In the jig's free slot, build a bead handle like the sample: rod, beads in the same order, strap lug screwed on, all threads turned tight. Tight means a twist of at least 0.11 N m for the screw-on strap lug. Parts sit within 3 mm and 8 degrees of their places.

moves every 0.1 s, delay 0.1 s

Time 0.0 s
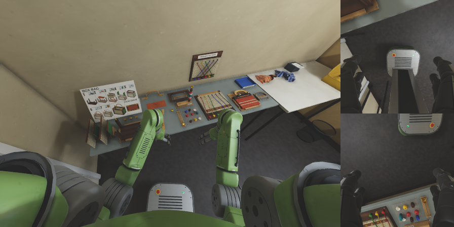C553 R565666318500600500400500504126t518426647i518574647m482574647r482426647e550626246 L480666319500600500600500496126t518574647i518426647m482426647r482574647e452620250

R500499499 L500500499
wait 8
L502498500501500500500t500499500i500501500m500501500r500499500
Rt500506500i500494500m500494500r500506500 L517495508505502498500t500494500i500506500m500506500r500494500
Rt500512500i500489500m500489500r500511500 L535491518508503496500t500488500i500512500m500512500r500488500
Rt500511500i500489500m500489500r500511500 L550488526508504495500t500489500i500512500m500512500r500488500
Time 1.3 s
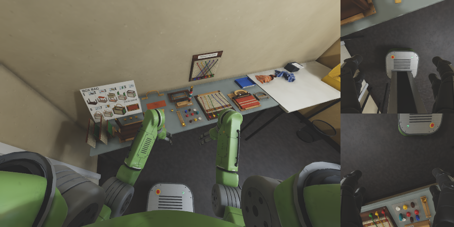C553 R565666318500600500400500504125t518430647i518570647m482570647r482430647e550626246 L485665322502600504600499494124t518570647i518430647m482430647r482570647e452620251

Rt500509499i500489499m500489499r500511499 L557486530506505496500t500491500i500511500m500511500r500489500
Rt500506500i500489500m500489500r500511500 L560485532501505499500t500494500i500511500m500511500r500489500
Rt500505500i500489500m500489500r500511500 L559485532497505502500t500495500i500511500m500511500r500489500
Rt500506500i500488500m500488500r500512500 L552486528494505503500t500495500i500511500m500511500r500489500
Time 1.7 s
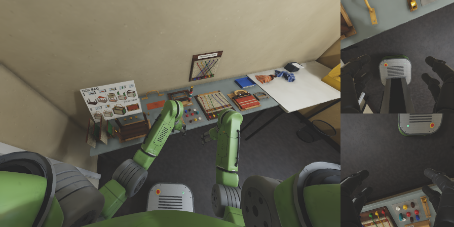C553 R565666318500600500400500504098t518442647i518556647m482556647r482444647e550626246 L509660335504600508599497488097t518558647i518445647m482445647r482555647e463619265

Rt500507500i500489500m500489500r500511500 L542488522493504504500t500493500i500511498m500511498r500489498
Rt500508500i500489500m500489500r500511500 L523492511t500492499i500511493m500511493r500489493
Rt500508500i500488500m500488500r500512500 L507496503499501500500t500491499i500512488m500512488r500488488
Rt500508500i500488500m500488500r500512500 L499498498500500499500t500491498i500512486m500512486r500488486
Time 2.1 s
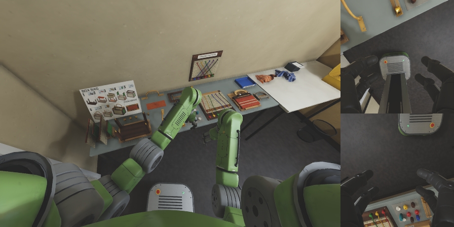C554 R564666317500600500400500504077t518450647i518543647m482543647r482457647e549626245 L523656342499600500599501484074t518550646i518459643m482459643r482541643e477609281

Rt500509500i500488500m500488500r500512500 Lt500491494i500511490m500511490r500489490
Rt500509500i500495500m500495500r500505500 Lt500491491i500511495m500511495r500489495
Rt500511500i500495500m500495500r500505500 L499500500t500490488i500510498m500510498r500490498
Rt500512500i500496500m500496500r500504500 Lt500489489i500512499m500512499r500488499
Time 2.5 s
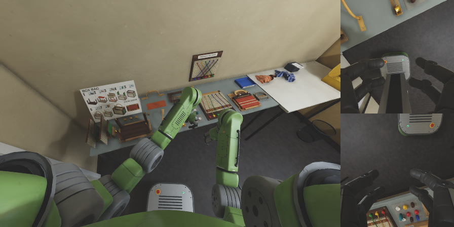C553 R565666318500600500400500504055t518461647i518532647m482532647r482468647e550626246 L524656342500600500599500484048t518538639i518473631m482473631r482527631e478609282

Rt500503500i500494499m500494499r500506499 L499500500t500491494i500505500m500505500r500495500
Rt500512497i500478494m500478494r500522494 Lt500493497i500505500m500505500r500495500
Rt500504500i500499500m500499500r500501500 L498499498t500495499i500504500m500504500r500496500
Rt500509498i500492498m500492498r500508498 Lt500495500
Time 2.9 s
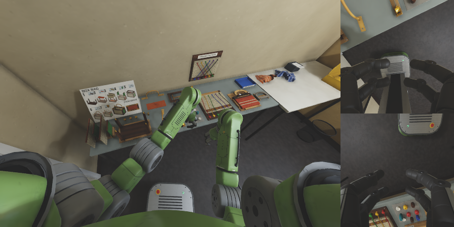C554 R564666318500600500400500504031t518472646i518519644m482519644r482481644e549626245 L523656342500600500599500484029t518527631i518481631m482481631r482519631e477609282

Rt500498501i500510502m500510502r500490502 Lt500492500i500502500m500502500r500498500
hold
Lt500494500
Ri500504501m500504501r500496501 Lt500500499i500502499m500502499r500498499
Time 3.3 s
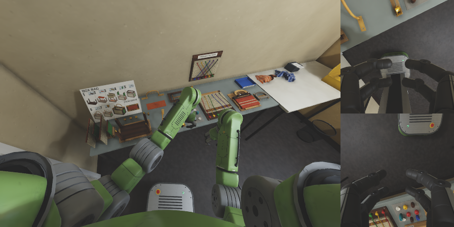C553 R564666318500600500400500504036t518473646i518525646m482525646r482475646e550626246 L523656342500600500599500484019t518519631i518484631m482484631r482516631e477609282

Re500506502 Lt500498498i500506497m500506497r500494497e500499501
Lt500500499i500501500m500501500r500499500
Lt500498501i500498501m500498501r500502501
hold
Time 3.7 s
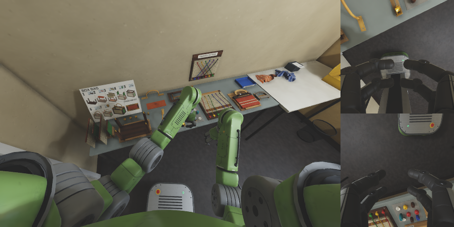C554 R564665318500600500400500504039t518472646i518528647m482528647r482472647e550627246 L523655342500600500599500484014t518517629i518487629m482487629r482513629e477608282

Li500498501m500498501r500502501
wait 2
B501499501
B505495506
B512487513
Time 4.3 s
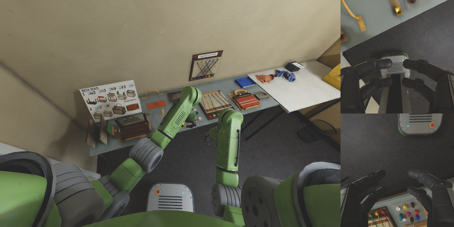C553 R564665318500600500400500504039t518472646i518528647m482528647r482472647e550627246 L523655342500600500599500484016t518516631i518484631m482484631r482516631e478608282

B520478522
B527471530
B534465537
B539459543
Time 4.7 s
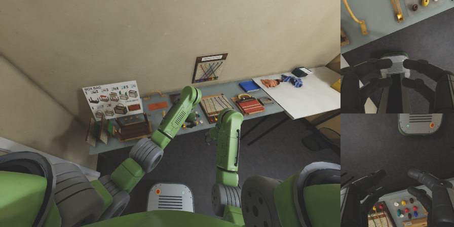C553 R565664319500600500400500504039t518472646i518528647m482528647r482472647e551627248 L524654343501600500599500484016t518516631i518484631m482484631r482516631e479608284

B544455548
B546453550
B548452552
B547453552
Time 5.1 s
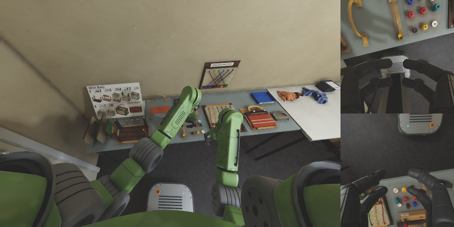C553 R564665318500600500400500504039t518472646i518528647m482528647r482472647e549627247 L523655342500600500599500484016t518516631i518484631m482484631r482516631e477608282

B546454550
B543456547
B539460543
B533466537
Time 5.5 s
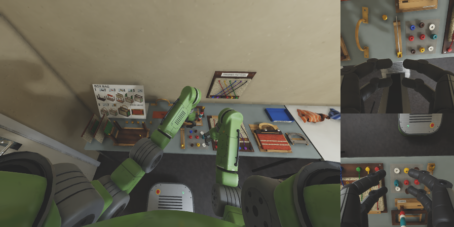C554 R564665318500600500400500504039t518472646i518528647m482528647r482472647e549627246 L523655342500600500599500484016t518516631i518484631m482484631r482516631e477608281

B527472529
B519479522
B512487514
hold
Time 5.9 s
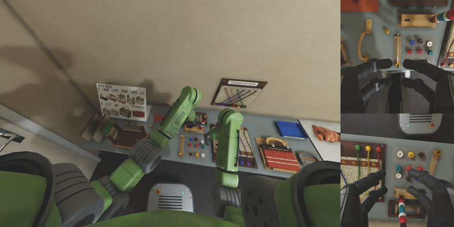C554 R563665317500600500400500504039t518472646i518528647m482528647r482472647e548627244 L522655341500600500599500484016t518516631i518484631m482484631r482516631e476608280

hold
hold
hold
hold
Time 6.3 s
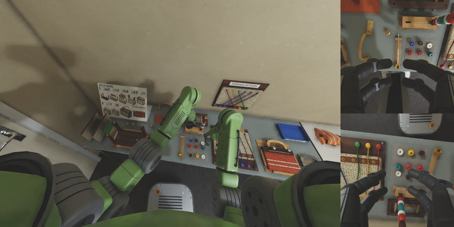C553 R564665317500600500400500504039t518472646i518528647m482528647r482472647e550627246 L523655342500600500599500484016t518516631i518484631m482484631r482516631e477608281

hold
hold
hold
hold
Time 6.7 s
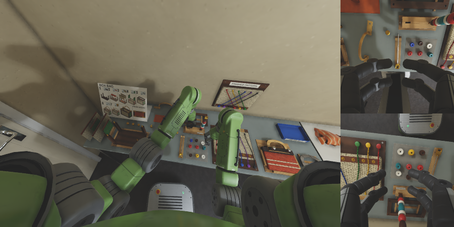C554 R564665318500600500400500504039t518472646i518528647m482528647r482472647e550627246 L523655342500600500599500484016t518516631i518484631m482484631r482516631e477608282

hold
R499502499 L498502499
R499509500e500510501 L499509500e500509501
R500518500e500518501 L500518500e500517501
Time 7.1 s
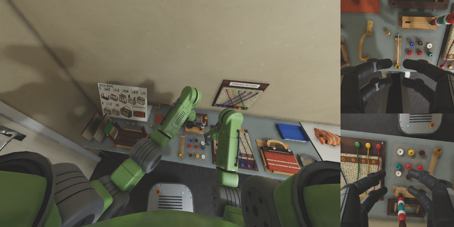C553 R565665318500600500400500504039t518472646i518528647m482528647r482472647e550627246 L523655342500600500599500484016t518516631i518484631m482484631r482516631e478608282

R500523499e500523500 L500524499e500523500
R499523499e500523500 L499522499e500523500
R499519499e500521501 L499518499e500521501
R499511499e500514501 L499511499e501515501
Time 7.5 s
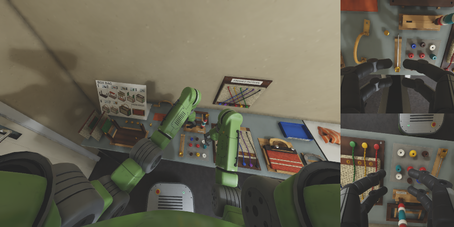C554 R564666318500600500400500504039t518472646i518528647m482528647r482472647e549629246 L523656342500600500599500484016t518516631i518484631m482484631r482516631e477610281

hold
hold
hold
R499500499
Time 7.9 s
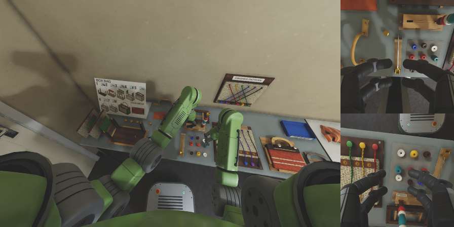C554 R565665318500600500400500504039t518472646i518528647m482528647r482472647e550627246 L523655342500600500599500484016t518516631i518484631m482484631r482516631e478608282

L499500499
L499507496
L498521490
L498536483
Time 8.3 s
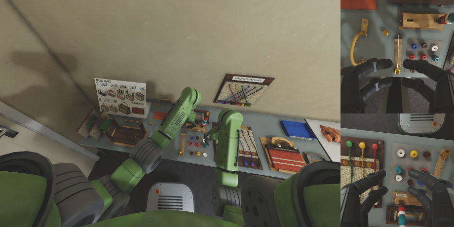C554 R564665318500600500400500504039t518472646i518528647m482528647r482472647e550627246 L523658341500600500599500484016t518516631i518484631m482484631r482516631e477609281

L497549478
L497555477
L498556480
L499550486
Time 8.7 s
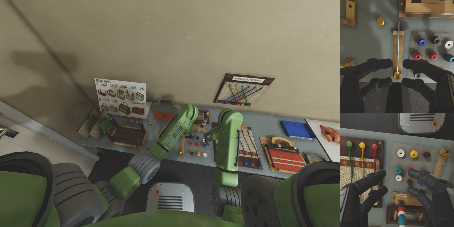C553 R564665318500600500400500504039t518472646i518528647m482528647r482472647e550627246 L522679333500600500599500484016t518516631i518484631m482484631r482516631e474620275

L499541493
L499527498
L499513499
hold
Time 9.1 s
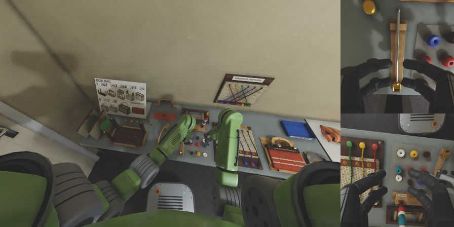C554 R564665318500600500400500504039t518472646i518528647m482528647r482472647e550627246 L522694330500600500599500484016t518516631i518484631m482484631r482516631e472627272

hold
hold
hold
hold
L499499499
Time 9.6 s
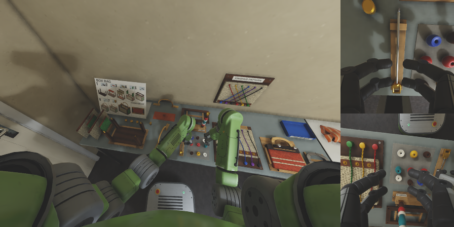C553 R564665318500600500400500504039t518472646i518528647m482528647r482472647e550627246 L522694330500600500599500484016t518516631i518484631m482484631r482516631e472628272

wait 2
L500510498
L500522498500501500500
L500526498
L500521500
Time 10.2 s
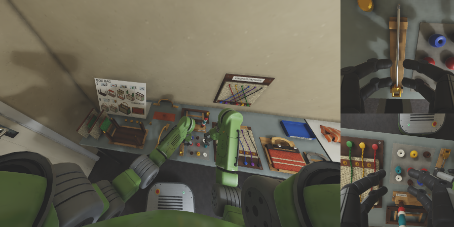C553 R564665318500600500400500504039t518472646i518528647m482528647r482472647e550627246 L522699330500600500599500483016t518516631i518484631m482484631r482516631e472629272

L499513499
L499504499
hold
hold
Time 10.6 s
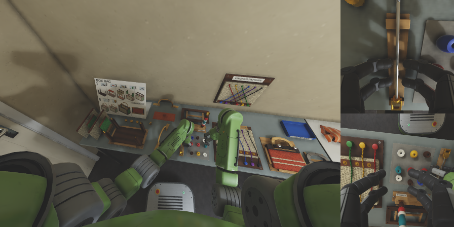C554 R564665318500600500400500504039t518472646i518528647m482528647r482472647e550627246 L522705330500600500598500483016t518516631i518484631m482484631r482516631e473630272

L499500499
L499501500
hold
L500500499
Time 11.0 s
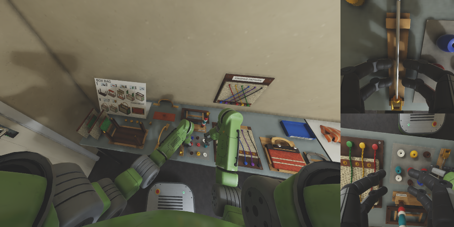C553 R564665318500600500400500504039t518472646i518528647m482528647r482472647e550627246 L522705330500600500598500483016t518516631i518484631m482484631r482516631e473630272

hold
hold
L499501499
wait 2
L499497499t500494500i500505500m500505500r500495500
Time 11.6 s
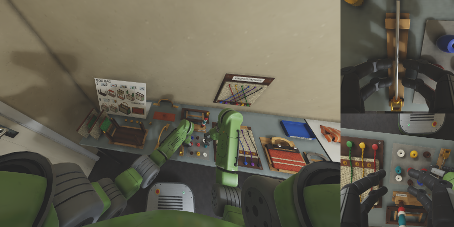C553 R564665318500600500400500504039t518472646i518528647m482528647r482472647e550627246 L522705330500600500598500483016t518516631i518484631m482484631r482516631e473630272

L499493499
L499493500i500505500m500505500r500495500
Lt500496500i500505500m500505500r500495500
Li500505500m500505500r500495500
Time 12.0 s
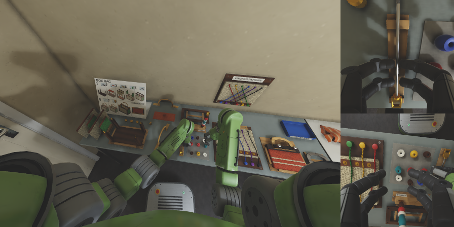C553 R564665318500600500400500504039t518472646i518528647m482528647r482472647e550627246 L522703330500600500598500483005t518510631i518489631m482489631r482511631e473630272

Lt500497500i500505500m500505500r500495500
Lt500501500i500501500m500503500r500497500
Lt500499498i500503497m500503497r500497497
L500498499t500498497i500505496m500505496r500495496
L500488499
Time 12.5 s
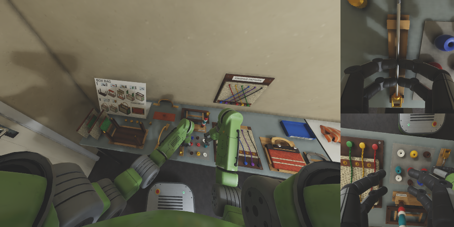C553 R564665318500600500400500504039t518472646i518528647m482528647r482472647e550627246 L522703330500600500598500483001t518509631i518492631m482492631r482508631e473630272

L500477499501500500500t500498499
L501469502504500499500i500505498m500505497r500494497
L502468505508500499500t500497498i500506497m500506496r500493496
L505474511517500497500t500496498m500507496
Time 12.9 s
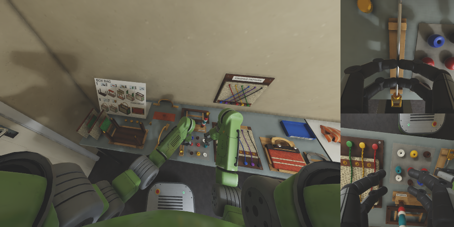C554 R564665318500600500400500504039t518472646i518528647m482528647r482472647e550627246 L522695330501600502599500483000t518508630i518493630m482493630r482508630e472629270

L508482517525500496500i500507496r500492496
L509484521531500495500
L510484522533500495500
L510485522533500495500
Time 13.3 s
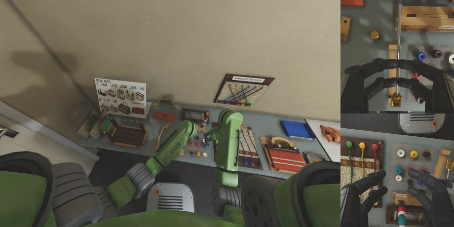C553 R564665318500600500400500504039t518472646i518528647m482528647r482472647e550627246 L526686338506594535599500483000t518508630i518493630m482493630r482508630e467632263

L511484523533500494500
L511485523534500494500
L511485523534500494500
L511485524534500494500
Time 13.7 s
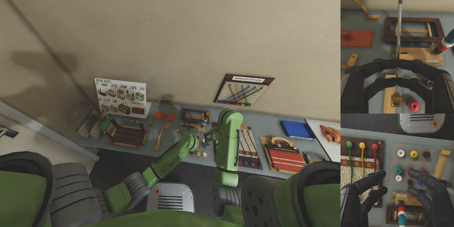C553 R565665318500600500400500504039t518472646i518528647m482528647r482472647e550627247 L531679350512567574599501484000t518508630i518493630m482492630r482508631e463637256

L511485524534500494500
L511487523533501495500
L511490520530501495500
L508501515523501496500
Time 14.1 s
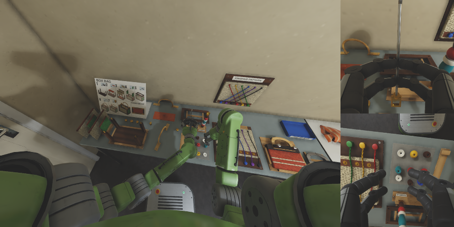C553 R565665318500600500400500504039t518472646i518528647m482528647r482472647e550627247 L535672360515530594599500484000t518508630i518493630m482492630r482508631e465642256

L506511509515501498500
L502510503507501499500
hold
hold
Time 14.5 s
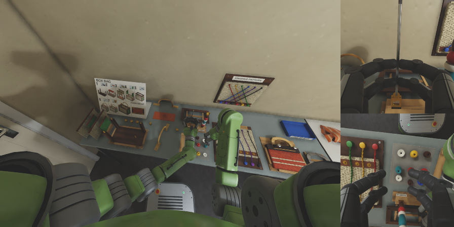C554 R564666318500600500400500504039t518472646i518528647m482528647r482472647e549627246 L538673365517500599599500483000t518508630i518493630m482492630r482508631e471642261

hold
L499501501500499499500
L500503503499499499500
L500504503
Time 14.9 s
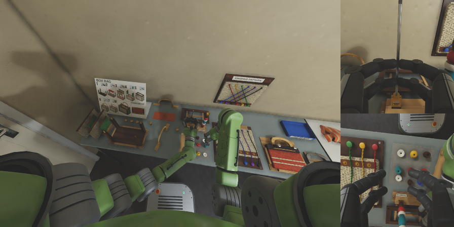C553 R565665318500600500400500504039t518472646i518528647m482528647r482472647e550627246 L538674366517500599599500483000t518508630i518493630m482492630r482508631e471642262

L500503501
L499501499
hold
hold
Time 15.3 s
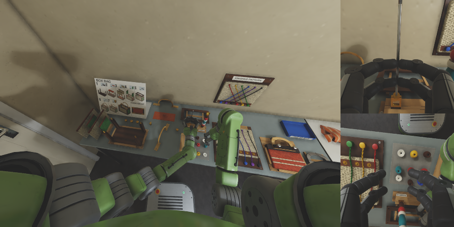C554 R564666318500600500400500504039t518472646i518528647m482528647r482472647e549627246 L538675367516501599599499484000t518508630i518493630m482492630r482508631e472642262

hold
L499501499
L499503499
L499503500
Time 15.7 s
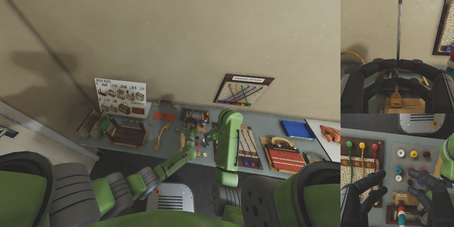C553 R564665318500600500400500504039t518472646i518528647m482528647r482472647e550627246 L538675367516501599599499484000t518508630i518493630m482492630r482508631e472642263

L500502500
L500501499
hold
hold
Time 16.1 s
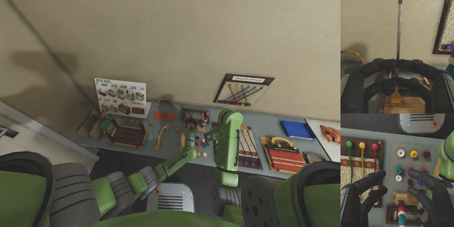C553 R564665318500600500400500504039t518472646i518528647m482528647r482472647e550627246 L538677367516501599599499484000t518508630i518493630m482492630r482508631e473642263

hold
L499502499
L499506499
L499509499
L499508499
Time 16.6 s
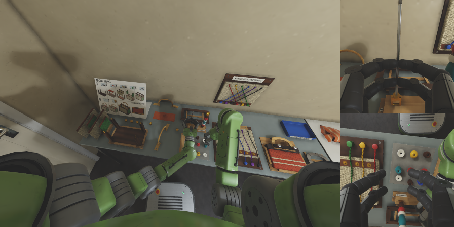C553 R564665318500600500400500504039t518472646i518528647m482528647r482472647e550627246 L538678367516501599599499484000t518508630i518493630m482492630r482508631e474641264

L499507499
L499505499
L499502499
L499500499
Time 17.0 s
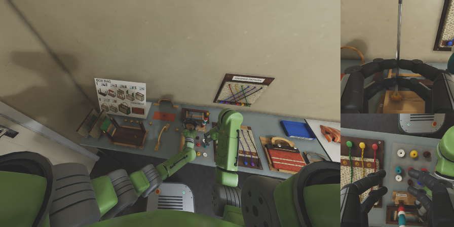C553 R564665318500600500400500504039t518472646i518528647m482528647r482472647e550627246 L538682367516501599599499484000t518508630i518493630m482492630r482508631e476641265

L499500499
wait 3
Lt500498499i500504498m500504498r500496498
Lt500501500i500501500m500501500r500499500
Li500499500m500499500r500501500
Lt500502500i500498500m500498500r500502500
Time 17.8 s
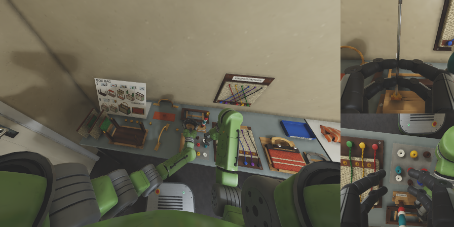C553 R564665318500600500400500504039t518472646i518528647m482528647r482472647e550627246 L538682367516501599599499484000t518508630i518493630m482492631r482508631e476641265

Lt500503500i500497500m500497500r500503500
Lt500503500i500496500m500496500r500504500
Lt500508500i500491500m500491500r500509500
Lt500508501i500491500m500491500r500509500
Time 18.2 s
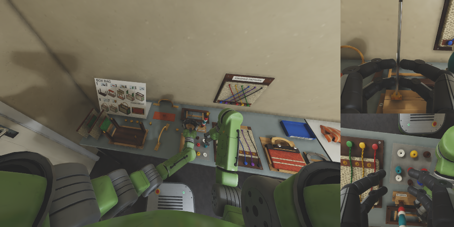C553 R564665318500600500400500504039t518472646i518528647m482528647r482472647e550627246 L538682367516501599599499484005t518511630i518490630m482490631r482510631e476641265

hold
Lr500503500
hold
hold
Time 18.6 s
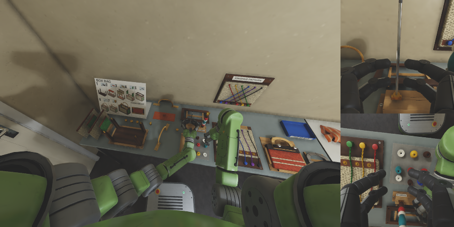C553 R564665318500600500400500504039t518472646i518528647m482528647r482472647e550627246 L538682367516501599599499484021t518519631i518482630m482481631r482519631e476641265

L498497493500500499500
L495494481499500499500
L487487480494499496500
L477478490486498491500
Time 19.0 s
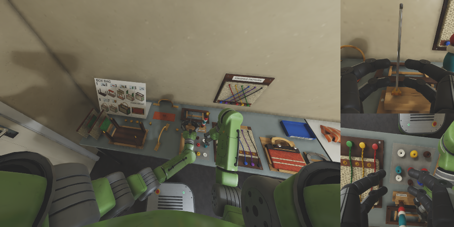C554 R564666318500600500400500504039t518472646i518528647m482528647r482472647e549627246 L537681362516503599599498484022t518519631i518481630m482481631r482519631e472642262

R496501498500495500500 L469470502478496486500
R491505497500486500500 L466467509474495483500
R488509496500478500500 L465465513472494482500
R484513494500468500500e498498488 L463462515469491481500e494493500
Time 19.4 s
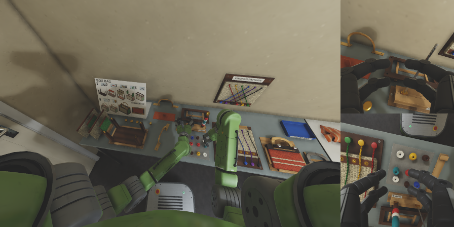C553 R562667317500600500400500490039t518472646i518528647m482528647r482472647e550627246 L524669364514531594596473495022t518519631i518481630m482481631r482519631e460642254

R480515493500461500500 L463459516466489481500
R477517492501457500500 L463458518465486482500
R477517492501456500500 L462459519465484485500
R477517492500456500500 L460460519465481487500
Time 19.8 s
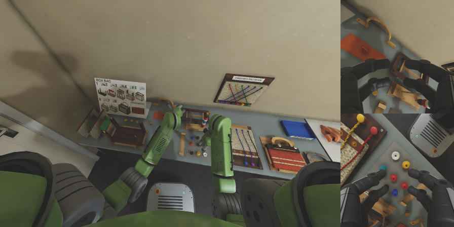C553 R554673315500600500422500437039t518472646i518528647m482528647r482472647e549627241 L508652371513568572584454529022t518519631i518481630m482481631r482519631e461636261

R478518493500457500500 L460461518467480489500
R479519493500458500500 L465466515471482492500
R480522493500462501500 L472474511477486495500
R487526494500475501500 L484485505487492497500
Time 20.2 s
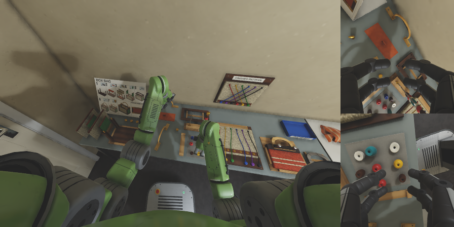C554 R545682312501600499474500403039t518472646i518528647m482528647r482472647e549628236 L492638377510591539566464566022t518519631i518481630m482481631r482519631e464619285

R494526496501488500500 Le497475503
R498516497501496500500
L500499499500499501500
hold
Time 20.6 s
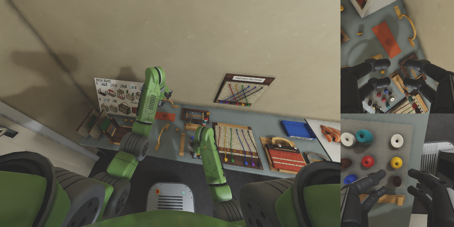C554 R542690311501600500492500400039t518472646i518528647m482528647r482472647e550631234 L490636378510594533562468572022t518519631i518481630m482481631r482519631e464613292

R500499500
Le497486492
Le497486492
L500499498
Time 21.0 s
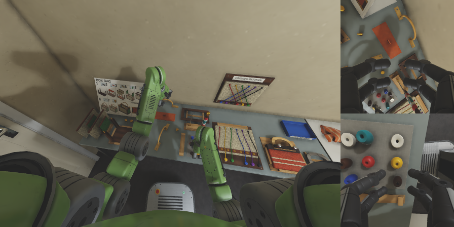C554 R542690311500600500491500400039t518472646i518528647m482528647r482472647e550631234 L490636378509594533562469572022t518519631i518481630m482481631r482519631e464612292

hold
R500499499
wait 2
R499499499 Li500499500r500501500e498494496
Re500501501 Lt500507507i500492507m500493507r500508507e498489495
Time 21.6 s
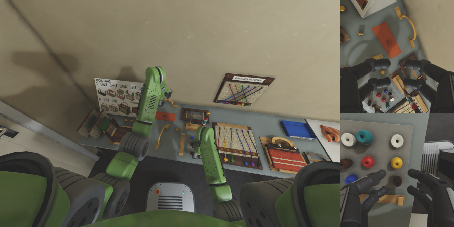C554 R542690311500600500491500400039t518472646i518528647m482528647r482472647e550631234 L490636378509594533562469572022t518519631i518481630m482481631r482519631e464612291

Lt500524515i500475516m500475516r500525516
Lt500540516i500462517m500461517r500539517
R500500499 Lt500542509i500458509m500457509r500542509
Li500471502
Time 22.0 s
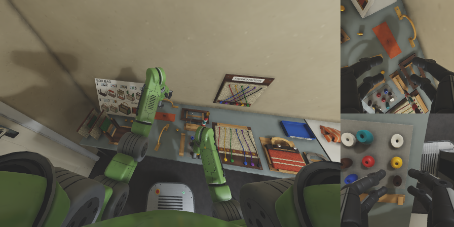C553 R542691311500600500491500400039t518472646i518528647m482528647r482472647e550632234 L490637378510594533562469572066t518541646i518459646m482459646r482541646e464610290

Lt500517498i500481498m500481498r500519498
hold
Lr500505499
hold
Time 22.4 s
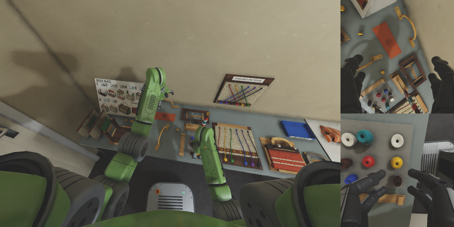C554 R542691311500600500491500400039t518472646i518528647m482528647r482472647e550632234 L490637378509594533562469572126t518572647i518428647m482427647r482573647e464610290

Lt500501500
R500502499
R499511499
R499520499
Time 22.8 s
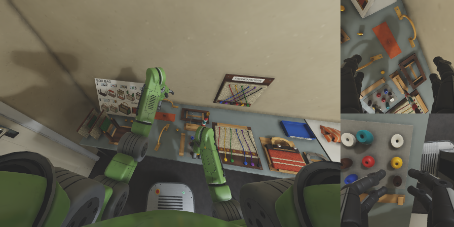C553 R542691311500600500491500400039t518472646i518528647m482528647r482472647e550632234 L490637378509594533562469572126t518574647i518427647m482426647r482574647e464610290

R499522499
R500518499501500501500
R500510499
hold
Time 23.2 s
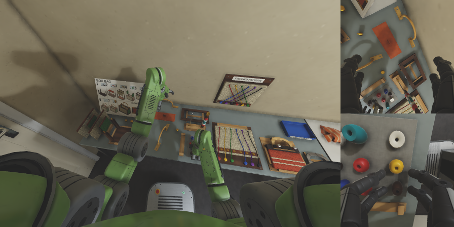C554 R542700311500600500491500400039t518472646i518528647m482528647r482472647e550634234 L490637378509594533562469572126t518574647i518427647m482426647r482574647e464610290

hold
Rm500499500r500501500
Rm500490500r500510500
hold
Rm500490500r500510500
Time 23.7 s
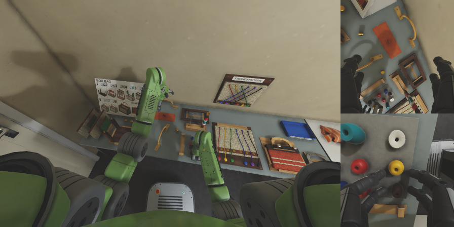C553 R542701311500600500491500400039t518472646i518528647m482526647r482474647e550635234 L490637378509594533562469572126t518574647i518427647m482426647r482574647e464610290

Rm500495500r500505500
Rm500496500r500504500
Rm500494499r500506499
Rm500492498r500508498
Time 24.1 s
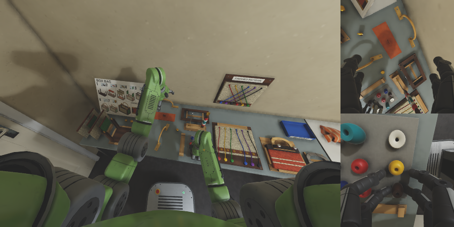C554 R542701311500600500491500400039t518472646i518528647m482519647r482481647e550635234 L490637378509594533562469572126t518574647i518427647m482426647r482574647e464610290

Rm500491497r500510497
Rm500489496r500511496
Rm500488495r500512495
hold
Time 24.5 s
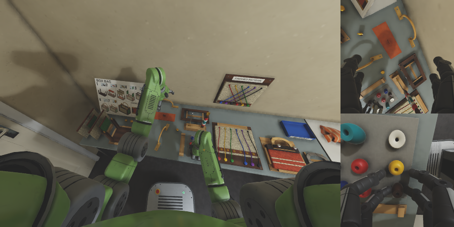C554 R542701311499600500491500400039t518472646i518528647m482518647r482482647e550635234 L490637378509594533562469572126t518574647i518427647m482426647r482574647e464610290

hold
R500485499
R500470500500501500500
R499459504500505500500
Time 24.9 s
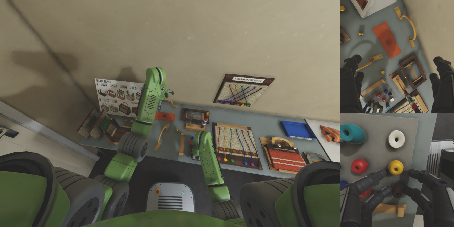C554 R542699311499600500491500400039t518472646i518528647m482517647r482483647e550634234 L490637378509594533562469572126t518574647i518427647m482426647r482574647e464610290

R498454510500512500500
R496448522501523500500
R495444532501534501500
R496443540502538501500
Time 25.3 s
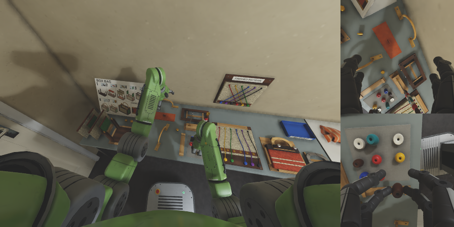C553 R541679316500600502473502404039t518472646i518528647m482517647r482483647e549630239 L490637378509594533562469572126t518574647i518427647m482426647r482574647e464610290

R497446544502539501500
R497450548501538501500
R497454552500537501500
R497463556499535501500
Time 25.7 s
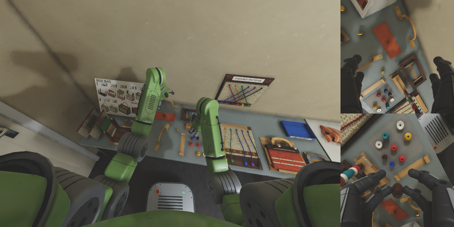C554 R540657335500600504425503433039t518472646i518528647m482517647r482483647e547621260 L490637378509594533562469572126t518574647i518427647m482426647r482574647e464610290

R497474556498532501500
R497487546498525500500
R498497532498517500500
R499502515499508500500
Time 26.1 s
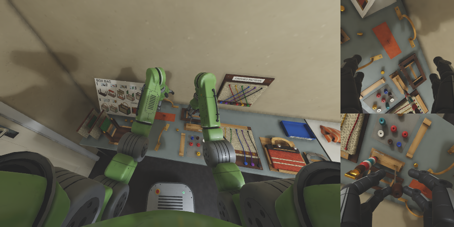C554 R539645357500600501403500474039t518472646i518528647m482517647r482483647e545610285 L490637378509594533562469572126t518574647i518427647m482426647r482574647e464610289

R500501502501502500500
R500500497
hold
R500501498
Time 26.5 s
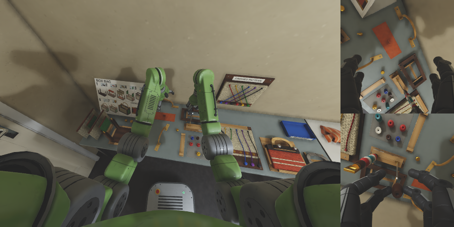C554 R539645361500600500402500482039t518472646i518528647m482517647r482483647e545610289 L490637377509594533562469572126t518574647i518427647m482426647r482574647e464610289

R500504497
R501508496
R501509496
R501509497e501505499
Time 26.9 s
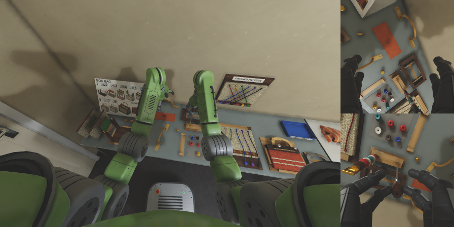C554 R539647361500600500402500481039t518472646i518528647m482517647r482483647e545612288 L490637377510594533562469572126t518574647i518427647m482426647r482574647e464610289

R500509498e500504499
R500509499e500503499
R500509499e500503499
R500509499501500500500e500504499
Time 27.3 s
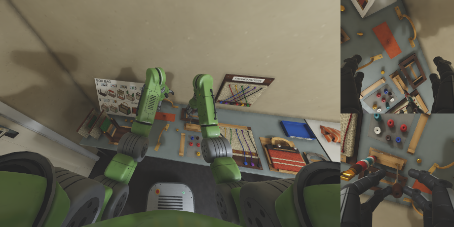C554 R539652360500600500402500481039t518472646i518528647m482517647r482483647e545614287 L490637377509594533562469572126t518574647i518427647m482426647r482574647e464610290

R499514499503500501500
R500520498506500501500
R501527497509500502500
R501532497512500502500
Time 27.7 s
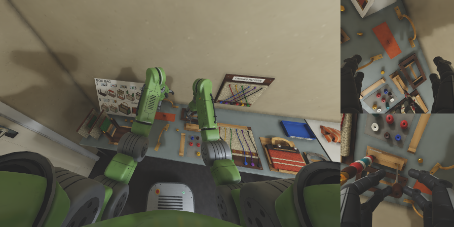C554 R539658360499600504402500481039t518472646i518528647m482517647r482483647e546619284 L490637377510594533562469572126t518574647i518427647m482426647r482574647e464610289

R500534497513500503500
R500534497513500503500
R500534498510500502500
R500534499507500501500
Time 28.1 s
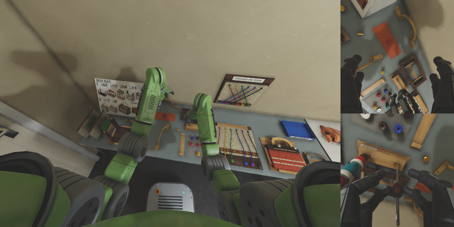C554 R539672360496598521402500481039t518472646i518528647m482517646r482483646e547632273 L490637378510594533562469572126t518574647i518427647m482426647r482574647e464610290

R500533499
R500533499
R500528499
R500521499
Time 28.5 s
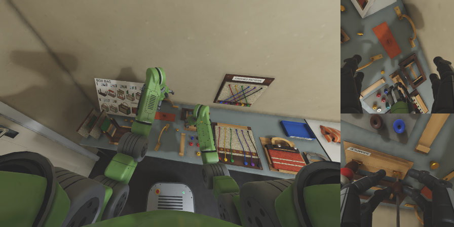C554 R539686360495596527402500481039t518472646i518528647m482517646r482483646e547638267 L490637378510594533562469572126t518574647i518427647m482426647r482574647e464610290

R500511499
hold
R500501498
hold
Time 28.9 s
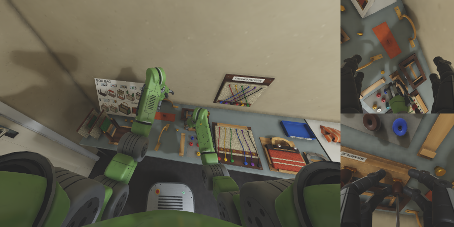C554 R539692361495596527402500481039t518472646i518528647m482517646r482483646e547639267 L490637378510594533562469572126t518574647i518427647m482426647r482574647e464610290

Rm500499500r500501500
Rr500501500
Rm500501500r500499500
Rt500498500i500502500
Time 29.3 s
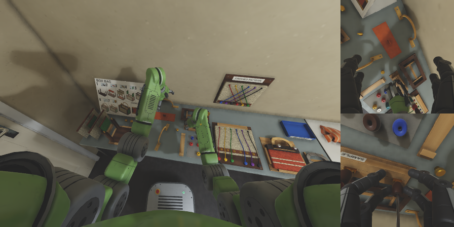C554 R539692361495596527402500481039t518472646i518528647m482518647r482482647e547639266 L490637378510594533562469572126t518574647i518427647m482426647r482574647e464610290

Rt500497500i500503500m500501500r500498500
Rt500496500i500504500m500502500r500498500
Rt500497500i500504500m500504500r500496500
Rt500499500i500501500m500504500r500496500
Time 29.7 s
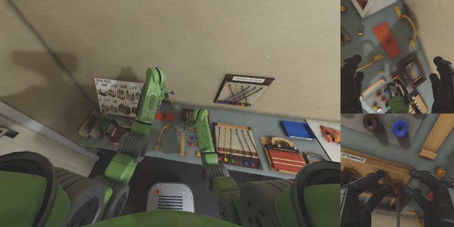C554 R539693360495596527402500481044t518470646i518530647m482519647r482480647e547639266 L490637378509594533562469572126t518574647i518427647m482426647r482574647e464610290

Rt500501500i500499500m500509500r500491500
Rt500502500r500492500
R500498497
R502494485500502500500m500503500
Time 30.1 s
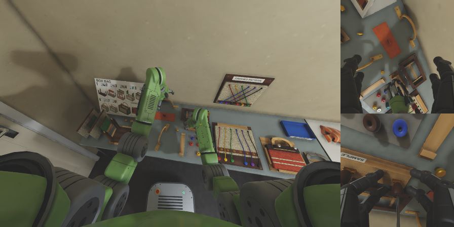C554 R539693360495596527402500481046t518469646i518531647m482527647r482473647e547639266 L490637378510594533562469572126t518574647i518427647m482426647r482574647e464610290

R503489471498506501500
R500487462494517503500
R495488459490529505500
R492490458488536505500
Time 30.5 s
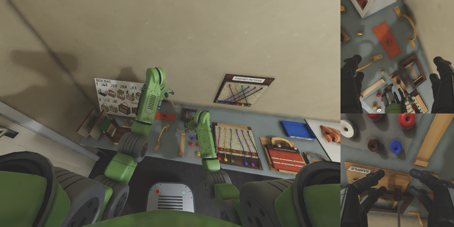C554 R540689350496597524400498493044t518470646i518530647m482530647r482470647e548640259 L490637378510594533562469572126t518574647i518427647m482426647r482574647e464610290

R491491458487540504500
R491493459487540502500
R491497462488536501500
R494509474491526500500
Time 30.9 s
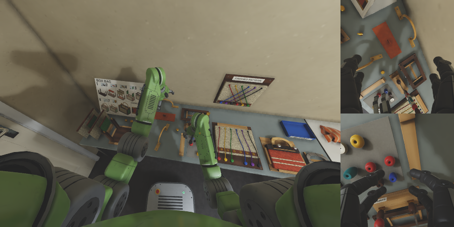C554 R537685332499600509412495547044t518470646i518530647m482530647r482470647e547640252 L490637378510594533562469572126t518574647i518427647m482426647r482574647e464610290

R497520485494514500500
R499516494497505500500
R499506498499502500500
hold
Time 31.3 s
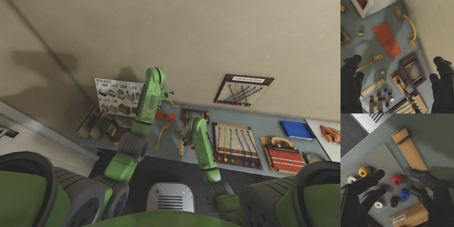C554 R535691325500600500426500567044t518470646i518530647m482530647r482470647e548641250 L490637378509594533562469572126t518574647i518427647m482426647r482574647e464610290

hold
R500510499t500502500i500497500m500497500r500503500
R501521498501499500500t500504500i500495500m500495500r500505500
R501524498t500502500i500498500m500499500r500501500
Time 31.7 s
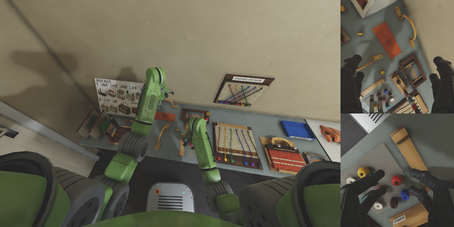C554 R535692325500600500427500568044t518471646i518530647m482530647r482471647e548641250 L490637378510594533562469572126t518574647i518427647m482426647r482574647e464610290

R500520499t500507498i500489497m500489497r500511497
R500512500t500501500i500498500m500498500r500502500
Rt500505499i500492498m500492498r500508498
Rt500499501i500503501m500503501r500497501
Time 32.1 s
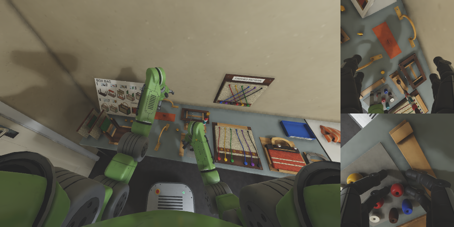C554 R535701325500600500426500567030t518476645i518522645m482522645r482478645e548643249 L490637378509594533562469572126t518574647i518427647m482426647r482574647e464610290

hold
Rm500495501r500505501
Ri500502501m500494501r500506501
hold
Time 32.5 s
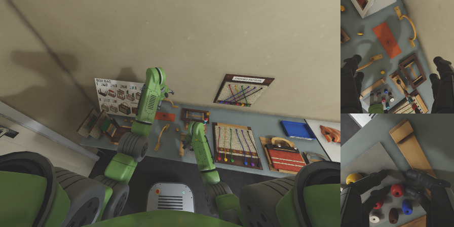C554 R535701325500600500426500567033t518476646i518524646m482523646r482477646e548643249 L490637378510594533562469572126t518574647i518427647m482426647r482574647e464610290

Rm500494499r500506499
Rm500492498r500508498
Rm500490497r500511497
Rm500488496r500513496
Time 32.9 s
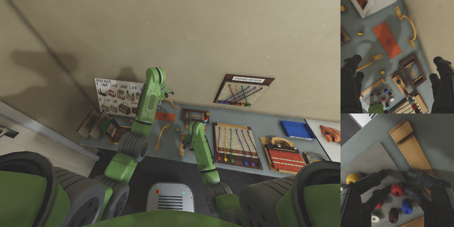C554 R535701325500600501426500567034t518475646i518525647m482521648r482479647e548643249 L490637378510594533562469572126t518574647i518427647m482426647r482574647e464610290

Rm500486495r500515495
Rm500485494r500516494
hold
hold
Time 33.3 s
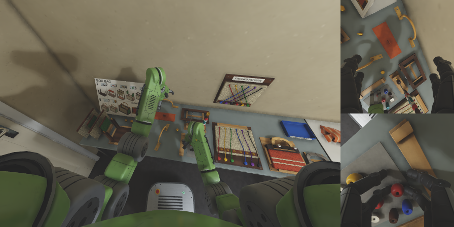C554 R535701325500600501426500567034t518475646i518525647m482520647r482480647e548643248 L490637378510594533562469572126t518574647i518427647m482426647r482574647e464610290

R500487499
R500474499
R500464501501498500500
R500458504501494500500
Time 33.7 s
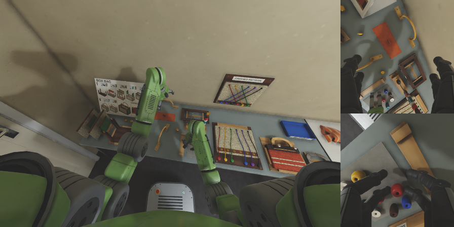C554 R535696325500600501426500567034t518475646i518525647m482520647r482481647e548642249 L490637378510594533562469572126t518574647i518427647m482426647r482574647e464610290

R501452512503486500500
R502448519505479500500
R502446526505474499500
R503446531504472498500
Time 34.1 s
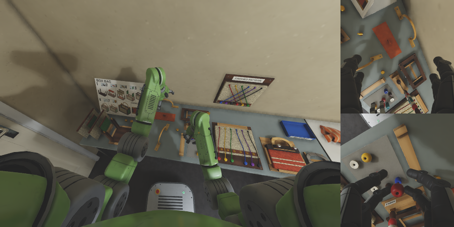C554 R536679329500600504417497556034t518475646i518525647m482520647r482481647e547637254 L490637378510594533562469572126t518574647i518427647m482426647r482574647e464610290

R503448536501471498500
R503452540498472498500
R504458543497472498500
R504468543496474498500
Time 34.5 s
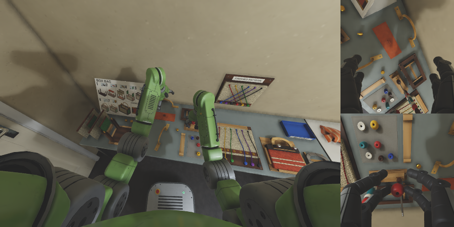C554 R537655345499600507401498514034t518475646i518525647m482520647r482481647e546622270 L490637378509594533562469572126t518574647i518427647m482426647r482574647e464610290

R503481535496480498500
R502493524497486499500
R501500512498492499500
hold
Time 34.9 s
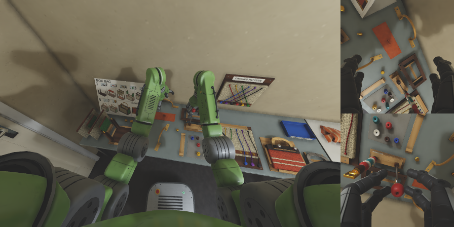C554 R539646360500600500401500484034t518475646i518525647m482520647r482481647e545608287 L490637377509594533562469572126t518574647i518427647m482426647r482574647e464610289

R500500498
hold
hold
hold
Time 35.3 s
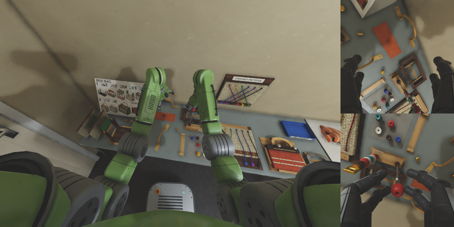C554 R539646361500600500402500481034t518475646i518525647m482520647r482481647e545608288 L490637377509594533562469572126t518574647i518427647m482426647r482574647e464610289

hold
R500500499
hold
R500500498
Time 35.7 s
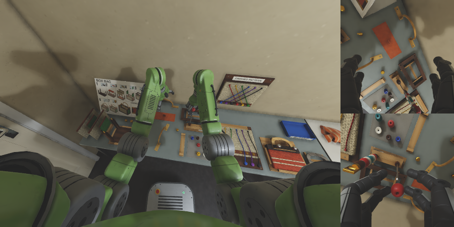C554 R539646361500600500402500481034t518475646i518525647m482520647r482481647e545608288 L490637377510594533562469572126t518574647i518427647m482426647r482574647e464610289

hold
hold
R500502498498500500500
R501505496497500500500
R501508497
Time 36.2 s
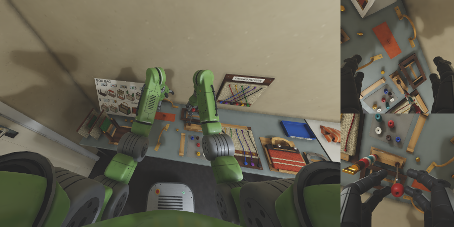C554 R539647361500600499402500481034t518475646i518525647m482520647r482481647e545608288 L490637378510594533562469572126t518574647i518427647m482426647r482574647e464610290

R500509498499500500500
R500509498
R500508499
R500509499
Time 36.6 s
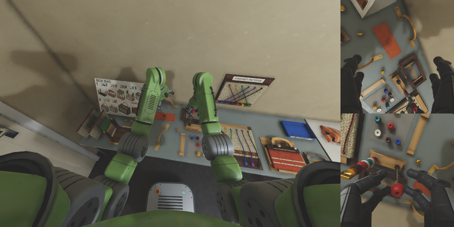C554 R539651360500600496402500481034t518475646i518525647m482520647r482481647e545610288 L490637377509594533562469572126t518574647i518427647m482426647r482574647e464610289

R499510499501500500500
R499515498503500500500
R500520498506500501500
R501527497510500502500e503527480
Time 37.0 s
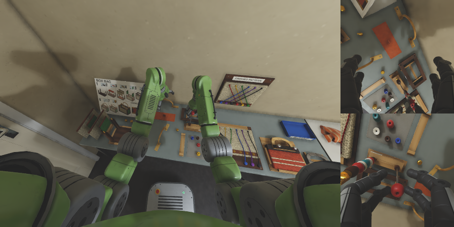C554 R539656360500600498402500481034t518475646i518525647m482520647r482481647e545614287 L490637377510594533562469572126t518574647i518427647m482426647r482574647e464610289

R501533496512500502500
R500535496514500503500
R500534497514500503500
R500535498510501502500
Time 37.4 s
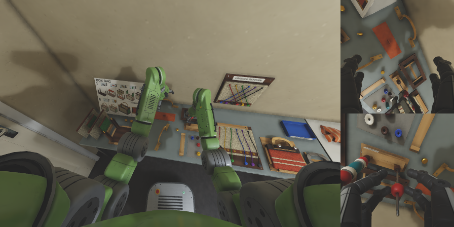C554 R539668360497599514402500481034t518475646i518525647m482519646r482482647e546626277 L490636378510594533562469572126t518574647i518427647m482426647r482574647e464610290

R500534499505500501500m500509504r500490504
R500529499m500516505r500483505
R500522500501500500500m500517505r500483505
R500512499m500509502r500487503
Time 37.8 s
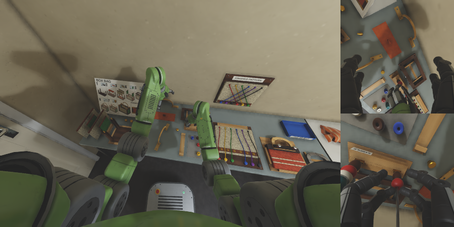C554 R539683360495597523402500481034t518475646i518525647m482515646r482485646e547634270 L490636378509594533562469572126t518574647i518427647m482426647r482574647e464610290

R500504498m500502501r500495501
Rm500496499r500503499
Rm500495499r500507498
Rm500495499
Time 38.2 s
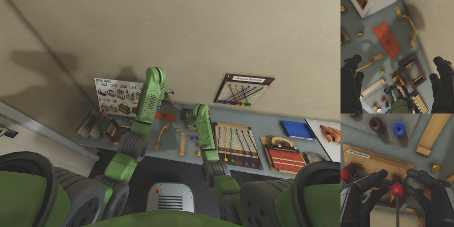C554 R539686360495597523402500481034t518475646i518525647m482523648r482475648e547635269 L490636378510594533562469572126t518574647i518427647m482426647r482574647e464610290

Rr500504499
Rm500497499r500504499
Rm500499500r500502500
Rm500501500r500499500
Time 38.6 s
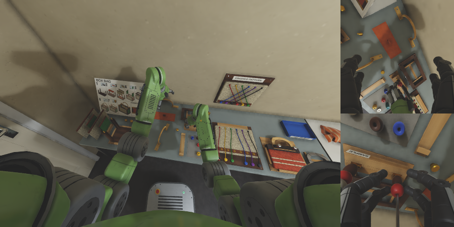C554 R539686360495597523402500481034t518475646i518525647m482520647r482479647e547635269 L490636378510594533562469572126t518574647i518427647m482426647r482574647e464610290

Rt500499500i500501500m500502500r500498500
Rt500498500i500502500m500502500r500497500
Rt500497500i500504500m500503500r500497500
Ri500502500m500507500r500494500
Rt500499500m500506500
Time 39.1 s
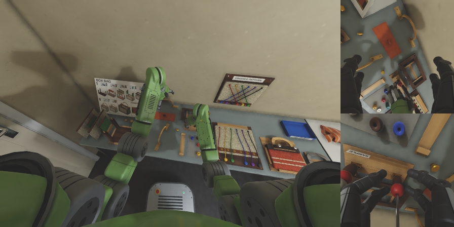C554 R539686360495597523402500481037t518474646i518527647m482522647r482477647e547635269 L490636378510594533562469572126t518574647i518427647m482426647r482574647e464610290

Rm500504499
hold
Re500504502 Le500499501
hold
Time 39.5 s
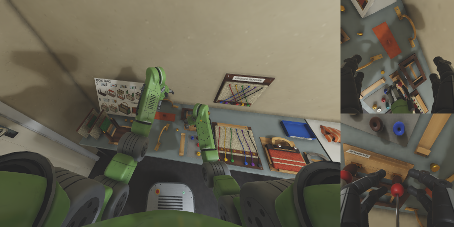C554 R539686360495597523402500481040t518472646i518528647m482528647r482472647e547635269 L490636378510594533562469572126t518574647i518427647m482426647r482574647e464610290

R502497491
R505492476500498499500
R512492460502493497500r500501500
R519498446504486495500
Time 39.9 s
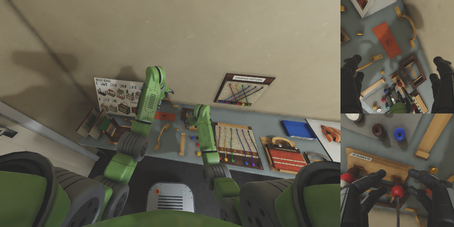C554 R540683356496597524402500480040t518472646i518528647m482528646r482472647e548636264 L490636377510594533562469572126t518574647i518427647m482426647r482574647e464609289

R524504437503479493500
R526507434500475493500
R523509440489474495500
R515511451473475497500e500494509
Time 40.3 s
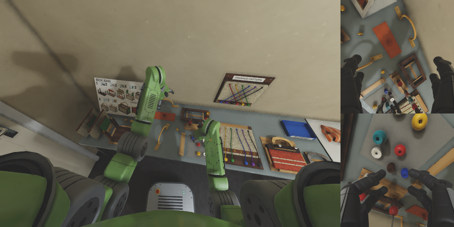C553 R549684332497596527411509455040t518472646i518528647m482528646r482473647e549638240 L490635378510594533562469572126t518574647i518427647m482426647r482574647e464609290

R512506461470480498500
R520495465483485499500
R527496466497490499500
R523508473506495499500
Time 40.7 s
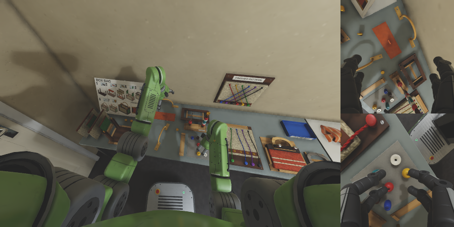C554 R557686312496600495429494430040t518472646i518528647m482528646r482473647e549635239 L490636378509594532562469572126t518574647i518427647m482426647r482574647e464609290

R514515484507498499500
R506510494
R501503500501500499500
hold
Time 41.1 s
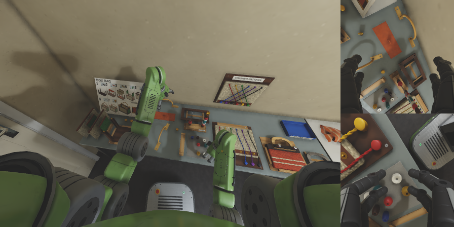C553 R564690306497600502432499426040t518472646i518528647m482528646r482473647e546636231 L490635378510594533562469572126t518574647i518427647m482426647r482574647e464609291

hold
hold
hold
R500498497
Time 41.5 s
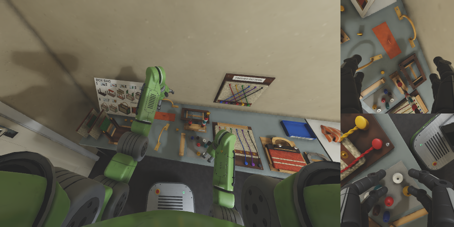C554 R564690306498600502432500426040t518472646i518528647m482528646r482473647e546636230 L490636378509594532562469572126t518574647i518427647m482426647r482574647e464609290

R500498497
hold
hold
hold
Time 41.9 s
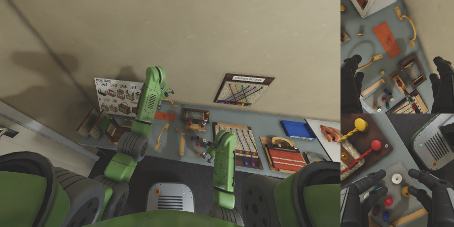C553 R564690306498600502432500426040t518472646i518528647m482528646r482473647e546636230 L490636378509594533562469572126t518574647i518427647m482426647r482574647e464609290

R500512500t500502500i500497500m500498500r500502500
R500523500i500496499m500496500r500505499
R500526499t500508498i500487497m500488497r500513496
R500521500t500501500i500497499m500498500r500503499
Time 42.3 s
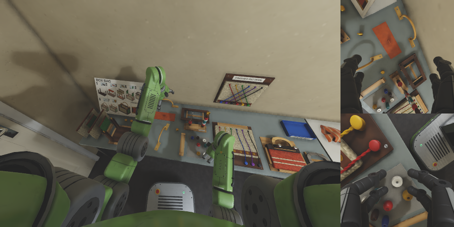C553 R564695306498600502432500426036t518474646i518526647m482526646r482474647e546637230 L490636378509594533562469572126t518574647i518427647m482426647r482574647e464609290

R500513499i500502501m500501501r500497501
hold
hold
R499497499m500502500
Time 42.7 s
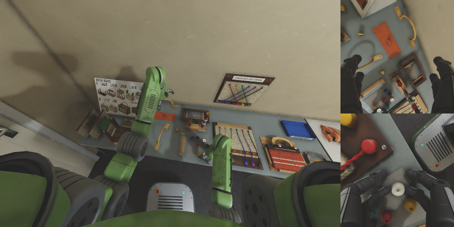C554 R564701306498600502432500426033t518475646i518524646m482523646r482477646e546638230 L490636378509594533562469572126t518574647i518427647m482426647r482574647e464609290

R499496499m500502500r500498500
R499497499m500501500
R499499499
R499501499
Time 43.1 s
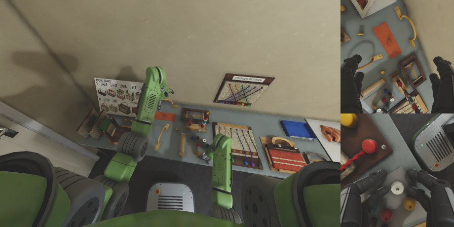C553 R564700306498600502432500426034t518475646i518525647m482525647r482475647e546638230 L490636378509594533562469572126t518574647i518427647m482426647r482574647e464609290

R499503499
hold
hold
hold
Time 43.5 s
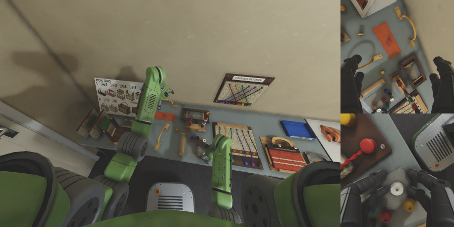C553 R564701306498600502432500426034t518475646i518525647m482525647r482475647e546638230 L490636378509594533562469572126t518574647i518427647m482426647r482574647e464609290

hold
hold
R500500500
R500500501
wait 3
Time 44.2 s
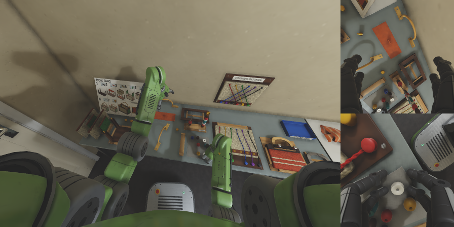C553 R564701306498600502432500426034t518475646i518525647m482525647r482475646e546638230 L490636378509594533562469572126t518574647i518427647m482426647r482574647e464609290

Rm500490500r500510500
Rr500508501
Rr500507502
Rr500508501
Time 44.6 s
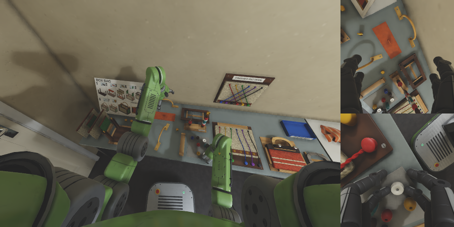C553 R564701306498600502432500426034t518475646i518525647m482520647r482480647e546638230 L490636378509594533562469572126t518574647i518427647m482426647r482574647e464609290

Rr500510499
Rr500511497
R499502498r500510496
Rr500506497
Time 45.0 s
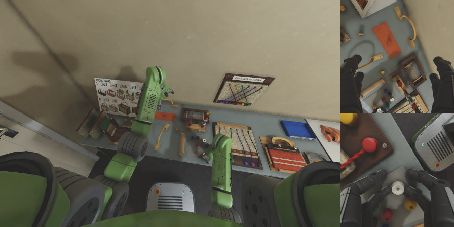C553 R564700307498600503432500426034t518475646i518525647m482521648r482482649e546638230 L490636378509594533562469572126t518574647i518427647m482426647r482574647e464609290

Rr500503497
Rr500501497
hold
Rr500503497
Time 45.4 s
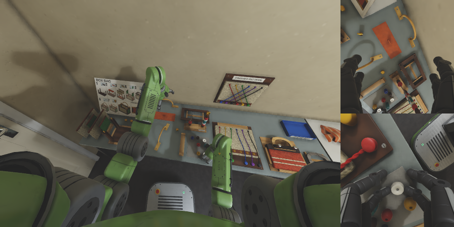C553 R564701306498600502432500426034t518475646i518525647m482519647r482480646e546638230 L490636378510594533562469572126t518574647i518427647m482426647r482574647e464609290

Rr500506498
Rr500508499
Rr500510500
Rr500509501
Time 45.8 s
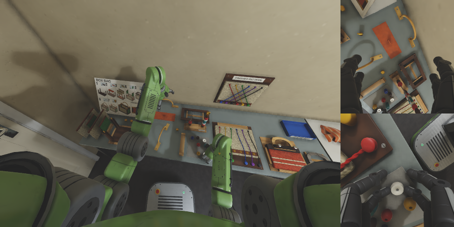C553 R564701306497600502432500426034t518475646i518525647m482519647r482480646e546638230 L490636378510594533562469572126t518574647i518427647m482426647r482574647e464609290

R500499499r500510500
R500488498r500510498
R499474499r500510496
R494464507500502500500r500505497
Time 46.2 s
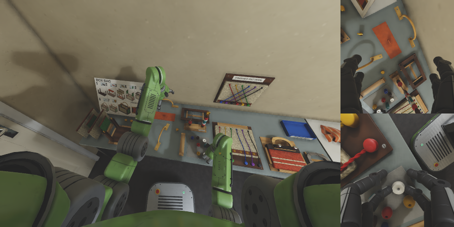C554 R564697306498600502432500427034t518475646i518525647m482521648r482483648e546638230 L490636378509594533562469572126t518574647i518427647m482426647r482574647e464609290

R488461515499506500500r500501497
R479463529499512500500r500498498
R473464540499516500500
R476457542501516500500
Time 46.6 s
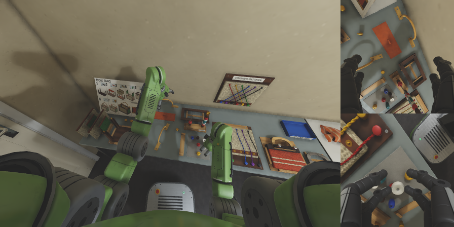C553 R557682315498600502424500435034t518475646i518525647m482520648r482481646e548635237 L490636378509594533562469572126t518574647i518427647m482426647r482574647e464609291

R483449538504515500500r500503501
R489444535506513501500r500506501
R491444534506513501500r500509500
R488450540503514501500r500511499
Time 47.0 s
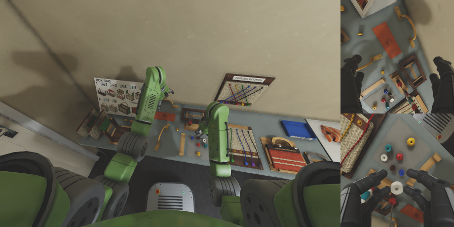C554 R551663330499600506413502451034t518475646i518525647m482519648r482479648e549629253 L490636378509594533562469572126t518574647i518427647m482426647r482574647e464609290

R483459547500514500500r500512497
R479470553496514500500r500511496
R477481552494513501500
R481493541495511501500
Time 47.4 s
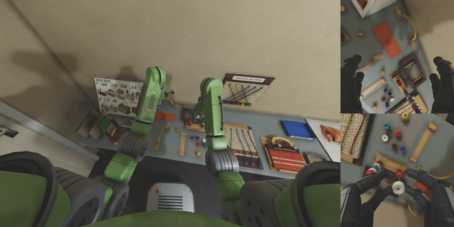C553 R544645352500600505404501473034t518475646i518525647m482522648r482484648e547615276 L490636378509594533562469572126t518574647i518427647m482426647r482574647e464609290

R487501527497507500500
R494503512499503500500
hold
hold
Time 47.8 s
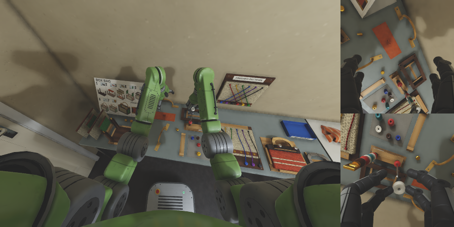C554 R539644362500600500402500482034t518475646i518525647m482523648r482485647e545609290 L490636377510594533562469572126t518574647i518427647m482426647r482574647e464609289

hold
hold
hold
hold
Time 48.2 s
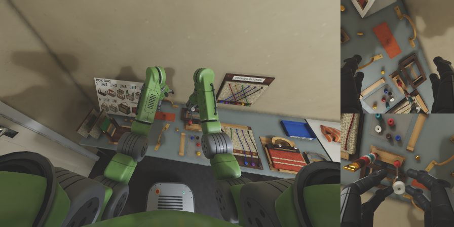C554 R539645362500600500402500481034t518475646i518525647m482523648r482485647e545610290 L490636378509594533562469572126t518574647i518427647m482426647r482574647e464609290

R500500499
hold
hold
hold
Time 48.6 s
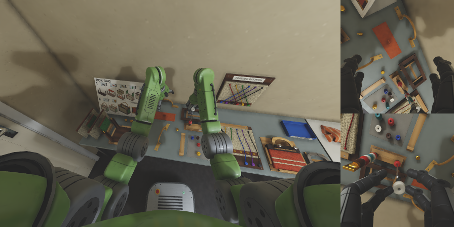C554 R539645362500600500402500481034t518475646i518525647m482523648r482485647e545610290 L490636377510594533562469572126t518574647i518427647m482426647r482574647e464609289

hold
R502503497497501501500
R504506494495501501500
R504508495496500501500
R502509497
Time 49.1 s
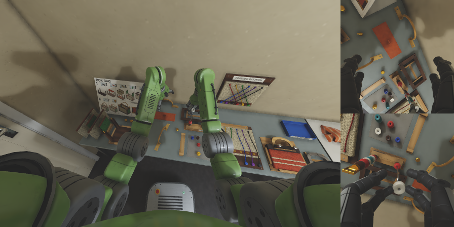C554 R540646361499600496402498482034t518475646i518525647m482523648r482485647e545609291 L490636377510594533562469572126t518574647i518427647m482426647r482574647e464609289

R500509498e501505500
R499508499e500504499
R499508499e500504499
R500510499501500500500e500505498
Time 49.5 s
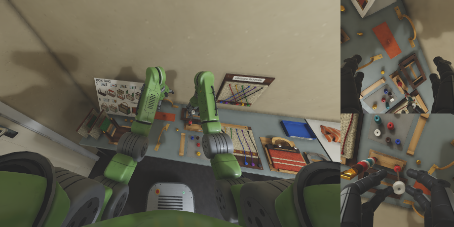C554 R540651361498600495402498482034t518475646i518525647m482523648r482485647e546611290 L490636377509594533562469572126t518574647i518427647m482426647r482574647e464609289

R500515498504500501500e501513493 Le500498502
R500523497507500501500
R501531496511500502500
R501535496515501503500
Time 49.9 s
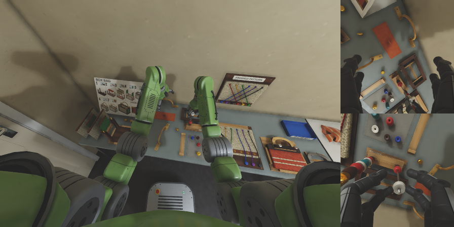C554 R540657361498600500402498482034t518475646i518525647m482523648r482485647e546616287 L490635377509594532562469572126t518574647i518427647m482426647r482574647e464608289

R501537496515501503500r500493501
R500535497513500502500
R499526498508500501500
R499512499
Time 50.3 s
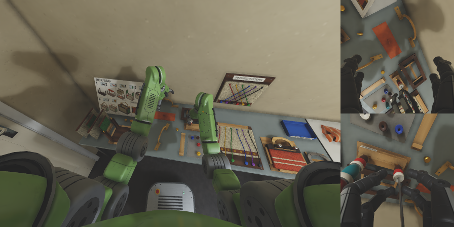C554 R540672361494598519402498482034t518475646i518525647m482516647r482486646e547632274 L490635378509594533562469572126t518574647i518427647m482426647r482574647e464608290

hold
hold
Rt500501500i500499500m500506500r500494500
Rt500498500i500503500m500512500r500490500
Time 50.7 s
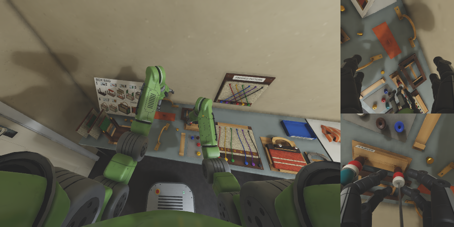C554 R540675361494597522402498482034t518475646i518525647m482516647r482482647e547633272 L490635378510594533562469572126t518574647i518427647m482426647r482574647e464608289

hold
hold
Rt500499500i500501500
R501497488
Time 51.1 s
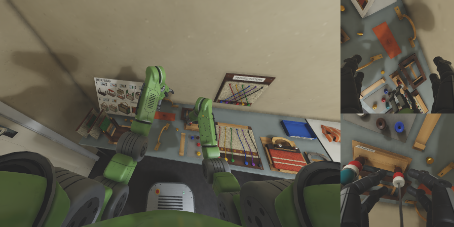C554 R540675361494597522402498482038t518473646i518527647m482527647r482473647e547633272 L490635378509594533562469572126t518574647i518427647m482426647r482574647e464608290

R503493472499499500500
R508497457498496498500
R514505449496493496500
R528510448494491495500
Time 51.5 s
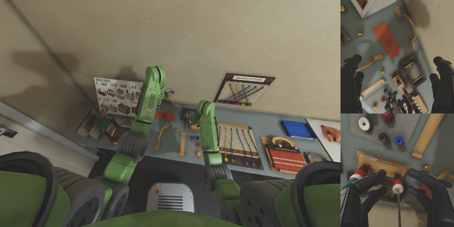C554 R542674350494598521402499480039t518473646i518528647m482528647r482472647e548635263 L490635377510594533562469572126t518574647i518427647m482426647r482574647e464608289

R542510452494489495500
R547513455492489496500
R543518456488489496500
R530524466488492497500
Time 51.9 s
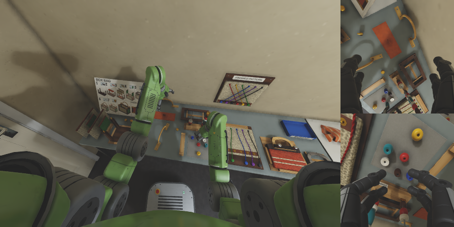C553 R557679330498599512406502465039t518473646i518528647m482528647r482472647e550636248 L490635378510594533562469572126t518574647i518427647m482426647r482574647e464608290

R516529480492496498500
R506522491
R502509497
R500501499
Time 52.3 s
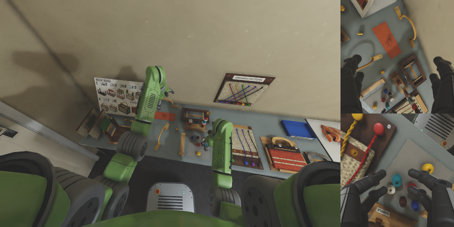C554 R565689320500600500409500458039t518473646i518528647m482528647r482472647e549636245 L490635378509594533562469572126t518574647i518427647m482426647r482574647e464608290

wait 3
R500499499
hold
hold
R500509498500499500500t500501500i500498500m500499500r500501500
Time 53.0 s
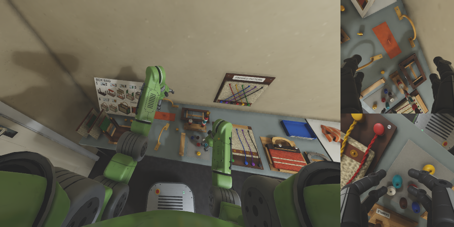C554 R565689320500600500409500458039t518473646i518528647m482528647r482472647e549637245 L490635378509594533562469572126t518574647i518427647m482426647r482574647e464608290

R500518498499499500500t500502500i500496499m500496499r500503499
R500521499t500509498i500486496m500486496r500514496
R499518499t500501500i500497500m500497500r500502500
R499510499t500508498i500488497m500488497r500512497
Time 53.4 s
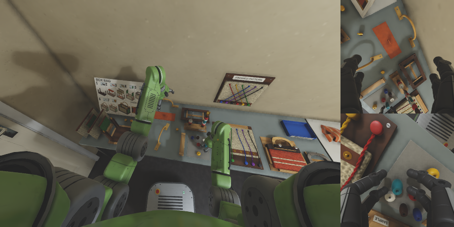C554 R566695320500600499409500458031t518476646i518523646m482523646r482476646e550638245 L490635378509594533562469572126t518574647i518427647m482426647r482574647e464608290

Rt500498501i500505502m500505502r500496502
Rt500498501
Rm500506502r500495502
Rm500496501r500504501
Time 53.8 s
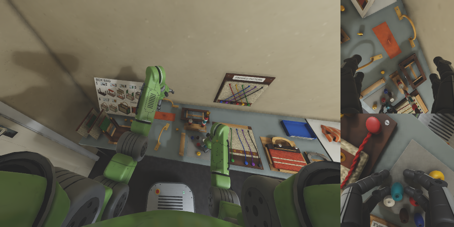C554 R565698320500600499409500458027t518478646i518520646m482522646r482478646e549639244 L490635378509594533562469572126t518574647i518427647m482426647r482574647e464608290

Rr500505500
hold
hold
Rm500497499r500503499
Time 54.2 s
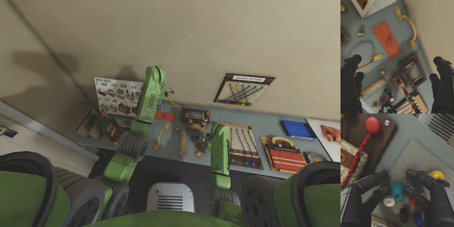C554 R565698320500600499409500458031t518476647i518524647m482519647r482480647e549639244 L490635378509594533562469572126t518574647i518427647m482426647r482574647e464608290

Rm500496498r500505499
Rm500495497r500506499
Rm500494497r500508499
Rr500508498
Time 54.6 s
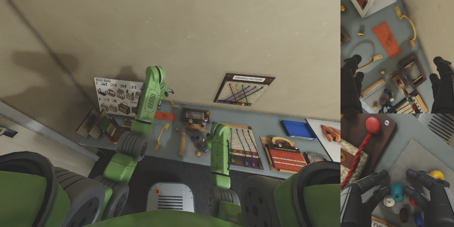C554 R565698320500600499409500458032t518476647i518524647m482519646r482481647e549639244 L490635378509594533562469572126t518574647i518427647m482426647r482574647e464608290

Rm500493498r500509497
hold
hold
R500485499
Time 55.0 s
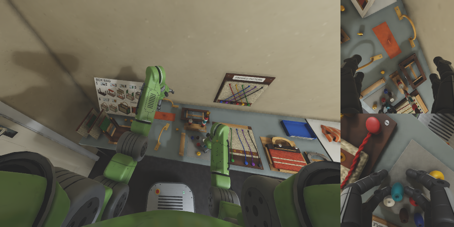C554 R565698320500600499409500458032t518476647i518524647m482519646r482482647e549639244 L490635378509594533562469572126t518574647i518427647m482426647r482574647e464608290

R499470500
R497458503501501500500
R494453508502502500500
R489446517503504500500
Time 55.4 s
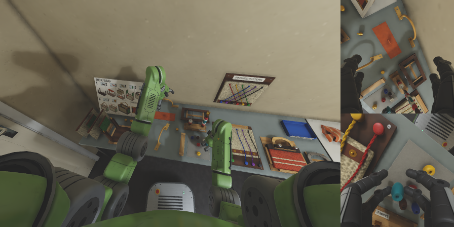C554 R565687320500600500409500458032t518476647i518524647m482519646r482482647e550636245 L490635378509594533562469572126t518574647i518427647m482426647r482574647e464608290

R484442525504506500500
R480442531505507500500
R478443535504508500500
R475446539503508501500
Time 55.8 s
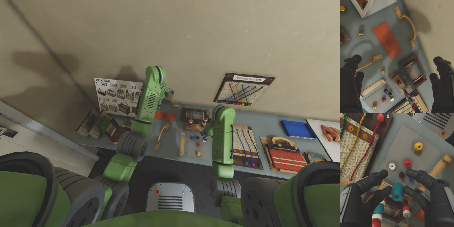C554 R559664330501600506406503465032t518476647i518524647m482519646r482482647e550629255 L490635378509594533562469572126t518574647i518427647m482426647r482574647e464608290

R472452542501508501500
R469464546497507501500
R467476548495506501500
R473489540495505501500
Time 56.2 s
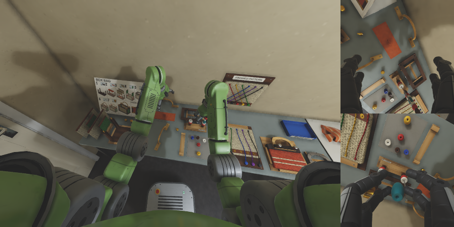C553 R548645349501600506403502476032t518476647i518524647m482519646r482482647e548614275 L490635378509594533562469572126t518574647i518427647m482426647r482574647e464608290

R481499527496503501500
R491502512
R497501502
R500500497501500500500
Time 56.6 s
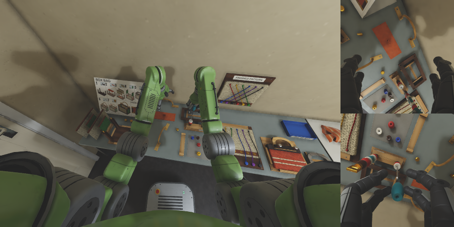C554 R539642361500600499402500481032t518476647i518524647m482519646r482482647e545607288 L490635377510594533562469572126t518574647i518427647m482426647r482574647e464608289

hold
hold
hold
hold
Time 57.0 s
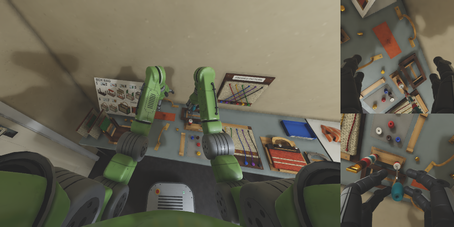C554 R539642361500600500402500481032t518476647i518524647m482519646r482482647e545608289 L490635378509594533562469572126t518574647i518427647m482426647r482574647e464608290

R501504497500500499500
R501507495499501498500
R501509495499501498500e499503500
R500509498e499503500
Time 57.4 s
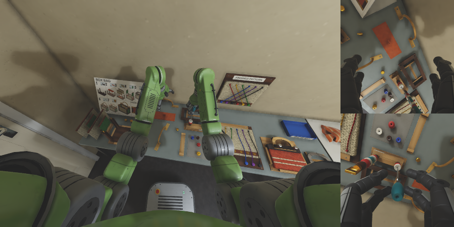C554 R539644360501600499402501482032t518476647i518524647m482519646r482482647e545609288 L490635377510594533562469572126t518574647i518427647m482426647r482574647e464608289

R500510499e500504499
R500510499e500504499
R500509499e500504499
R500509498e500504498
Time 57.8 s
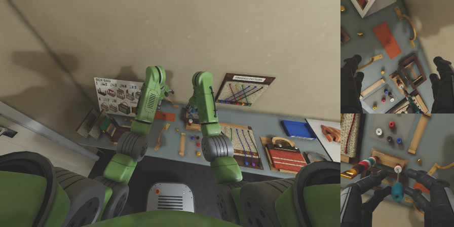C554 R539648360502600499402502482032t518476647i518524647m482519646r482482647e545610288 L490635378510594533562469572126t518574647i518427647m482426647r482574647e464608289

R500513498e500505498
R500518499e500507498
R500525499
R500530499
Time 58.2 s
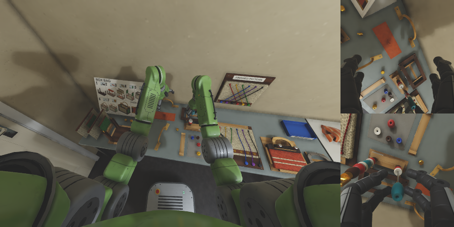C554 R539654360502600499402502482032t518476647i518524647m482519646r482482647e545612286 L490635377510594533562469572126t518574647i518427647m482426647r482574647e464608290

R500532499
R500531499
R500526499
R500519499
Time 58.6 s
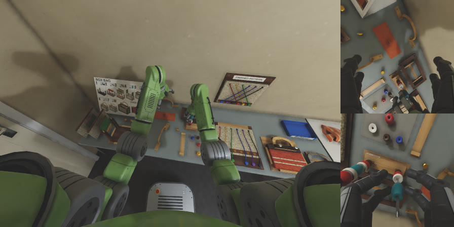C554 R540666360502600499402502482032t518476647i518524647m482519646r482482647e545619285 L490635378510594533562469572126t518574647i518427647m482426647r482574647e464608289

R500511498
hold
hold
hold
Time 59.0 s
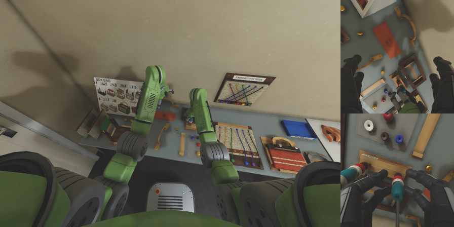C554 R540673360502600499402502482032t518476647i518524647m482519646r482482647e545622284 L490635377510594533562469572126t518574647i518427647m482426647r482574647e464608289

Rm500499500r500500499
Rm500499500r500501500
Rt500499500i500501500m500501500r500499500
Rt500498500i500502500m500502500r500499500
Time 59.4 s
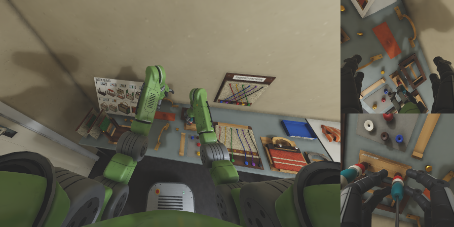C554 R540673360502600499402502482032t518476647i518524647m482520647r482481647e545622284 L490635377510594533562469572126t518574647i518427647m482426647r482574647e464608289

Rt500497500i500503500m500502500r500498500
Rt500496500i500504500m500503500r500497500
Rt500498500m500504500r500496500
Ri500501500m500505500r500493500
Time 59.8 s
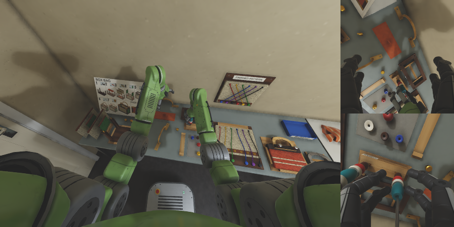C554 R540673360502600499402502482039t518472647i518527647m482522647r482479647e545622284 L490635378510594533562469572126t518574647i518427647m482426647r482574647e464608289

Rm500504500
Rm500503500
R501497492500499500500
R505493478501497500500
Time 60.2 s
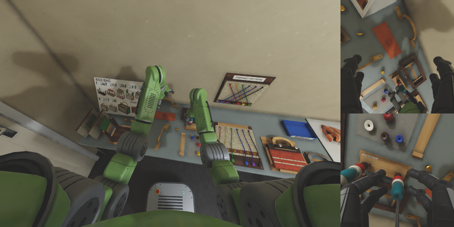C554 R540673360502600499402502482040t518472647i518528647m482527647r482473647e545622284 L490635377510594533562469572126t518574647i518427647m482426647r482574647e464608289

R512495466502489500500
R519504461504476501500
R528515460504465501500
R538523462503460500500
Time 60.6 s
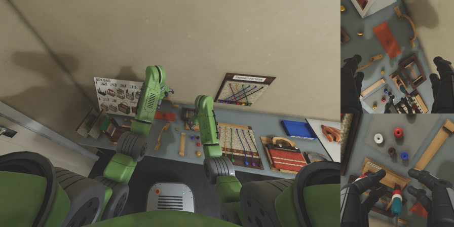C554 R546673346501600504409502459040t518472647i518528647m482527647r482472647e547626271 L490635377510594533562469572126t518574647i518427647m482426647r482574647e464608290

R544523468501460500500
R547519475498463500500
R539518483496471500500
R523522490497483500500
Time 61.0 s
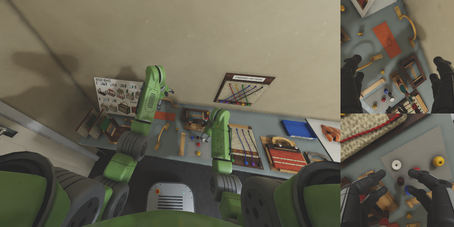C553 R564682334497600504444502417039t518472647i518528647m482527647r482472647e551629256 L490635378510594533562469572126t518574647i518427647m482426647r482574647e464608290

R509520495499493499500
hold
R499501499
R499499499500500500500
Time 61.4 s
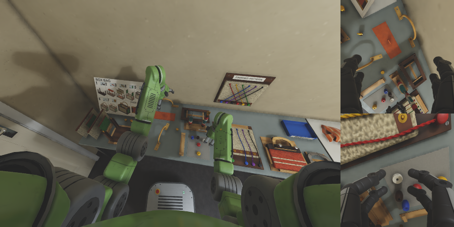C554 R568689332497600502453500411039t518472647i518527647m482527647r482472647e552630255 L490635378509594533562469572126t518574647i518427647m482426647r482574647e463608290

hold
hold
R500511500t500502500i500497500m500498500r500503499
R500523500499500499500t500507498i500490497m500490497r500511497
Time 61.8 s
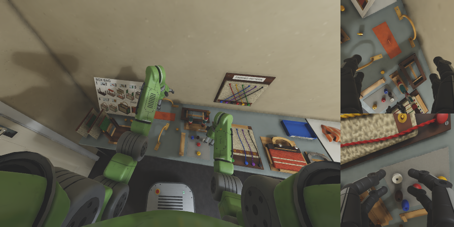C554 R568689332497600502454500411039t518472647i518527647m482527647r482472647e552630256 L490635378509594533562469572126t518574647i518427647m482426647r482574647e464608290

R499527499t500502499i500497499m500497499r500504499
R499522499t500507499i500490498m500490498r500510498
R499513499t500498501i500504501m500504501r500496501
R500504499501500500500
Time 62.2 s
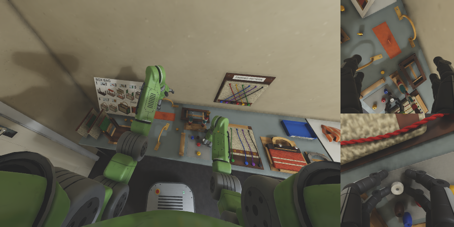C554 R568700332498600500454499411026t518478645i518520645m482520645r482480645e552633256 L490635378509594533562469572126t518574647i518427647m482426647r482574647e464608290

Rm500506502r500494502
Rt500496502i500505502m500503501
Rt500496502i500505502m500501501r500497501
Rt500497501
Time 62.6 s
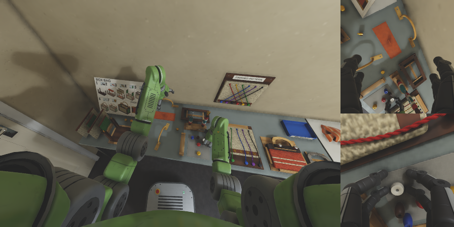C553 R568700333498600501454500411031t518476647i518523646m482525647r482476647e552633257 L490635378510594533562469572126t518574647i518427647m482426647r482574647e464608290

Rm500493500r500508500
Rm500490500r500510500
Rr500510500
Ri500503501m500497501r500511499
Ri500501501m500499501r500512498
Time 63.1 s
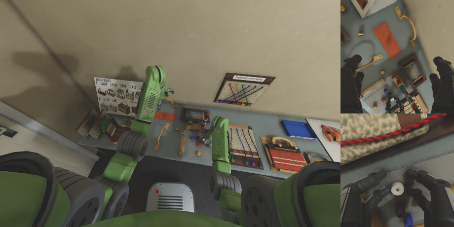C553 R568699333498600501454500411035t518474647i518524646m482520647r482480647e552633257 L490635378509594533562469572126t518574647i518427647m482426647r482574647e464608290

Rr500512496
hold
Rr500499498
Rr500498498
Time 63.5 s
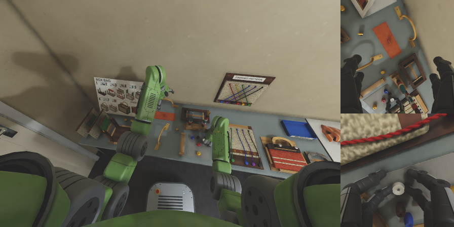C554 R568699333498600501454500411036t518473647i518525647m482521648r482483648e552633257 L490635378509594533562469572126t518574647i518427647m482426647r482574647e464608290

Rr500497497
Rr500500498
Ri500502501m500500501r500503499
Rr500506500
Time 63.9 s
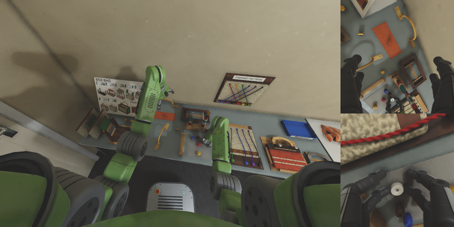C553 R568699333498600501454500411034t518473647i518524647m482519648r482479645e552633257 L490635378510594533562469572126t518574647i518427647m482426647r482574647e464608290

R499500498
R499489498
R499475498r500503501
R497461500501503500500
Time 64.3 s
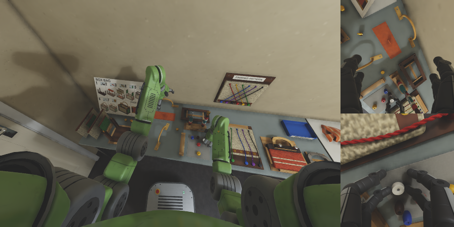C554 R568696332498600501454500411036t518473647i518525648m482521649r482482646e552633256 L490635378509594533562469572126t518574647i518427647m482426647r482574647e463608290

R492454501501507500500r500502502
R484447505503515500500m500497500r500503501
R476442510504523500500m500495500r500504500
R472440515503526501500m500493499r500504497
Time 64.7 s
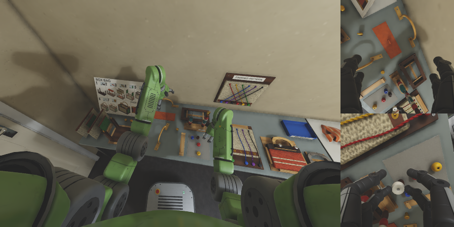C554 R563676334498600505440503420036t518473647i518526648m482521650r482482649e552628256 L490635378509594533562469572126t518574647i518427647m482426647r482574647e464608290

R472440521502527501500
R472443527500528502500e496470534 Le500501501
R471448532499527502500
R469459539497526501500
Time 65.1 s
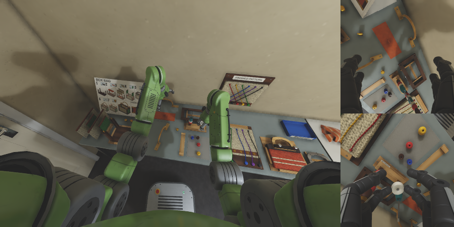C554 R553655342500600508416504445036t518473647i518526648m482520650r482482647e550620265 L490635378509594533562469572126t518574647i518427647m482426647r482574647e464608290

R468473542495524501500
R474488536495518501500
R482499525497512501500
R491503511499506500500
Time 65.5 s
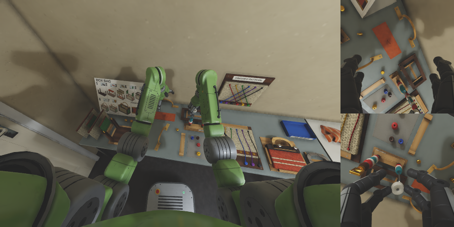C554 R540644360500600500402500478036t518473647i518526648m482520650r482482647e546608285 L490636378509594533562469572126t518574647i518427647m482426647r482574647e464609289

hold
hold
R501499498
R500500499500500501500
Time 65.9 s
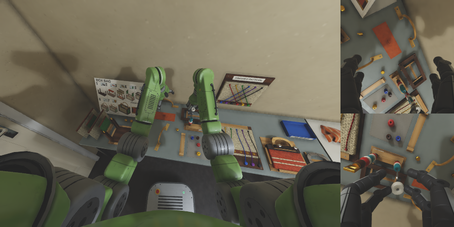C554 R539645362501600500402501482036t518473647i518526648m482520650r482482647e545608289 L490636377509594533562469572126t518574647i518427647m482426647r482574647e464609290

R501503497498500503500
R503507495497500504500
R503509495
R501510496499500501500e501501499 Le500501501
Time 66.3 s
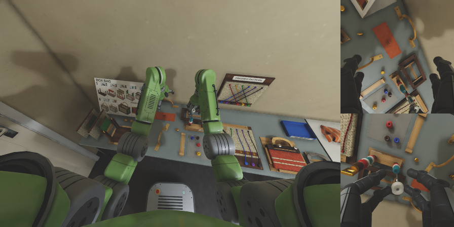C554 R540647361497600497402496482036t518473647i518526648m482520650r482482647e546608289 L490636377510594533562469572126t518574647i518427647m482426647r482574647e464609289

R500509498
R500508499
R500508499
R499509499e500502500 Le500501502
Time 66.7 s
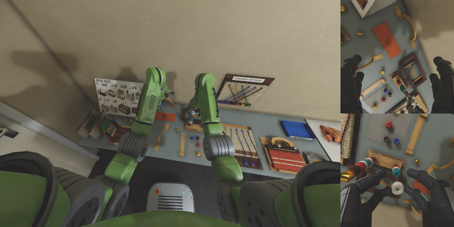C554 R540652360496600497402496482036t518473647i518526648m482520650r482482647e546610288 L490637378510594533562469572126t518574647i518427647m482426647r482574647e464610290

R499513499
R500517499
R500522499
R500525499
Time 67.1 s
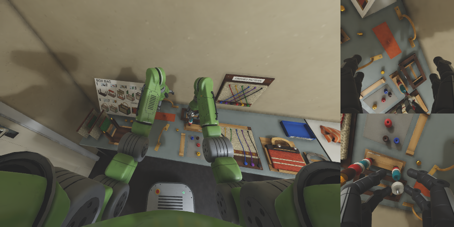C554 R540658360496600497402496482036t518473647i518526648m482520650r482482647e546613287 L490637377510594533562469572126t518574647i518427647m482426647r482574647e464611290

R500523499
R500517499
R500509499
hold
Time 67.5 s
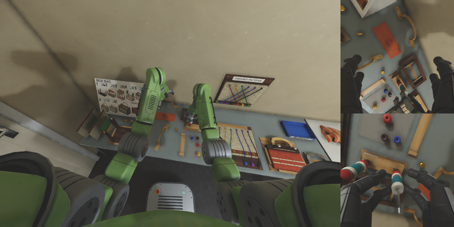C554 R540667360496600496402496482036t518473647i518526648m482520650r482482647e546619287 L490637377509594533562469572126t518574647i518427647m482426647r482574647e464611290

hold
hold
Rm500497499r500501500
Rm500499500r500501500
Rt500499500i500501500m500501500r500499500
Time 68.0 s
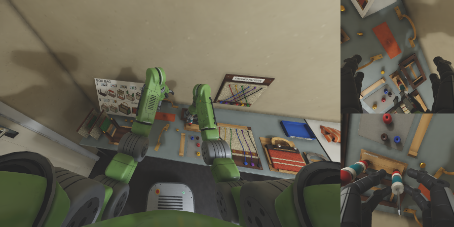C554 R540668361496600497402496482036t518473647i518526648m482520650r482481647e546619287 L490637377510594533562469572126t518574647i518427647m482426647r482574647e464611290

Rt500498500i500502500m500502500r500499500
Rt500497500i500503500m500503500r500498500
Rt500496500i500504500m500503500r500497500
Ri500502500m500505499r500493500
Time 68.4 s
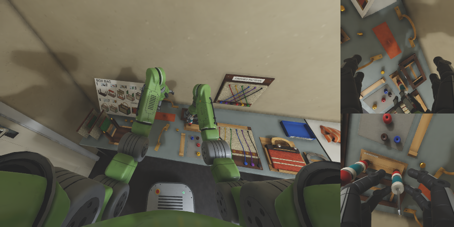C554 R540668361496600497402496482040t518472647i518527648m482522650r482480647e546619286 L490637377510594533562469572126t518574647i518427647m482426647r482574647e464611290

Rt500500499i500500499m500507497
Rt500503499m500505497
Rt500503500i500499499m500503498
R501497491
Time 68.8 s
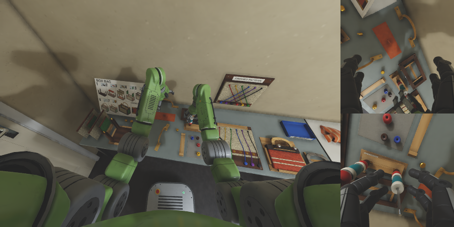C554 R540668361496600497402496482042t518470646i518528647m482527648r482474647e546619286 L490637377510594533562469572126t518574647i518427647m482426647r482574647e464611290

R504494477m500499500
R508499464500503499500m500499500
R512511455499508498500
R515523449500511498500
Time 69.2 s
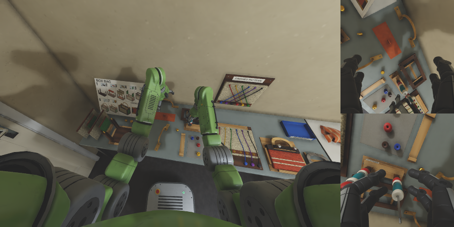C554 R541667352497600497402496483040t518472647i518528647m482528647r482473647e547621278 L490637377510594533562469572126t518574647i518427647m482426647r482574647e464611289

R516529447501512498500
R516532448502512498500
R515532453501512498500
R512532464500509499500
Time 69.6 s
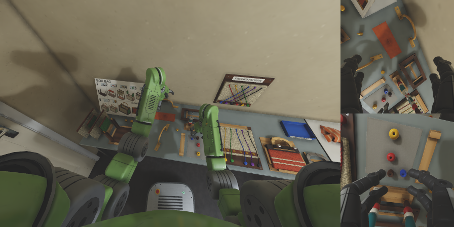C554 R548678332499600500400499500040t518472647i518528647m482528647r482473647e549631256 L490637378510594533562469572126t518574647i518427647m482426647r482574647e464611290

R506530480500505500500
R502523492
R501511498500501499500
hold
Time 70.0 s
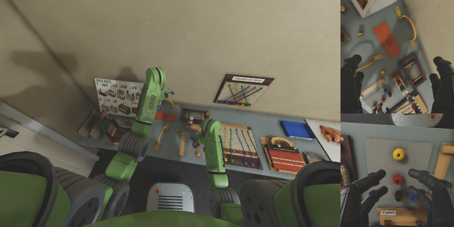C553 R551689322499600500400499509040t518472647i518528647m482528647r482473647e549637245 L490637378510594533562469572126t518574647i518427647m482426647r482574647e464611291

R499499499500500500500
hold
R499505500t500502499i500498499m500497499r500503499
R499516502t500507498i500491498m500491498r500510497
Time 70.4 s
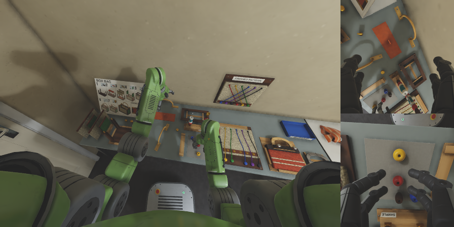C554 R551691321500600500400500509040t518472647i518528647m482528647r482473647e549637244 L490637378509594533562469572126t518574647i518427647m482426647r482574647e464611290

R499523502t500502499i500498499m500497499r500503499
R499524501t500505499i500492498m500492498r500508498
R500518499t500498501i500502501m500503501r500496501
hold
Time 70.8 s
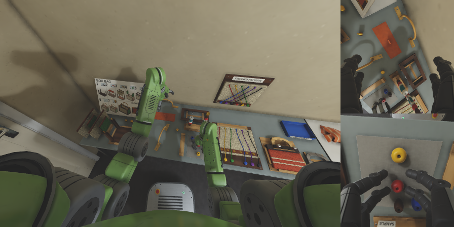C554 R551700322500600500400500509031t518476645i518523645m482522645r482479645e549639245 L490637378509594533562469572126t518574647i518427647m482426647r482574647e464611290

Rt500498501
R500499499
hold
Rm500493500r500507500
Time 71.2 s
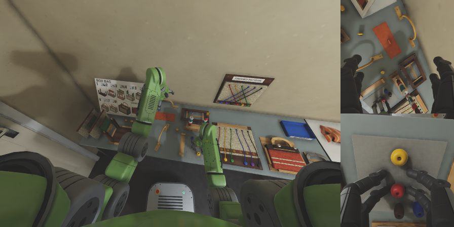C553 R551702322500600500400500509033t518475646i518524646m482525646r482475646e549639245 L490637378509594533562469572126t518574647i518427647m482426647r482574647e464611290

hold
Rm500490500
Rm500490499r500503500
Rm500489499r500505500
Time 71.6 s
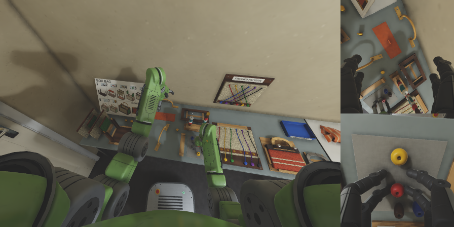C554 R551702322500600500400500509033t518475646i518524646m482520647r482480647e549639245 L490637378509594533562469572126t518574647i518427647m482426647r482574647e464611290

Rm500489498r500507500
Rm500489497r500511498
Rm500490496r500513497
Rm500493496r500515495
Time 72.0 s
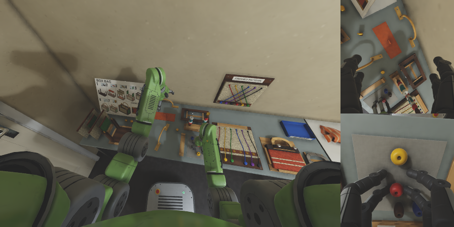C553 R551701322500600500400500509033t518475646i518524646m482517648r482479648e549639245 L490637378510594533562469572126t518574647i518427647m482426647r482574647e464611290

Rm500496497r500516494
hold
hold
hold
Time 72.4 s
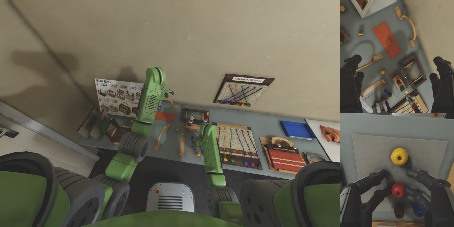C554 R551702322500600500400500509033t518475646i518524646m482521647r482483647e549639245 L490637378509594533562469572126t518574647i518427647m482426647r482574647e464611290

R499487499
R499473500500499500500
R499462502501499500500
R498457504501498500500
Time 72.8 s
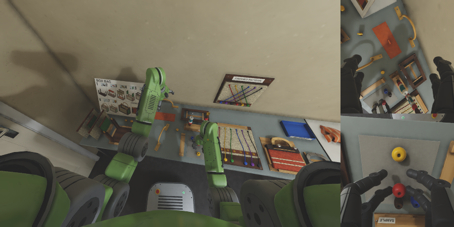C554 R551694322500600500400500508033t518475646i518524646m482522647r482485646e549638245 L490637378509594533562469572126t518574647i518427647m482426647r482574647e464611290

R495450512503496500500
R492445519505494500500
R490444527504492500500
R488446533502492499500
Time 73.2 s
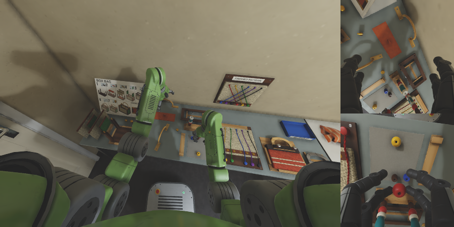C553 R549673329500600506400500502033t518475646i518524646m482523647r482485646e549633250 L490637378509594533562469572126t518574647i518427647m482426647r482574647e464611290

R486449539500492499500
R485452543499492500500
R485460546497492500500
R486469546496492500500
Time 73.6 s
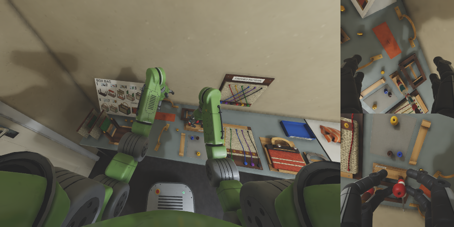C554 R543652346500600505401500490033t518475646i518524646m482523647r482485646e548620268 L490637378509594533562469572126t518574647i518427647m482426647r482574647e464611290

R489483537496494500500
R493494525498496500500
R496500512
hold
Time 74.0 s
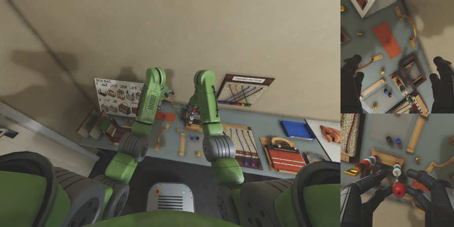C554 R539646360500600500402500482033t518475646i518524646m482523647r482485646e545608286 L490637377509594533562469572126t518574647i518427647m482426647r482574647e464611289

hold
hold
hold
hold
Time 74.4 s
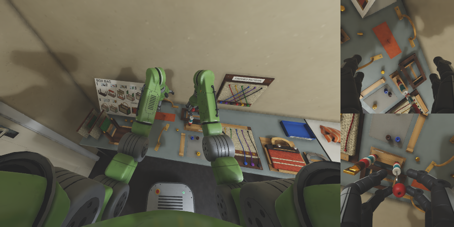C554 R539646361500600501402500482033t518475646i518524646m482523647r482485646e545609288 L490637378509594533562469572126t518574647i518427647m482426647r482574647e464611290

R500500500
R500501499
Re500486498
R500499498
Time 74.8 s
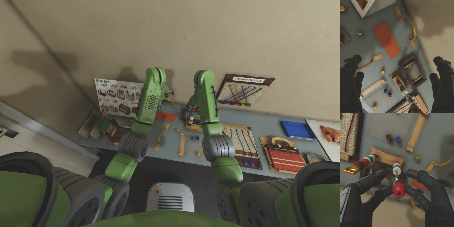C554 R539646361500600500402500482033t518475646i518524646m482523647r482485646e545609287 L490637377510594533562469572126t518574647i518427647m482426647r482574647e464611290

hold
hold
R502502499497500500500
R504505498495499501500
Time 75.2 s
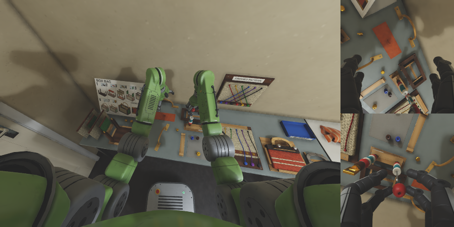C554 R539646361500600500402500482033t518475646i518524646m482523647r482485646e545609288 L490637378510594533562469572126t518574647i518427647m482426647r482574647e464611290

R504508498
R502509499499500500500e501500501 Le500501501
R500509498
R500508498
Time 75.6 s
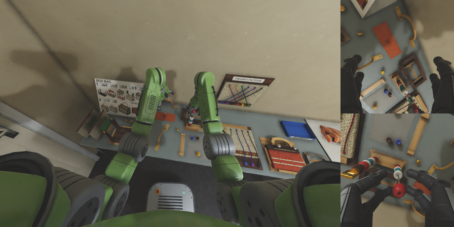C554 R540650360499600495402498481033t518475646i518524646m482523647r482485646e546608289 L490637377509594533562469572126t518574647i518427647m482426647r482574647e464611290

R500509499e500502500 Le500501502
R500510499
R500516499m500494499r500495501
R500523499m500501501
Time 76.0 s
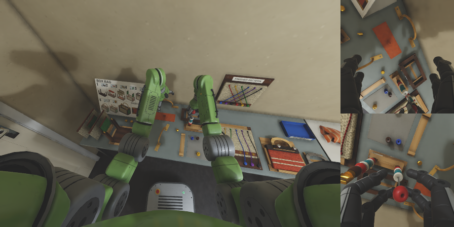C554 R540655360499600496402498481033t518475646i518524646m482515645r482493643e546610288 L490638377509594533562469572126t518574647i518427647m482426647r482574647e464612290

R499524499m500503501r500490503
R499514499
R500504498
hold
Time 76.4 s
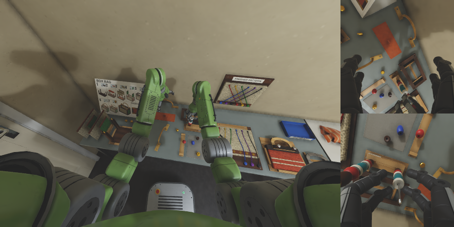C554 R540663360499600495402498481033t518475646i518524646m482518646r482483646e546615287 L490638377509594533562469572126t518574647i518427647m482426647r482574647e464612290

hold
hold
hold
hold
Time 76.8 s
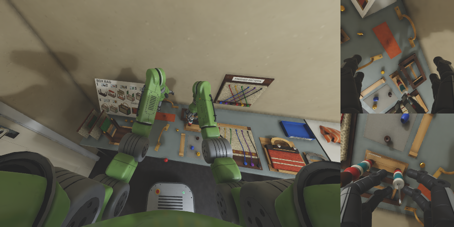C554 R540663360499600496402498481033t518475646i518524646m482518646r482483646e546615287 L490638377510594533562469572126t518574647i518427647m482426647r482574647e464612290

hold
hold
hold
hold
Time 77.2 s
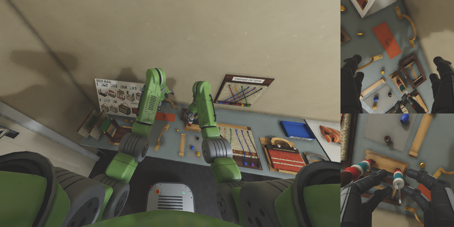C554 R540663360499600496402498481033t518475646i518524646m482518646r482483646e546615287 L490638377509594533562469572126t518574647i518427647m482426647r482574647e464612290

hold
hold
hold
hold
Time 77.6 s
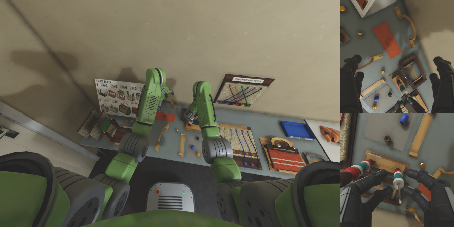C554 R540663360499600496402498481033t518475646i518524646m482518646r482483646e546615287 L490638377510594533562469572126t518574647i518427647m482426647r482574647e464612290

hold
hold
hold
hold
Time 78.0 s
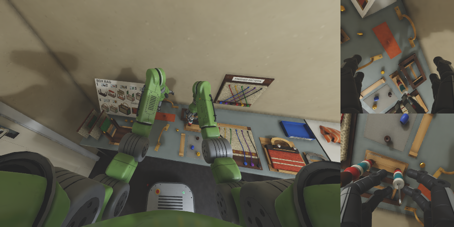C554 R540663360499600496402498481033t518475646i518524646m482518646r482483646e546615287 L490638377510594533562469572126t518574647i518427647m482426647r482574647e464612290

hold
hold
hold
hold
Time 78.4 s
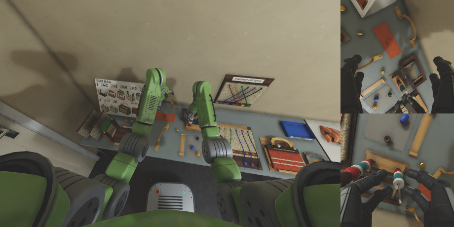C554 R540663360499600496402498481033t518475646i518524646m482518646r482483646e546615287 L490638377509594533562469572126t518574647i518427647m482426647r482574647e464612290

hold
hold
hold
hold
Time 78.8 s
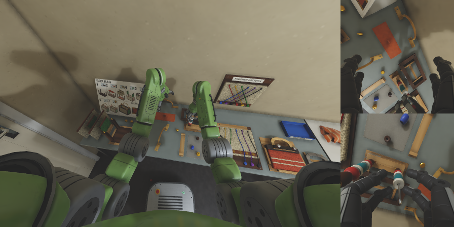C554 R540663360499600496402498481033t518475646i518524646m482518646r482483646e546615287 L490638377510594533562469572126t518574647i518427647m482426647r482574647e464612290

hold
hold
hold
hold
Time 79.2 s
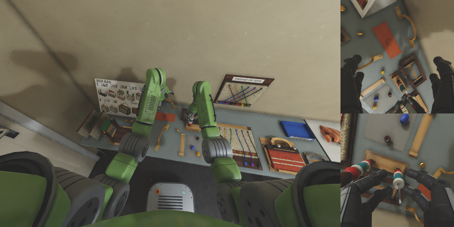C554 R540663360499600496402498481033t518475646i518524646m482518646r482483646e546615287 L490638377510594533562469572126t518574647i518427647m482426647r482574647e464612290

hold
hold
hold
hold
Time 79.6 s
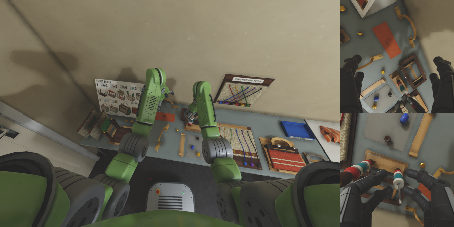C554 R540663360499600496402498481033t518475646i518524646m482518646r482483646e546615287 L490638377510594533562469572126t518574647i518427647m482426647r482574647e464612290

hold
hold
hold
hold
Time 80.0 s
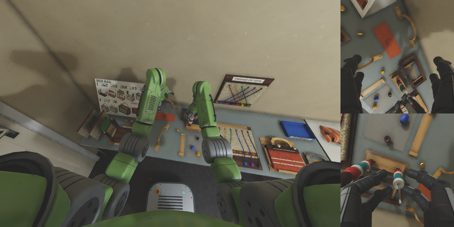C554 R540663360499600496402498481033t518475646i518524646m482518646r482483646e546615287 L490638377509594533562469572126t518574647i518427647m482426647r482574647e464612290

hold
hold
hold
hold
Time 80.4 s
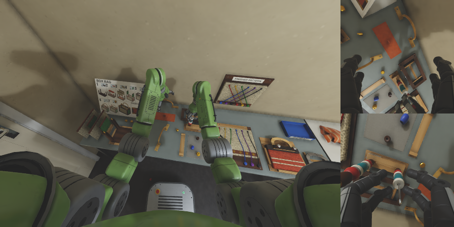C554 R540663360499600496402498481033t518475646i518524646m482518646r482483646e546615287 L490638377510594533562469572126t518574647i518427647m482426647r482574647e464612290

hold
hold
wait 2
Rt500497500i500503500m500510500r500490500 L484502488501499500500t500494500i500505500m500506500r500494500
R500499497 L468505476503499500500t500489500i500511500m500512500r500489500
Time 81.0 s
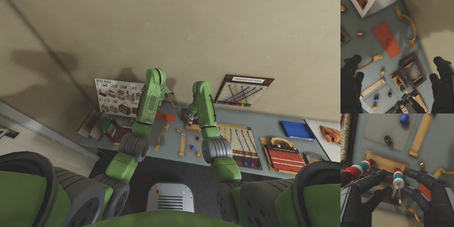C554 R540663360499600496402498481033t518475646i518524646m482518646r482483646e546615287 L490638377509594533562469572126t518574647i518427647m482426647r482574647e464612290

R502494486t500498500 L455508466502499501500t500488500i500511500r500489500
R505490473501500500500 L449509462500498502500t500490499i500511499m500510499r500490499
R510490462504501500500m500501500 L447509460496498503500t500493500i500511500m500510500r500490500
R515492457507502500500 L448509461492498504500t500495500i500511500m500511500r500489500
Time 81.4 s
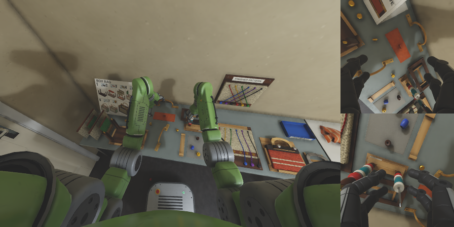C554 R542661355499600496402498481039t518473647i518527646m482527646r482473646e547616281 L473641365508593535560467573106t518561647i518439647m482438647r482561647e456619276

R522495455507503499500 L448510463487498504500t500495500i500512500m500511500r500488500
R528497457505503499500 L450510466483498504500t500494500i500511500m500511500r500489500
R527500463502502499500 L457508471483498504500t500493500i500511500m500511500r500489500
R522501471500502499500 L466506476485498503500t500492500i500512500m500511500r500488500
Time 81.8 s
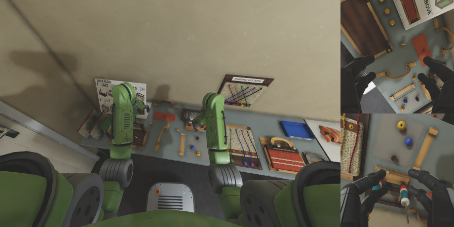C553 R550659338500600507401501485039t518473647i518527646m482527646r482473646e549622261 L451645351503598520560482578085t518554647i518453647m482451647r482548647e450616269

R512501484 L480504485491499502500t500491500i500512500m500511500r500488500
R504501494 Lt500491500i500512500m500512500r500488500
Lt500491500i500506500m500512500r500490500
R500500499500500500500 L500500499t500490500i500505500m500505500r500495500
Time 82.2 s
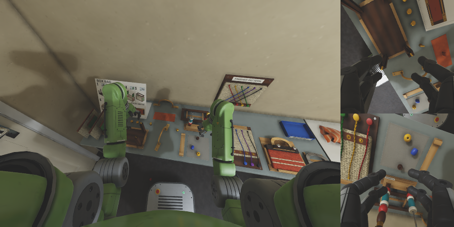C553 R556659330500600507401501486039t518473647i518527646m482527646r482473646e550622253 L442646344500600507559494581064t518545647i518464647m482462647r482536647e448612268

Lt500488500i500504500m500505500r500496500
Lt500497500i500505499m500506499r500495499
L500499499t500489497i500521494m500521494r500479494
Lt500496500i500501500m500501500r500499500
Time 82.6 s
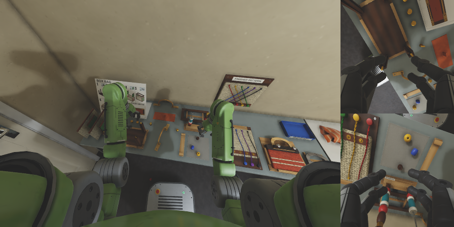C553 R556659330500600507401501486039t518473647i518527646m482527646r482473646e550622253 L441647344499600507559495581044t518532647i518472647m482472647r482528647e448612267

Lt500491498i500509498m500508498r500492498
R501499498 Lt500500501i500490502m500490502r500510502
Lt500501501i500493501m500493501r500507501
hold
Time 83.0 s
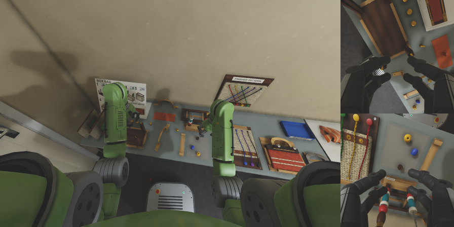C553 R556659330500600507401501486039t518473647i518527646m482527646r482473646e550622253 L441647344499600507559495581028t518525645i518480645m482480645r482520645e448612268

hold
hold
B497500500
B488500500
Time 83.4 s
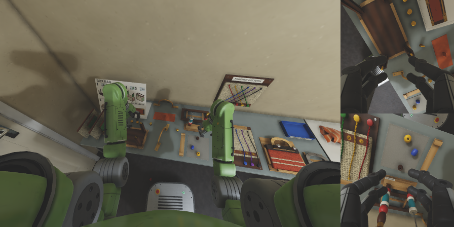C553 R556659330500600507401501486039t518473647i518527646m482527646r482473646e550622253 L441647344499600507559495581038t518527647i518473646m482473646r482527646e448612268

B474500500
B461500500
B450500499
B442500499
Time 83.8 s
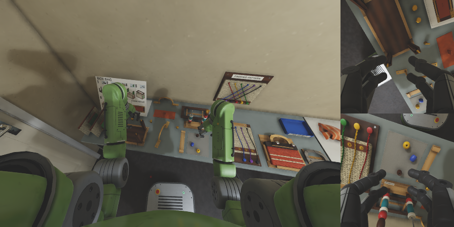C554 R556660328500600506401501486039t518473647i518527646m482527646r482473646e550622249 L441647342499600506559495581039t518527647i518473646m482473646r482527646e448611263

L500499496500500500500 B437500499
B436500500
R500501503 L500501503 B439500500
B444500499
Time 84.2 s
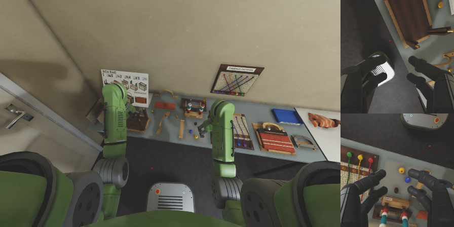C553 R556659330500600507401501486039t518473647i518527646m482527646r482473646e550622250 L441646344499600507559495581039t518527647i518473646m482473646r482527646e448611265

B451500499
B461500500
B473500500
B487500500
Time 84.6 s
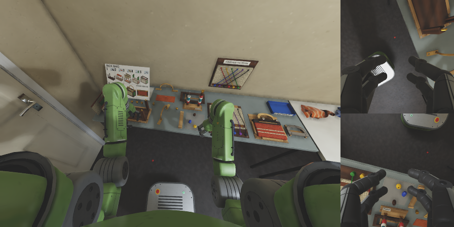C553 R556659331500600507401501486039t518473647i518527646m482527646r482473646e550622253 L441646345499600507559495581039t518527647i518473646m482473646r482527646e448611267

hold
hold
hold
hold
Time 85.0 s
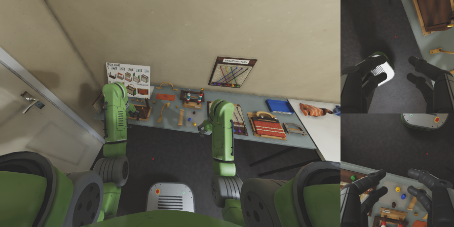C553 R556659331500600507401501486039t518473647i518527646m482527646r482473646e550622254 L441647344499600507559495581039t518527647i518473646m482473646r482527646e448611269

hold
hold
hold
hold
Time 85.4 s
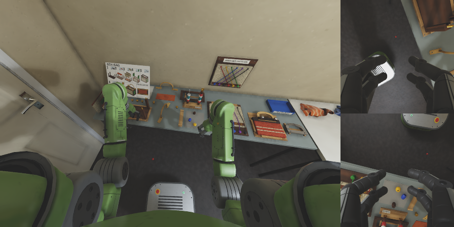C553 R556659330500600507401501486039t518473647i518527646m482527646r482473646e550622253 L441647344499600507559495581039t518527647i518473646m482473646r482527646e448611268

hold
hold
hold
R500501498 L500501497
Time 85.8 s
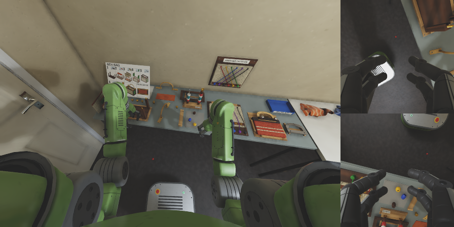C554 R556659330500600507401501486039t518473647i518527646m482527646r482473646e550622253 L441647344499600507559495581039t518527647i518473646m482473646r482527646e448611268

R500504498e500506500 L500504498e500506500
R500508498e500510501 L500508499e500509501
R500512499e500513501 L500512500e500513501
R500515500e500515501 L500515500e500515501
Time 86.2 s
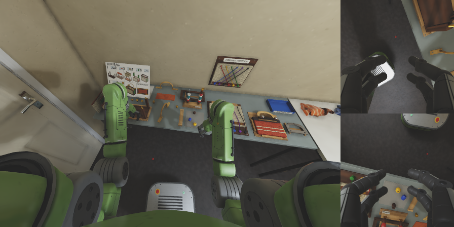C553 R556659330500600507401501486039t518473647i518527646m482527646r482473646e550623253 L441647344499600507559495581039t518527647i518473646m482473646r482527646e448612268

R500518500e500518500 L500518499e500518500
R500521499e500520500 L500521498e500521500
R500524498e500523499 L500523498e500523500
R500525498e500524500 L500525499e500524500
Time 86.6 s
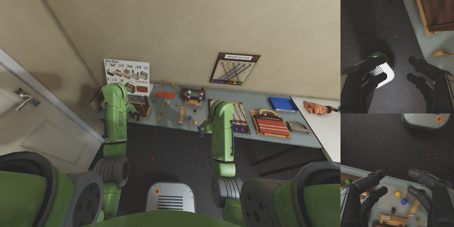C554 R556660330500600507401501486039t518473647i518527646m482527646r482473646e550623253 L441647344499600507559495581039t518527647i518473646m482473646r482527646e448612268

R500525499e500525500 L500525499e500525500
R500523500e500524501 L500523499e500524501
R500522500e500523501 L500522499e500523501
R500521499e500522500 L500521499e500522501
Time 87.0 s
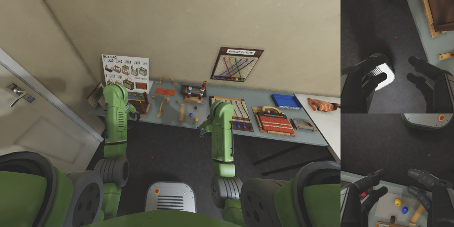C553 R556661330500600507401501486039t518473647i518527646m482527646r482473646e550623253 L441648344499600507559495581039t518527647i518473646m482473646r482527646e448612268

R500521499e500522500 L500521499e500522501
R500521499e500522500 L500521499e500522501
R500521499e500522500 L500521499e500522500
R500522499e500522500 L500522499e500522500
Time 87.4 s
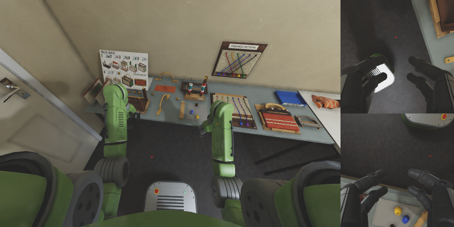C553 R556661330500600507401501486039t518473647i518527646m482527646r482473646e550623253 L441648344499600507559495581039t518527647i518473646m482473646r482527646e448612268

R500521499e500522500 L500521499e500521500
R500520499e500521501 L500520499e500521501
R500520499e500521500 L500521499e500522501
R500521499e500521500 L500520499e500521501
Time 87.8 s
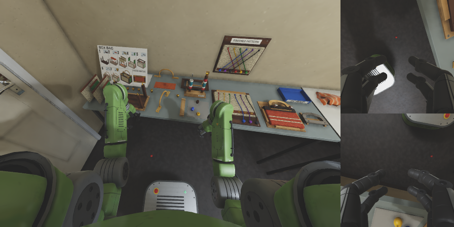C553 R556661330500600507401501486039t518473647i518527646m482527646r482473646e550623253 L441648344499600507559495581039t518527647i518473646m482473646r482527646e448612268

R500520499e500521501 L500519499e500520500
R500519499e500521501 L500519499e500520500
R500521499e500521500 L500522499e500522500
R501521499e500521500 L500521499e500522501
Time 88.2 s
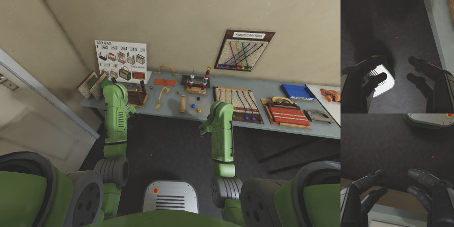C553 R556661330500600507401501486039t518473647i518527646m482527646r482473646e550623253 L441648344499600507559495581039t518527647i518473646m482473646r482527646e448612268

R500521499e500521501 L501520499e500521501
R500519500e500521501 L500519500e500520501
R500519500e500520501 L500520499e500520501
R500519499e500520500 L500519499e500520500
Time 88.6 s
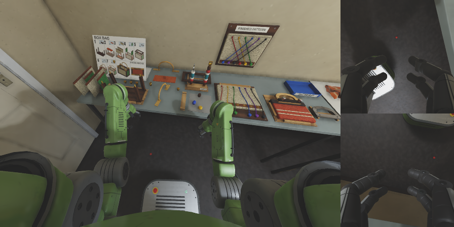C553 R556661330500600507401501486039t518473647i518527646m482527646r482473646e550623253 L441648344499600507559495581039t518527647i518473646m482473646r482527646e448613268

R500521499e500521500 L500521499e500521500
R500520499e500521500 L500520499e500521500
R500521499e500521500 L500521499e500521500
R500519499e500520500 L500519500e500520501
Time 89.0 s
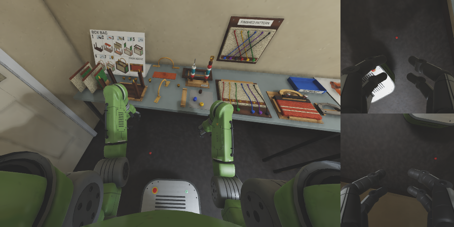C553 R556661330500600507401501486039t518473647i518527646m482527646r482473646e550623253 L441648344499600507559495581039t518527647i518473646m482473646r482527646e448613268

R500520499e500520500 L500520499e500520501
R500518500e500519501 L500518499e500519500
R500519499e500519501 L500519499e500519500
R500519499e500520500 L500519499e500519500
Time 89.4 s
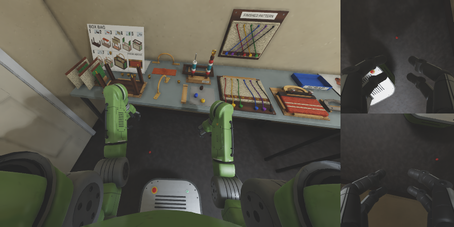C553 R556661330500600507401501486039t518473647i518527646m482527646r482473646e550624253 L441649344499600507559495581039t518527647i518473646m482473646r482527646e448614268

R500519499e500520500 L500519499e500520500
R500518500e500519501 L500517499e500519501
R500518499e500519501 L500518500e500519501
R500518499e500519500 L500518500e500519501
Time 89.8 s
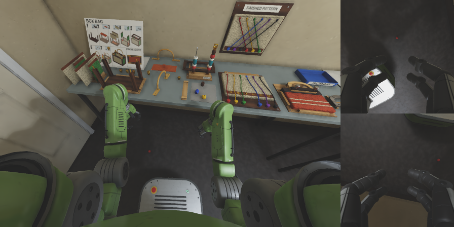C553 R556661330500600507401501486039t518473647i518527646m482527646r482473646e550623253 L441648344499600507559495581039t518527647i518473646m482473646r482527646e448613268

R500519499e500519500 L500519499e500519500
R500518500e500518500 L500518499e500519500
R500517500e500518501 L500517499e500518500
R500517499e500518501 L500516499e500517500
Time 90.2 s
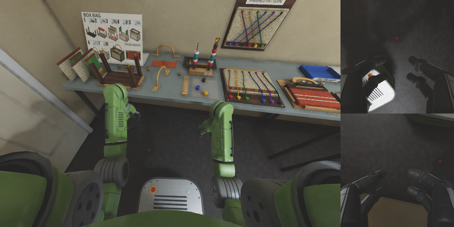C553 R556661330500600507401501486039t518473647i518527646m482527646r482473646e550624253 L441649344499600507559495581039t518527647i518473646m482473646r482527646e448614268

R500515499e500517500 L500515499e500516501
R501512499e501514501 L500512500e500515502
R501508500e501511502 L500508500e500511502
R500505500e501507501 L500505499e500506501
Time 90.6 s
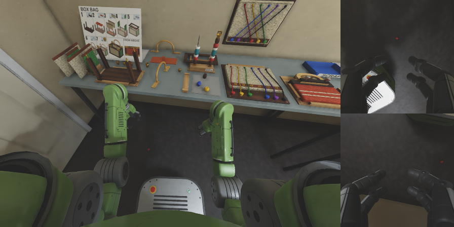C553 R556660330500600507401501486039t518473647i518527646m482527646r482473646e550623253 L441648344499600507559495581039t518527647i518473646m482473646r482527646e448613268

Re500502500
hold
R500500499
hold
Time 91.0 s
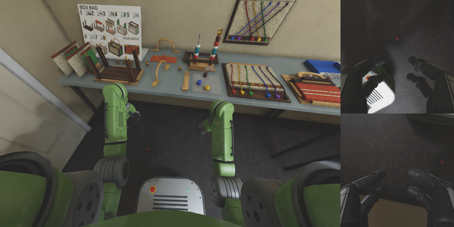C553 R556660330500600507401501486039t518473647i518527646m482527646r482473646e550623253 L441648344499600507559495581039t518527647i518473646m482473646r482527646e448612268

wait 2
R500502499 L501502500
R500506499e500507500 L501506500e500507500
R500510500e500511500 L500510499e500511500
R500514500e500515501 L499514499e500515500
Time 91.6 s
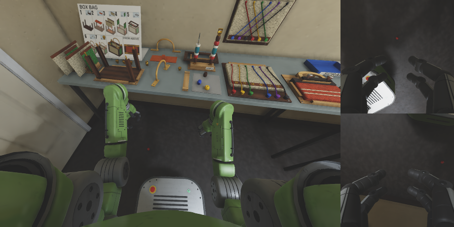C553 R556661330500600507401501486039t518473647i518527646m482527646r482473646e550624253 L441648344499600507559495581039t518527647i518473646m482473646r482527646e448613268

R500517499e500518500 L500517499e500517500
R500521499e500521499 L500521499e500521500
R500524499e500522500 L500523500e500523500
R500526500e500524500 L500525500e500525500
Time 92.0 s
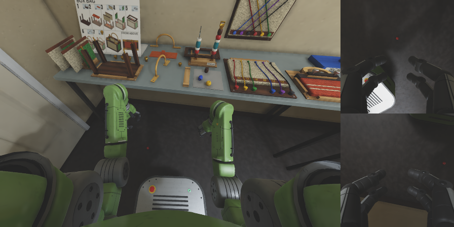C553 R556661330500600507401501486039t518473647i518527646m482527646r482473646e550623253 L441649344499600507559495581039t518527647i518473646m482473646r482527646e448612268

R500524500e500524500 L500524499e500524500
R500522500e500523500 L500522499e500523500
R500522499e500523500 L500522500e500523500
R500522499e500523500 L500522500e500523501
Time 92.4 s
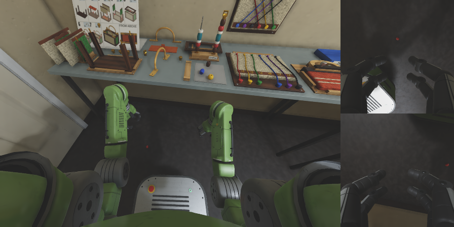C553 R556662330500600507401501486039t518473647i518527646m482527646r482473646e550623253 L441649344499600507559495581039t518527647i518473646m482473646r482527646e448612268

R500522499e500523500 L500522499e500523500
R500522500e500523500 L500522499e500522500
R500522500e500523500 L500522499e500523500
R500522500e500523500 L500522500e500523500
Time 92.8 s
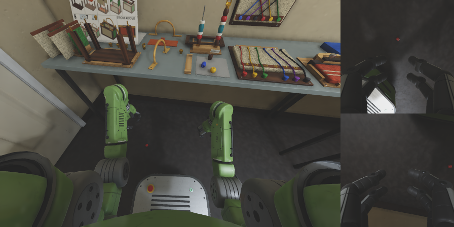C553 R556662330500600507401501486039t518473647i518527646m482527646r482473646e550624253 L441649344499600507559495581039t518527647i518473646m482473646r482527646e448614268

R500523499e500523500 L500523500e500523500
R500522499e500522500 L500522499e500522500
R500521499e500522500 L500521499e500522500
R500521500e500522500 L500520500e500522501
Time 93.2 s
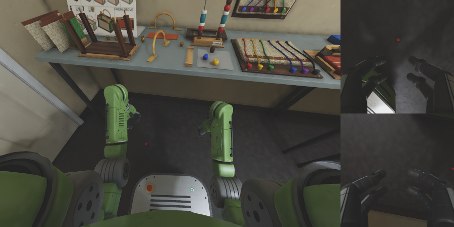C553 R556662330500600507401501486039t518473647i518527646m482527646r482473646e550623253 L441649344499600507559495581039t518527647i518473646m482473646r482527646e448612268

R500522500e500522500 L500522500e500522501
R500520500e500521500 L500521499e500522500
R500521499e500522500 L500521499e500522500
R500522499e500523500 L500521500e500522500
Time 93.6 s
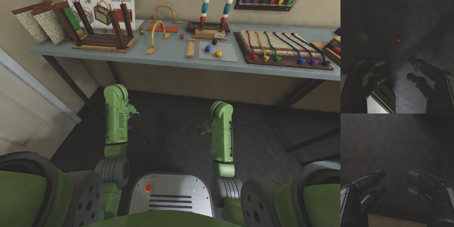C553 R556662330500600507401501486039t518473647i518527646m482527646r482473646e550623253 L441649344499600507559495581039t518527647i518473646m482473646r482527646e448613268

R500523500e500523500 L500523500e500523500
R500521500e500522501 L500522500e500522500
R500521499e500522500 L500521499e500522500
R500520499e500521500 L500520499e500521500
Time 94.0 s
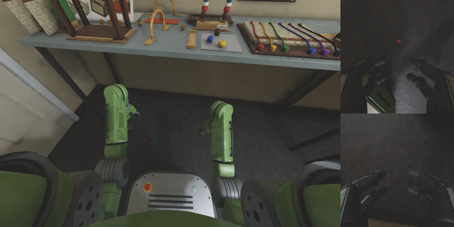C553 R556662330500600507401501486039t518473647i518527646m482527646r482473646e550623253 L441650344499600507559495581039t518527647i518473646m482473646r482527646e448613268

R500520500e500520500 L500519500e500520500
R500519500e500520501 L500519500e500520500
R500519500e500520500 L500519499e500521500
R500519500e500520500 L500519499e500520500
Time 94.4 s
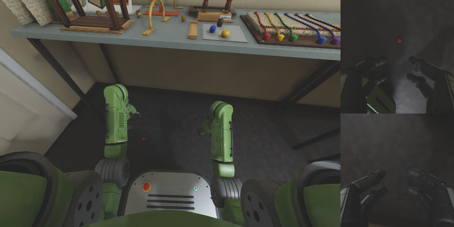C553 R556662330500600507401501486039t518473647i518527646m482527646r482473646e550623253 L441649344499600507559495581039t518527647i518473646m482473646r482527646e448613268

R500520499e500520500 L500520500e500520500
R500520499e500520500 L500520500e500520500
R500519500e500520500 L500519500e500520500
R500517500e500519501 L500517499e500519500
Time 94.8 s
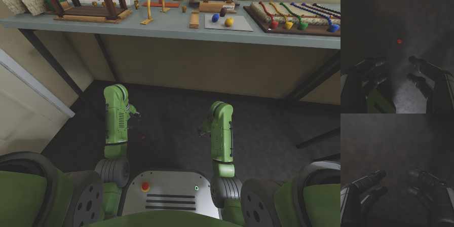C553 R556662330500600507401501486039t518473647i518527646m482527646r482473646e550624253 L441650344499600507559495581039t518527647i518473646m482473646r482527646e448614268

R500514500e500517501 L500514499e500516501
R500510500e501513501 L500510500e499513501
R500506500e501508501 L500506500e499508501
hold
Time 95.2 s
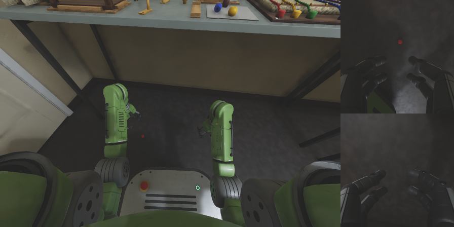C554 R556661330501600507401501486039t518473647i518527646m482527646r482473646e550624253 L441648344499600507559495581039t518527647i518473646m482473646r482527646e448613268

hold
hold
hold
L499517505499501500500
L498536510499503500500
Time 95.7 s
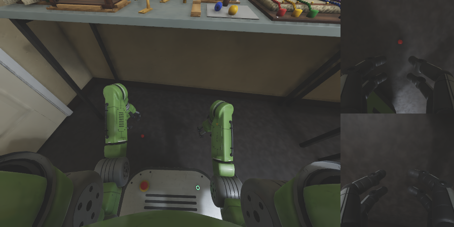C553 R556661330500600507401501486039t518473647i518527646m482527646r482473646e550624254 L441649344499600507559495581039t518527647i518473646m482473646r482527646e448613268

L496553514498504500500
L496561516498505500500
L496566517498506500500
L496566517499505500500
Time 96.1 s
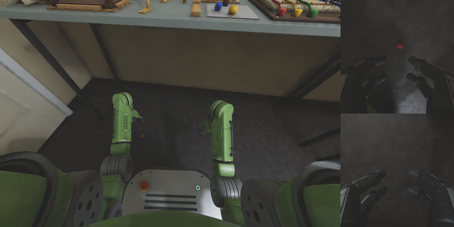C554 R556661330500600507401501486039t518473647i518527646m482527646r482473646e550624254 L440672350500600502564498577039t518527647i518472646m482473646r482527646e448623273

L496565515499504500500
L497562511500503500500
L498551506501502500500
L499538502
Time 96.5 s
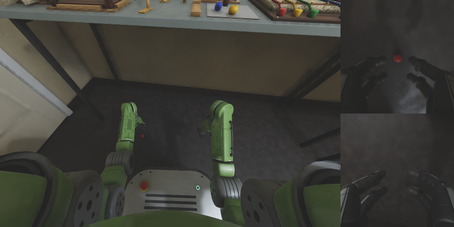C554 R556661330501600507401501486039t518473647i518527646m482527646r482473646e550624253 L439699356500600499568501573039t518527647i518472646m482473646r482527646e447630280

L499521500
hold
L500500500
hold
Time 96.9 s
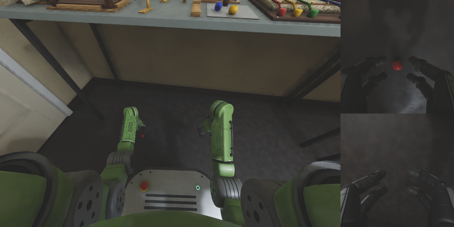C554 R556661330500600507401501486039t518473647i518527646m482527646r482473646e550624253 L438706356500600500569500573039t518527647i518472646m482473646r482527646e447632280

hold
hold
hold
L501500500
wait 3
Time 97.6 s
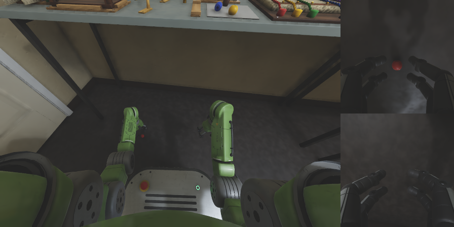C554 R556661330500600507401501486039t518473647i518527646m482527646r482473646e550624253 L439707356500600500569500573039t518527647i518472646m482473646r482527646e447632280

L499512500500501500500t500499500i500501500m500501500r500499500
L499524501499502500500t500494499i500507499m500508499r500493499
L499527501t500498500i500501500m500502500r500499500
L500522501t500496499i500505499m500505499r500495499
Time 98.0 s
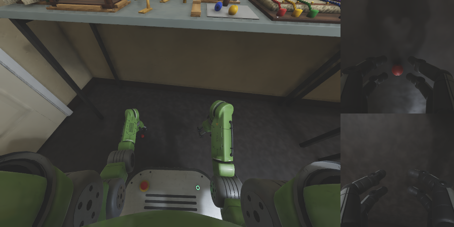C554 R556661330500600507401501486039t518473647i518527646m482527646r482473646e550624253 L439713356500600499570501572033t518524646i518475646m482476646r482524646e446632282

L500513500t500501501i500499501m500498501r500501501
L500504499t500501500
Lr500502501
hold
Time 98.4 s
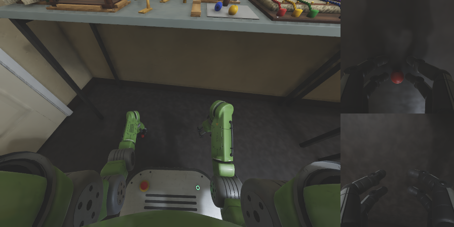C554 R556661330500600507401501486039t518473647i518527646m482527646r482473646e550624253 L438718356500600499570500572033t518524647i518475647m482476647r482524647e446633284

hold
L500500500
L500501500
hold
hold
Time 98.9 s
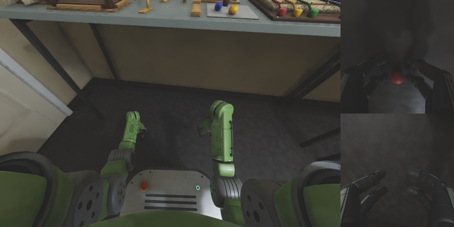C554 R556661330500600507401501486039t518473647i518527646m482527646r482473646e550624253 L438719356500600499570500572033t518525646i518475647m482475647r482525647e446633283

hold
Lm500507500r500493500
hold
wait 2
Lm500505499r500495499
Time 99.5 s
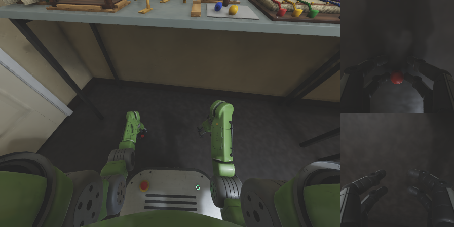C554 R556661330500600507401501486039t518473647i518527646m482527646r482473646e550624253 L438718356500600499570500572033t518525646i518475647m482480647r482520647e446633283

Lm500507498r500493498
Lm500508497r500491498
Lm500510496r500489497
Lm500511496r500488496
Lm500512496r500487495
hold
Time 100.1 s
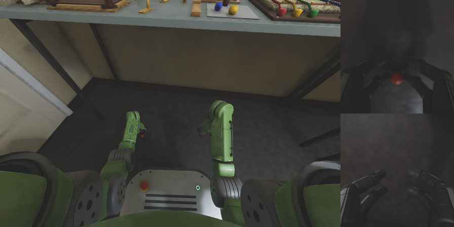C554 R556661330500600507401501486039t518473647i518527646m482527646r482473646e550624253 L438719356500600499570500572033t518525646i518475647m482481647r482519647e446633283

hold
L500485500
L500469500
L500457498
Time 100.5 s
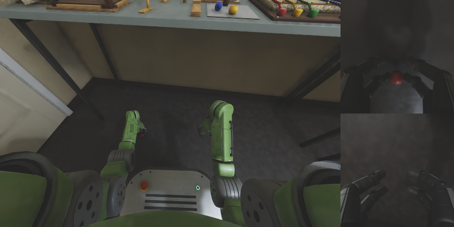C554 R556661330500600507401501486039t518473647i518527646m482527646r482473646e550624253 L439716356500600500570500572033t518525646i518475647m482481647r482519647e446633283

L501450494501498500500
L502442490501497500500
L503435486501496500500
L504431485502495500500
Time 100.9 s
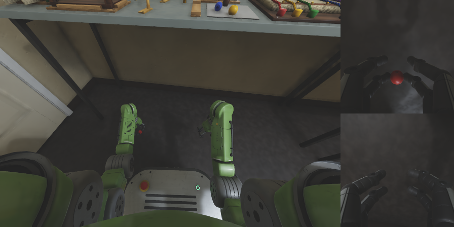C554 R556661330500600507401501486039t518473647i518527646m482527646r482473646e550624253 L439696354500600502568499573033t518525646i518475647m482481647r482519647e447631277

L504430485502494500500
L503431485501495500500
L503433485501495500500
L503441487501496500500
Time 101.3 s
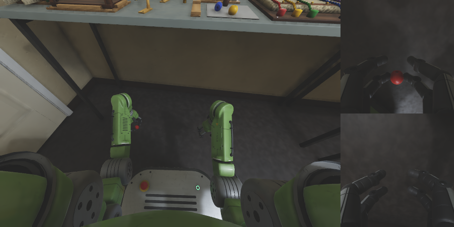C553 R556661330500600507401501486039t518473647i518527646m482527646r482473646e550624253 L440663347499600506562495578034t518525646i518475647m482481647r482519647e448624270

L503453489500497500500
L502473494
L501490498499499500500
hold
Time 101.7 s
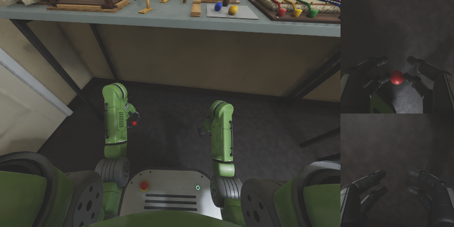C553 R556661330500600507401501486039t518473647i518527646m482527646r482473646e550624254 L441647344499600508559494581034t518525646i518475647m482481647r482519647e448614268

hold
hold
R500498499e500501500 L500498499e500495498
R500495499 L500495499e500492498
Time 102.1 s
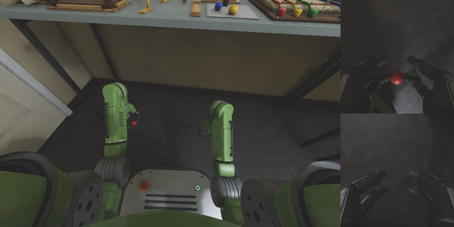C553 R556661330500600507401501486039t518473647i518527646m482527646r482473646e550624254 L441647344499600507558495581034t518525646i518475647m482481647r482519647e448614269

R501491500 L500491500e500491499
R501488500 L500488500e500489500
R500485500 L500485500e500486500
R500482500e500479499 L500482499e500482500
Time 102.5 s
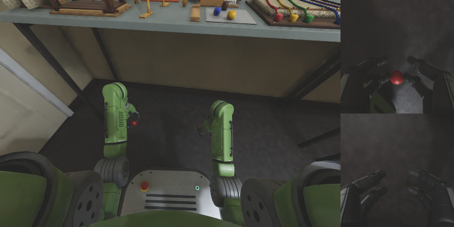C554 R556661330500600507401501486039t518473647i518527646m482527646r482473646e550626254 L441647344499600507558495581034t518525646i518475647m482481647r482519647e448614268

R500478500e500476500 L500479499e499480500
R500476499e500475499 L500475500e500476500
R500474499e500474500 L500473500e500474500
R500471500e500473501 L500471500e500472500
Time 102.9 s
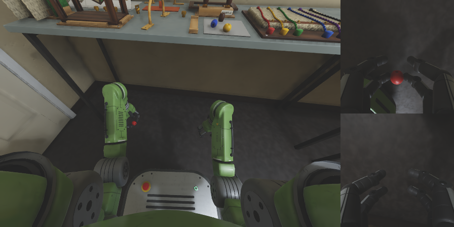C553 R556661330501600507401501486039t518473647i518527646m482527646r482473646e550625253 L441646344499600507558495581034t518525646i518475647m482481647r482519647e448614268

R500469500e500473502 L500469500e500472500
R500472500e500474501 L500472499e500474500
R500476500e500476500 L500476499e500477500
R500478499e500478500 L500478500e500478500
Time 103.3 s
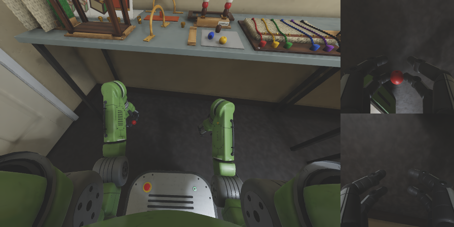C553 R556659330500600507401501486039t518473647i518527646m482527646r482473646e550624254 L441645344499600507558495581034t518525646i518475647m482481647r482519647e448612268

R500478499e500478500 L500477500e500478500
R500477500e500478500 L500477499e500478500
R500478500e500479500 L500478499e500479500
R500478500e500479500 L500478500e500479500
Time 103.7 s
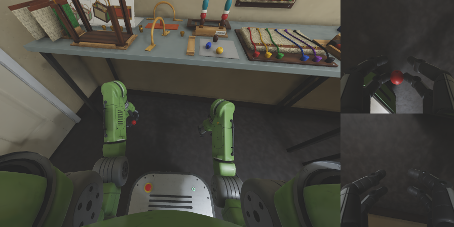C553 R556658330500600507401501486039t518473647i518527646m482527646r482473646e550623254 L441645344499600507558495581034t518525646i518475647m482481647r482519647e448612268

R500479499e500479500 L500478500e500479500
R500479499e500479500 L500479500e500479500
R500478499e500479500 L500478499e500479500
R500477500e500478501 L500478499e500479500
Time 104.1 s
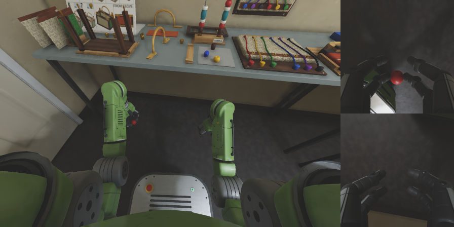C553 R556659330500600507401501486039t518473647i518527646m482527646r482473646e550623254 L441645344499600507558495581034t518525646i518475647m482481647r482519647e448612268

R500478500e500479500 L500478500e500479500
R500479500e500480500 L500479500e500480500
R500480500e500480500 L500479499e500480500
R500480499e500480500 L500480499e500480499
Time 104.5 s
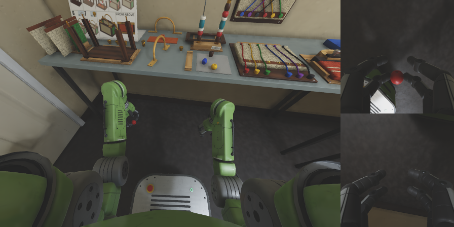C553 R556658330500600507401501486039t518473647i518527646m482527646r482473646e550623254 L441644344499600507558495581034t518525646i518475647m482481647r482519647e448612268

R500480499e500480500 L500480500e500480500
R500480499e500480500 L500480500e500480500
R500478500e500479501 L500478499e500479500
R500478500e500479501 L500478499e500479500
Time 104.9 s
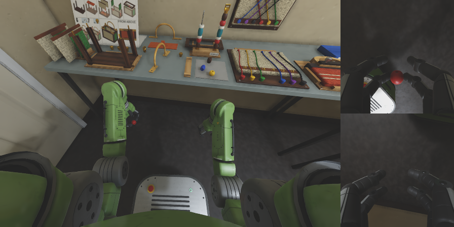C554 R556659330500600507401501486039t518473647i518527646m482527646r482473646e550623253 L441645344499600507558495581034t518525646i518475647m482481647r482519647e448612268

R500480499e500480500 L500479499e500481500
R500481499e500481500 L500481500e500482500
R500479500e500481501 L500479500e500480500
R500480500e500480501 L500480499e500480500
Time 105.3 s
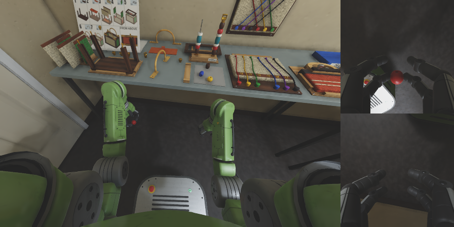C553 R556658330500600507401501486039t518473647i518527646m482527646r482473646e550623253 L441645344499600507558495581034t518525646i518475647m482481647r482519647e448612268

R500480499e500480500 L500479499e500480500
R500480499e500480500 L500480499e500481500
R500479499e500480500 L500479500e500480500
R500479499e500480501 L500479499e500480500
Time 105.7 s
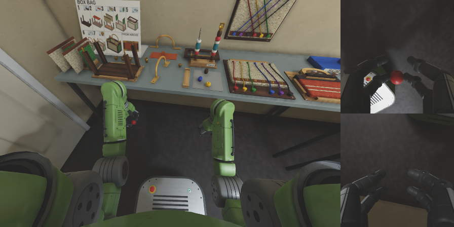C553 R556658330500600507401501486039t518473647i518527646m482527646r482473646e550623253 L441644344499600507558495581034t518525646i518475647m482481647r482519647e448612268

R500480500e500481501 L500480499e500481500
R500480500e500481501 L500481499e500482500
R500481499e500481500 L500481500e500482500
R500481499e500481500 L500481500e500481500
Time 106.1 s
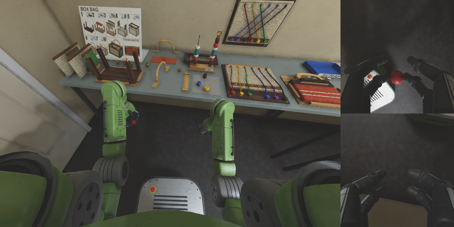C553 R556658330500600507401501486039t518473647i518527646m482527646r482473646e550623254 L441644344499600507558495581034t518525646i518475647m482481647r482519647e448612268

R500481500e500481500 L500481499e500481500
R500481500e500481501 L500480499e500481500
R500483499e500483500 L500482499e500483500
R500485499e500485500 L500486499e500485499
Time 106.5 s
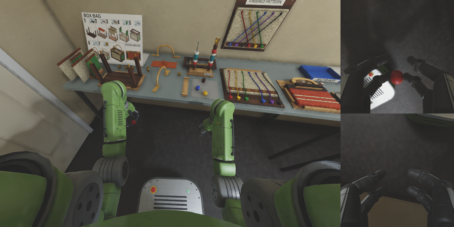C553 R556658330500600507401501486039t518473647i518527646m482527646r482473646e550623254 L441644344499600507558495581034t518525646i518475647m482481647r482519647e448612268

R500489499e500487499 L500489499e500488499
R500492499e500491499 L500492500e500492500
R500496499e500496500 Le500496500
hold
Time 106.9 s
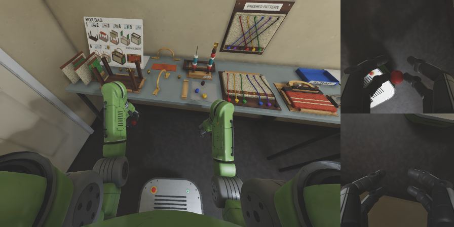C553 R556659330500600507401501486039t518473647i518527646m482527646r482473646e550622253 L441645344499600507558495581034t518525646i518475647m482481647r482519647e448611268

L500498499
L500498499
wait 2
R500498500 L500498499
R500495500e500496501 L500495499e500496500
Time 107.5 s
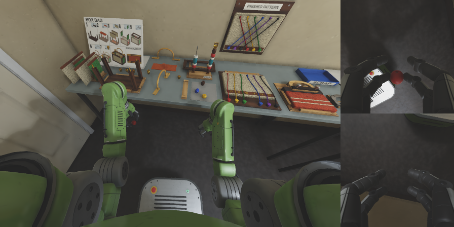C553 R556659330500600507401501486039t518473647i518527646m482527646r482473646e550622253 L441645344499600507558495581034t518525646i518475647m482481647r482519647e448611268

R500491499e500491500 L500491499e500492500
R500487499e500487500 L500487500e500488500
R500483499e500484500 L500483500e500484500
R500480499e500481501 L500480499e500481500
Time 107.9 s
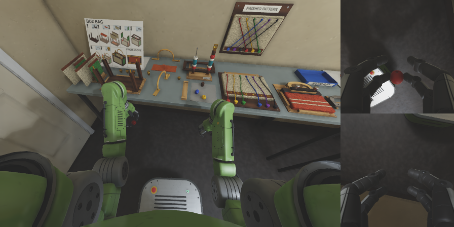C553 R556659330500600507401501486039t518473647i518527646m482527646r482473646e550622253 L441645344499600507558495581034t518525646i518475647m482481647r482519647e448611268

R500477499e500478501 L500476499e500478500
R500473499e500476501 L500473499e500476500
R500473500e500475501 L500473499e500475501
R500475500e500476501 L500475499e500476500
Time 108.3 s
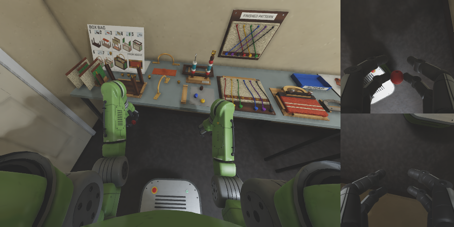C553 R556658330500600507401501486039t518473647i518527646m482527646r482473646e550620253 L441644344499600507558495581034t518525646i518475647m482481647r482519647e448609268

R500477499e500477501 L500476499e500477500
R500477499e500478500 L500477500e500478500
R501477499e500478500 L500478500e500478500
R501477499e500478500 L500478499e500478500
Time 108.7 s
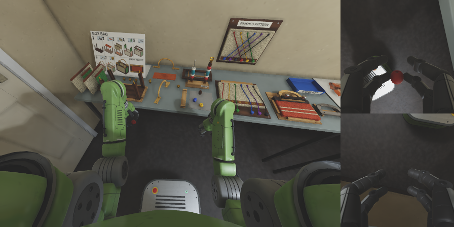C553 R556658330500600507401501486039t518473647i518527646m482527646r482473646e550621253 L441644344499600507558495581034t518525646i518475647m482481647r482519647e448610268

R500477499e500478500 L501477499e500478500
R500477499e500478501 L501476499e500478500
R500478500e500478501 L500477499e500478500
R500478500e500478501 L499478499e500478500
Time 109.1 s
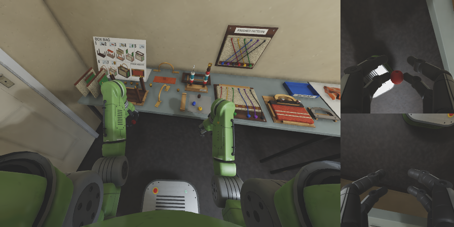C553 R556657330500600507401501486039t518473647i518527646m482527646r482473646e550621253 L441643344499600507558495581034t518525646i518475647m482481647r482519647e448610268

R500477499e500477500 L500477499e500477500
R500476499e500477500 L500476499e500477500
R500477499e500478500 L500477499e500478500
R500477499e500478501 L500477499e500478500
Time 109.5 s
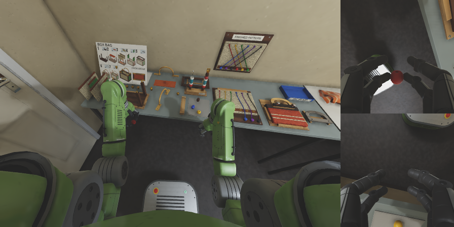C553 R556658330500600507401501486039t518473647i518527646m482527646r482473646e550621253 L441644344499600507558495581034t518525646i518475647m482481647r482519647e448610268

R500478499e500479500 L500478499e500479500
R500479499e500479500 L500479499e500480500
R500479499e500479500 L500479499e500480500
R500478499e500479501 L500478499e500479500
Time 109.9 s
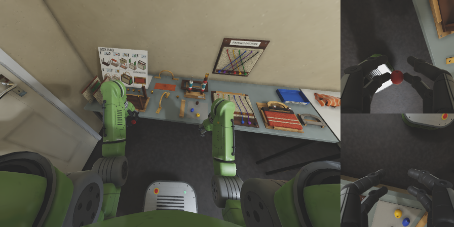C553 R556657330500600507401501486039t518473647i518527646m482527646r482473646e550621253 L441644343499600507558495581034t518525646i518475647m482481647r482519647e448610268

R500479499e500480501 L500479499e500479500
R500479500e500480501 L500479499e500480500
R500479500e500479501 L500479499e500480501
R500479499e500479500 L500479500e500480500
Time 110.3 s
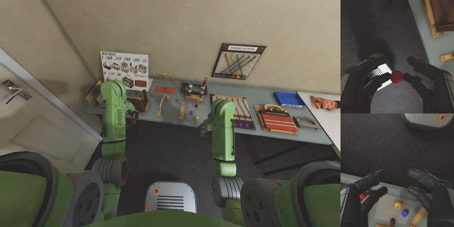C553 R556657330500600507401501486039t518473647i518527646m482527646r482473646e550621253 L441643343499600507558495581034t518525646i518475647m482481647r482519647e448609268

R500479499e500479500 L500479499e500479500
R500479499e500480500 L500479499e500480500
R500479499e500480500 L501479499e500480500
R500480499e500480500 L500480499e500480500
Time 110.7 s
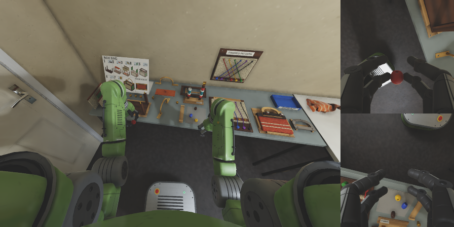C553 R556657330500600507401501486039t518473647i518527646m482527646r482473646e550621253 L441643344499600507558495581034t518525646i518475647m482481647r482519647e448610268

R500479499e500480501 L500479499e500480500
R500480499e500481501 L500479499e500481500
R500482499e500482500 L500482499e500483500
R500486499e500484500 L500486499e500485499
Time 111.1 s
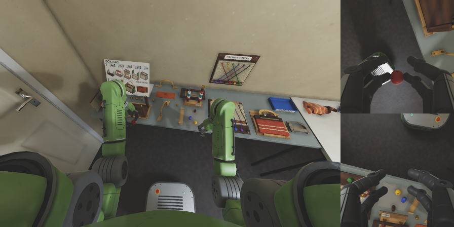C553 R556657330500600507401501486039t518473647i518527646m482527646r482473646e550621253 L441643344499600507558495581034t518525646i518475647m482481647r482519647e448609268

R500490499e500488499 L500490499e500489499
R500494499e500493500 L500494499e500494499
L500497499
hold
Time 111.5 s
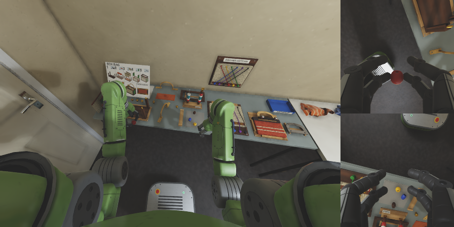C553 R556658330500600507401501486039t518473647i518527646m482527646r482473646e550621253 L441644344499600507558495581034t518525646i518475647m482481647r482519647e448610268

hold
hold
B502500500
B508500500
B518500500
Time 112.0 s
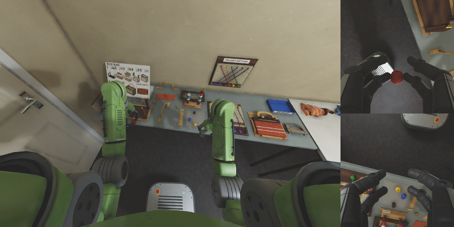C553 R556658330500600507401501486039t518473647i518527646m482527646r482473646e550621253 L441644344499600507558495581034t518525646i518475647m482481647r482519647e448610268

B528500500
B538500500
B545500500
B551500500
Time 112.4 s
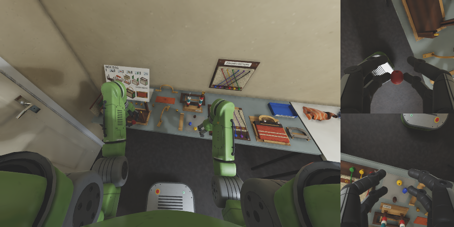C553 R556658331500600508401501486039t518473647i518527646m482527646r482473646e550621252 L441644344499600507558495581034t518525646i518475647m482481647r482519647e448610267

B554500500
B555500500
B554500500
B552500500
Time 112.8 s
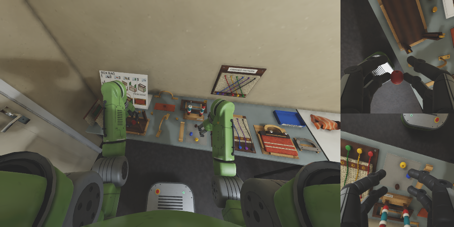C554 R556658330500600507401501486039t518473647i518527646m482527646r482473646e550621250 L441644343499600507558495581034t518525646i518475647m482481647r482519647e448610265

B548500500
B541499500
B533499500
B524500500
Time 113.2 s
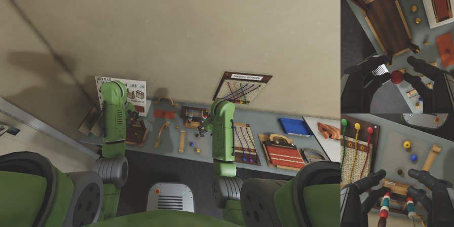C554 R556658329501600507401501486039t518473647i518527646m482527646r482473646e550621249 L441645343499600506558495581034t518525646i518475647m482481647r482519647e448610264

B514500500
hold
hold
hold
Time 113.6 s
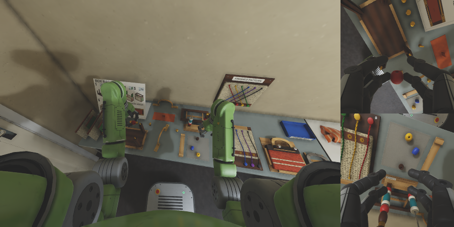C554 R556658329500600507401501486039t518473647i518527646m482527646r482473646e550621251 L441644342499600507558495581034t518525646i518475647m482481647r482519647e448610266

hold
hold
hold
hold
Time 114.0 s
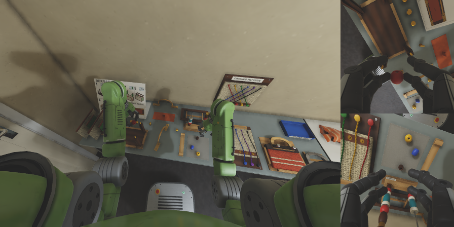C553 R556658330500600507401501486039t518473647i518527646m482527646r482473646e550621253 L441644344499600507558495581034t518525646i518475647m482481647r482519647e448610268

hold
hold
hold
R509493507506488498500 L514499501507505500500
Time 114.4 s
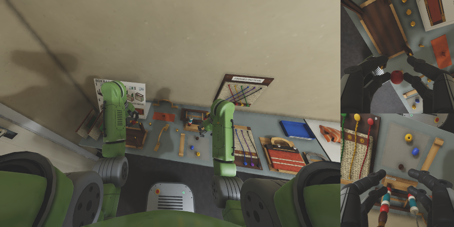C553 R556658330500600507401501486039t518473647i518527646m482527646r482473646e550621253 L441644343499600507558495581034t518525646i518475647m482481647r482519647e448610268

R519487517512475495500 L529499504515510500500
R527482524515466493500 L545498505522515501500
R531479527515461492500 L556497507528519501500
R534476530513458490500 L564498508532521502500
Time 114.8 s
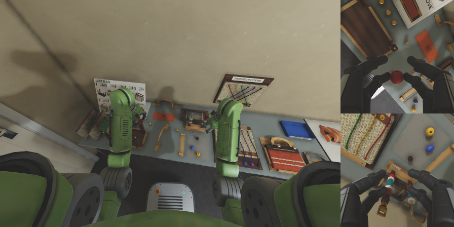C554 R563654337502598521410511458039t518473647i518527646m482527646r482473646e551622253 L452644346500597525568481570034t518525646i518475647m482481647r482519647e451618261

R535475532511456488500 L566498509534521504500
R535475533507456487500 L567498509535520506500
R534476533503458488500 L567498510536518507500
R530478529501464490500 L567498511536516509500
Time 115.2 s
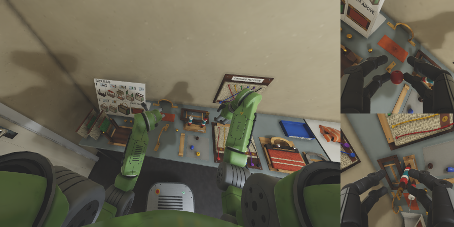C553 R579643353498593535462532413039t518473647i518527646m482527646r482473646e556618263 L483642352509571570588461527034t518525646i518475647m482481647r482519647e450632247

R524483522500471492500 L567499511537515511500
R514489512500483495500 L567499511538512513500
L567499510538510514500
L566499510537508514500
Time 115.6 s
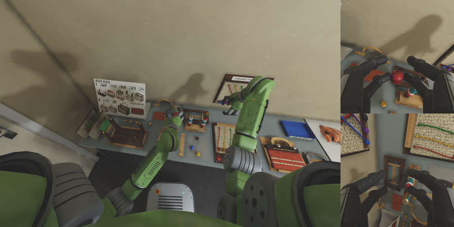C554 R588637360494594533498533406039t518473647i518527646m482527646r482473646e563609274 L511641357516528595596473492034t518525646i518475647m482481647r482519647e448640243

L561501509535506514500
L548506508527504511500
L533510505518503508500
L516507502509502504500
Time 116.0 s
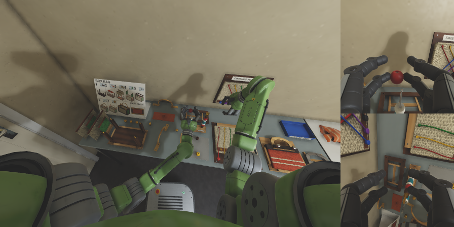C553 R587637360494594534497534406039t518473647i518527646m482527646r482473646e563609274 L534641361521489597597497478034t518525646i518475647m482481647r482519647e458644252

L504502500
L498499499501500500500
hold
hold
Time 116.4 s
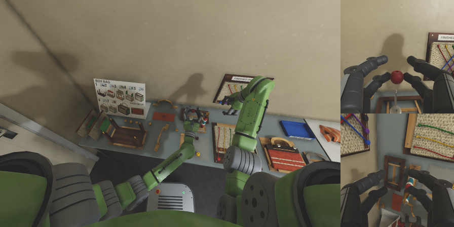C554 R587637360494594534497534406039t518473647i518527646m482527646r482473646e563609274 L537642361523485596597500477034t518525646i518475647m482481647r482519647e461644254

hold
hold
L499499500
R498499500 L498499500
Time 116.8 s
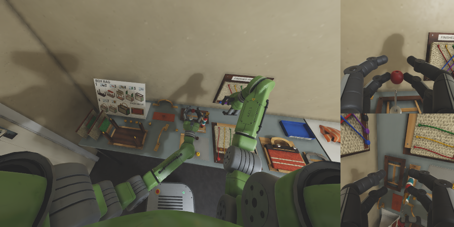C554 R587637360494594534497534406039t518473647i518527646m482527646r482473646e563609274 L537643361523484596597500477034t518525646i518475647m482481647r482519647e461644254

hold
hold
hold
L500504501
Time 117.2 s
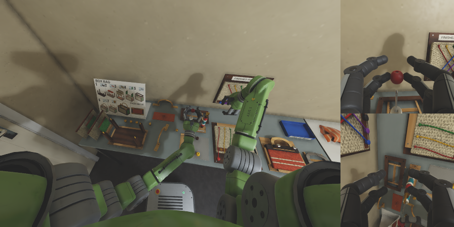C554 R587637361494594534497534406039t518473647i518527646m482527646r482473646e563609275 L537642361523484596597500477034t518525646i518475647m482481647r482519647e461644254

L500509503
L499510502501500500500
L499508500
L499505499
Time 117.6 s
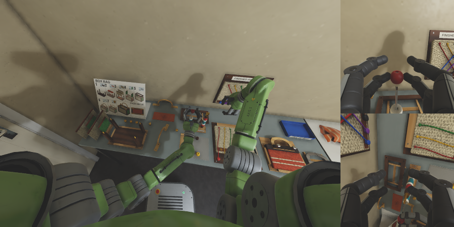C554 R587637361494594534497534406039t518473647i518527646m482527646r482473646e563609275 L537646362523484596597500477034t518525646i518475647m482481647r482519647e462645255

hold
hold
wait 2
L499500499501500499500
L499501500502500498500
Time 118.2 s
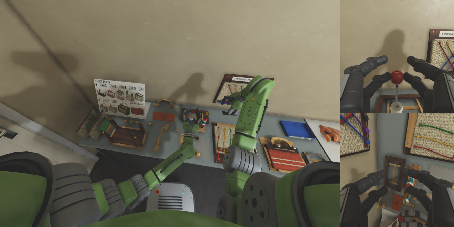C553 R587637361494594534497534406039t518473647i518527646m482527646r482473646e563609275 L537647362523484596597500477034t518525646i518475647m482481647r482519647e463645255

L499502500
L499502499
L499503499501500500500
L499503499
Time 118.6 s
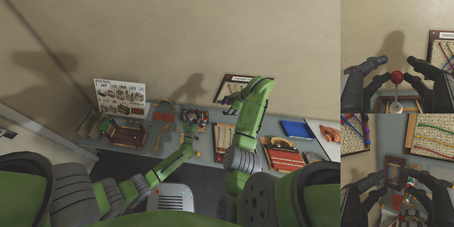C554 R587637361494594534497534406039t518473647i518527646m482527646r482473646e563609274 L537648363523482596597499477034t518525646i518475647m482481647r482519647e463645256

hold
hold
L499499499
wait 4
L499499498
hold
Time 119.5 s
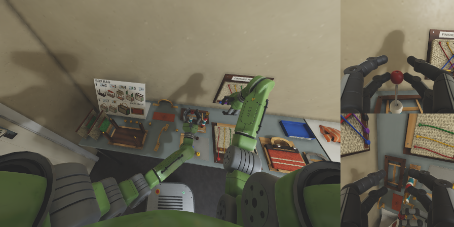C554 R587637361494594534497534406039t518473647i518527646m482527646r482473646e563609275 L537649363523481596597499477034t518525646i518475647m482481647r482519647e463645256

hold
hold
L499503499
L499507499
L499515499
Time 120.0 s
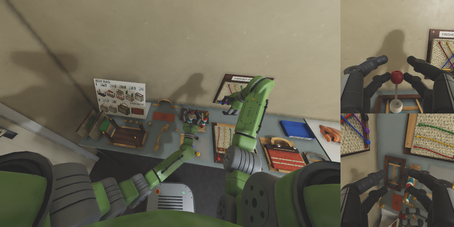C554 R587637361494594534497534406039t518473647i518527646m482527646r482473646e563609275 L537650362522481596597499477034t518525646i518475647m482481647r482519647e463645256

L499522499
L499525499
L499523499
L499514499
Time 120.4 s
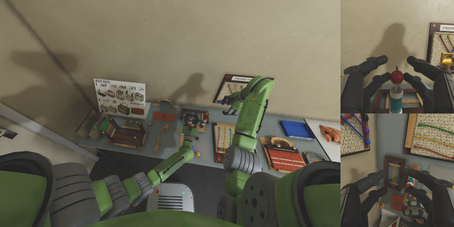C554 R587637361494594534497534406039t518473647i518527646m482527646r482473646e563609275 L537659362522481596597499477034t518525646i518475647m482481647r482519647e465645257

hold
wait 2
Lm500501500r500499500
L499500499m500501500r500499500
Lt500501500i500499500m500499500r500501500
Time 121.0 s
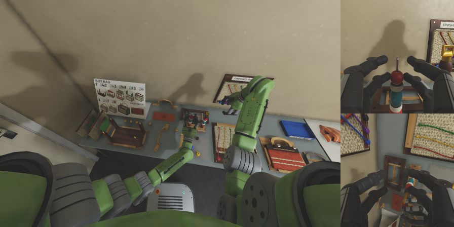C553 R587637361494594534497534406039t518473647i518527646m482527646r482473646e563609275 L537662362523481596597499477034t518525646i518475647m482481647r482519647e466645258

Lt500502500i500498500m500499500r500501500
Lt500503500i500497500m500498500r500502500
Lt500503500i500496500m500498500r500503500
Lt500501500i500499500m500497500
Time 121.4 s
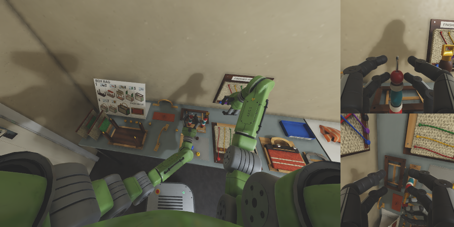C554 R587637361494594534497534406039t518473647i518527646m482527646r482473646e563609274 L537662362523481596597499477037t518527646i518473647m482479647r482521647e466645258

Lm500494499r500506499
L498497492498500499500t500499500
L495492478496500498500
L495493473488499494500
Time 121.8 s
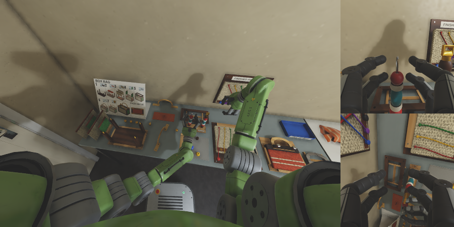C554 R587637361494594534497534406039t518473647i518527646m482527646r482473646e563609274 L537662361522482596597499477039t518528646i518472647m482474646r482526647e465645257

L499501480477498488500
L505507487468497483500
L508511490464495481500
L509513491462493480500
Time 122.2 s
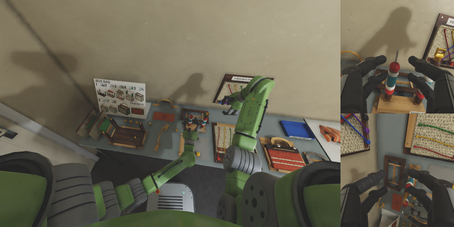C553 R587637361494594534497534406039t518473647i518527646m482527646r482473646e563609275 L536662353519508598596478483039t518527646i518472647m482472646r482528646e460645252

L509514491462491481500
L508514491462488483500e522492517
L508513491462485485500e528490523
L508512491463482487500e532485528
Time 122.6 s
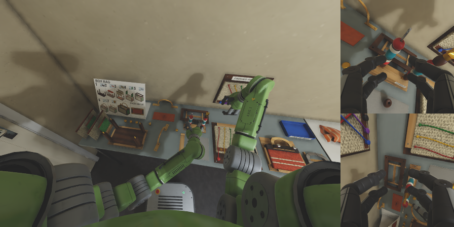C553 R587637361494594534497534406039t518473647i518527646m482527646r482473646e563609275 L540669349515554583586452516039t518527646i518472647m482472646r482528646e466642256

L508513492463479489500e533480533
L508513492464477492500e533477537
L507513493465475495500e534474540
L507515493466475497500
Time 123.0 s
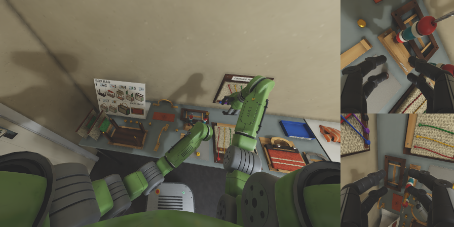C553 R587637361494594534497534406039t518473647i518527646m482527646r482473646e563609275 L543676346509585553569457558039t518527646i518472647m482472646r482528646e479634268

L506518493468475499500
L504521495475480500500
L501525497485489500500
L499521497494496499500
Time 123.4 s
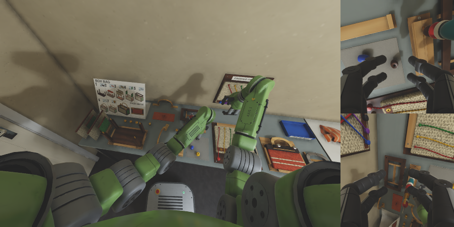C554 R587637360494594534497534406039t518473647i518527646m482527646r482473646e562609274 L546685341500600506537495593039t518527646i518472647m482472646r482528646e491623284

L499510498
hold
R499499498
L499499499500500500500
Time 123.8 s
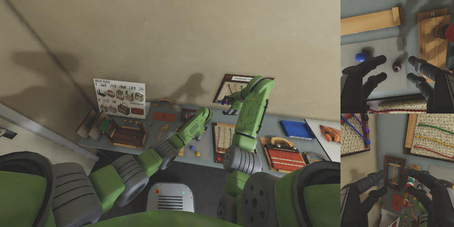C554 R587637360494594534497534406039t518473647i518527646m482527646r482473646e563609274 L547690341500600500534500594039t518527646i518472647m482472646r482528646e492622286

hold
hold
L499511498t500496500i500505500m500504500r500496500
L499521498
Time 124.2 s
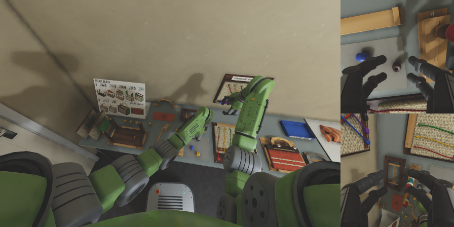C554 R587637360494594534497534406039t518473647i518527646m482527646r482473646e562609274 L547690341500600500534500594039t518527646i518472647m482472646r482528646e492621286

L499524497m500504500r500496500
L499519499t500495499i500508498m500507499r500492499
L499512499t500499500i500501500m500501500r500499500
Li500499500
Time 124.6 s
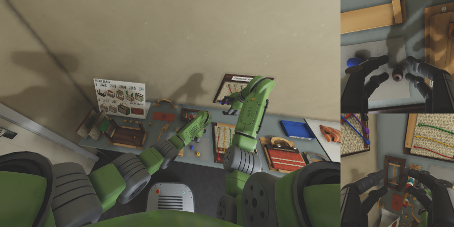C554 R587637360494594534497534406039t518473647i518527646m482527646r482473646e562609274 L547700340500600500534500594029t518523646i518478646m482477646r482523646e493621287

Lt500502501
hold
Lm500507500r500494500
hold
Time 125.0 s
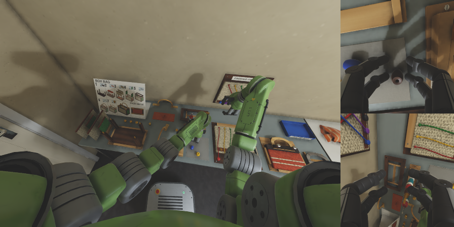C554 R587637360494594534497534406039t518473647i518527646m482527646r482473646e563609274 L547701340500600500534500594029t518523647i518477646m482477646r482523646e493621287

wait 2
Lm500504500r500495500
Lm500505500r500493500
Lm500506500r500491500
Lm500508499r500490499
Lm500509498r500489497
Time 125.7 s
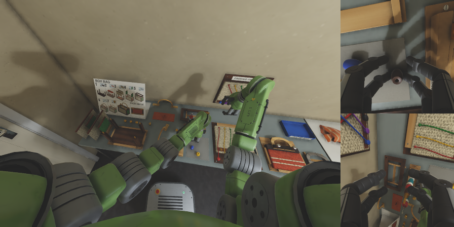C554 R587637360494594534497534406039t518473647i518527646m482527646r482473646e563609274 L547701341500600500534500594030t518523647i518477646m482482648r482517648e493621287

Lm500510496
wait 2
L499485499
L499469499500499500500
L499456501501497499500
L498450503501495499500
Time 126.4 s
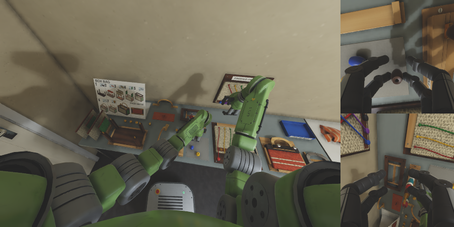C554 R587637360494594534497534406039t518473647i518527646m482527646r482473646e562609274 L547695340500600500533500594030t518523647i518477646m482482647r482517648e492622286

L498440508502490498500
L497433512503485497500
L492431516503481496500
L485433521502479496500
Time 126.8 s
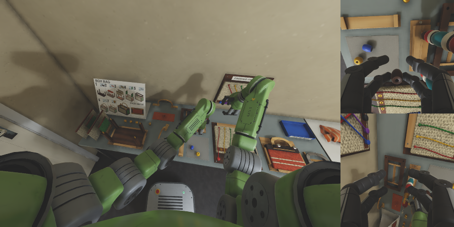C554 R587637360494594534497534406039t518473647i518527646m482527646r482473646e563609274 L546671344504600504520496598030t518523647i518477646m482482647r482517648e490619287

L478441530500479499500
L474454537497481502500
L477474536495485504500
L483492528494490504500
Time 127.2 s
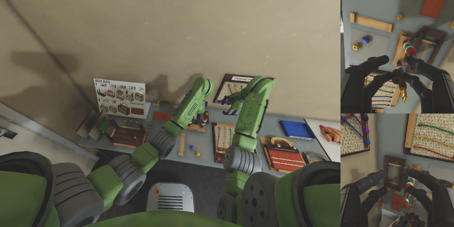C553 R587637360494594534497534406039t518473647i518527646m482527646r482473646e563609274 L539647356504600505490495599030t518523647i518477646m482482647r482517648e490608295

L491500514496495503500
L496499503
L498499498
hold
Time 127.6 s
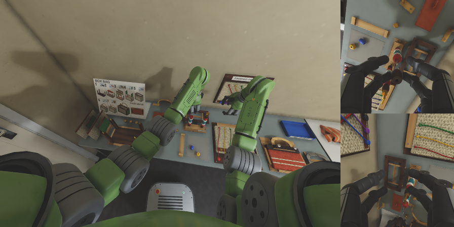C554 R587637360494594534497534406039t518473647i518527646m482527646r482473646e562609273 L534645363500600499481501598030t518523647i518477646m482482647r482517648e491601302

hold
L497503499501501502500
L496506499502501504500
L497509498501500504500
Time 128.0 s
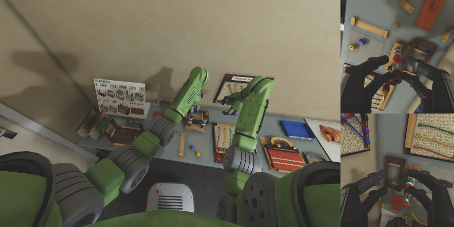C554 R587637360494594534497534406039t518473647i518527646m482527646r482473646e563609274 L534646364499600500482499598030t518523647i518477646m482482647r482517648e491601302

L498509498
L499509498
L498508499
L498508499
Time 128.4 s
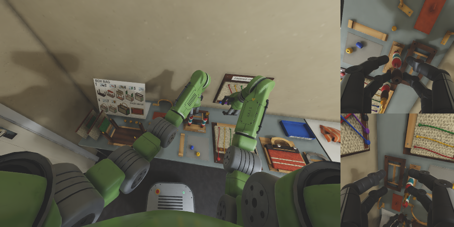C554 R587637360494594534497534406039t518473647i518527646m482527646r482473646e562609274 L533650363495600501482498598030t518523647i518477646m482482647r482517648e491603301

L499509499
L499510498
L499512498
L499512499
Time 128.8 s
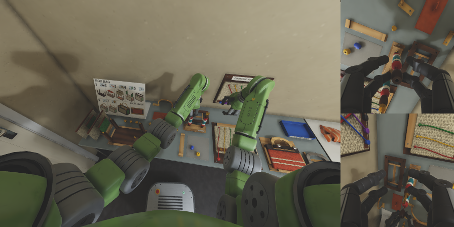C554 R587637360494594534497534406039t518473647i518527646m482527646r482473646e563609274 L533654363495600501482498598030t518523647i518477646m482482647r482517648e491605301

L499511499
L499505499501500499500
hold
L498499499
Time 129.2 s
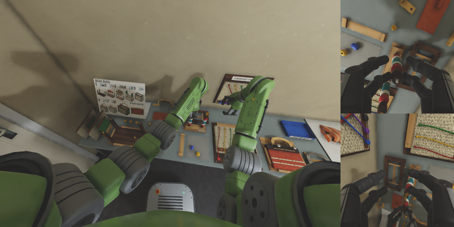C554 R587637360494594534497534406039t518473647i518527646m482527646r482473646e563609274 L533659363495600501482498598030t518523647i518477646m482482647r482517648e491607301

hold
hold
hold
Lm500501500r500500499
Lm500501500r500499500
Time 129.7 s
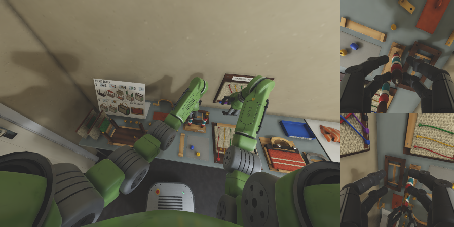C554 R587637360494594534497534406039t518473647i518527646m482527646r482473646e563609274 L533659364496600502482498598030t518523647i518477646m482482647r482517648e490607300

Lt500501500i500499500m500499500r500501500
Lt500502500i500498500m500499500r500501500
Lt500503500i500497500m500498500r500502500
Lt500504500i500496500m500497500r500503500
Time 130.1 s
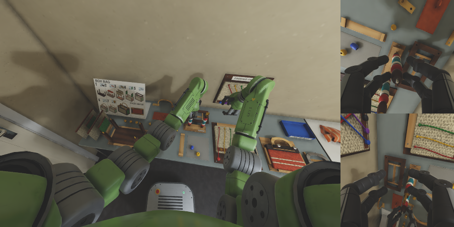C554 R587637360494594534497534406039t518473647i518527646m482527646r482473646e563609274 L533659364496600502482498598031t518524647i518476646m482481648r482519649e490607300

Lt500505500i500494500m500491499r500508499
Lt500502500i500497500r500509498
Li500499500m500494499
Lt500499500i500501500r500503499
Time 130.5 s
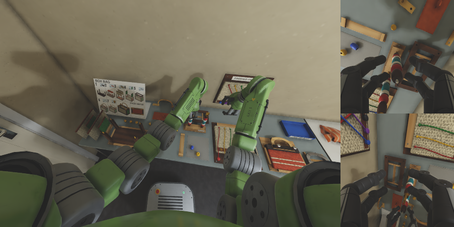C554 R587637360494594534497534406039t518473647i518527646m482527646r482473646e563609274 L533659364496600502482498598041t518529647i518471647m482475647r482525648e490607300

L491497495500502500500
L476492489500506500500i500501500
L470494480501517500500
L474503469501531499500
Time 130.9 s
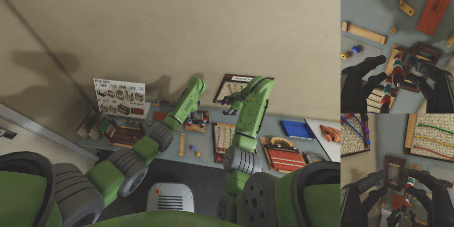C554 R587637360494594534497534406039t518473647i518527646m482527646r482473646e562609274 L529658362496600502486497599040t518528647i518472647m482472647r482528647e487610298

L484511463500542499500
L494515465500547500500
L505519472499549500500
L514522478497549501500
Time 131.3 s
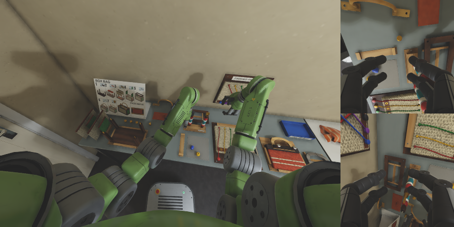C554 R587636360494594534497534406039t518473647i518527646m482527646r482473646e563609274 L522661349499600505540496592040t518528647i518472647m482472647r482528647e480620286

L519523482497548501500
L520523483497548501500
L520522481497548501500
L520521477497548501500
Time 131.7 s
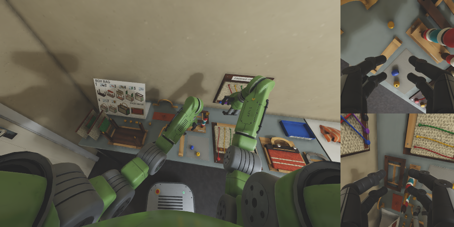C554 R587637360494594534497534406039t518473647i518527646m482527646r482473646e563609274 L529671341500600501590500543039t518528647i518472647m482472647r482528647e480621281

L520522472498547500500
L520523468498545499500
L516527472498536498500
L508530483499521499500
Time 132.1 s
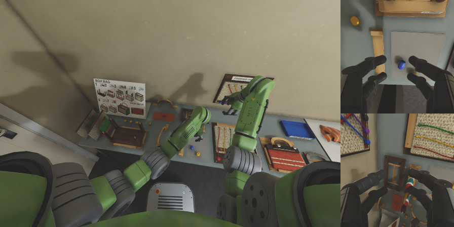C554 R587637360494594534497534406039t518473647i518527646m482527646r482473646e563609274 L537679331498600498599502484039t518528647i518472647m482472647r482528647e484622277

L502525493500508499500
L500513498500502499500
hold
hold
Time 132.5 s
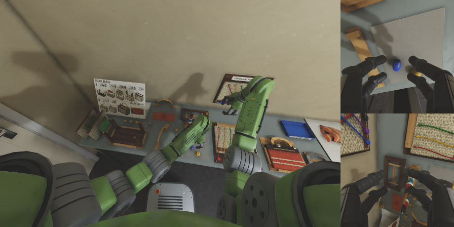C554 R587637361494594534497534406039t518473647i518527646m482527646r482473646e563609274 L541691325498600497590500457039t518528647i518472647m482472647r482528647e484625276

hold
L499510499501501499500t500498500i500501500m500501500r500499500
L499522500501503499500t500492498i500510498m500510498r500490498
L498525499501502499500t500497500i500502500m500502500r500498500
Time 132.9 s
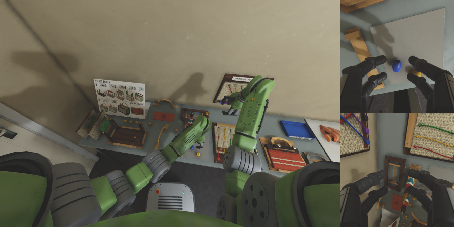C554 R587637360494594534497534406039t518473647i518527646m482527646r482473646e563609274 L541692325499600497590500457039t518528647i518472647m482472647r482528647e484626276

L499520499t500495499i500506499m500507499r500493499
L499512499t500488497i500516495m500516495r500483495
Lt500501500i500499500m500500501r500500501
Lt500504501
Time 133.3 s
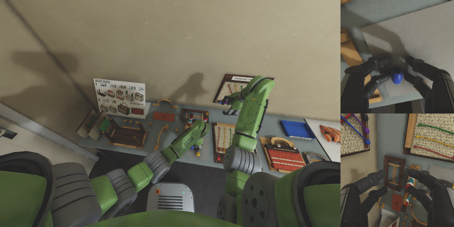C554 R587637360494594534497534406039t518473647i518527646m482527646r482473646e563609274 L541701325499600498589500455023t518520646i518481645m482481645r482519645e484628275

Li500491503m500493502r500507502
Lm500504501r500496501
Lm500506500r500494500
hold
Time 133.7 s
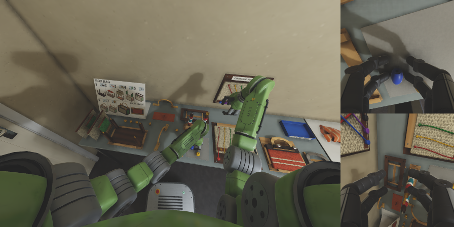C554 R587637360494594534497534406039t518473647i518527646m482527646r482473646e563609274 L541701325499600498589500455030t518523646i518477646m482477647r482522647e484628275

hold
Lm500504499r500496499
Lm500506498r500495498
Lm500508497r500493497
Lm500509497r500492497
Lm500510497r500491497
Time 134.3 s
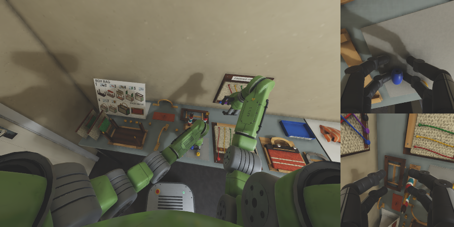C554 R587637360494594534497534406039t518473647i518527646m482527646r482473646e563609274 L541701325499600498589500455031t518524647i518477646m482482647r482518647e484628275

Lm500511496r500490497
hold
hold
L499488499
L499477500503500499500
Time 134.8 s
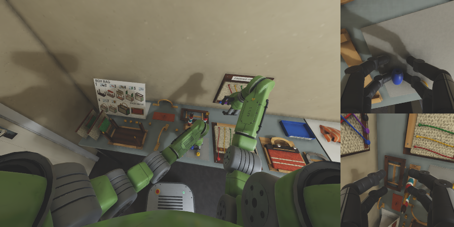C554 R587637360494594534497534406039t518473647i518527646m482527646r482473646e563609274 L541701325499600498589500455031t518524647i518477646m482483646r482518647e484628275

L499476502511500496500
L497483504519499493500
L497491506527498489500
L497496508533497487500
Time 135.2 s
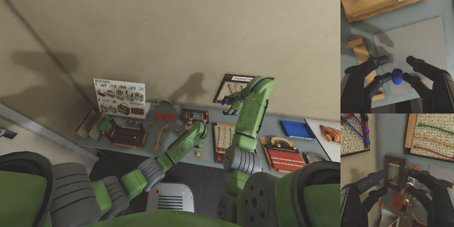C554 R587637360494594534497534406039t518473647i518527646m482527646r482473646e562609274 L540692328507598518590502456031t518524646i518477646m482483646r482518647e478631269

L497499509536497485500
L498498510537498484500
L498499510538498484500
L498500510537498483500
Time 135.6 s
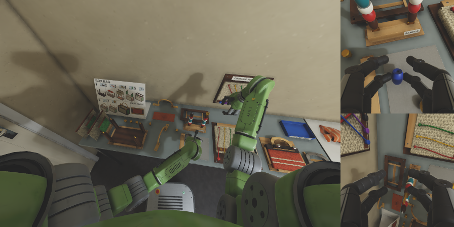C553 R587637361494594534497534406039t518473647i518527646m482527646r482473646e563609275 L541691334524573564592503461031t518524647i518477646m482483646r482518647e462640254

L499500509534499484500
L499501507530500486500
L500508505523501490500
L501517502516501493500
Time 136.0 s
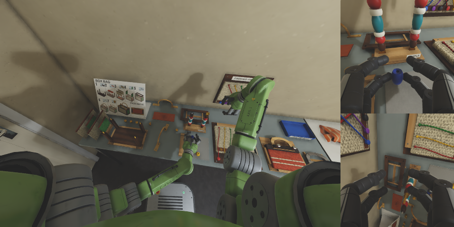C553 R587637361494594534497534406039t518473647i518527646m482527646r482473646e563609275 L540690339534532589593501464031t518524647i518477646m482483646r482518647e455645248

L501518500508501496500
L500513499
L499508500
L499505500
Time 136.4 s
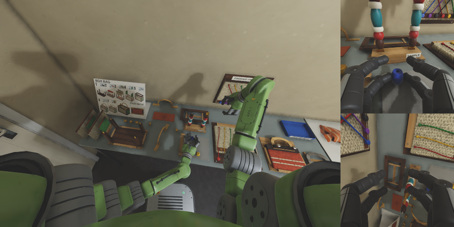C554 R587637361494594534497534406039t518473647i518527646m482527646r482473646e563609274 L541696339536521591593500463031t518524647i518477646m482483646r482518647e458647250

L499503499
hold
L499500499
hold
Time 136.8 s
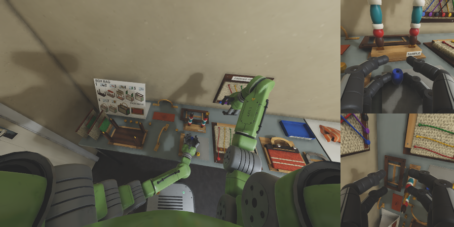C553 R587637361494594534497534406039t518473647i518527646m482527646r482473646e563609275 L541697339536521591593500463031t518524647i518477646m482483646r482518647e459647250

Lm500501500r500499500
Lm500501500
Lm500500499r500499500
Lt500501500i500499500m500499500r500501500
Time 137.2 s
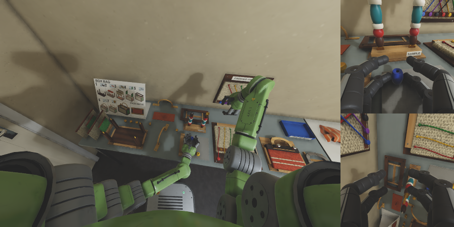C553 R587637361494594534497534406039t518473647i518527646m482527646r482473646e563609275 L541697339536521591593500463031t518524647i518477646m482482647r482518647e459647250

Lt500502500i500498500m500499500
Lt500503500i500496500m500498500r500502500
Li500497500m500498500r500502500
Lt500501500i500499500m500497500r500503500
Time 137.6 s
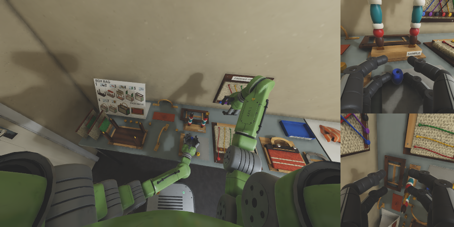C553 R587637361494594534497534406039t518473647i518527646m482527646r482473646e563609275 L541697339536521591593500463035t518526647i518474647m482481647r482520647e459647250

Lt500499500m500494500r500506499
Lt500499500i500501500
hold
L498496497
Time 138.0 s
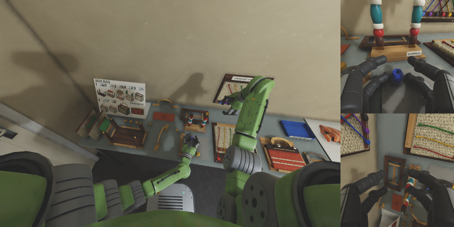C553 R587637361494594534497534406039t518473647i518527646m482527646r482473646e563609275 L541697339536521591593500463035t518526647i518474647m482476647r482525646e459647250

L497492494
L495490491
L494487490
L485481494496500503500
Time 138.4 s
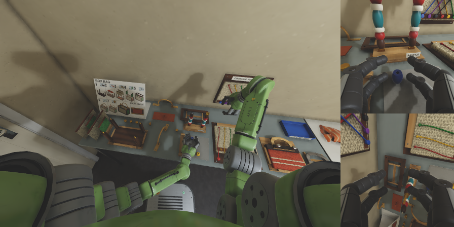C553 R587637361494594534497534406039t518473647i518527646m482527646r482473646e563609275 L539694337536522591593500463035t518526647i518474646m482475647r482526646e456647248

L474472502490500506500
L465467510485501509500
L461466516482501510500
L458469521481502511500
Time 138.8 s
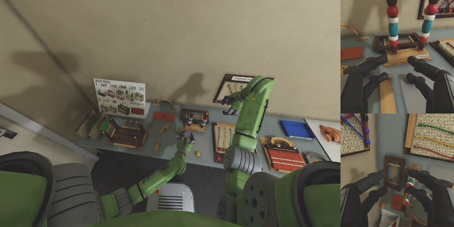C553 R587637361494594534497534406039t518473647i518527646m482527646r482473646e563609275 L530685338534536587593503463035t518526647i518474646m482475647r482526646e446645243

L455475527478503512500
L453481531476503513500
L450488536474504514500
L447492540473504514500
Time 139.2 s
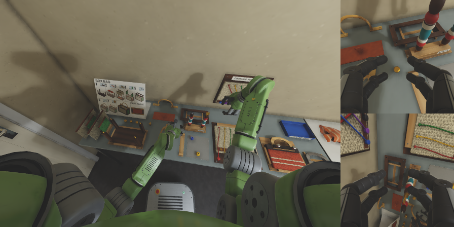C553 R587637361494594534497534406039t518473647i518527646m482527646r482473646e563609275 L508674351527570567590506457035t518526647i518474646m482475647r482526646e448639243

L444495540473504514500
L442498538473504514500
L439501534473505514500
L439505529473504513500
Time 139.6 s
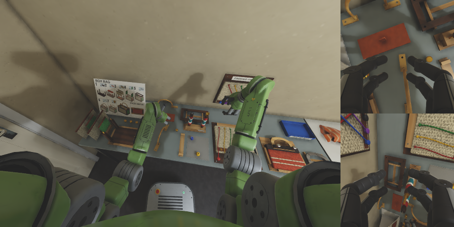C554 R587637361494594534497534406039t518473647i518527646m482527646r482473646e563609274 L487673365516591538586506450035t518526647i518474646m482475647r482526646e456631268

L443515523476504511500
L452525517481503509500
L471532509488502506500
L488530503
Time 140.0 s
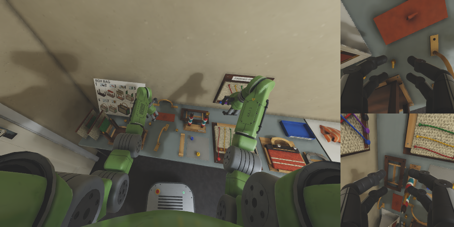C554 R587637360494594534497534406039t518473647i518527646m482527646r482473646e563609274 L462682375502600502582500443035t518526647i518474646m482475647r482526646e455618294

L497520498499500502500
hold
hold
hold
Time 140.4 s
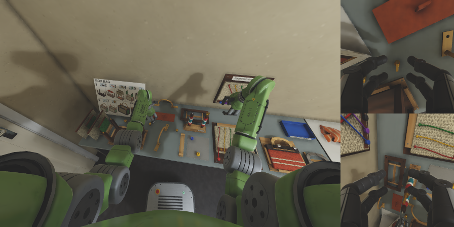C554 R587637360494594534497534406039t518473647i518527646m482527646r482473646e563609274 L461689375500600500582500443035t518526647i518474646m482475647r482526646e454618299

hold
hold
L500500500
hold
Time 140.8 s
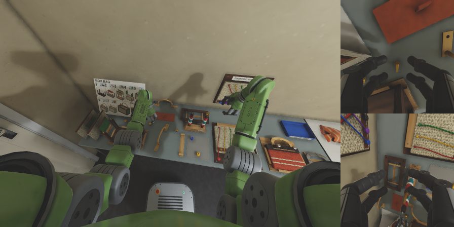C554 R587637360494594534497534406039t518473647i518527646m482527646r482473646e563609274 L461689375500600500582500443035t518526647i518474646m482475647r482526646e455618298

hold
L500499499
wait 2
L499510499501502500500t500495500i500505500m500505500r500496500
L499520498501503500500
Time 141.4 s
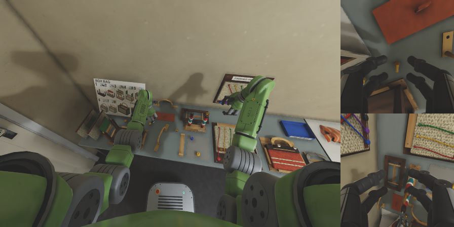C554 R587637360494594534497534406039t518473647i518527646m482527646r482473646e563609274 L461689376500600500582500443035t518525647i518474646m482475647r482526646e455618299

L499523497t500495500i500505500m500505500r500496500
L500519498t500496500i500505500m500505500r500496500
L499512498t500497500r500496500
Lr500496500
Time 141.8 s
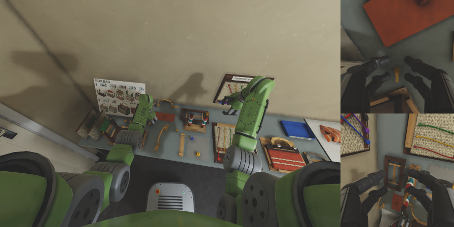C554 R587637360494594534497534406039t518473647i518527646m482527646r482473646e563609274 L461698375500600500581500441022t518519646i518481647m482481647r482521646e455620299

Lt500496499i500505498m500506498r500495499
L500499499t500499500i500501500m500501500r500499500
Lr500499500
Lm500507501r500492501
hold
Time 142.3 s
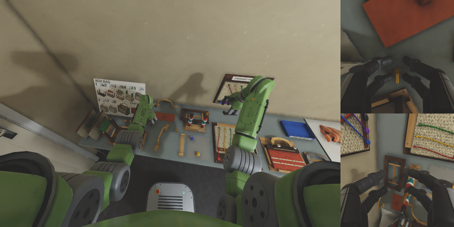C554 R587637360494594534497534406039t518473647i518527646m482527646r482473646e563609274 L461699375500600501581501441017t518516646i518483646m482484646r482518646e455620299

Lt500501500r500491500
hold
hold
Lm500504499r500495499
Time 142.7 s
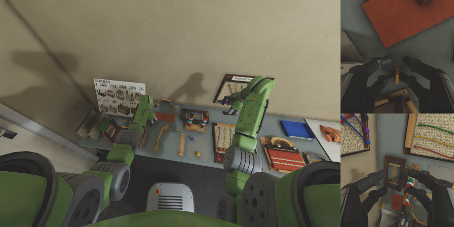C554 R587637360494594534497534406039t518473647i518527646m482527646r482473646e563609274 L461699375500600501581501441018t518517646i518483646m482490647r482510647e455620299

Lm500506498r500494498
Lm500507497r500492497
Lm500508497r500491497
Lm500509496r500491496
Lm500510496r500490496
hold
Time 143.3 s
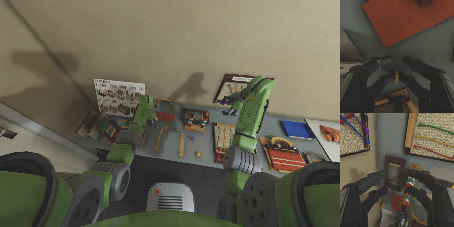C554 R587637360494594534497534406039t518473647i518527646m482527646r482473646e563609274 L461699375500600501581501441018t518518646i518483646m482491647r482508647e455620299

hold
hold
hold
L500499498
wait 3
L499485499
L499471499
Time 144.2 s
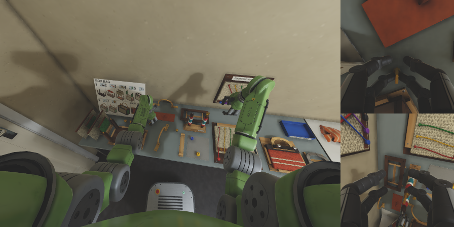C554 R587637360494594534497534406039t518473647i518527646m482527646r482473646e563609274 L461699375500600501581501441018t518518646i518483646m482491647r482508647e455620299

L500460499500498499500
L503457498500492499500
L508459497501478499500
L513465496501464498500
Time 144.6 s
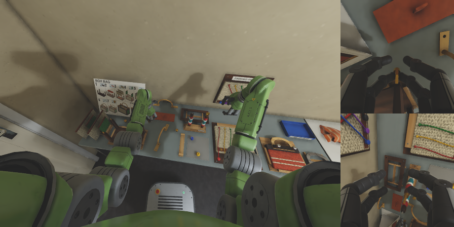C554 R587637360494594534497534406039t518473647i518527646m482527646r482473646e563609274 L461684375501600501583500445018t518518646i518483646m482491647r482508647e455618297

L517469496501456498500
L518470496502452498500
L520472495502451497500
L522473495501450497500
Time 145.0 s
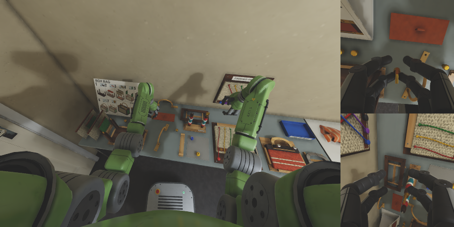C554 R587637360494594534497534406039t518473647i518527646m482527646r482473646e563609274 L468670374502600505600498502018t518518646i518483646m482491647r482508647e457617294

L524474495500450497500
L525475495499450497500
L528476495499450496500
L529476495499450496500
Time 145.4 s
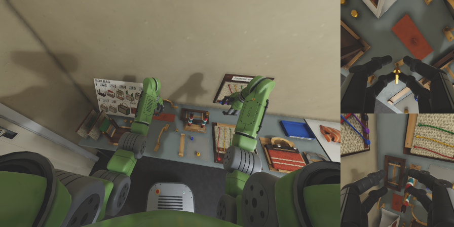C554 R587637360494594534497534406039t518473647i518527646m482527646r482473646e563609274 L478659372502600507573494568018t518518646i518483646m482491647r482508647e461616294

L530477494499450496500
L531478495498451496500
L532481494498451496500
L533483494499450497500
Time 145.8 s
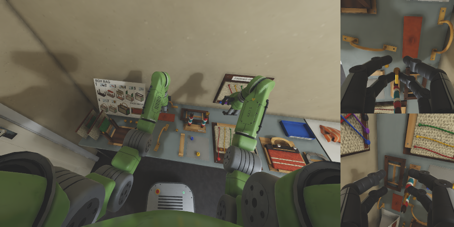C554 R587637360494594534497534406039t518473647i518527646m482527646r482473646e563609274 L491650370502600507508493599018t518518646i518483646m482491647r482508647e467613296

L533486493499450497500
L533488493498450497500
L533491493498450497500
L534494493498450498500
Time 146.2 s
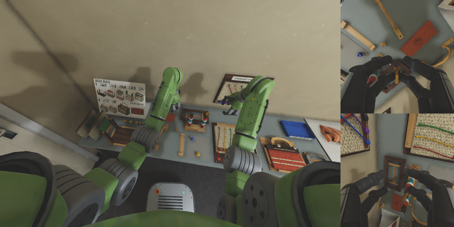C554 R587637360494594534497534406039t518473647i518527646m482527646r482473646e563609274 L506644367501600506439496579018t518518646i518483646m482491647r482508647e475611299

L535496493498450498500
L535496493498450498500
L534497493499451499500
L535497492499451499500
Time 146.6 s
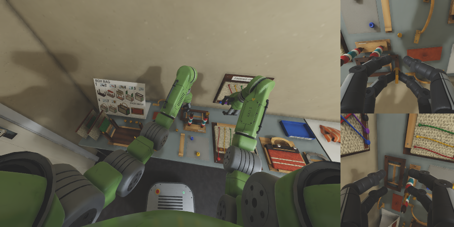C554 R587637360494594534497534406039t518473647i518527646m482527646r482473646e563609274 L521642365500600503402499518018t518518646i518483646m482491647r482508647e484609301

L533497492499452498500
L530497493499455498500
L523502494499465498500
L515506495499476499500
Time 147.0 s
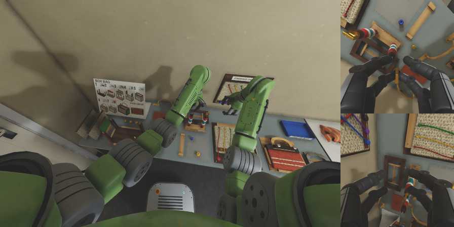C554 R587637360494594534497534406039t518473647i518527646m482527646r482473646e562609274 L534642363499600501409500458018t518518646i518483646m482491647r482508647e493606303

L506506497499487499500
hold
L498499498
hold
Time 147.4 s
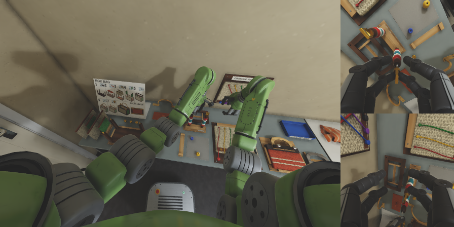C554 R587637360494594534497534406039t518473647i518527646m482527646r482473646e562609274 L540644361500600499426499432018t518518646i518483646m482491647r482508647e495605303

L499498498501500500500
hold
L499499498
L499502498
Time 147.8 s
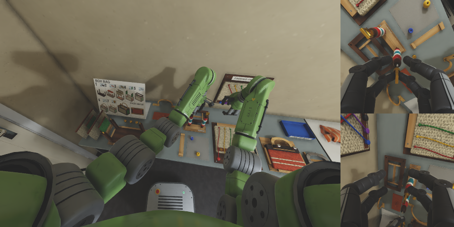C554 R587637360494594534497534406039t518473647i518527646m482527646r482473646e563609274 L540644361500600500426500432018t518518646i518483646m482491647r482508647e495605303

L499504497
L499506497
L499508498
L498507498
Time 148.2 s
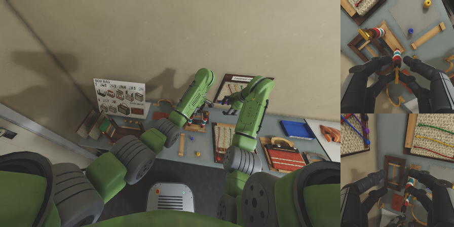C554 R587637360494594534497534406039t518473647i518527646m482527646r482473646e562609274 L540645361500600500426500432018t518518646i518483646m482491647r482508647e495606302

L498506498
L498504499
L499503499
L499501499
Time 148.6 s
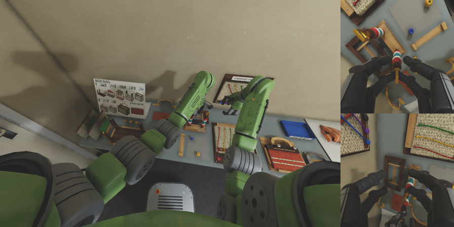C554 R587637360494594534497534406039t518473647i518527646m482527646r482473646e562609274 L540649361500600500426500432018t518518646i518483646m482491647r482508647e494607302

L498501498
L498500498
hold
hold
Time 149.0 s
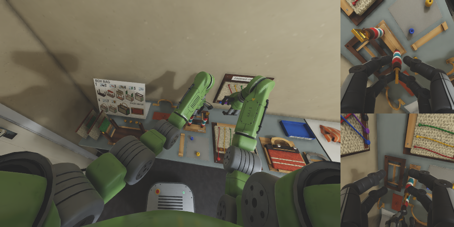C554 R587637360494594534497534406039t518473647i518527646m482527646r482473646e562609274 L540650361500600500426500432018t518518646i518483646m482491647r482508647e494608302

hold
hold
L498499498
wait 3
L497499498500513500500
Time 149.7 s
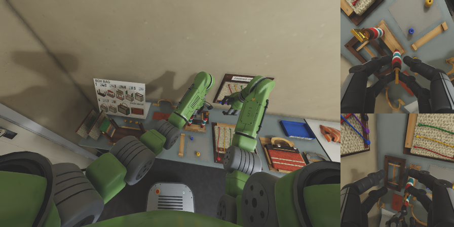C554 R587637360494594534497534406039t518473647i518527646m482527646r482473646e563609274 L540650361500600500426500432018t518518646i518483646m482491647r482508647e494608302

L494499497500529500500
L492499496500543500500
L490499495500551500500
L489499497500556500500
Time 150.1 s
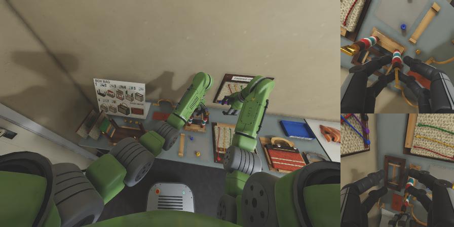C554 R587637360494594534497534406039t518473647i518527646m482527646r482473646e562609274 L538650360500600500404500473018t518518646i518483646m482491647r482509647e493609301

L489499499500557500500
L490499501500557500500
L491499503500557501500
L492499505500557501500
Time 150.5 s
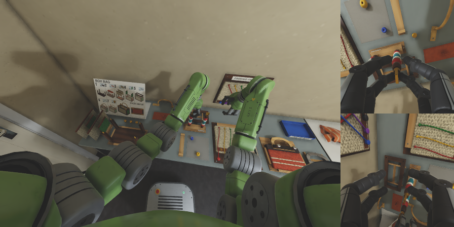C554 R587637360494594534497534406039t518473647i518527646m482527646r482473646e563609274 L534650360500600500415500552018t518518646i518483646m482491647r482509647e491611301

L493499506500557500500
L495499507500557500500
L496499507500557500500
L498499508500556500500
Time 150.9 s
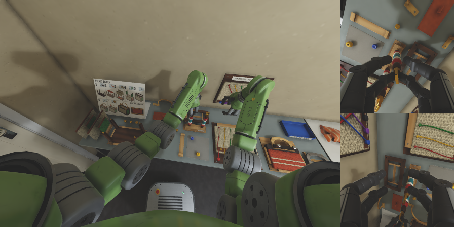C554 R587637360494594534497534406039t518473647i518527646m482527646r482473646e563609274 L532650364500600500482500598018t518518646i518483646m482491647r482509647e490609302

L500499508500556500500
L502499507500557500500
L504499506501557499500
L505499505501557499500e504492505
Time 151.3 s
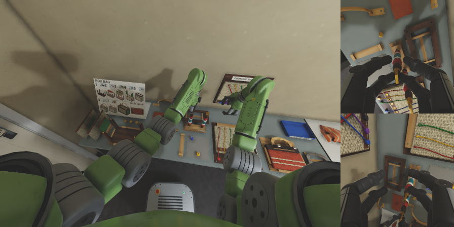C554 R587637360494594534497534406039t518473647i518527646m482527646r482473646e563609274 L533650367499600499560501580018t518518646i518483646m482491647r482509647e491604305

L506499503500557500500e505491504
L507499502500556500500
L508499500500556500500
L508499498500556499500
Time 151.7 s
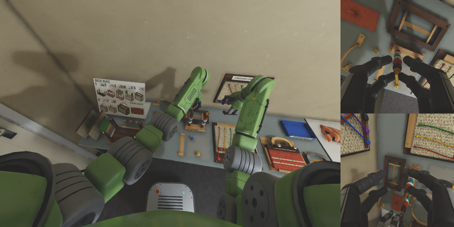C554 R587636360494594534497534406039t518473647i518527646m482527646r482473646e563609274 L536649369499600500598501520018t518518646i518483646m482491647r482509647e493599306

L508499496501556499500
L506499494501557499500
L505499493500555500500
L504499493500547500500
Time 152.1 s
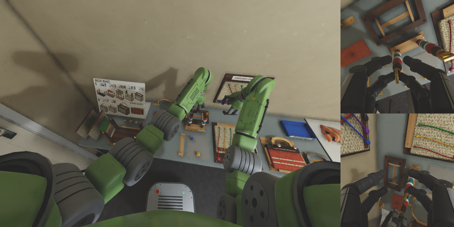C554 R587636360494594534497534406039t518473647i518527646m482527646r482473646e563609274 L540649368500600500574500433018t518518646i518483646m482491647r482509647e494596306

L502499494500537500500
L500499496500521500500
hold
hold
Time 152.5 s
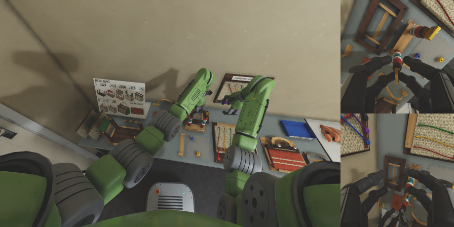C554 R587636360494594534497534406039t518473647i518527646m482527646r482473646e563609274 L541649366500600500538500408018t518518646i518483646m482491647r482509647e495595305

hold
L498499499500497500500m500501500r500499500
L497499499500493500500m500501500r500499500
L496499501500483500500t500501500i500499500m500499500r500501500
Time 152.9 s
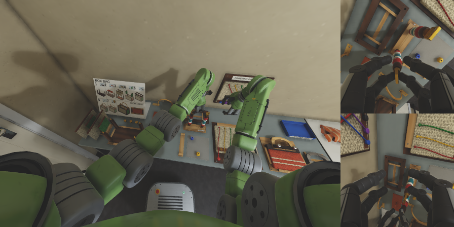C554 R587636360494594534497534406039t518473647i518527646m482527646r482473646e563609274 L541649366499600500541500409018t518518646i518483646m482490647r482509647e495595305

L495500502500471500500t500502500i500498500m500499499r500501499
L494500503500458499500t500503500i500497500m500498499r500502499
L492499504500448499500t500504500i500496500m500497500r500503500
L491499503500444500500t500506500i500494500m500489500r500511500
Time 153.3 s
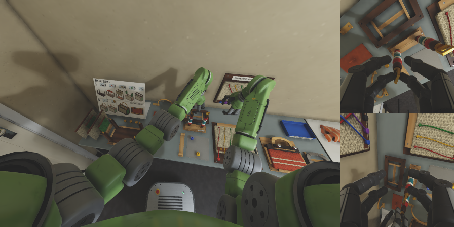C554 R587636360494594534497534406039t518473647i518527646m482527646r482473646e562609274 L540649368500600500579500439023t518520646i518481646m482488647r482511647e494596306

L491499501501443500500t500503500i500496500m500486499r500515499
L490499498500443500500t500501500i500499500m500489499r500512499
L490499497500443500500t500498500m500496500r500505500
L491499496500443500500r500499500
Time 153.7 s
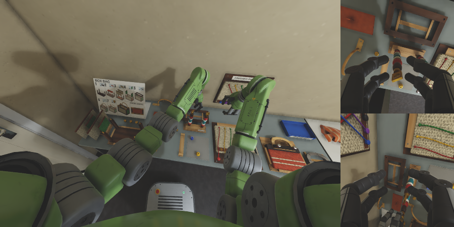C554 R587636360494594534497534406039t518473647i518527646m482527646r482473646e563609274 L536649369500600500598500518031t518524646i518477647m482476646r482524646e492599306

L491500494500443500500t500499500r500498500
L492499493500443500500m500501500
L494499491499444500500m500501500
L496499491500444500500
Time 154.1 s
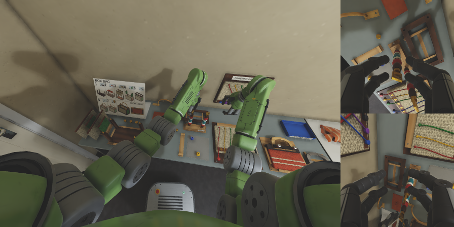C554 R587636360494594534497534406039t518473647i518527646m482527646r482473646e563609274 L533649367500600500553499585028t518522646i518478646m482477647r482523646e491604304

L497499490500443501500
L499499490499443500500
L501499490499443500500
L502500491500443500500
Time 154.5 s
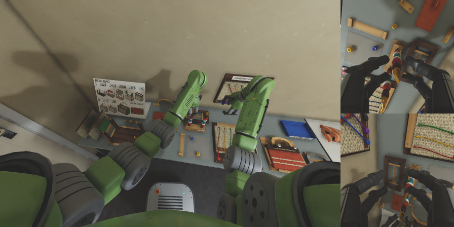C554 R587636360494594534497534406039t518473647i518527646m482527646r482473646e563609274 L533649363500600500473500596028t518522646i518478646m482477647r482523646e490608302

L503499492500443500500
L505499493500443500500
L507499494500443500500
L508499496500443500500
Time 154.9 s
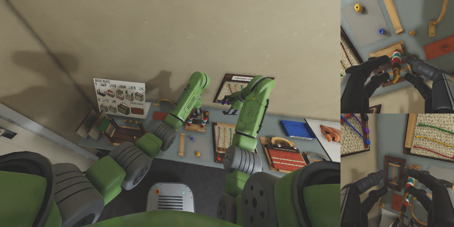C554 R587636360494594534497534406039t518473647i518527646m482527646r482473646e563609274 L535649360500600500410500544028t518522646i518478646m482477647r482523646e491610301

L507499498500443500500
L507498500500443499500
L506499501500443499500
L506499503500443500500
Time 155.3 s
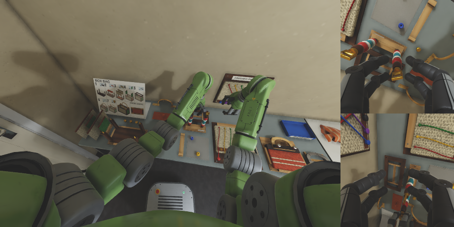C554 R587636360494594534497534406039t518473647i518527646m482527646r482473646e562609274 L538649360500600500404500473028t518522646i518478646m482477647r482523646e493609301

L505499505500443500500
L504498506501443500500
L502499506501444500500
L500499505501452499500
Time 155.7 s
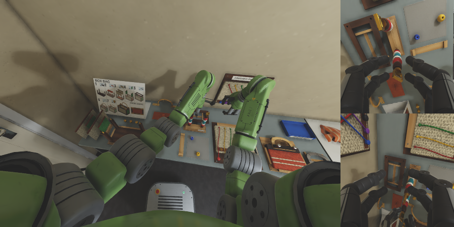C554 R587636360494594534497534406039t518473647i518527646m482527646r482473646e562609274 L541649363499600500465500406028t518522646i518478646m482477647r482523646e495605303

L498499504500463499500
L498499501500479499500
hold
L499499499
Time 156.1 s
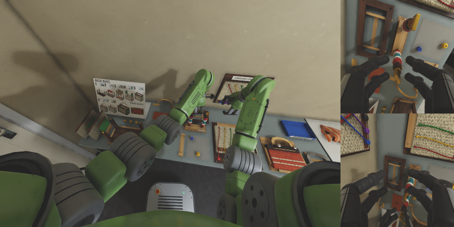C554 R587636360494594534497534406039t518473647i518527646m482527646r482473646e563609274 L541649365500600500509500400028t518522646i518478646m482477647r482523646e495603304

hold
hold
Lt500496500i500504500m500509500r500490500
Lm500512498r500489499
Lt500496500i500504500m500512498r500488498
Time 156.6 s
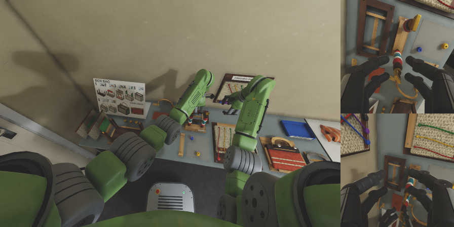C554 R587636360494594534497534406039t518473647i518527646m482527646r482473646e562609274 L541649365500600500509500400027t518522646i518478646m482479647r482521646e495603305

Lm500513497r500487497
Lm500510497r500489497
Lm500512496r500488496
Lm500513495r500487495
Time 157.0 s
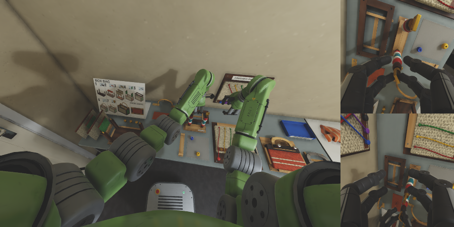C554 R587636360494594534497534406039t518473647i518527646m482527646r482473646e563609274 L542649365500600500509500400020t518518646i518482646m482490645r482510645e495603305

hold
hold
L498499496500514500500
L498500493500530500500
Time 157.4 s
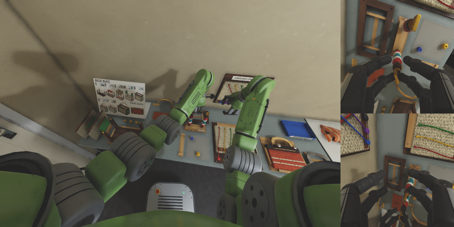C554 R587636360494594534497534406039t518473647i518527646m482527646r482473646e563609274 L542649365500600500509500400019t518518646i518482646m482491645r482509646e495603305

L497500492500544500500
L496499491500552500500
L494500491500557500500
L493500492500558500500
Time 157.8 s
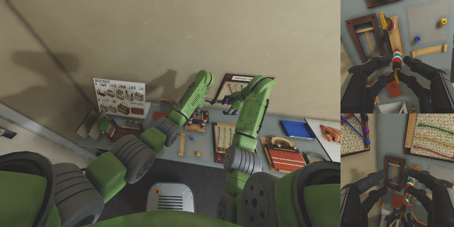C554 R587636360494594534497534406039t518473647i518527646m482527646r482473646e563609274 L541649362500600500453500412019t518518646i518482646m482491645r482509646e495606303

L491500494500559500500
L490500495500559500500
L490500497500558500500
L490500499500558501500
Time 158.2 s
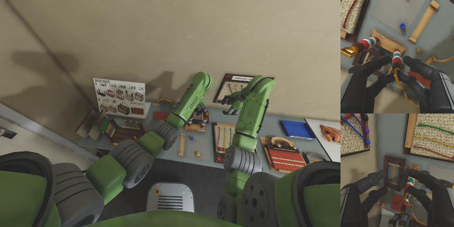C554 R587636360494594534497534406039t518473647i518527646m482527646r482473646e563609274 L538649360500600500405500468019t518518646i518482646m482491645r482509646e493609301

L490500501500558501500
L491500503500558500500
L492500504499558500500
L493500505500559500500
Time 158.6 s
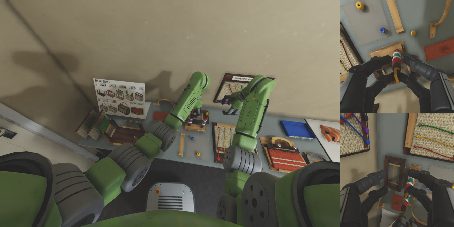C554 R587636360494594534497534406039t518473647i518527646m482527646r482473646e563609274 L535649361500600500419500558019t518518646i518482646m482491645r482509646e491609301

L494500506500558500500
L496500507500559500500
L498500508500558500500
L500500508501558500500
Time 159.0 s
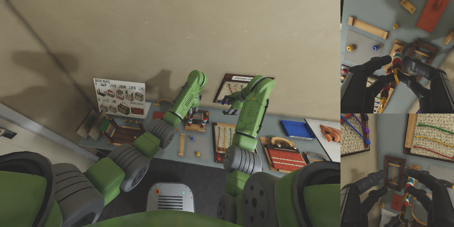C554 R587636360494594534497534406039t518473647i518527646m482527646r482473646e563609274 L533649364500600500491500600019t518518646i518482646m482491645r482509646e490606303

L502500507501558500500
L504500506501558500500
L505500504500558500500
L506500503500559500500
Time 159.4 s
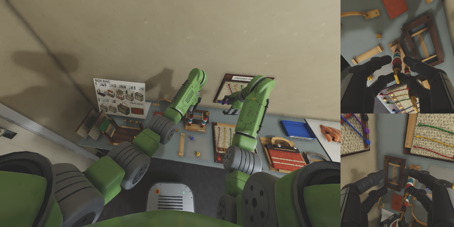C554 R587636360494594534497534406039t518473647i518527646m482527646r482473646e563609274 L534650368500600500569500572019t518518646i518482646m482491645r482509645e491601305

L507500502501559500500
L508499500501558500500
L507500498501558500500
L507500496500558499500
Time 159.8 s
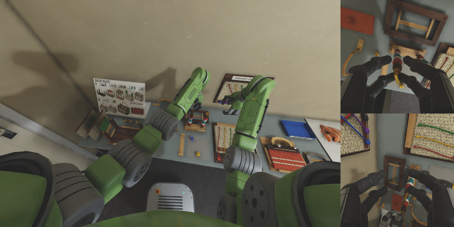C554 R587636360494594534497534406039t518473647i518527646m482527646r482473646e563609274 L537650369499600500600501495019t518518646i518482646m482491645r482509646e493595306

L506500494500558499500
L505500493500556500500
L504500493500548500500
L502500494500538499500
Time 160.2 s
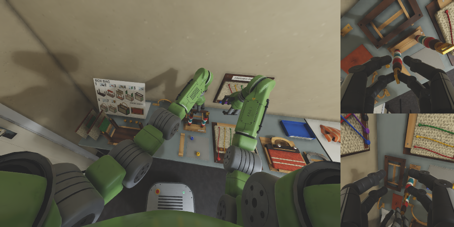C554 R587636360494594534497534406039t518473647i518527646m482527646r482473646e563609274 L540650367499600500563500422019t518518646i518482646m482491645r482509646e494592305

L500500496500522499500
hold
hold
hold
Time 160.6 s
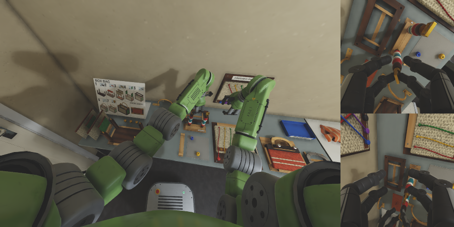C554 R587636360494594534497534406039t518473647i518527646m482527646r482473646e563609274 L541650366500600500531500405019t518518646i518482646m482491645r482509646e495591304

L498499499500497500500m500506498r500494498
L498499500500493500500m500501500r500499500
L497499501501482500500t500501500i500499500m500499500r500501500
L496499503501470500500t500502500i500498500m500498500r500502500
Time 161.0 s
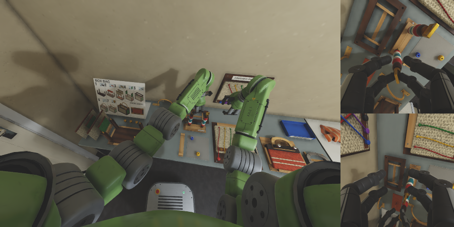C554 R587636360494594534497534406039t518473647i518527646m482527646r482473646e563609274 L541649366500600500538500408019t518518646i518482646m482490646r482510646e495591304

L494499504500457500500t500503500i500497500m500498500r500502500
L493498505500448499500t500504500i500496500m500497500r500503500
L491499503500443500500t500504500i500496500m500490500r500510500
L491499502500442500500t500502500i500498500m500490500
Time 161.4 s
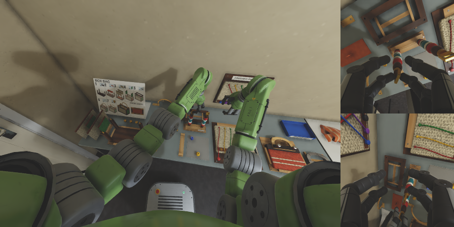C554 R587636360494594534497534406039t518473647i518527646m482527646r482473646e563609274 L539649368500600500587500450026t518522646i518479646m482488646r482513646e494593305

L491499500501443500500r500508500
L490499498501443500500m500495501r500504501
L490499496500442500500
L491499494500442500500
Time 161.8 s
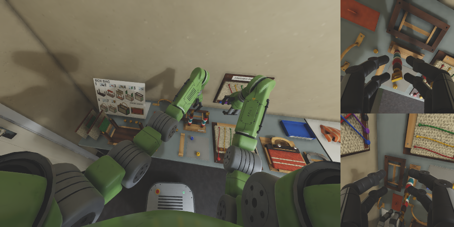C554 R587636360494594534497534406039t518473647i518527646m482527646r482473646e563609274 L536649369500600500595500532029t518523647i518477646m482478646r482522646e492597305

L492499493500443500500r500501500
L493500491500443500500
L495500491499442500500
L497499490499443500500
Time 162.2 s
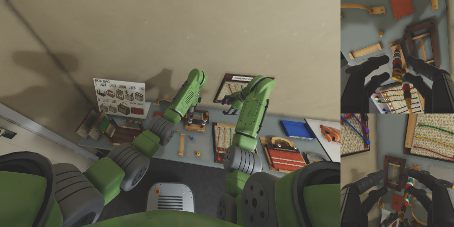C554 R587636360494594534497534406039t518473647i518527646m482527646r482473646e563609274 L533650366500600501539499592029t518523647i518477646m482478647r482523647e490603303

L499499490500442500500
L500500490500443500500
L502499491500443500500
L504499492500442500500
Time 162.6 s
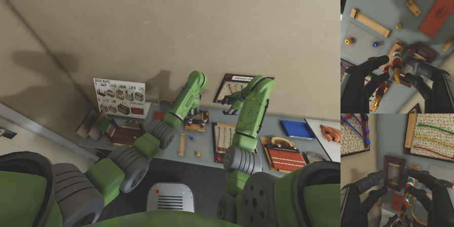C554 R587636360494594534497534406039t518473647i518527646m482527646r482473646e563609274 L533650362500600501457500590029t518523647i518477646m482478647r482523647e490607301

L505499493500442500500
L506499494499443500500
L507499496499443500500
L507498498500443500500
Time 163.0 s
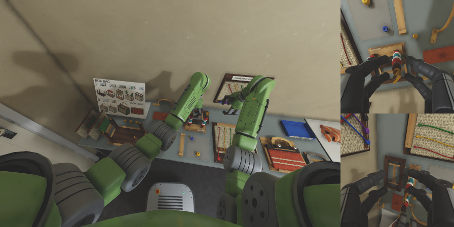C554 R587636360494594534497534406039t518473647i518527646m482527646r482473646e563609274 L536650360500600500404500527029t518523647i518477646m482478647r482523647e491609301

L507499499500442500500
L507499501500442500500
L506499503501443500500
L505499504501443499500
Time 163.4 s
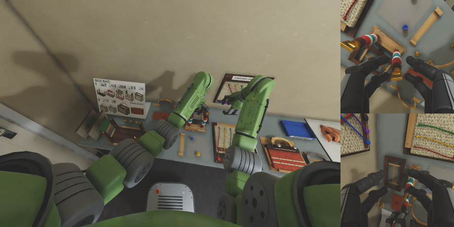C554 R587636360494594534497534406039t518473647i518527646m482527646r482473646e563609274 L539649361499600500416499446029t518523647i518477646m482478647r482523647e494608302

L504499505501442499500
L502498507500443500500
L500499506500451500500
L499499504501463499500
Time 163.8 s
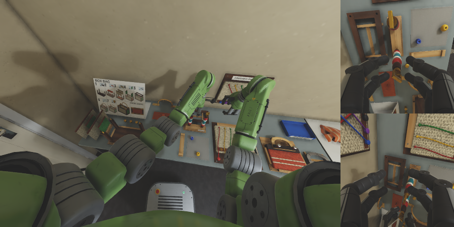C554 R587636360494594534497534406039t518473647i518527646m482527646r482473646e563609274 L541650364499600500482499402029t518523647i518477646m482478647r482523647e495604304

L499499501501479499500
hold
L498498499500499500500
hold
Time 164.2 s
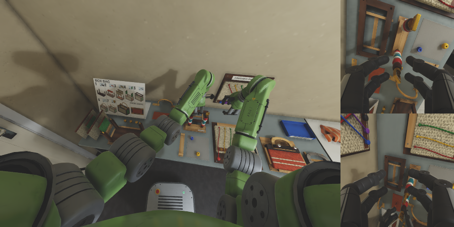C554 R587636360494594534497534406039t518473647i518527646m482527646r482473646e563609274 L541650365500600500509500400029t518523647i518477646m482478647r482523647e495603304

hold
Lt500495500i500505500m500509500r500490500
Lm500512498r500488498
L499499498i500504500m500513498r500488498
Lm500513497r500487497
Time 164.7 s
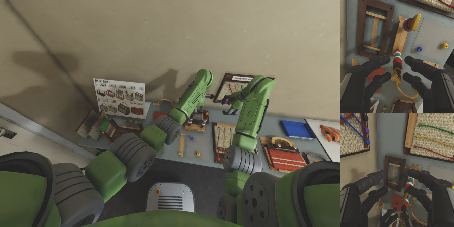C554 R587636360494594534497534406039t518473647i518527646m482527646r482473646e563609274 L541649365500600500508500400023t518519647i518480647m482483647r482516647e495603304

Lm500510497r500490497
Lm500513495r500488496
Lr500488496
hold
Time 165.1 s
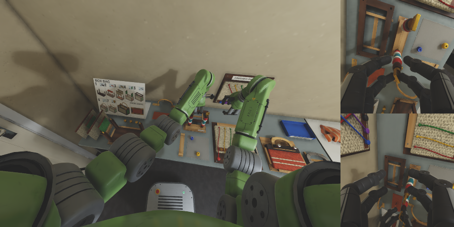C554 R587636360494594534497534406039t518473647i518527646m482527646r482473646e563609274 L541649365500600500508500400020t518518646i518482646m482490646r482510646e495603304

hold
L498500496500514500500m501511496r499489496
L498500494500530500500m501511496r499489496
L497500492500544500500
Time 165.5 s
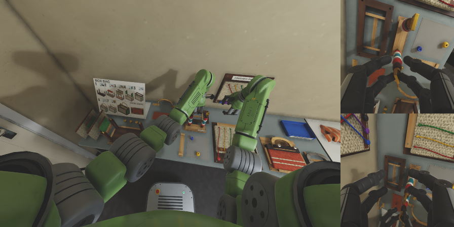C554 R587636360494594534497534406039t518473647i518527646m482527646r482473646e563609274 L541650364500600500501500400020t518518646i518482646m482491646r482509646e495603304

L496500491500553500500
L494500491500557500500
L492500492500559500500
L491500494500559500500
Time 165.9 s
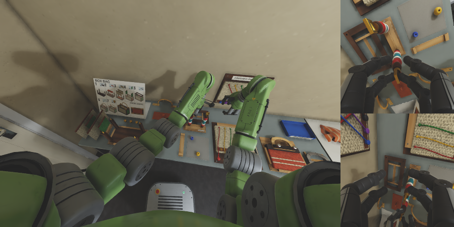C554 R587636360494594534497534406039t518473647i518527646m482527646r482473646e563609274 L540649362500600500434500425020t518518646i518482646m482491646r482509646e494606302

L490500495500559500500
L489500497500558501500
L490500499499558501500
L490500501499559500500
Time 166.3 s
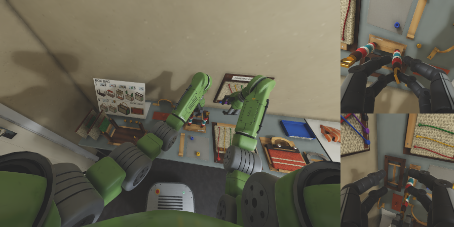C554 R587636360494594534497534406039t518473647i518527646m482527646r482473646e563609274 L537650360500600501401500490020t518518646i518482646m482491646r482509646e492609300

L490501503500559500500
L492500504500558500500e497498502
L493500505500558500500e499497505
L495500507500559500500
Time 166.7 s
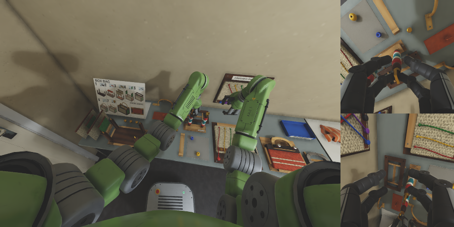C554 R587636360494594534497534406039t518473647i518527646m482527646r482473646e563609274 L534649362500600500434500576020t518518646i518482646m482491646r482509646e490608301

L497500508500559500500
L499500507500559500500
L500500507501558500500
L502500507501558500500
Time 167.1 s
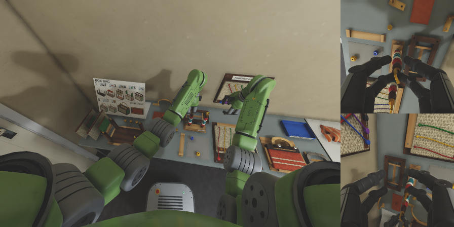C554 R587636360494594534497534406039t518473647i518527646m482527646r482473646e563609274 L533649365500600499504501600020t518518646i518482646m482491646r482509646e490605303

L504500506501559500500
L505500504500559500500
L506500503500559500500
L507500502501558500500
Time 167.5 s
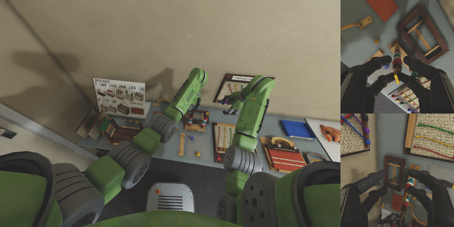C554 R587636360494594534497534406039t518473647i518527646m482527646r482473646e563609274 L534649368500600500578500562020t518518646i518482646m482491646r482509646e491599305

L508500500501558500500
L507500497500558500500
L507500496500559499500
L506500494500559499500
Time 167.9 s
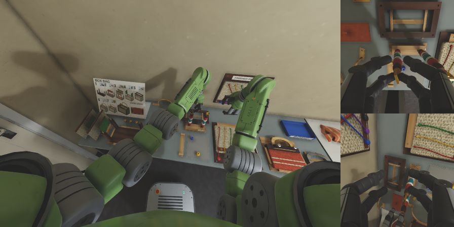C554 R587636360494594534497534406039t518473647i518527646m482527646r482473646e563609274 L538649369499600500596501471020t518518646i518482646m482491646r482509646e494594306

L505500493501557499500
L503501493501548500500
L501501493500537500500
L500500495500521500500
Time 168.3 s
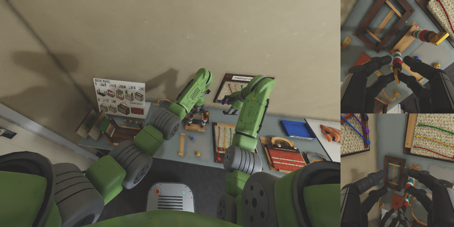C554 R587636360494594534497534406039t518473647i518527646m482527646r482473646e563609274 L541650367500600500546500411020t518518646i518482646m482491646r482509646e494591304

L499500498500508500500
hold
hold
L498500499500497499500m500508497r500492497
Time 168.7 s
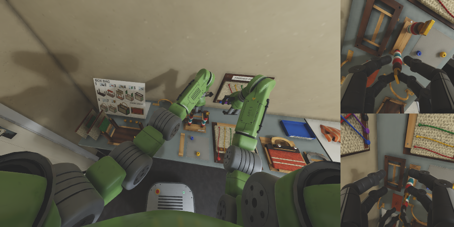C554 R587636360494594534497534406039t518473647i518527646m482527646r482473646e563609274 L541650366499600500527500404020t518518646i518482646m482491646r482509646e495591304

L498499500500493499500m500503499r500497499
L497499501500482500500t500501500i500499500m500499500r500501500
L496499503500469500500t500502500i500498500m500499500r500501500
L495499505500456500500t500503500i500497500m500498500r500502500
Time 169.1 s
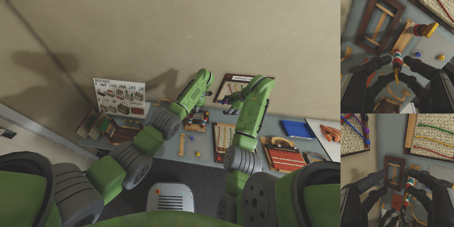C554 R587636360494594534497534406039t518473647i518527646m482527646r482473646e563609274 L541649366500600500539500408020t518518647i518482646m482490646r482510646e495591304

L493499505501447500500t500503500i500497500m500497500r500503500
L491499503501443500500t500505500i500495500m500493500r500507500
L490499501500442500500t500503500i500497500m500490500r500510500
L490498500500442500500t500501500i500499500m500491500r500509500
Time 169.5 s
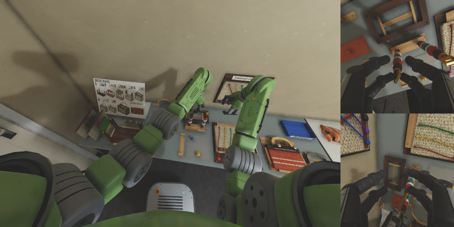C554 R587636360494594534497534406039t518473647i518527646m482527646r482473646e562609274 L539650368500600500590500457027t518522647i518478646m482487646r482513646e494594305

L491499499501442500500t500499500
L490500497501442500500
L491499494500442500500
L492499493500442500500
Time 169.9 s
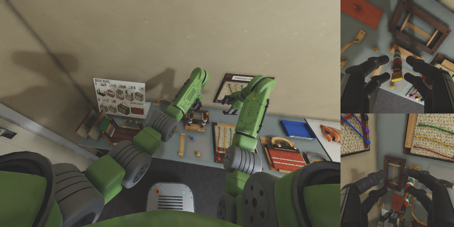C554 R587636360494594534497534406039t518473647i518527646m482527646r482473646e563609274 L536650369500600500595500530030t518523647i518477646m482479646r482522646e492598305

L493499492500442500500
L495500491500442500500
L497499490500442500500
L498499490500442500500
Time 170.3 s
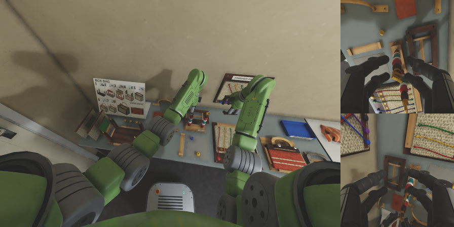C554 R587636360494594534497534406039t518473647i518527646m482527646r482473646e563609274 L533650366500600500531500595029t518523647i518477646m482478646r482522646e490604303

L500499490500442500500
L502499491500442500500
L504499491500442500500
L505499493500442499500
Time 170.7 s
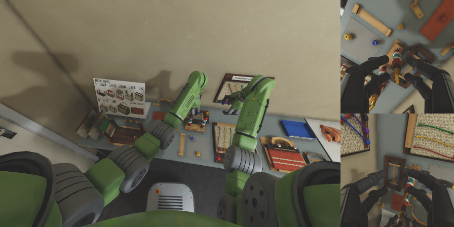C554 R587636360494594534497534406039t518473647i518527646m482527646r482473646e563609274 L533650362500600501448499586029t518523647i518477646m482478646r482522646e490608301

L506499494500442499500
L507499496499442500500
L507499498499442500500
L507499499500442500500
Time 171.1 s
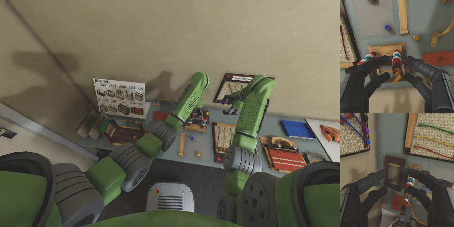C554 R587636360494594534497534406039t518473647i518527646m482527646r482473646e563609274 L536650360500600500402500518029t518523647i518477646m482478646r482522646e492609301

L507499501501442500500
L506499503501442500500
L505499504500442499500
L504499505500442499500
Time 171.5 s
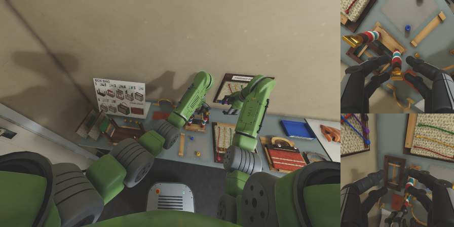C554 R587636360494594534497534406039t518473647i518527646m482527646r482473646e563609274 L539650361499600500416499446029t518523647i518477646m482478646r482522646e494607302

L502499506501443500500
L501499506501451500500
L499499504500463499500
L498498502500479499500
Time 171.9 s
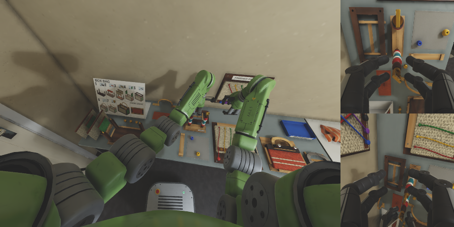C554 R587636360494594534497534406039t518473647i518527646m482527646r482473646e563609274 L541650364499600500490500400029t518523647i518477646m482478646r482522646e495603304

hold
hold
L499499498
Lt500495500i500505500m500509500r500491500
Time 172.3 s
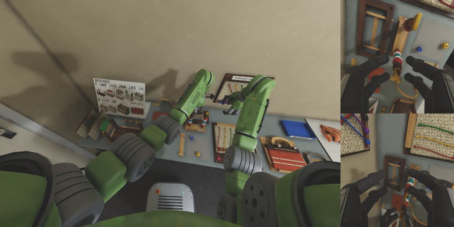C554 R587636360494594534497534406039t518473647i518527646m482527646r482473646e563609274 L541650365500600500509500400029t518523647i518477646m482478646r482522646e495603305

Lm500511499r500488499
Lm500511498r500488498
Lm500512497r500487497
Lm500510497r500490497
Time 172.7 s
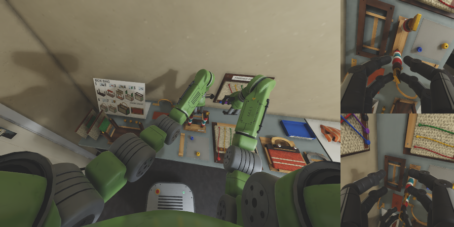C554 R587636360494594534497534406039t518473647i518527646m482527646r482473646e563609274 L541650365500600500509500400020t518518647i518482646m482488645r482511646e495603305

Lm500512497r500487496
Lm500512496r500487495
hold
hold
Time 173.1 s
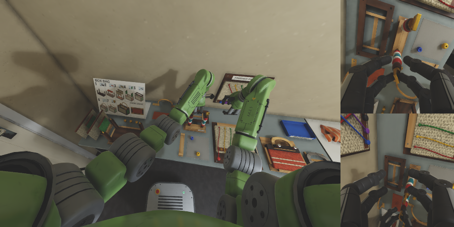C554 R587636360494594534497534406039t518473647i518527646m482527646r482473646e563609274 L541649365500600500509500400019t518518647i518482646m482490646r482509646e495603305

hold
L498500496500514500500
L498500494500530500500
L497500492500544500500
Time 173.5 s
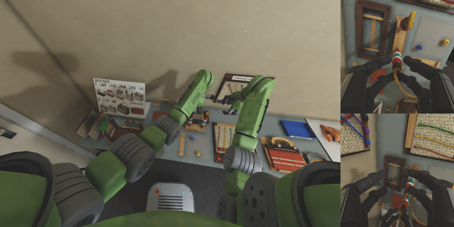C554 R587636360494594534497534406039t518473647i518527646m482527646r482473646e563609274 L541650364500600500495500400019t518518647i518482646m482490646r482509646e495603304

L496500491500553500500
L494500491500557500500
L492500492500558500500
L491500493500559500500
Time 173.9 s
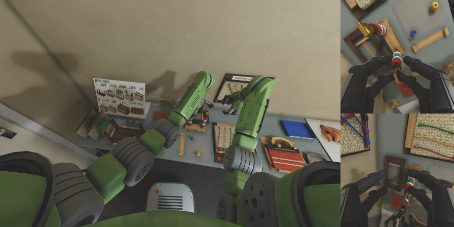C554 R587636360494594534497534406039t518473647i518527646m482527646r482473646e563609274 L540650361500600500427500432019t518518647i518482646m482490646r482509646e494606302

L490500495500559500500
L490500497500559500500
L490500499500559500500
L490500501500559501500
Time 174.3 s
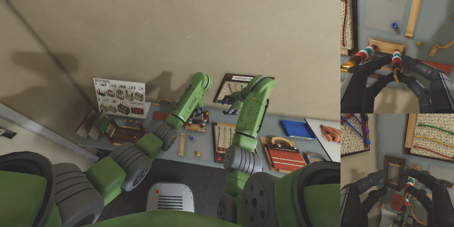C554 R587636360494594534497534406039t518473647i518527646m482527646r482473646e563609274 L537650360500600501400500500019t518518647i518482646m482490646r482509646e492609301

L490500503500559501500e496498503
L492500504499558501500e498497504
L493500506500558500500
L495500507500559500500
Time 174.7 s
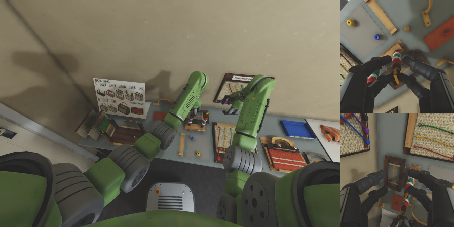C554 R587635360494594534497534406039t518473647i518527646m482527646r482473646e563608274 L533649362500600500443500582019t518518647i518482646m482490646r482509646e490608301

L496500507500559500500
L498500507500558500500
L500500507500558500500
L502500507501559500500
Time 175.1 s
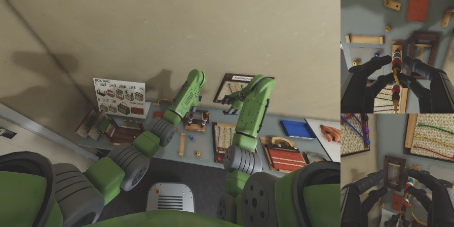C554 R587635360494594534497534406039t518473647i518527646m482527646r482473646e563608274 L533650366500600500525500597019t518518647i518482646m482490646r482509646e490605303

L504500506501559500500
L506500504500558500500
L507500503500558500500
L507500502501558500500
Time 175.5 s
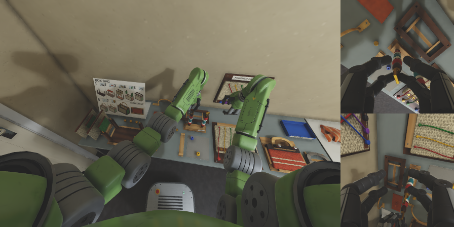C554 R587635360494594534497534406039t518473647i518527646m482527646r482473646e563608274 L535650368500600499590501544019t518518647i518482646m482490646r482509645e491599305

L507500500501559499500
L507500497500559499500
L507500496500558500500e505494499
L507500495501558500500
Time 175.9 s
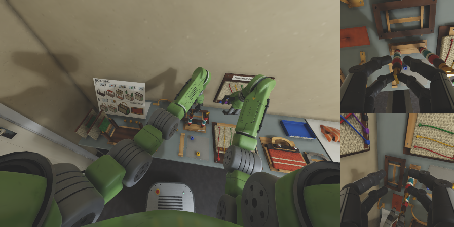C554 R587635360494594534497534406039t518473647i518527646m482527646r482473646e563608274 L538650369500600499596500471019t518518647i518482646m482490646r482509645e493594306

L505500493501557499500
L503500492500549499500
L501500493500538500500
L500500496500522500500
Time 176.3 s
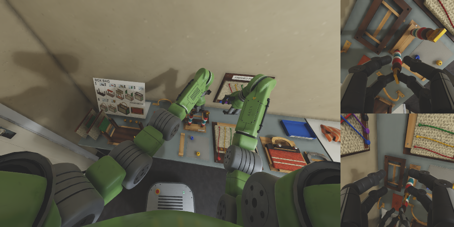C554 R587635360494594534497534406039t518473647i518527646m482527646r482473646e563608274 L541649366500600500540500408019t518518647i518482646m482490646r482509645e494592304

hold
hold
hold
L498499499500497500500m500506498r500494498
L498499499500493500500m500501500r500499500
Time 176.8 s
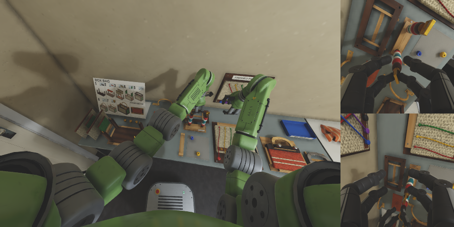C554 R587635360494594534497534406039t518473647i518527646m482527646r482473646e563608274 L541649366500600500527500404019t518518647i518482646m482490646r482509645e495592304

L498499501500482500500t500501500i500499500m500499500r500501500
L497499503500470499500t500502500i500498500m500498500r500502500
L494499504501456499500t500503500i500497500m500498500r500502500
L492499505501447500500t500504500i500496500m500497500r500503500
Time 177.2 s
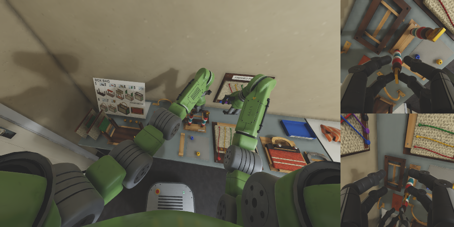C554 R587635360494594534497534406039t518473647i518527646m482527646r482473646e563608274 L541649367500600500550500414021t518519647i518482646m482489646r482510646e495592305

L491499504500443500500t500504500i500495500m500490500r500510500
L491499502500442500500t500502500i500498500r500510500
L490499500500442500500r500509500
L490499498500442500500m500496501r500505501
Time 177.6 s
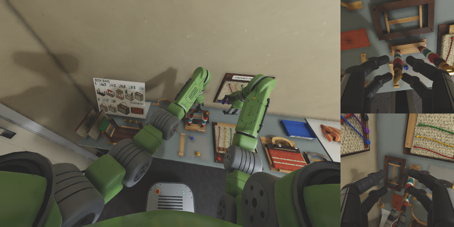C554 R587635360494594534497534406039t518473647i518527646m482527646r482473646e563608274 L538649369500600500597500477030t518523647i518477647m482482646r482517646e493595306

L490499496500442500500
L491499495500442500500
L492499493500442500500
L493499492500442500500
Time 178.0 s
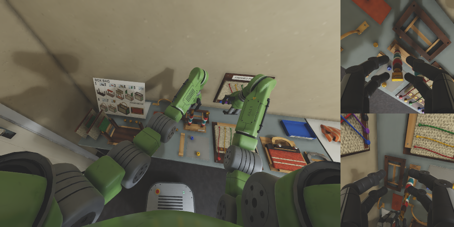C554 R587635360494594534497534406039t518473647i518527646m482527646r482473646e563608274 L534649368500600500581500558029t518523647i518477646m482478647r482522647e491600305

L495500491500442500500
L497500490500442500500
L499499489499442500500
L500499490499442500500
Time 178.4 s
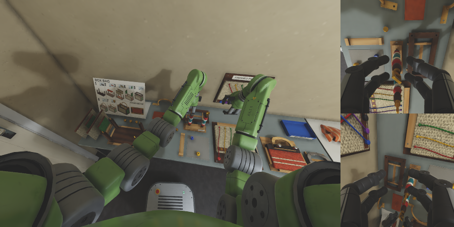C554 R587635360494594534497534406039t518473647i518527646m482527646r482473646e563608274 L533649365500600501510499600029t518523647i518477646m482478647r482522647e490606303

L502499491500442500500
L503499491500442500500
L505499492499442500500
L506499494499441500500
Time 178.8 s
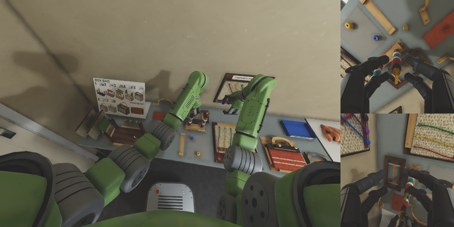C554 R587635360494594534497534406039t518473647i518527646m482527646r482473646e563608274 L534649361500600501432500573029t518523647i518477646m482478647r482522647e490609301

L507499496500442500500
L507499498500442500500
L508499500500442500500
L507499501500442500500
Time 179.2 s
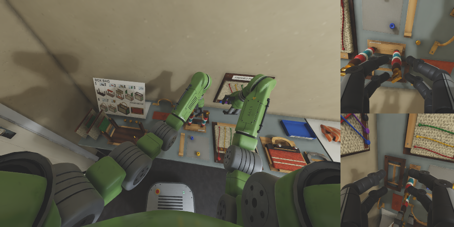C554 R587635360494594534497534406039t518473647i518527646m482527646r482473646e563608274 L537649360500600500400500496029t518523647i518477646m482478647r482522647e492609301

L506499503500442500500
L505499504501442500500
L504498505501442500500
L502499506501443499500
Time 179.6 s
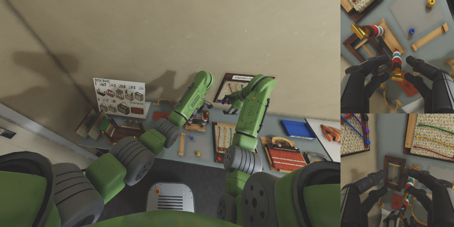C554 R587635360494594534497534406039t518473647i518527646m482527646r482473646e563608274 L540649362499600500437499422029t518523647i518477646m482478647r482522647e495606303

L500499506501451499500
L499499504500462499500
L499499502500479500500
L498498500500492500500
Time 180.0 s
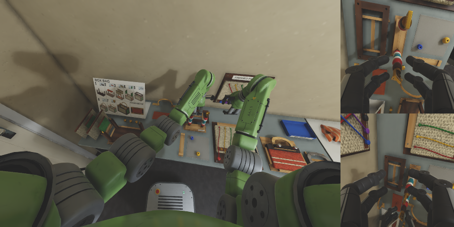C554 R587635360494594534497534406039t518473647i518527646m482527646r482473646e563608274 L541649364500600500503500400029t518523647i518477646m482478647r482522647e495603304

hold
hold
Lt500495500i500505500m500509500r500491500
L499499499m500513498r500488498
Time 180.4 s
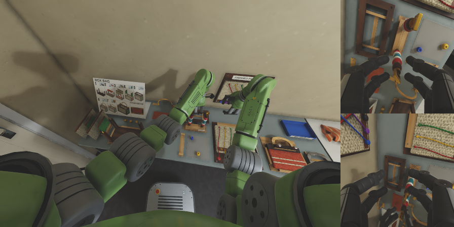C554 R587635360494594534497534406039t518473647i518527646m482527646r482473646e563608274 L541649365500600500510500401029t518523647i518478646m482478647r482522647e495602305

Li500504500m500513497r500487498
Lm500513496r500487497
Lm500509497r500490497
Lm500512496r500487495
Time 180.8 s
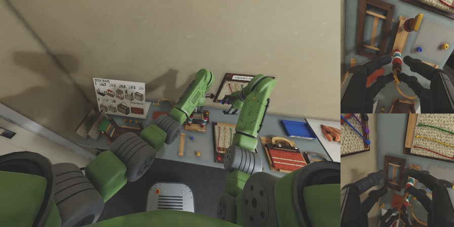C554 R587635360494594534497534406039t518473647i518527646m482527646r482473646e563608274 L541649365500600500510500400020t518518647i518482646m482490645r482510646e495602305

Lm500512496r500487495
Lm500512496
hold
hold
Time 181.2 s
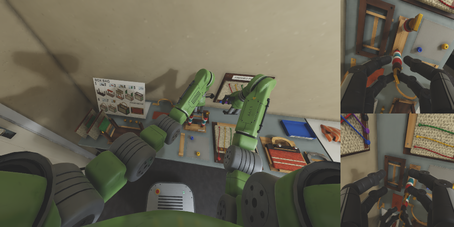C554 R587635360494594534497534406039t518473647i518527646m482527646r482473646e563608274 L541649365500600500510500400020t518518647i518482646m482491646r482509646e495602305

L498500496501514500500
L498500494500530500500
L497500492500545500500
L496500490500554500500
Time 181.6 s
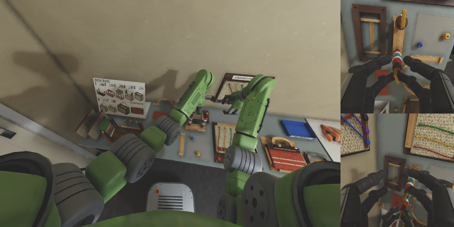C554 R587635360494594534497534406039t518473647i518527646m482527646r482473646e563608274 L541649364500600500481500402020t518518647i518482646m482491646r482509646e495604304

L494500490500558500500
L492500492500560500500
L491500494500560500500
L490500495499559500500
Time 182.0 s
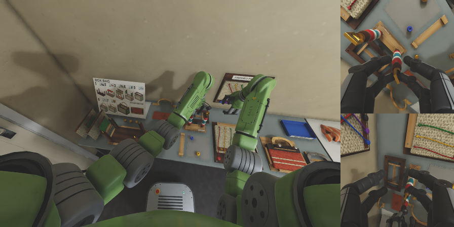C554 R587635360494594534497534406039t518473647i518527646m482527646r482473646e563608274 L539649361500600501414500449020t518518647i518482646m482491646r482509646e494608302

L490500497499559501500
L490500499500558501500
L491500500500550500500
L492500501500539500500
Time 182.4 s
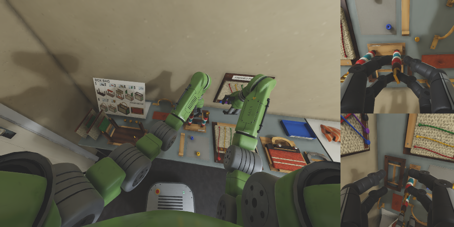C554 R587635360494594534497534406039t518473647i518527646m482527646r482473646e563608274 L536649360500600500402500522020t518518647i518482646m482491646r482509646e492609301

L495500501500522500500
hold
hold
hold
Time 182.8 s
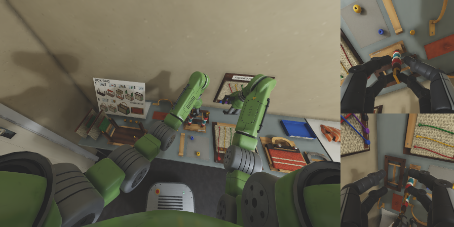C554 R587635360494594534497534406039t518473647i518527646m482527646r482473646e563608274 L534649361500600500417500555020t518518647i518482646m482491646r482509646e491609301

L498500499500510500500
L496500500500522500500
L495500502500532500500
L495500504500538500500
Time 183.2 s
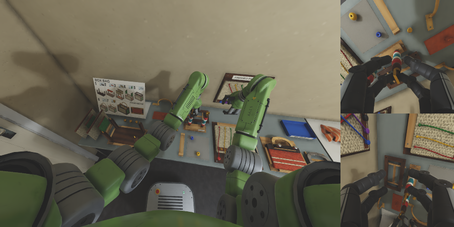C554 R587635360494594534497534406039t518473647i518527646m482527646r482473646e563608274 L534649361500600500430500572020t518518647i518482646m482491646r482509646e490608301

L496500504500535500500
L496500502500528501500
L497500500500516500500
L498500500500506500500
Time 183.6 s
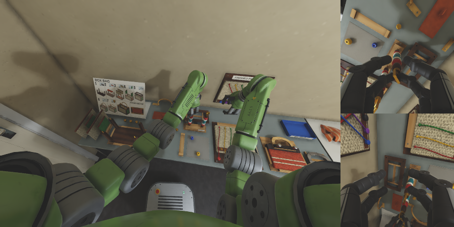C554 R587635360494594534497534406039t518473647i518527646m482527646r482473646e563608274 L533649363500600500469500595020t518518647i518482646m482490646r482510646e490606302

L499500499
hold
L499500499500501500500
L498500500500509500500
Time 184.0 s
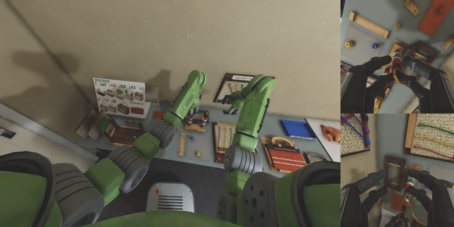C554 R587635360494594534497534406039t518473647i518527646m482527646r482473646e563608274 L533649363500600500472500596020t518518647i518482646m482490646r482510646e490606302

L498500502500519500500
L498500503500529500500
L498500504500535500500
L499500504500533500500
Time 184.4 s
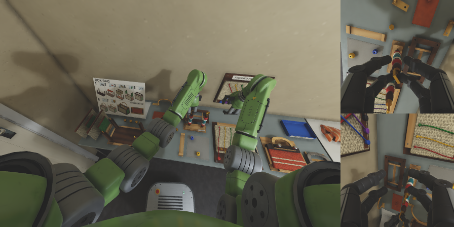C554 R587635360494594534497534406039t518473647i518527646m482527646r482473646e563608274 L532649365500600500503500600020t518518647i518482646m482490646r482510646e490605303

L500500503501526500500
L500500501501515500500
L499500499
hold
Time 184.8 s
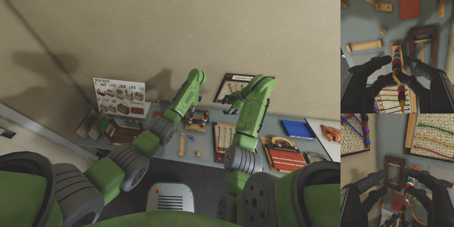C554 R587635360494594534497534406039t518473647i518527646m482527646r482473646e563608274 L533649366500600500533500594020t518518647i518482646m482490646r482510646e490603303

hold
L499500500500511500500
L500500502500521500500
L501500502500526500500
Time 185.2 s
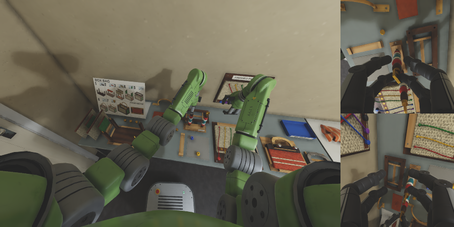C554 R587635360494594534497534406039t518473647i518527646m482527646r482473646e563608274 L533649366500600500543500590020t518518647i518482646m482490646r482510646e490603304

L501500502500525500500
L500500501500516500500
hold
hold
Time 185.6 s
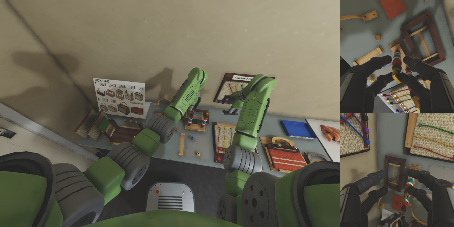C554 R587635360494594534497534406039t518473647i518527646m482527646r482473646e563608274 L533649368500600500566500575020t518518647i518482646m482490646r482510646e490600305

L499500499501505500500
L500500499501509500500
L500500499500511500500
L500500499500511500500
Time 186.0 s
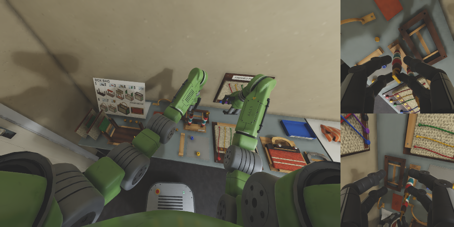C554 R587635360494594534497534406039t518473647i518527646m482527646r482473646e563608274 L534649368500600500572500570020t518518647i518482646m482490646r482510646e491600305

L500500500500507500500
hold
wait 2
Lm500507498r500493498
Lm500501500r500499500
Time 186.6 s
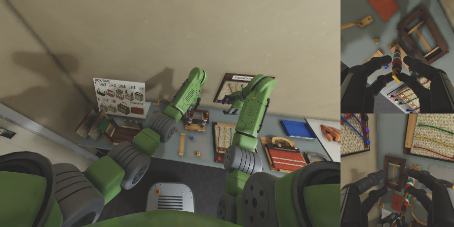C554 R587635360494594534497534406039t518473647i518527646m482527646r482473646e563608274 L534649368500600500577500564020t518518647i518482646m482489646r482510646e491599305

Lt500501500i500499500m500499500r500501500
Lt500502500i500498500m500499500r500501500
Lt500503500i500497500m500498499r500502499
Lt500504500i500496500m500498499r500502499
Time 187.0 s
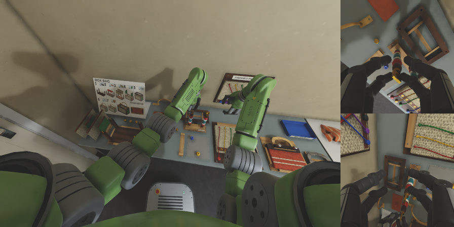C554 R587635360494594534497534406039t518473647i518527646m482527646r482473646e563608274 L534649368500600500577500564022t518519647i518481646m482487647r482513647e491599305

Lt500508500i500491500m500487499r500513499
Li500493500m500484500r500516500
Lt500503500i500496500m500487500r500513500
Lm500495500r500505500
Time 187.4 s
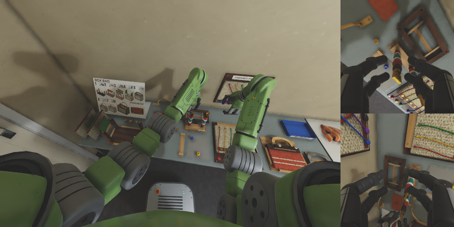C554 R587635360494594534497534406039t518473647i518527646m482527646r482473646e563608274 L534649368500600500577500564037t518527647i518474647m482475646r482525646e491599305

L498493498501500500500
L498482498502500499500m500502500r500499500
L495473497503500498500
L490468495504500497500m500501500
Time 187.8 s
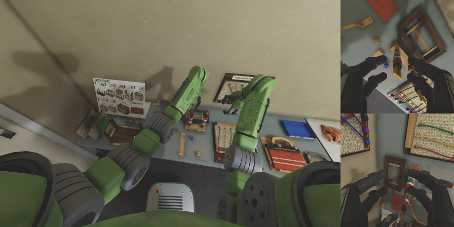C554 R587635360494594534497534406039t518473647i518527646m482527646r482473646e563608274 L534645368501600502577498564037t518526647i518473647m482473646r482527646e490599304

L477472491505500497500
L462479485506500497500
L451485481506500498500
L447487480506500498500
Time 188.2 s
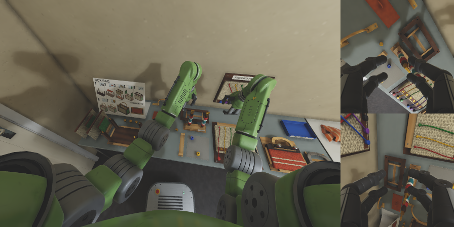C554 R587635360494594534497534406039t518473647i518527646m482527646r482473646e562608274 L523634364506599510577489563037t518526647i518473647m482474646r482527646e483602298

L451489482506500498500
L460491485505500499500
L474494490
L488498495500500500500
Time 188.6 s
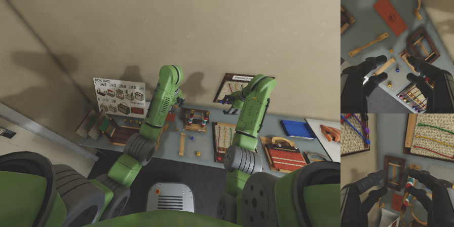C553 R587635360494594534497534406039t518473647i518527646m482527646r482473646e563608275 L505630358509598519576481562037t518526647i518473647m482474646r482527646e471608287

L496500499
hold
hold
hold
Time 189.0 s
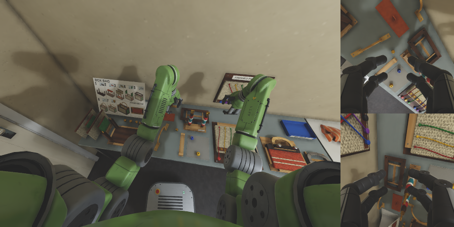C554 R587635360494594534497534406039t518473647i518527646m482527646r482473646e563608274 L503630357509598518576481562037t518526647i518473647m482474646r482527646e469608285

hold
hold
hold
hold
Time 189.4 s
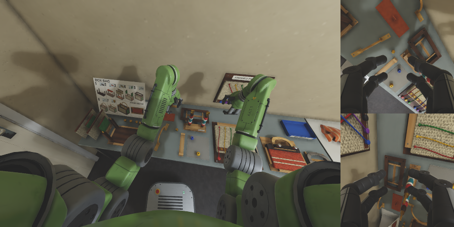C554 R587635360494594534497534406039t518473647i518527646m482527646r482473646e563608275 L503630357509598518576481562037t518526647i518473647m482474646r482527646e469608286

hold
hold
hold
hold
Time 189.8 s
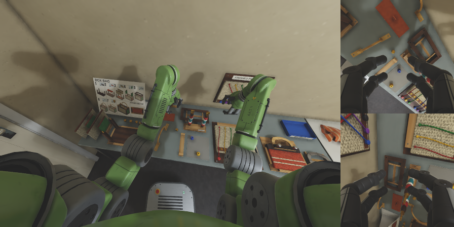C554 R587635360494594534497534406039t518473647i518527646m482527646r482473646e563608274 L503630357509598518576481562037t518526647i518473647m482474646r482527646e469608286

hold
hold
hold
hold
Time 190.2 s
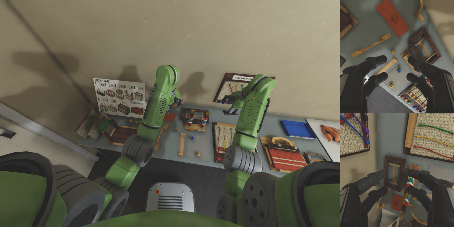C554 R587635360494594534497534406039t518473647i518527646m482527646r482473646e563608274 L503630357509598518576481562037t518526647i518473647m482474646r482527646e469608286

done
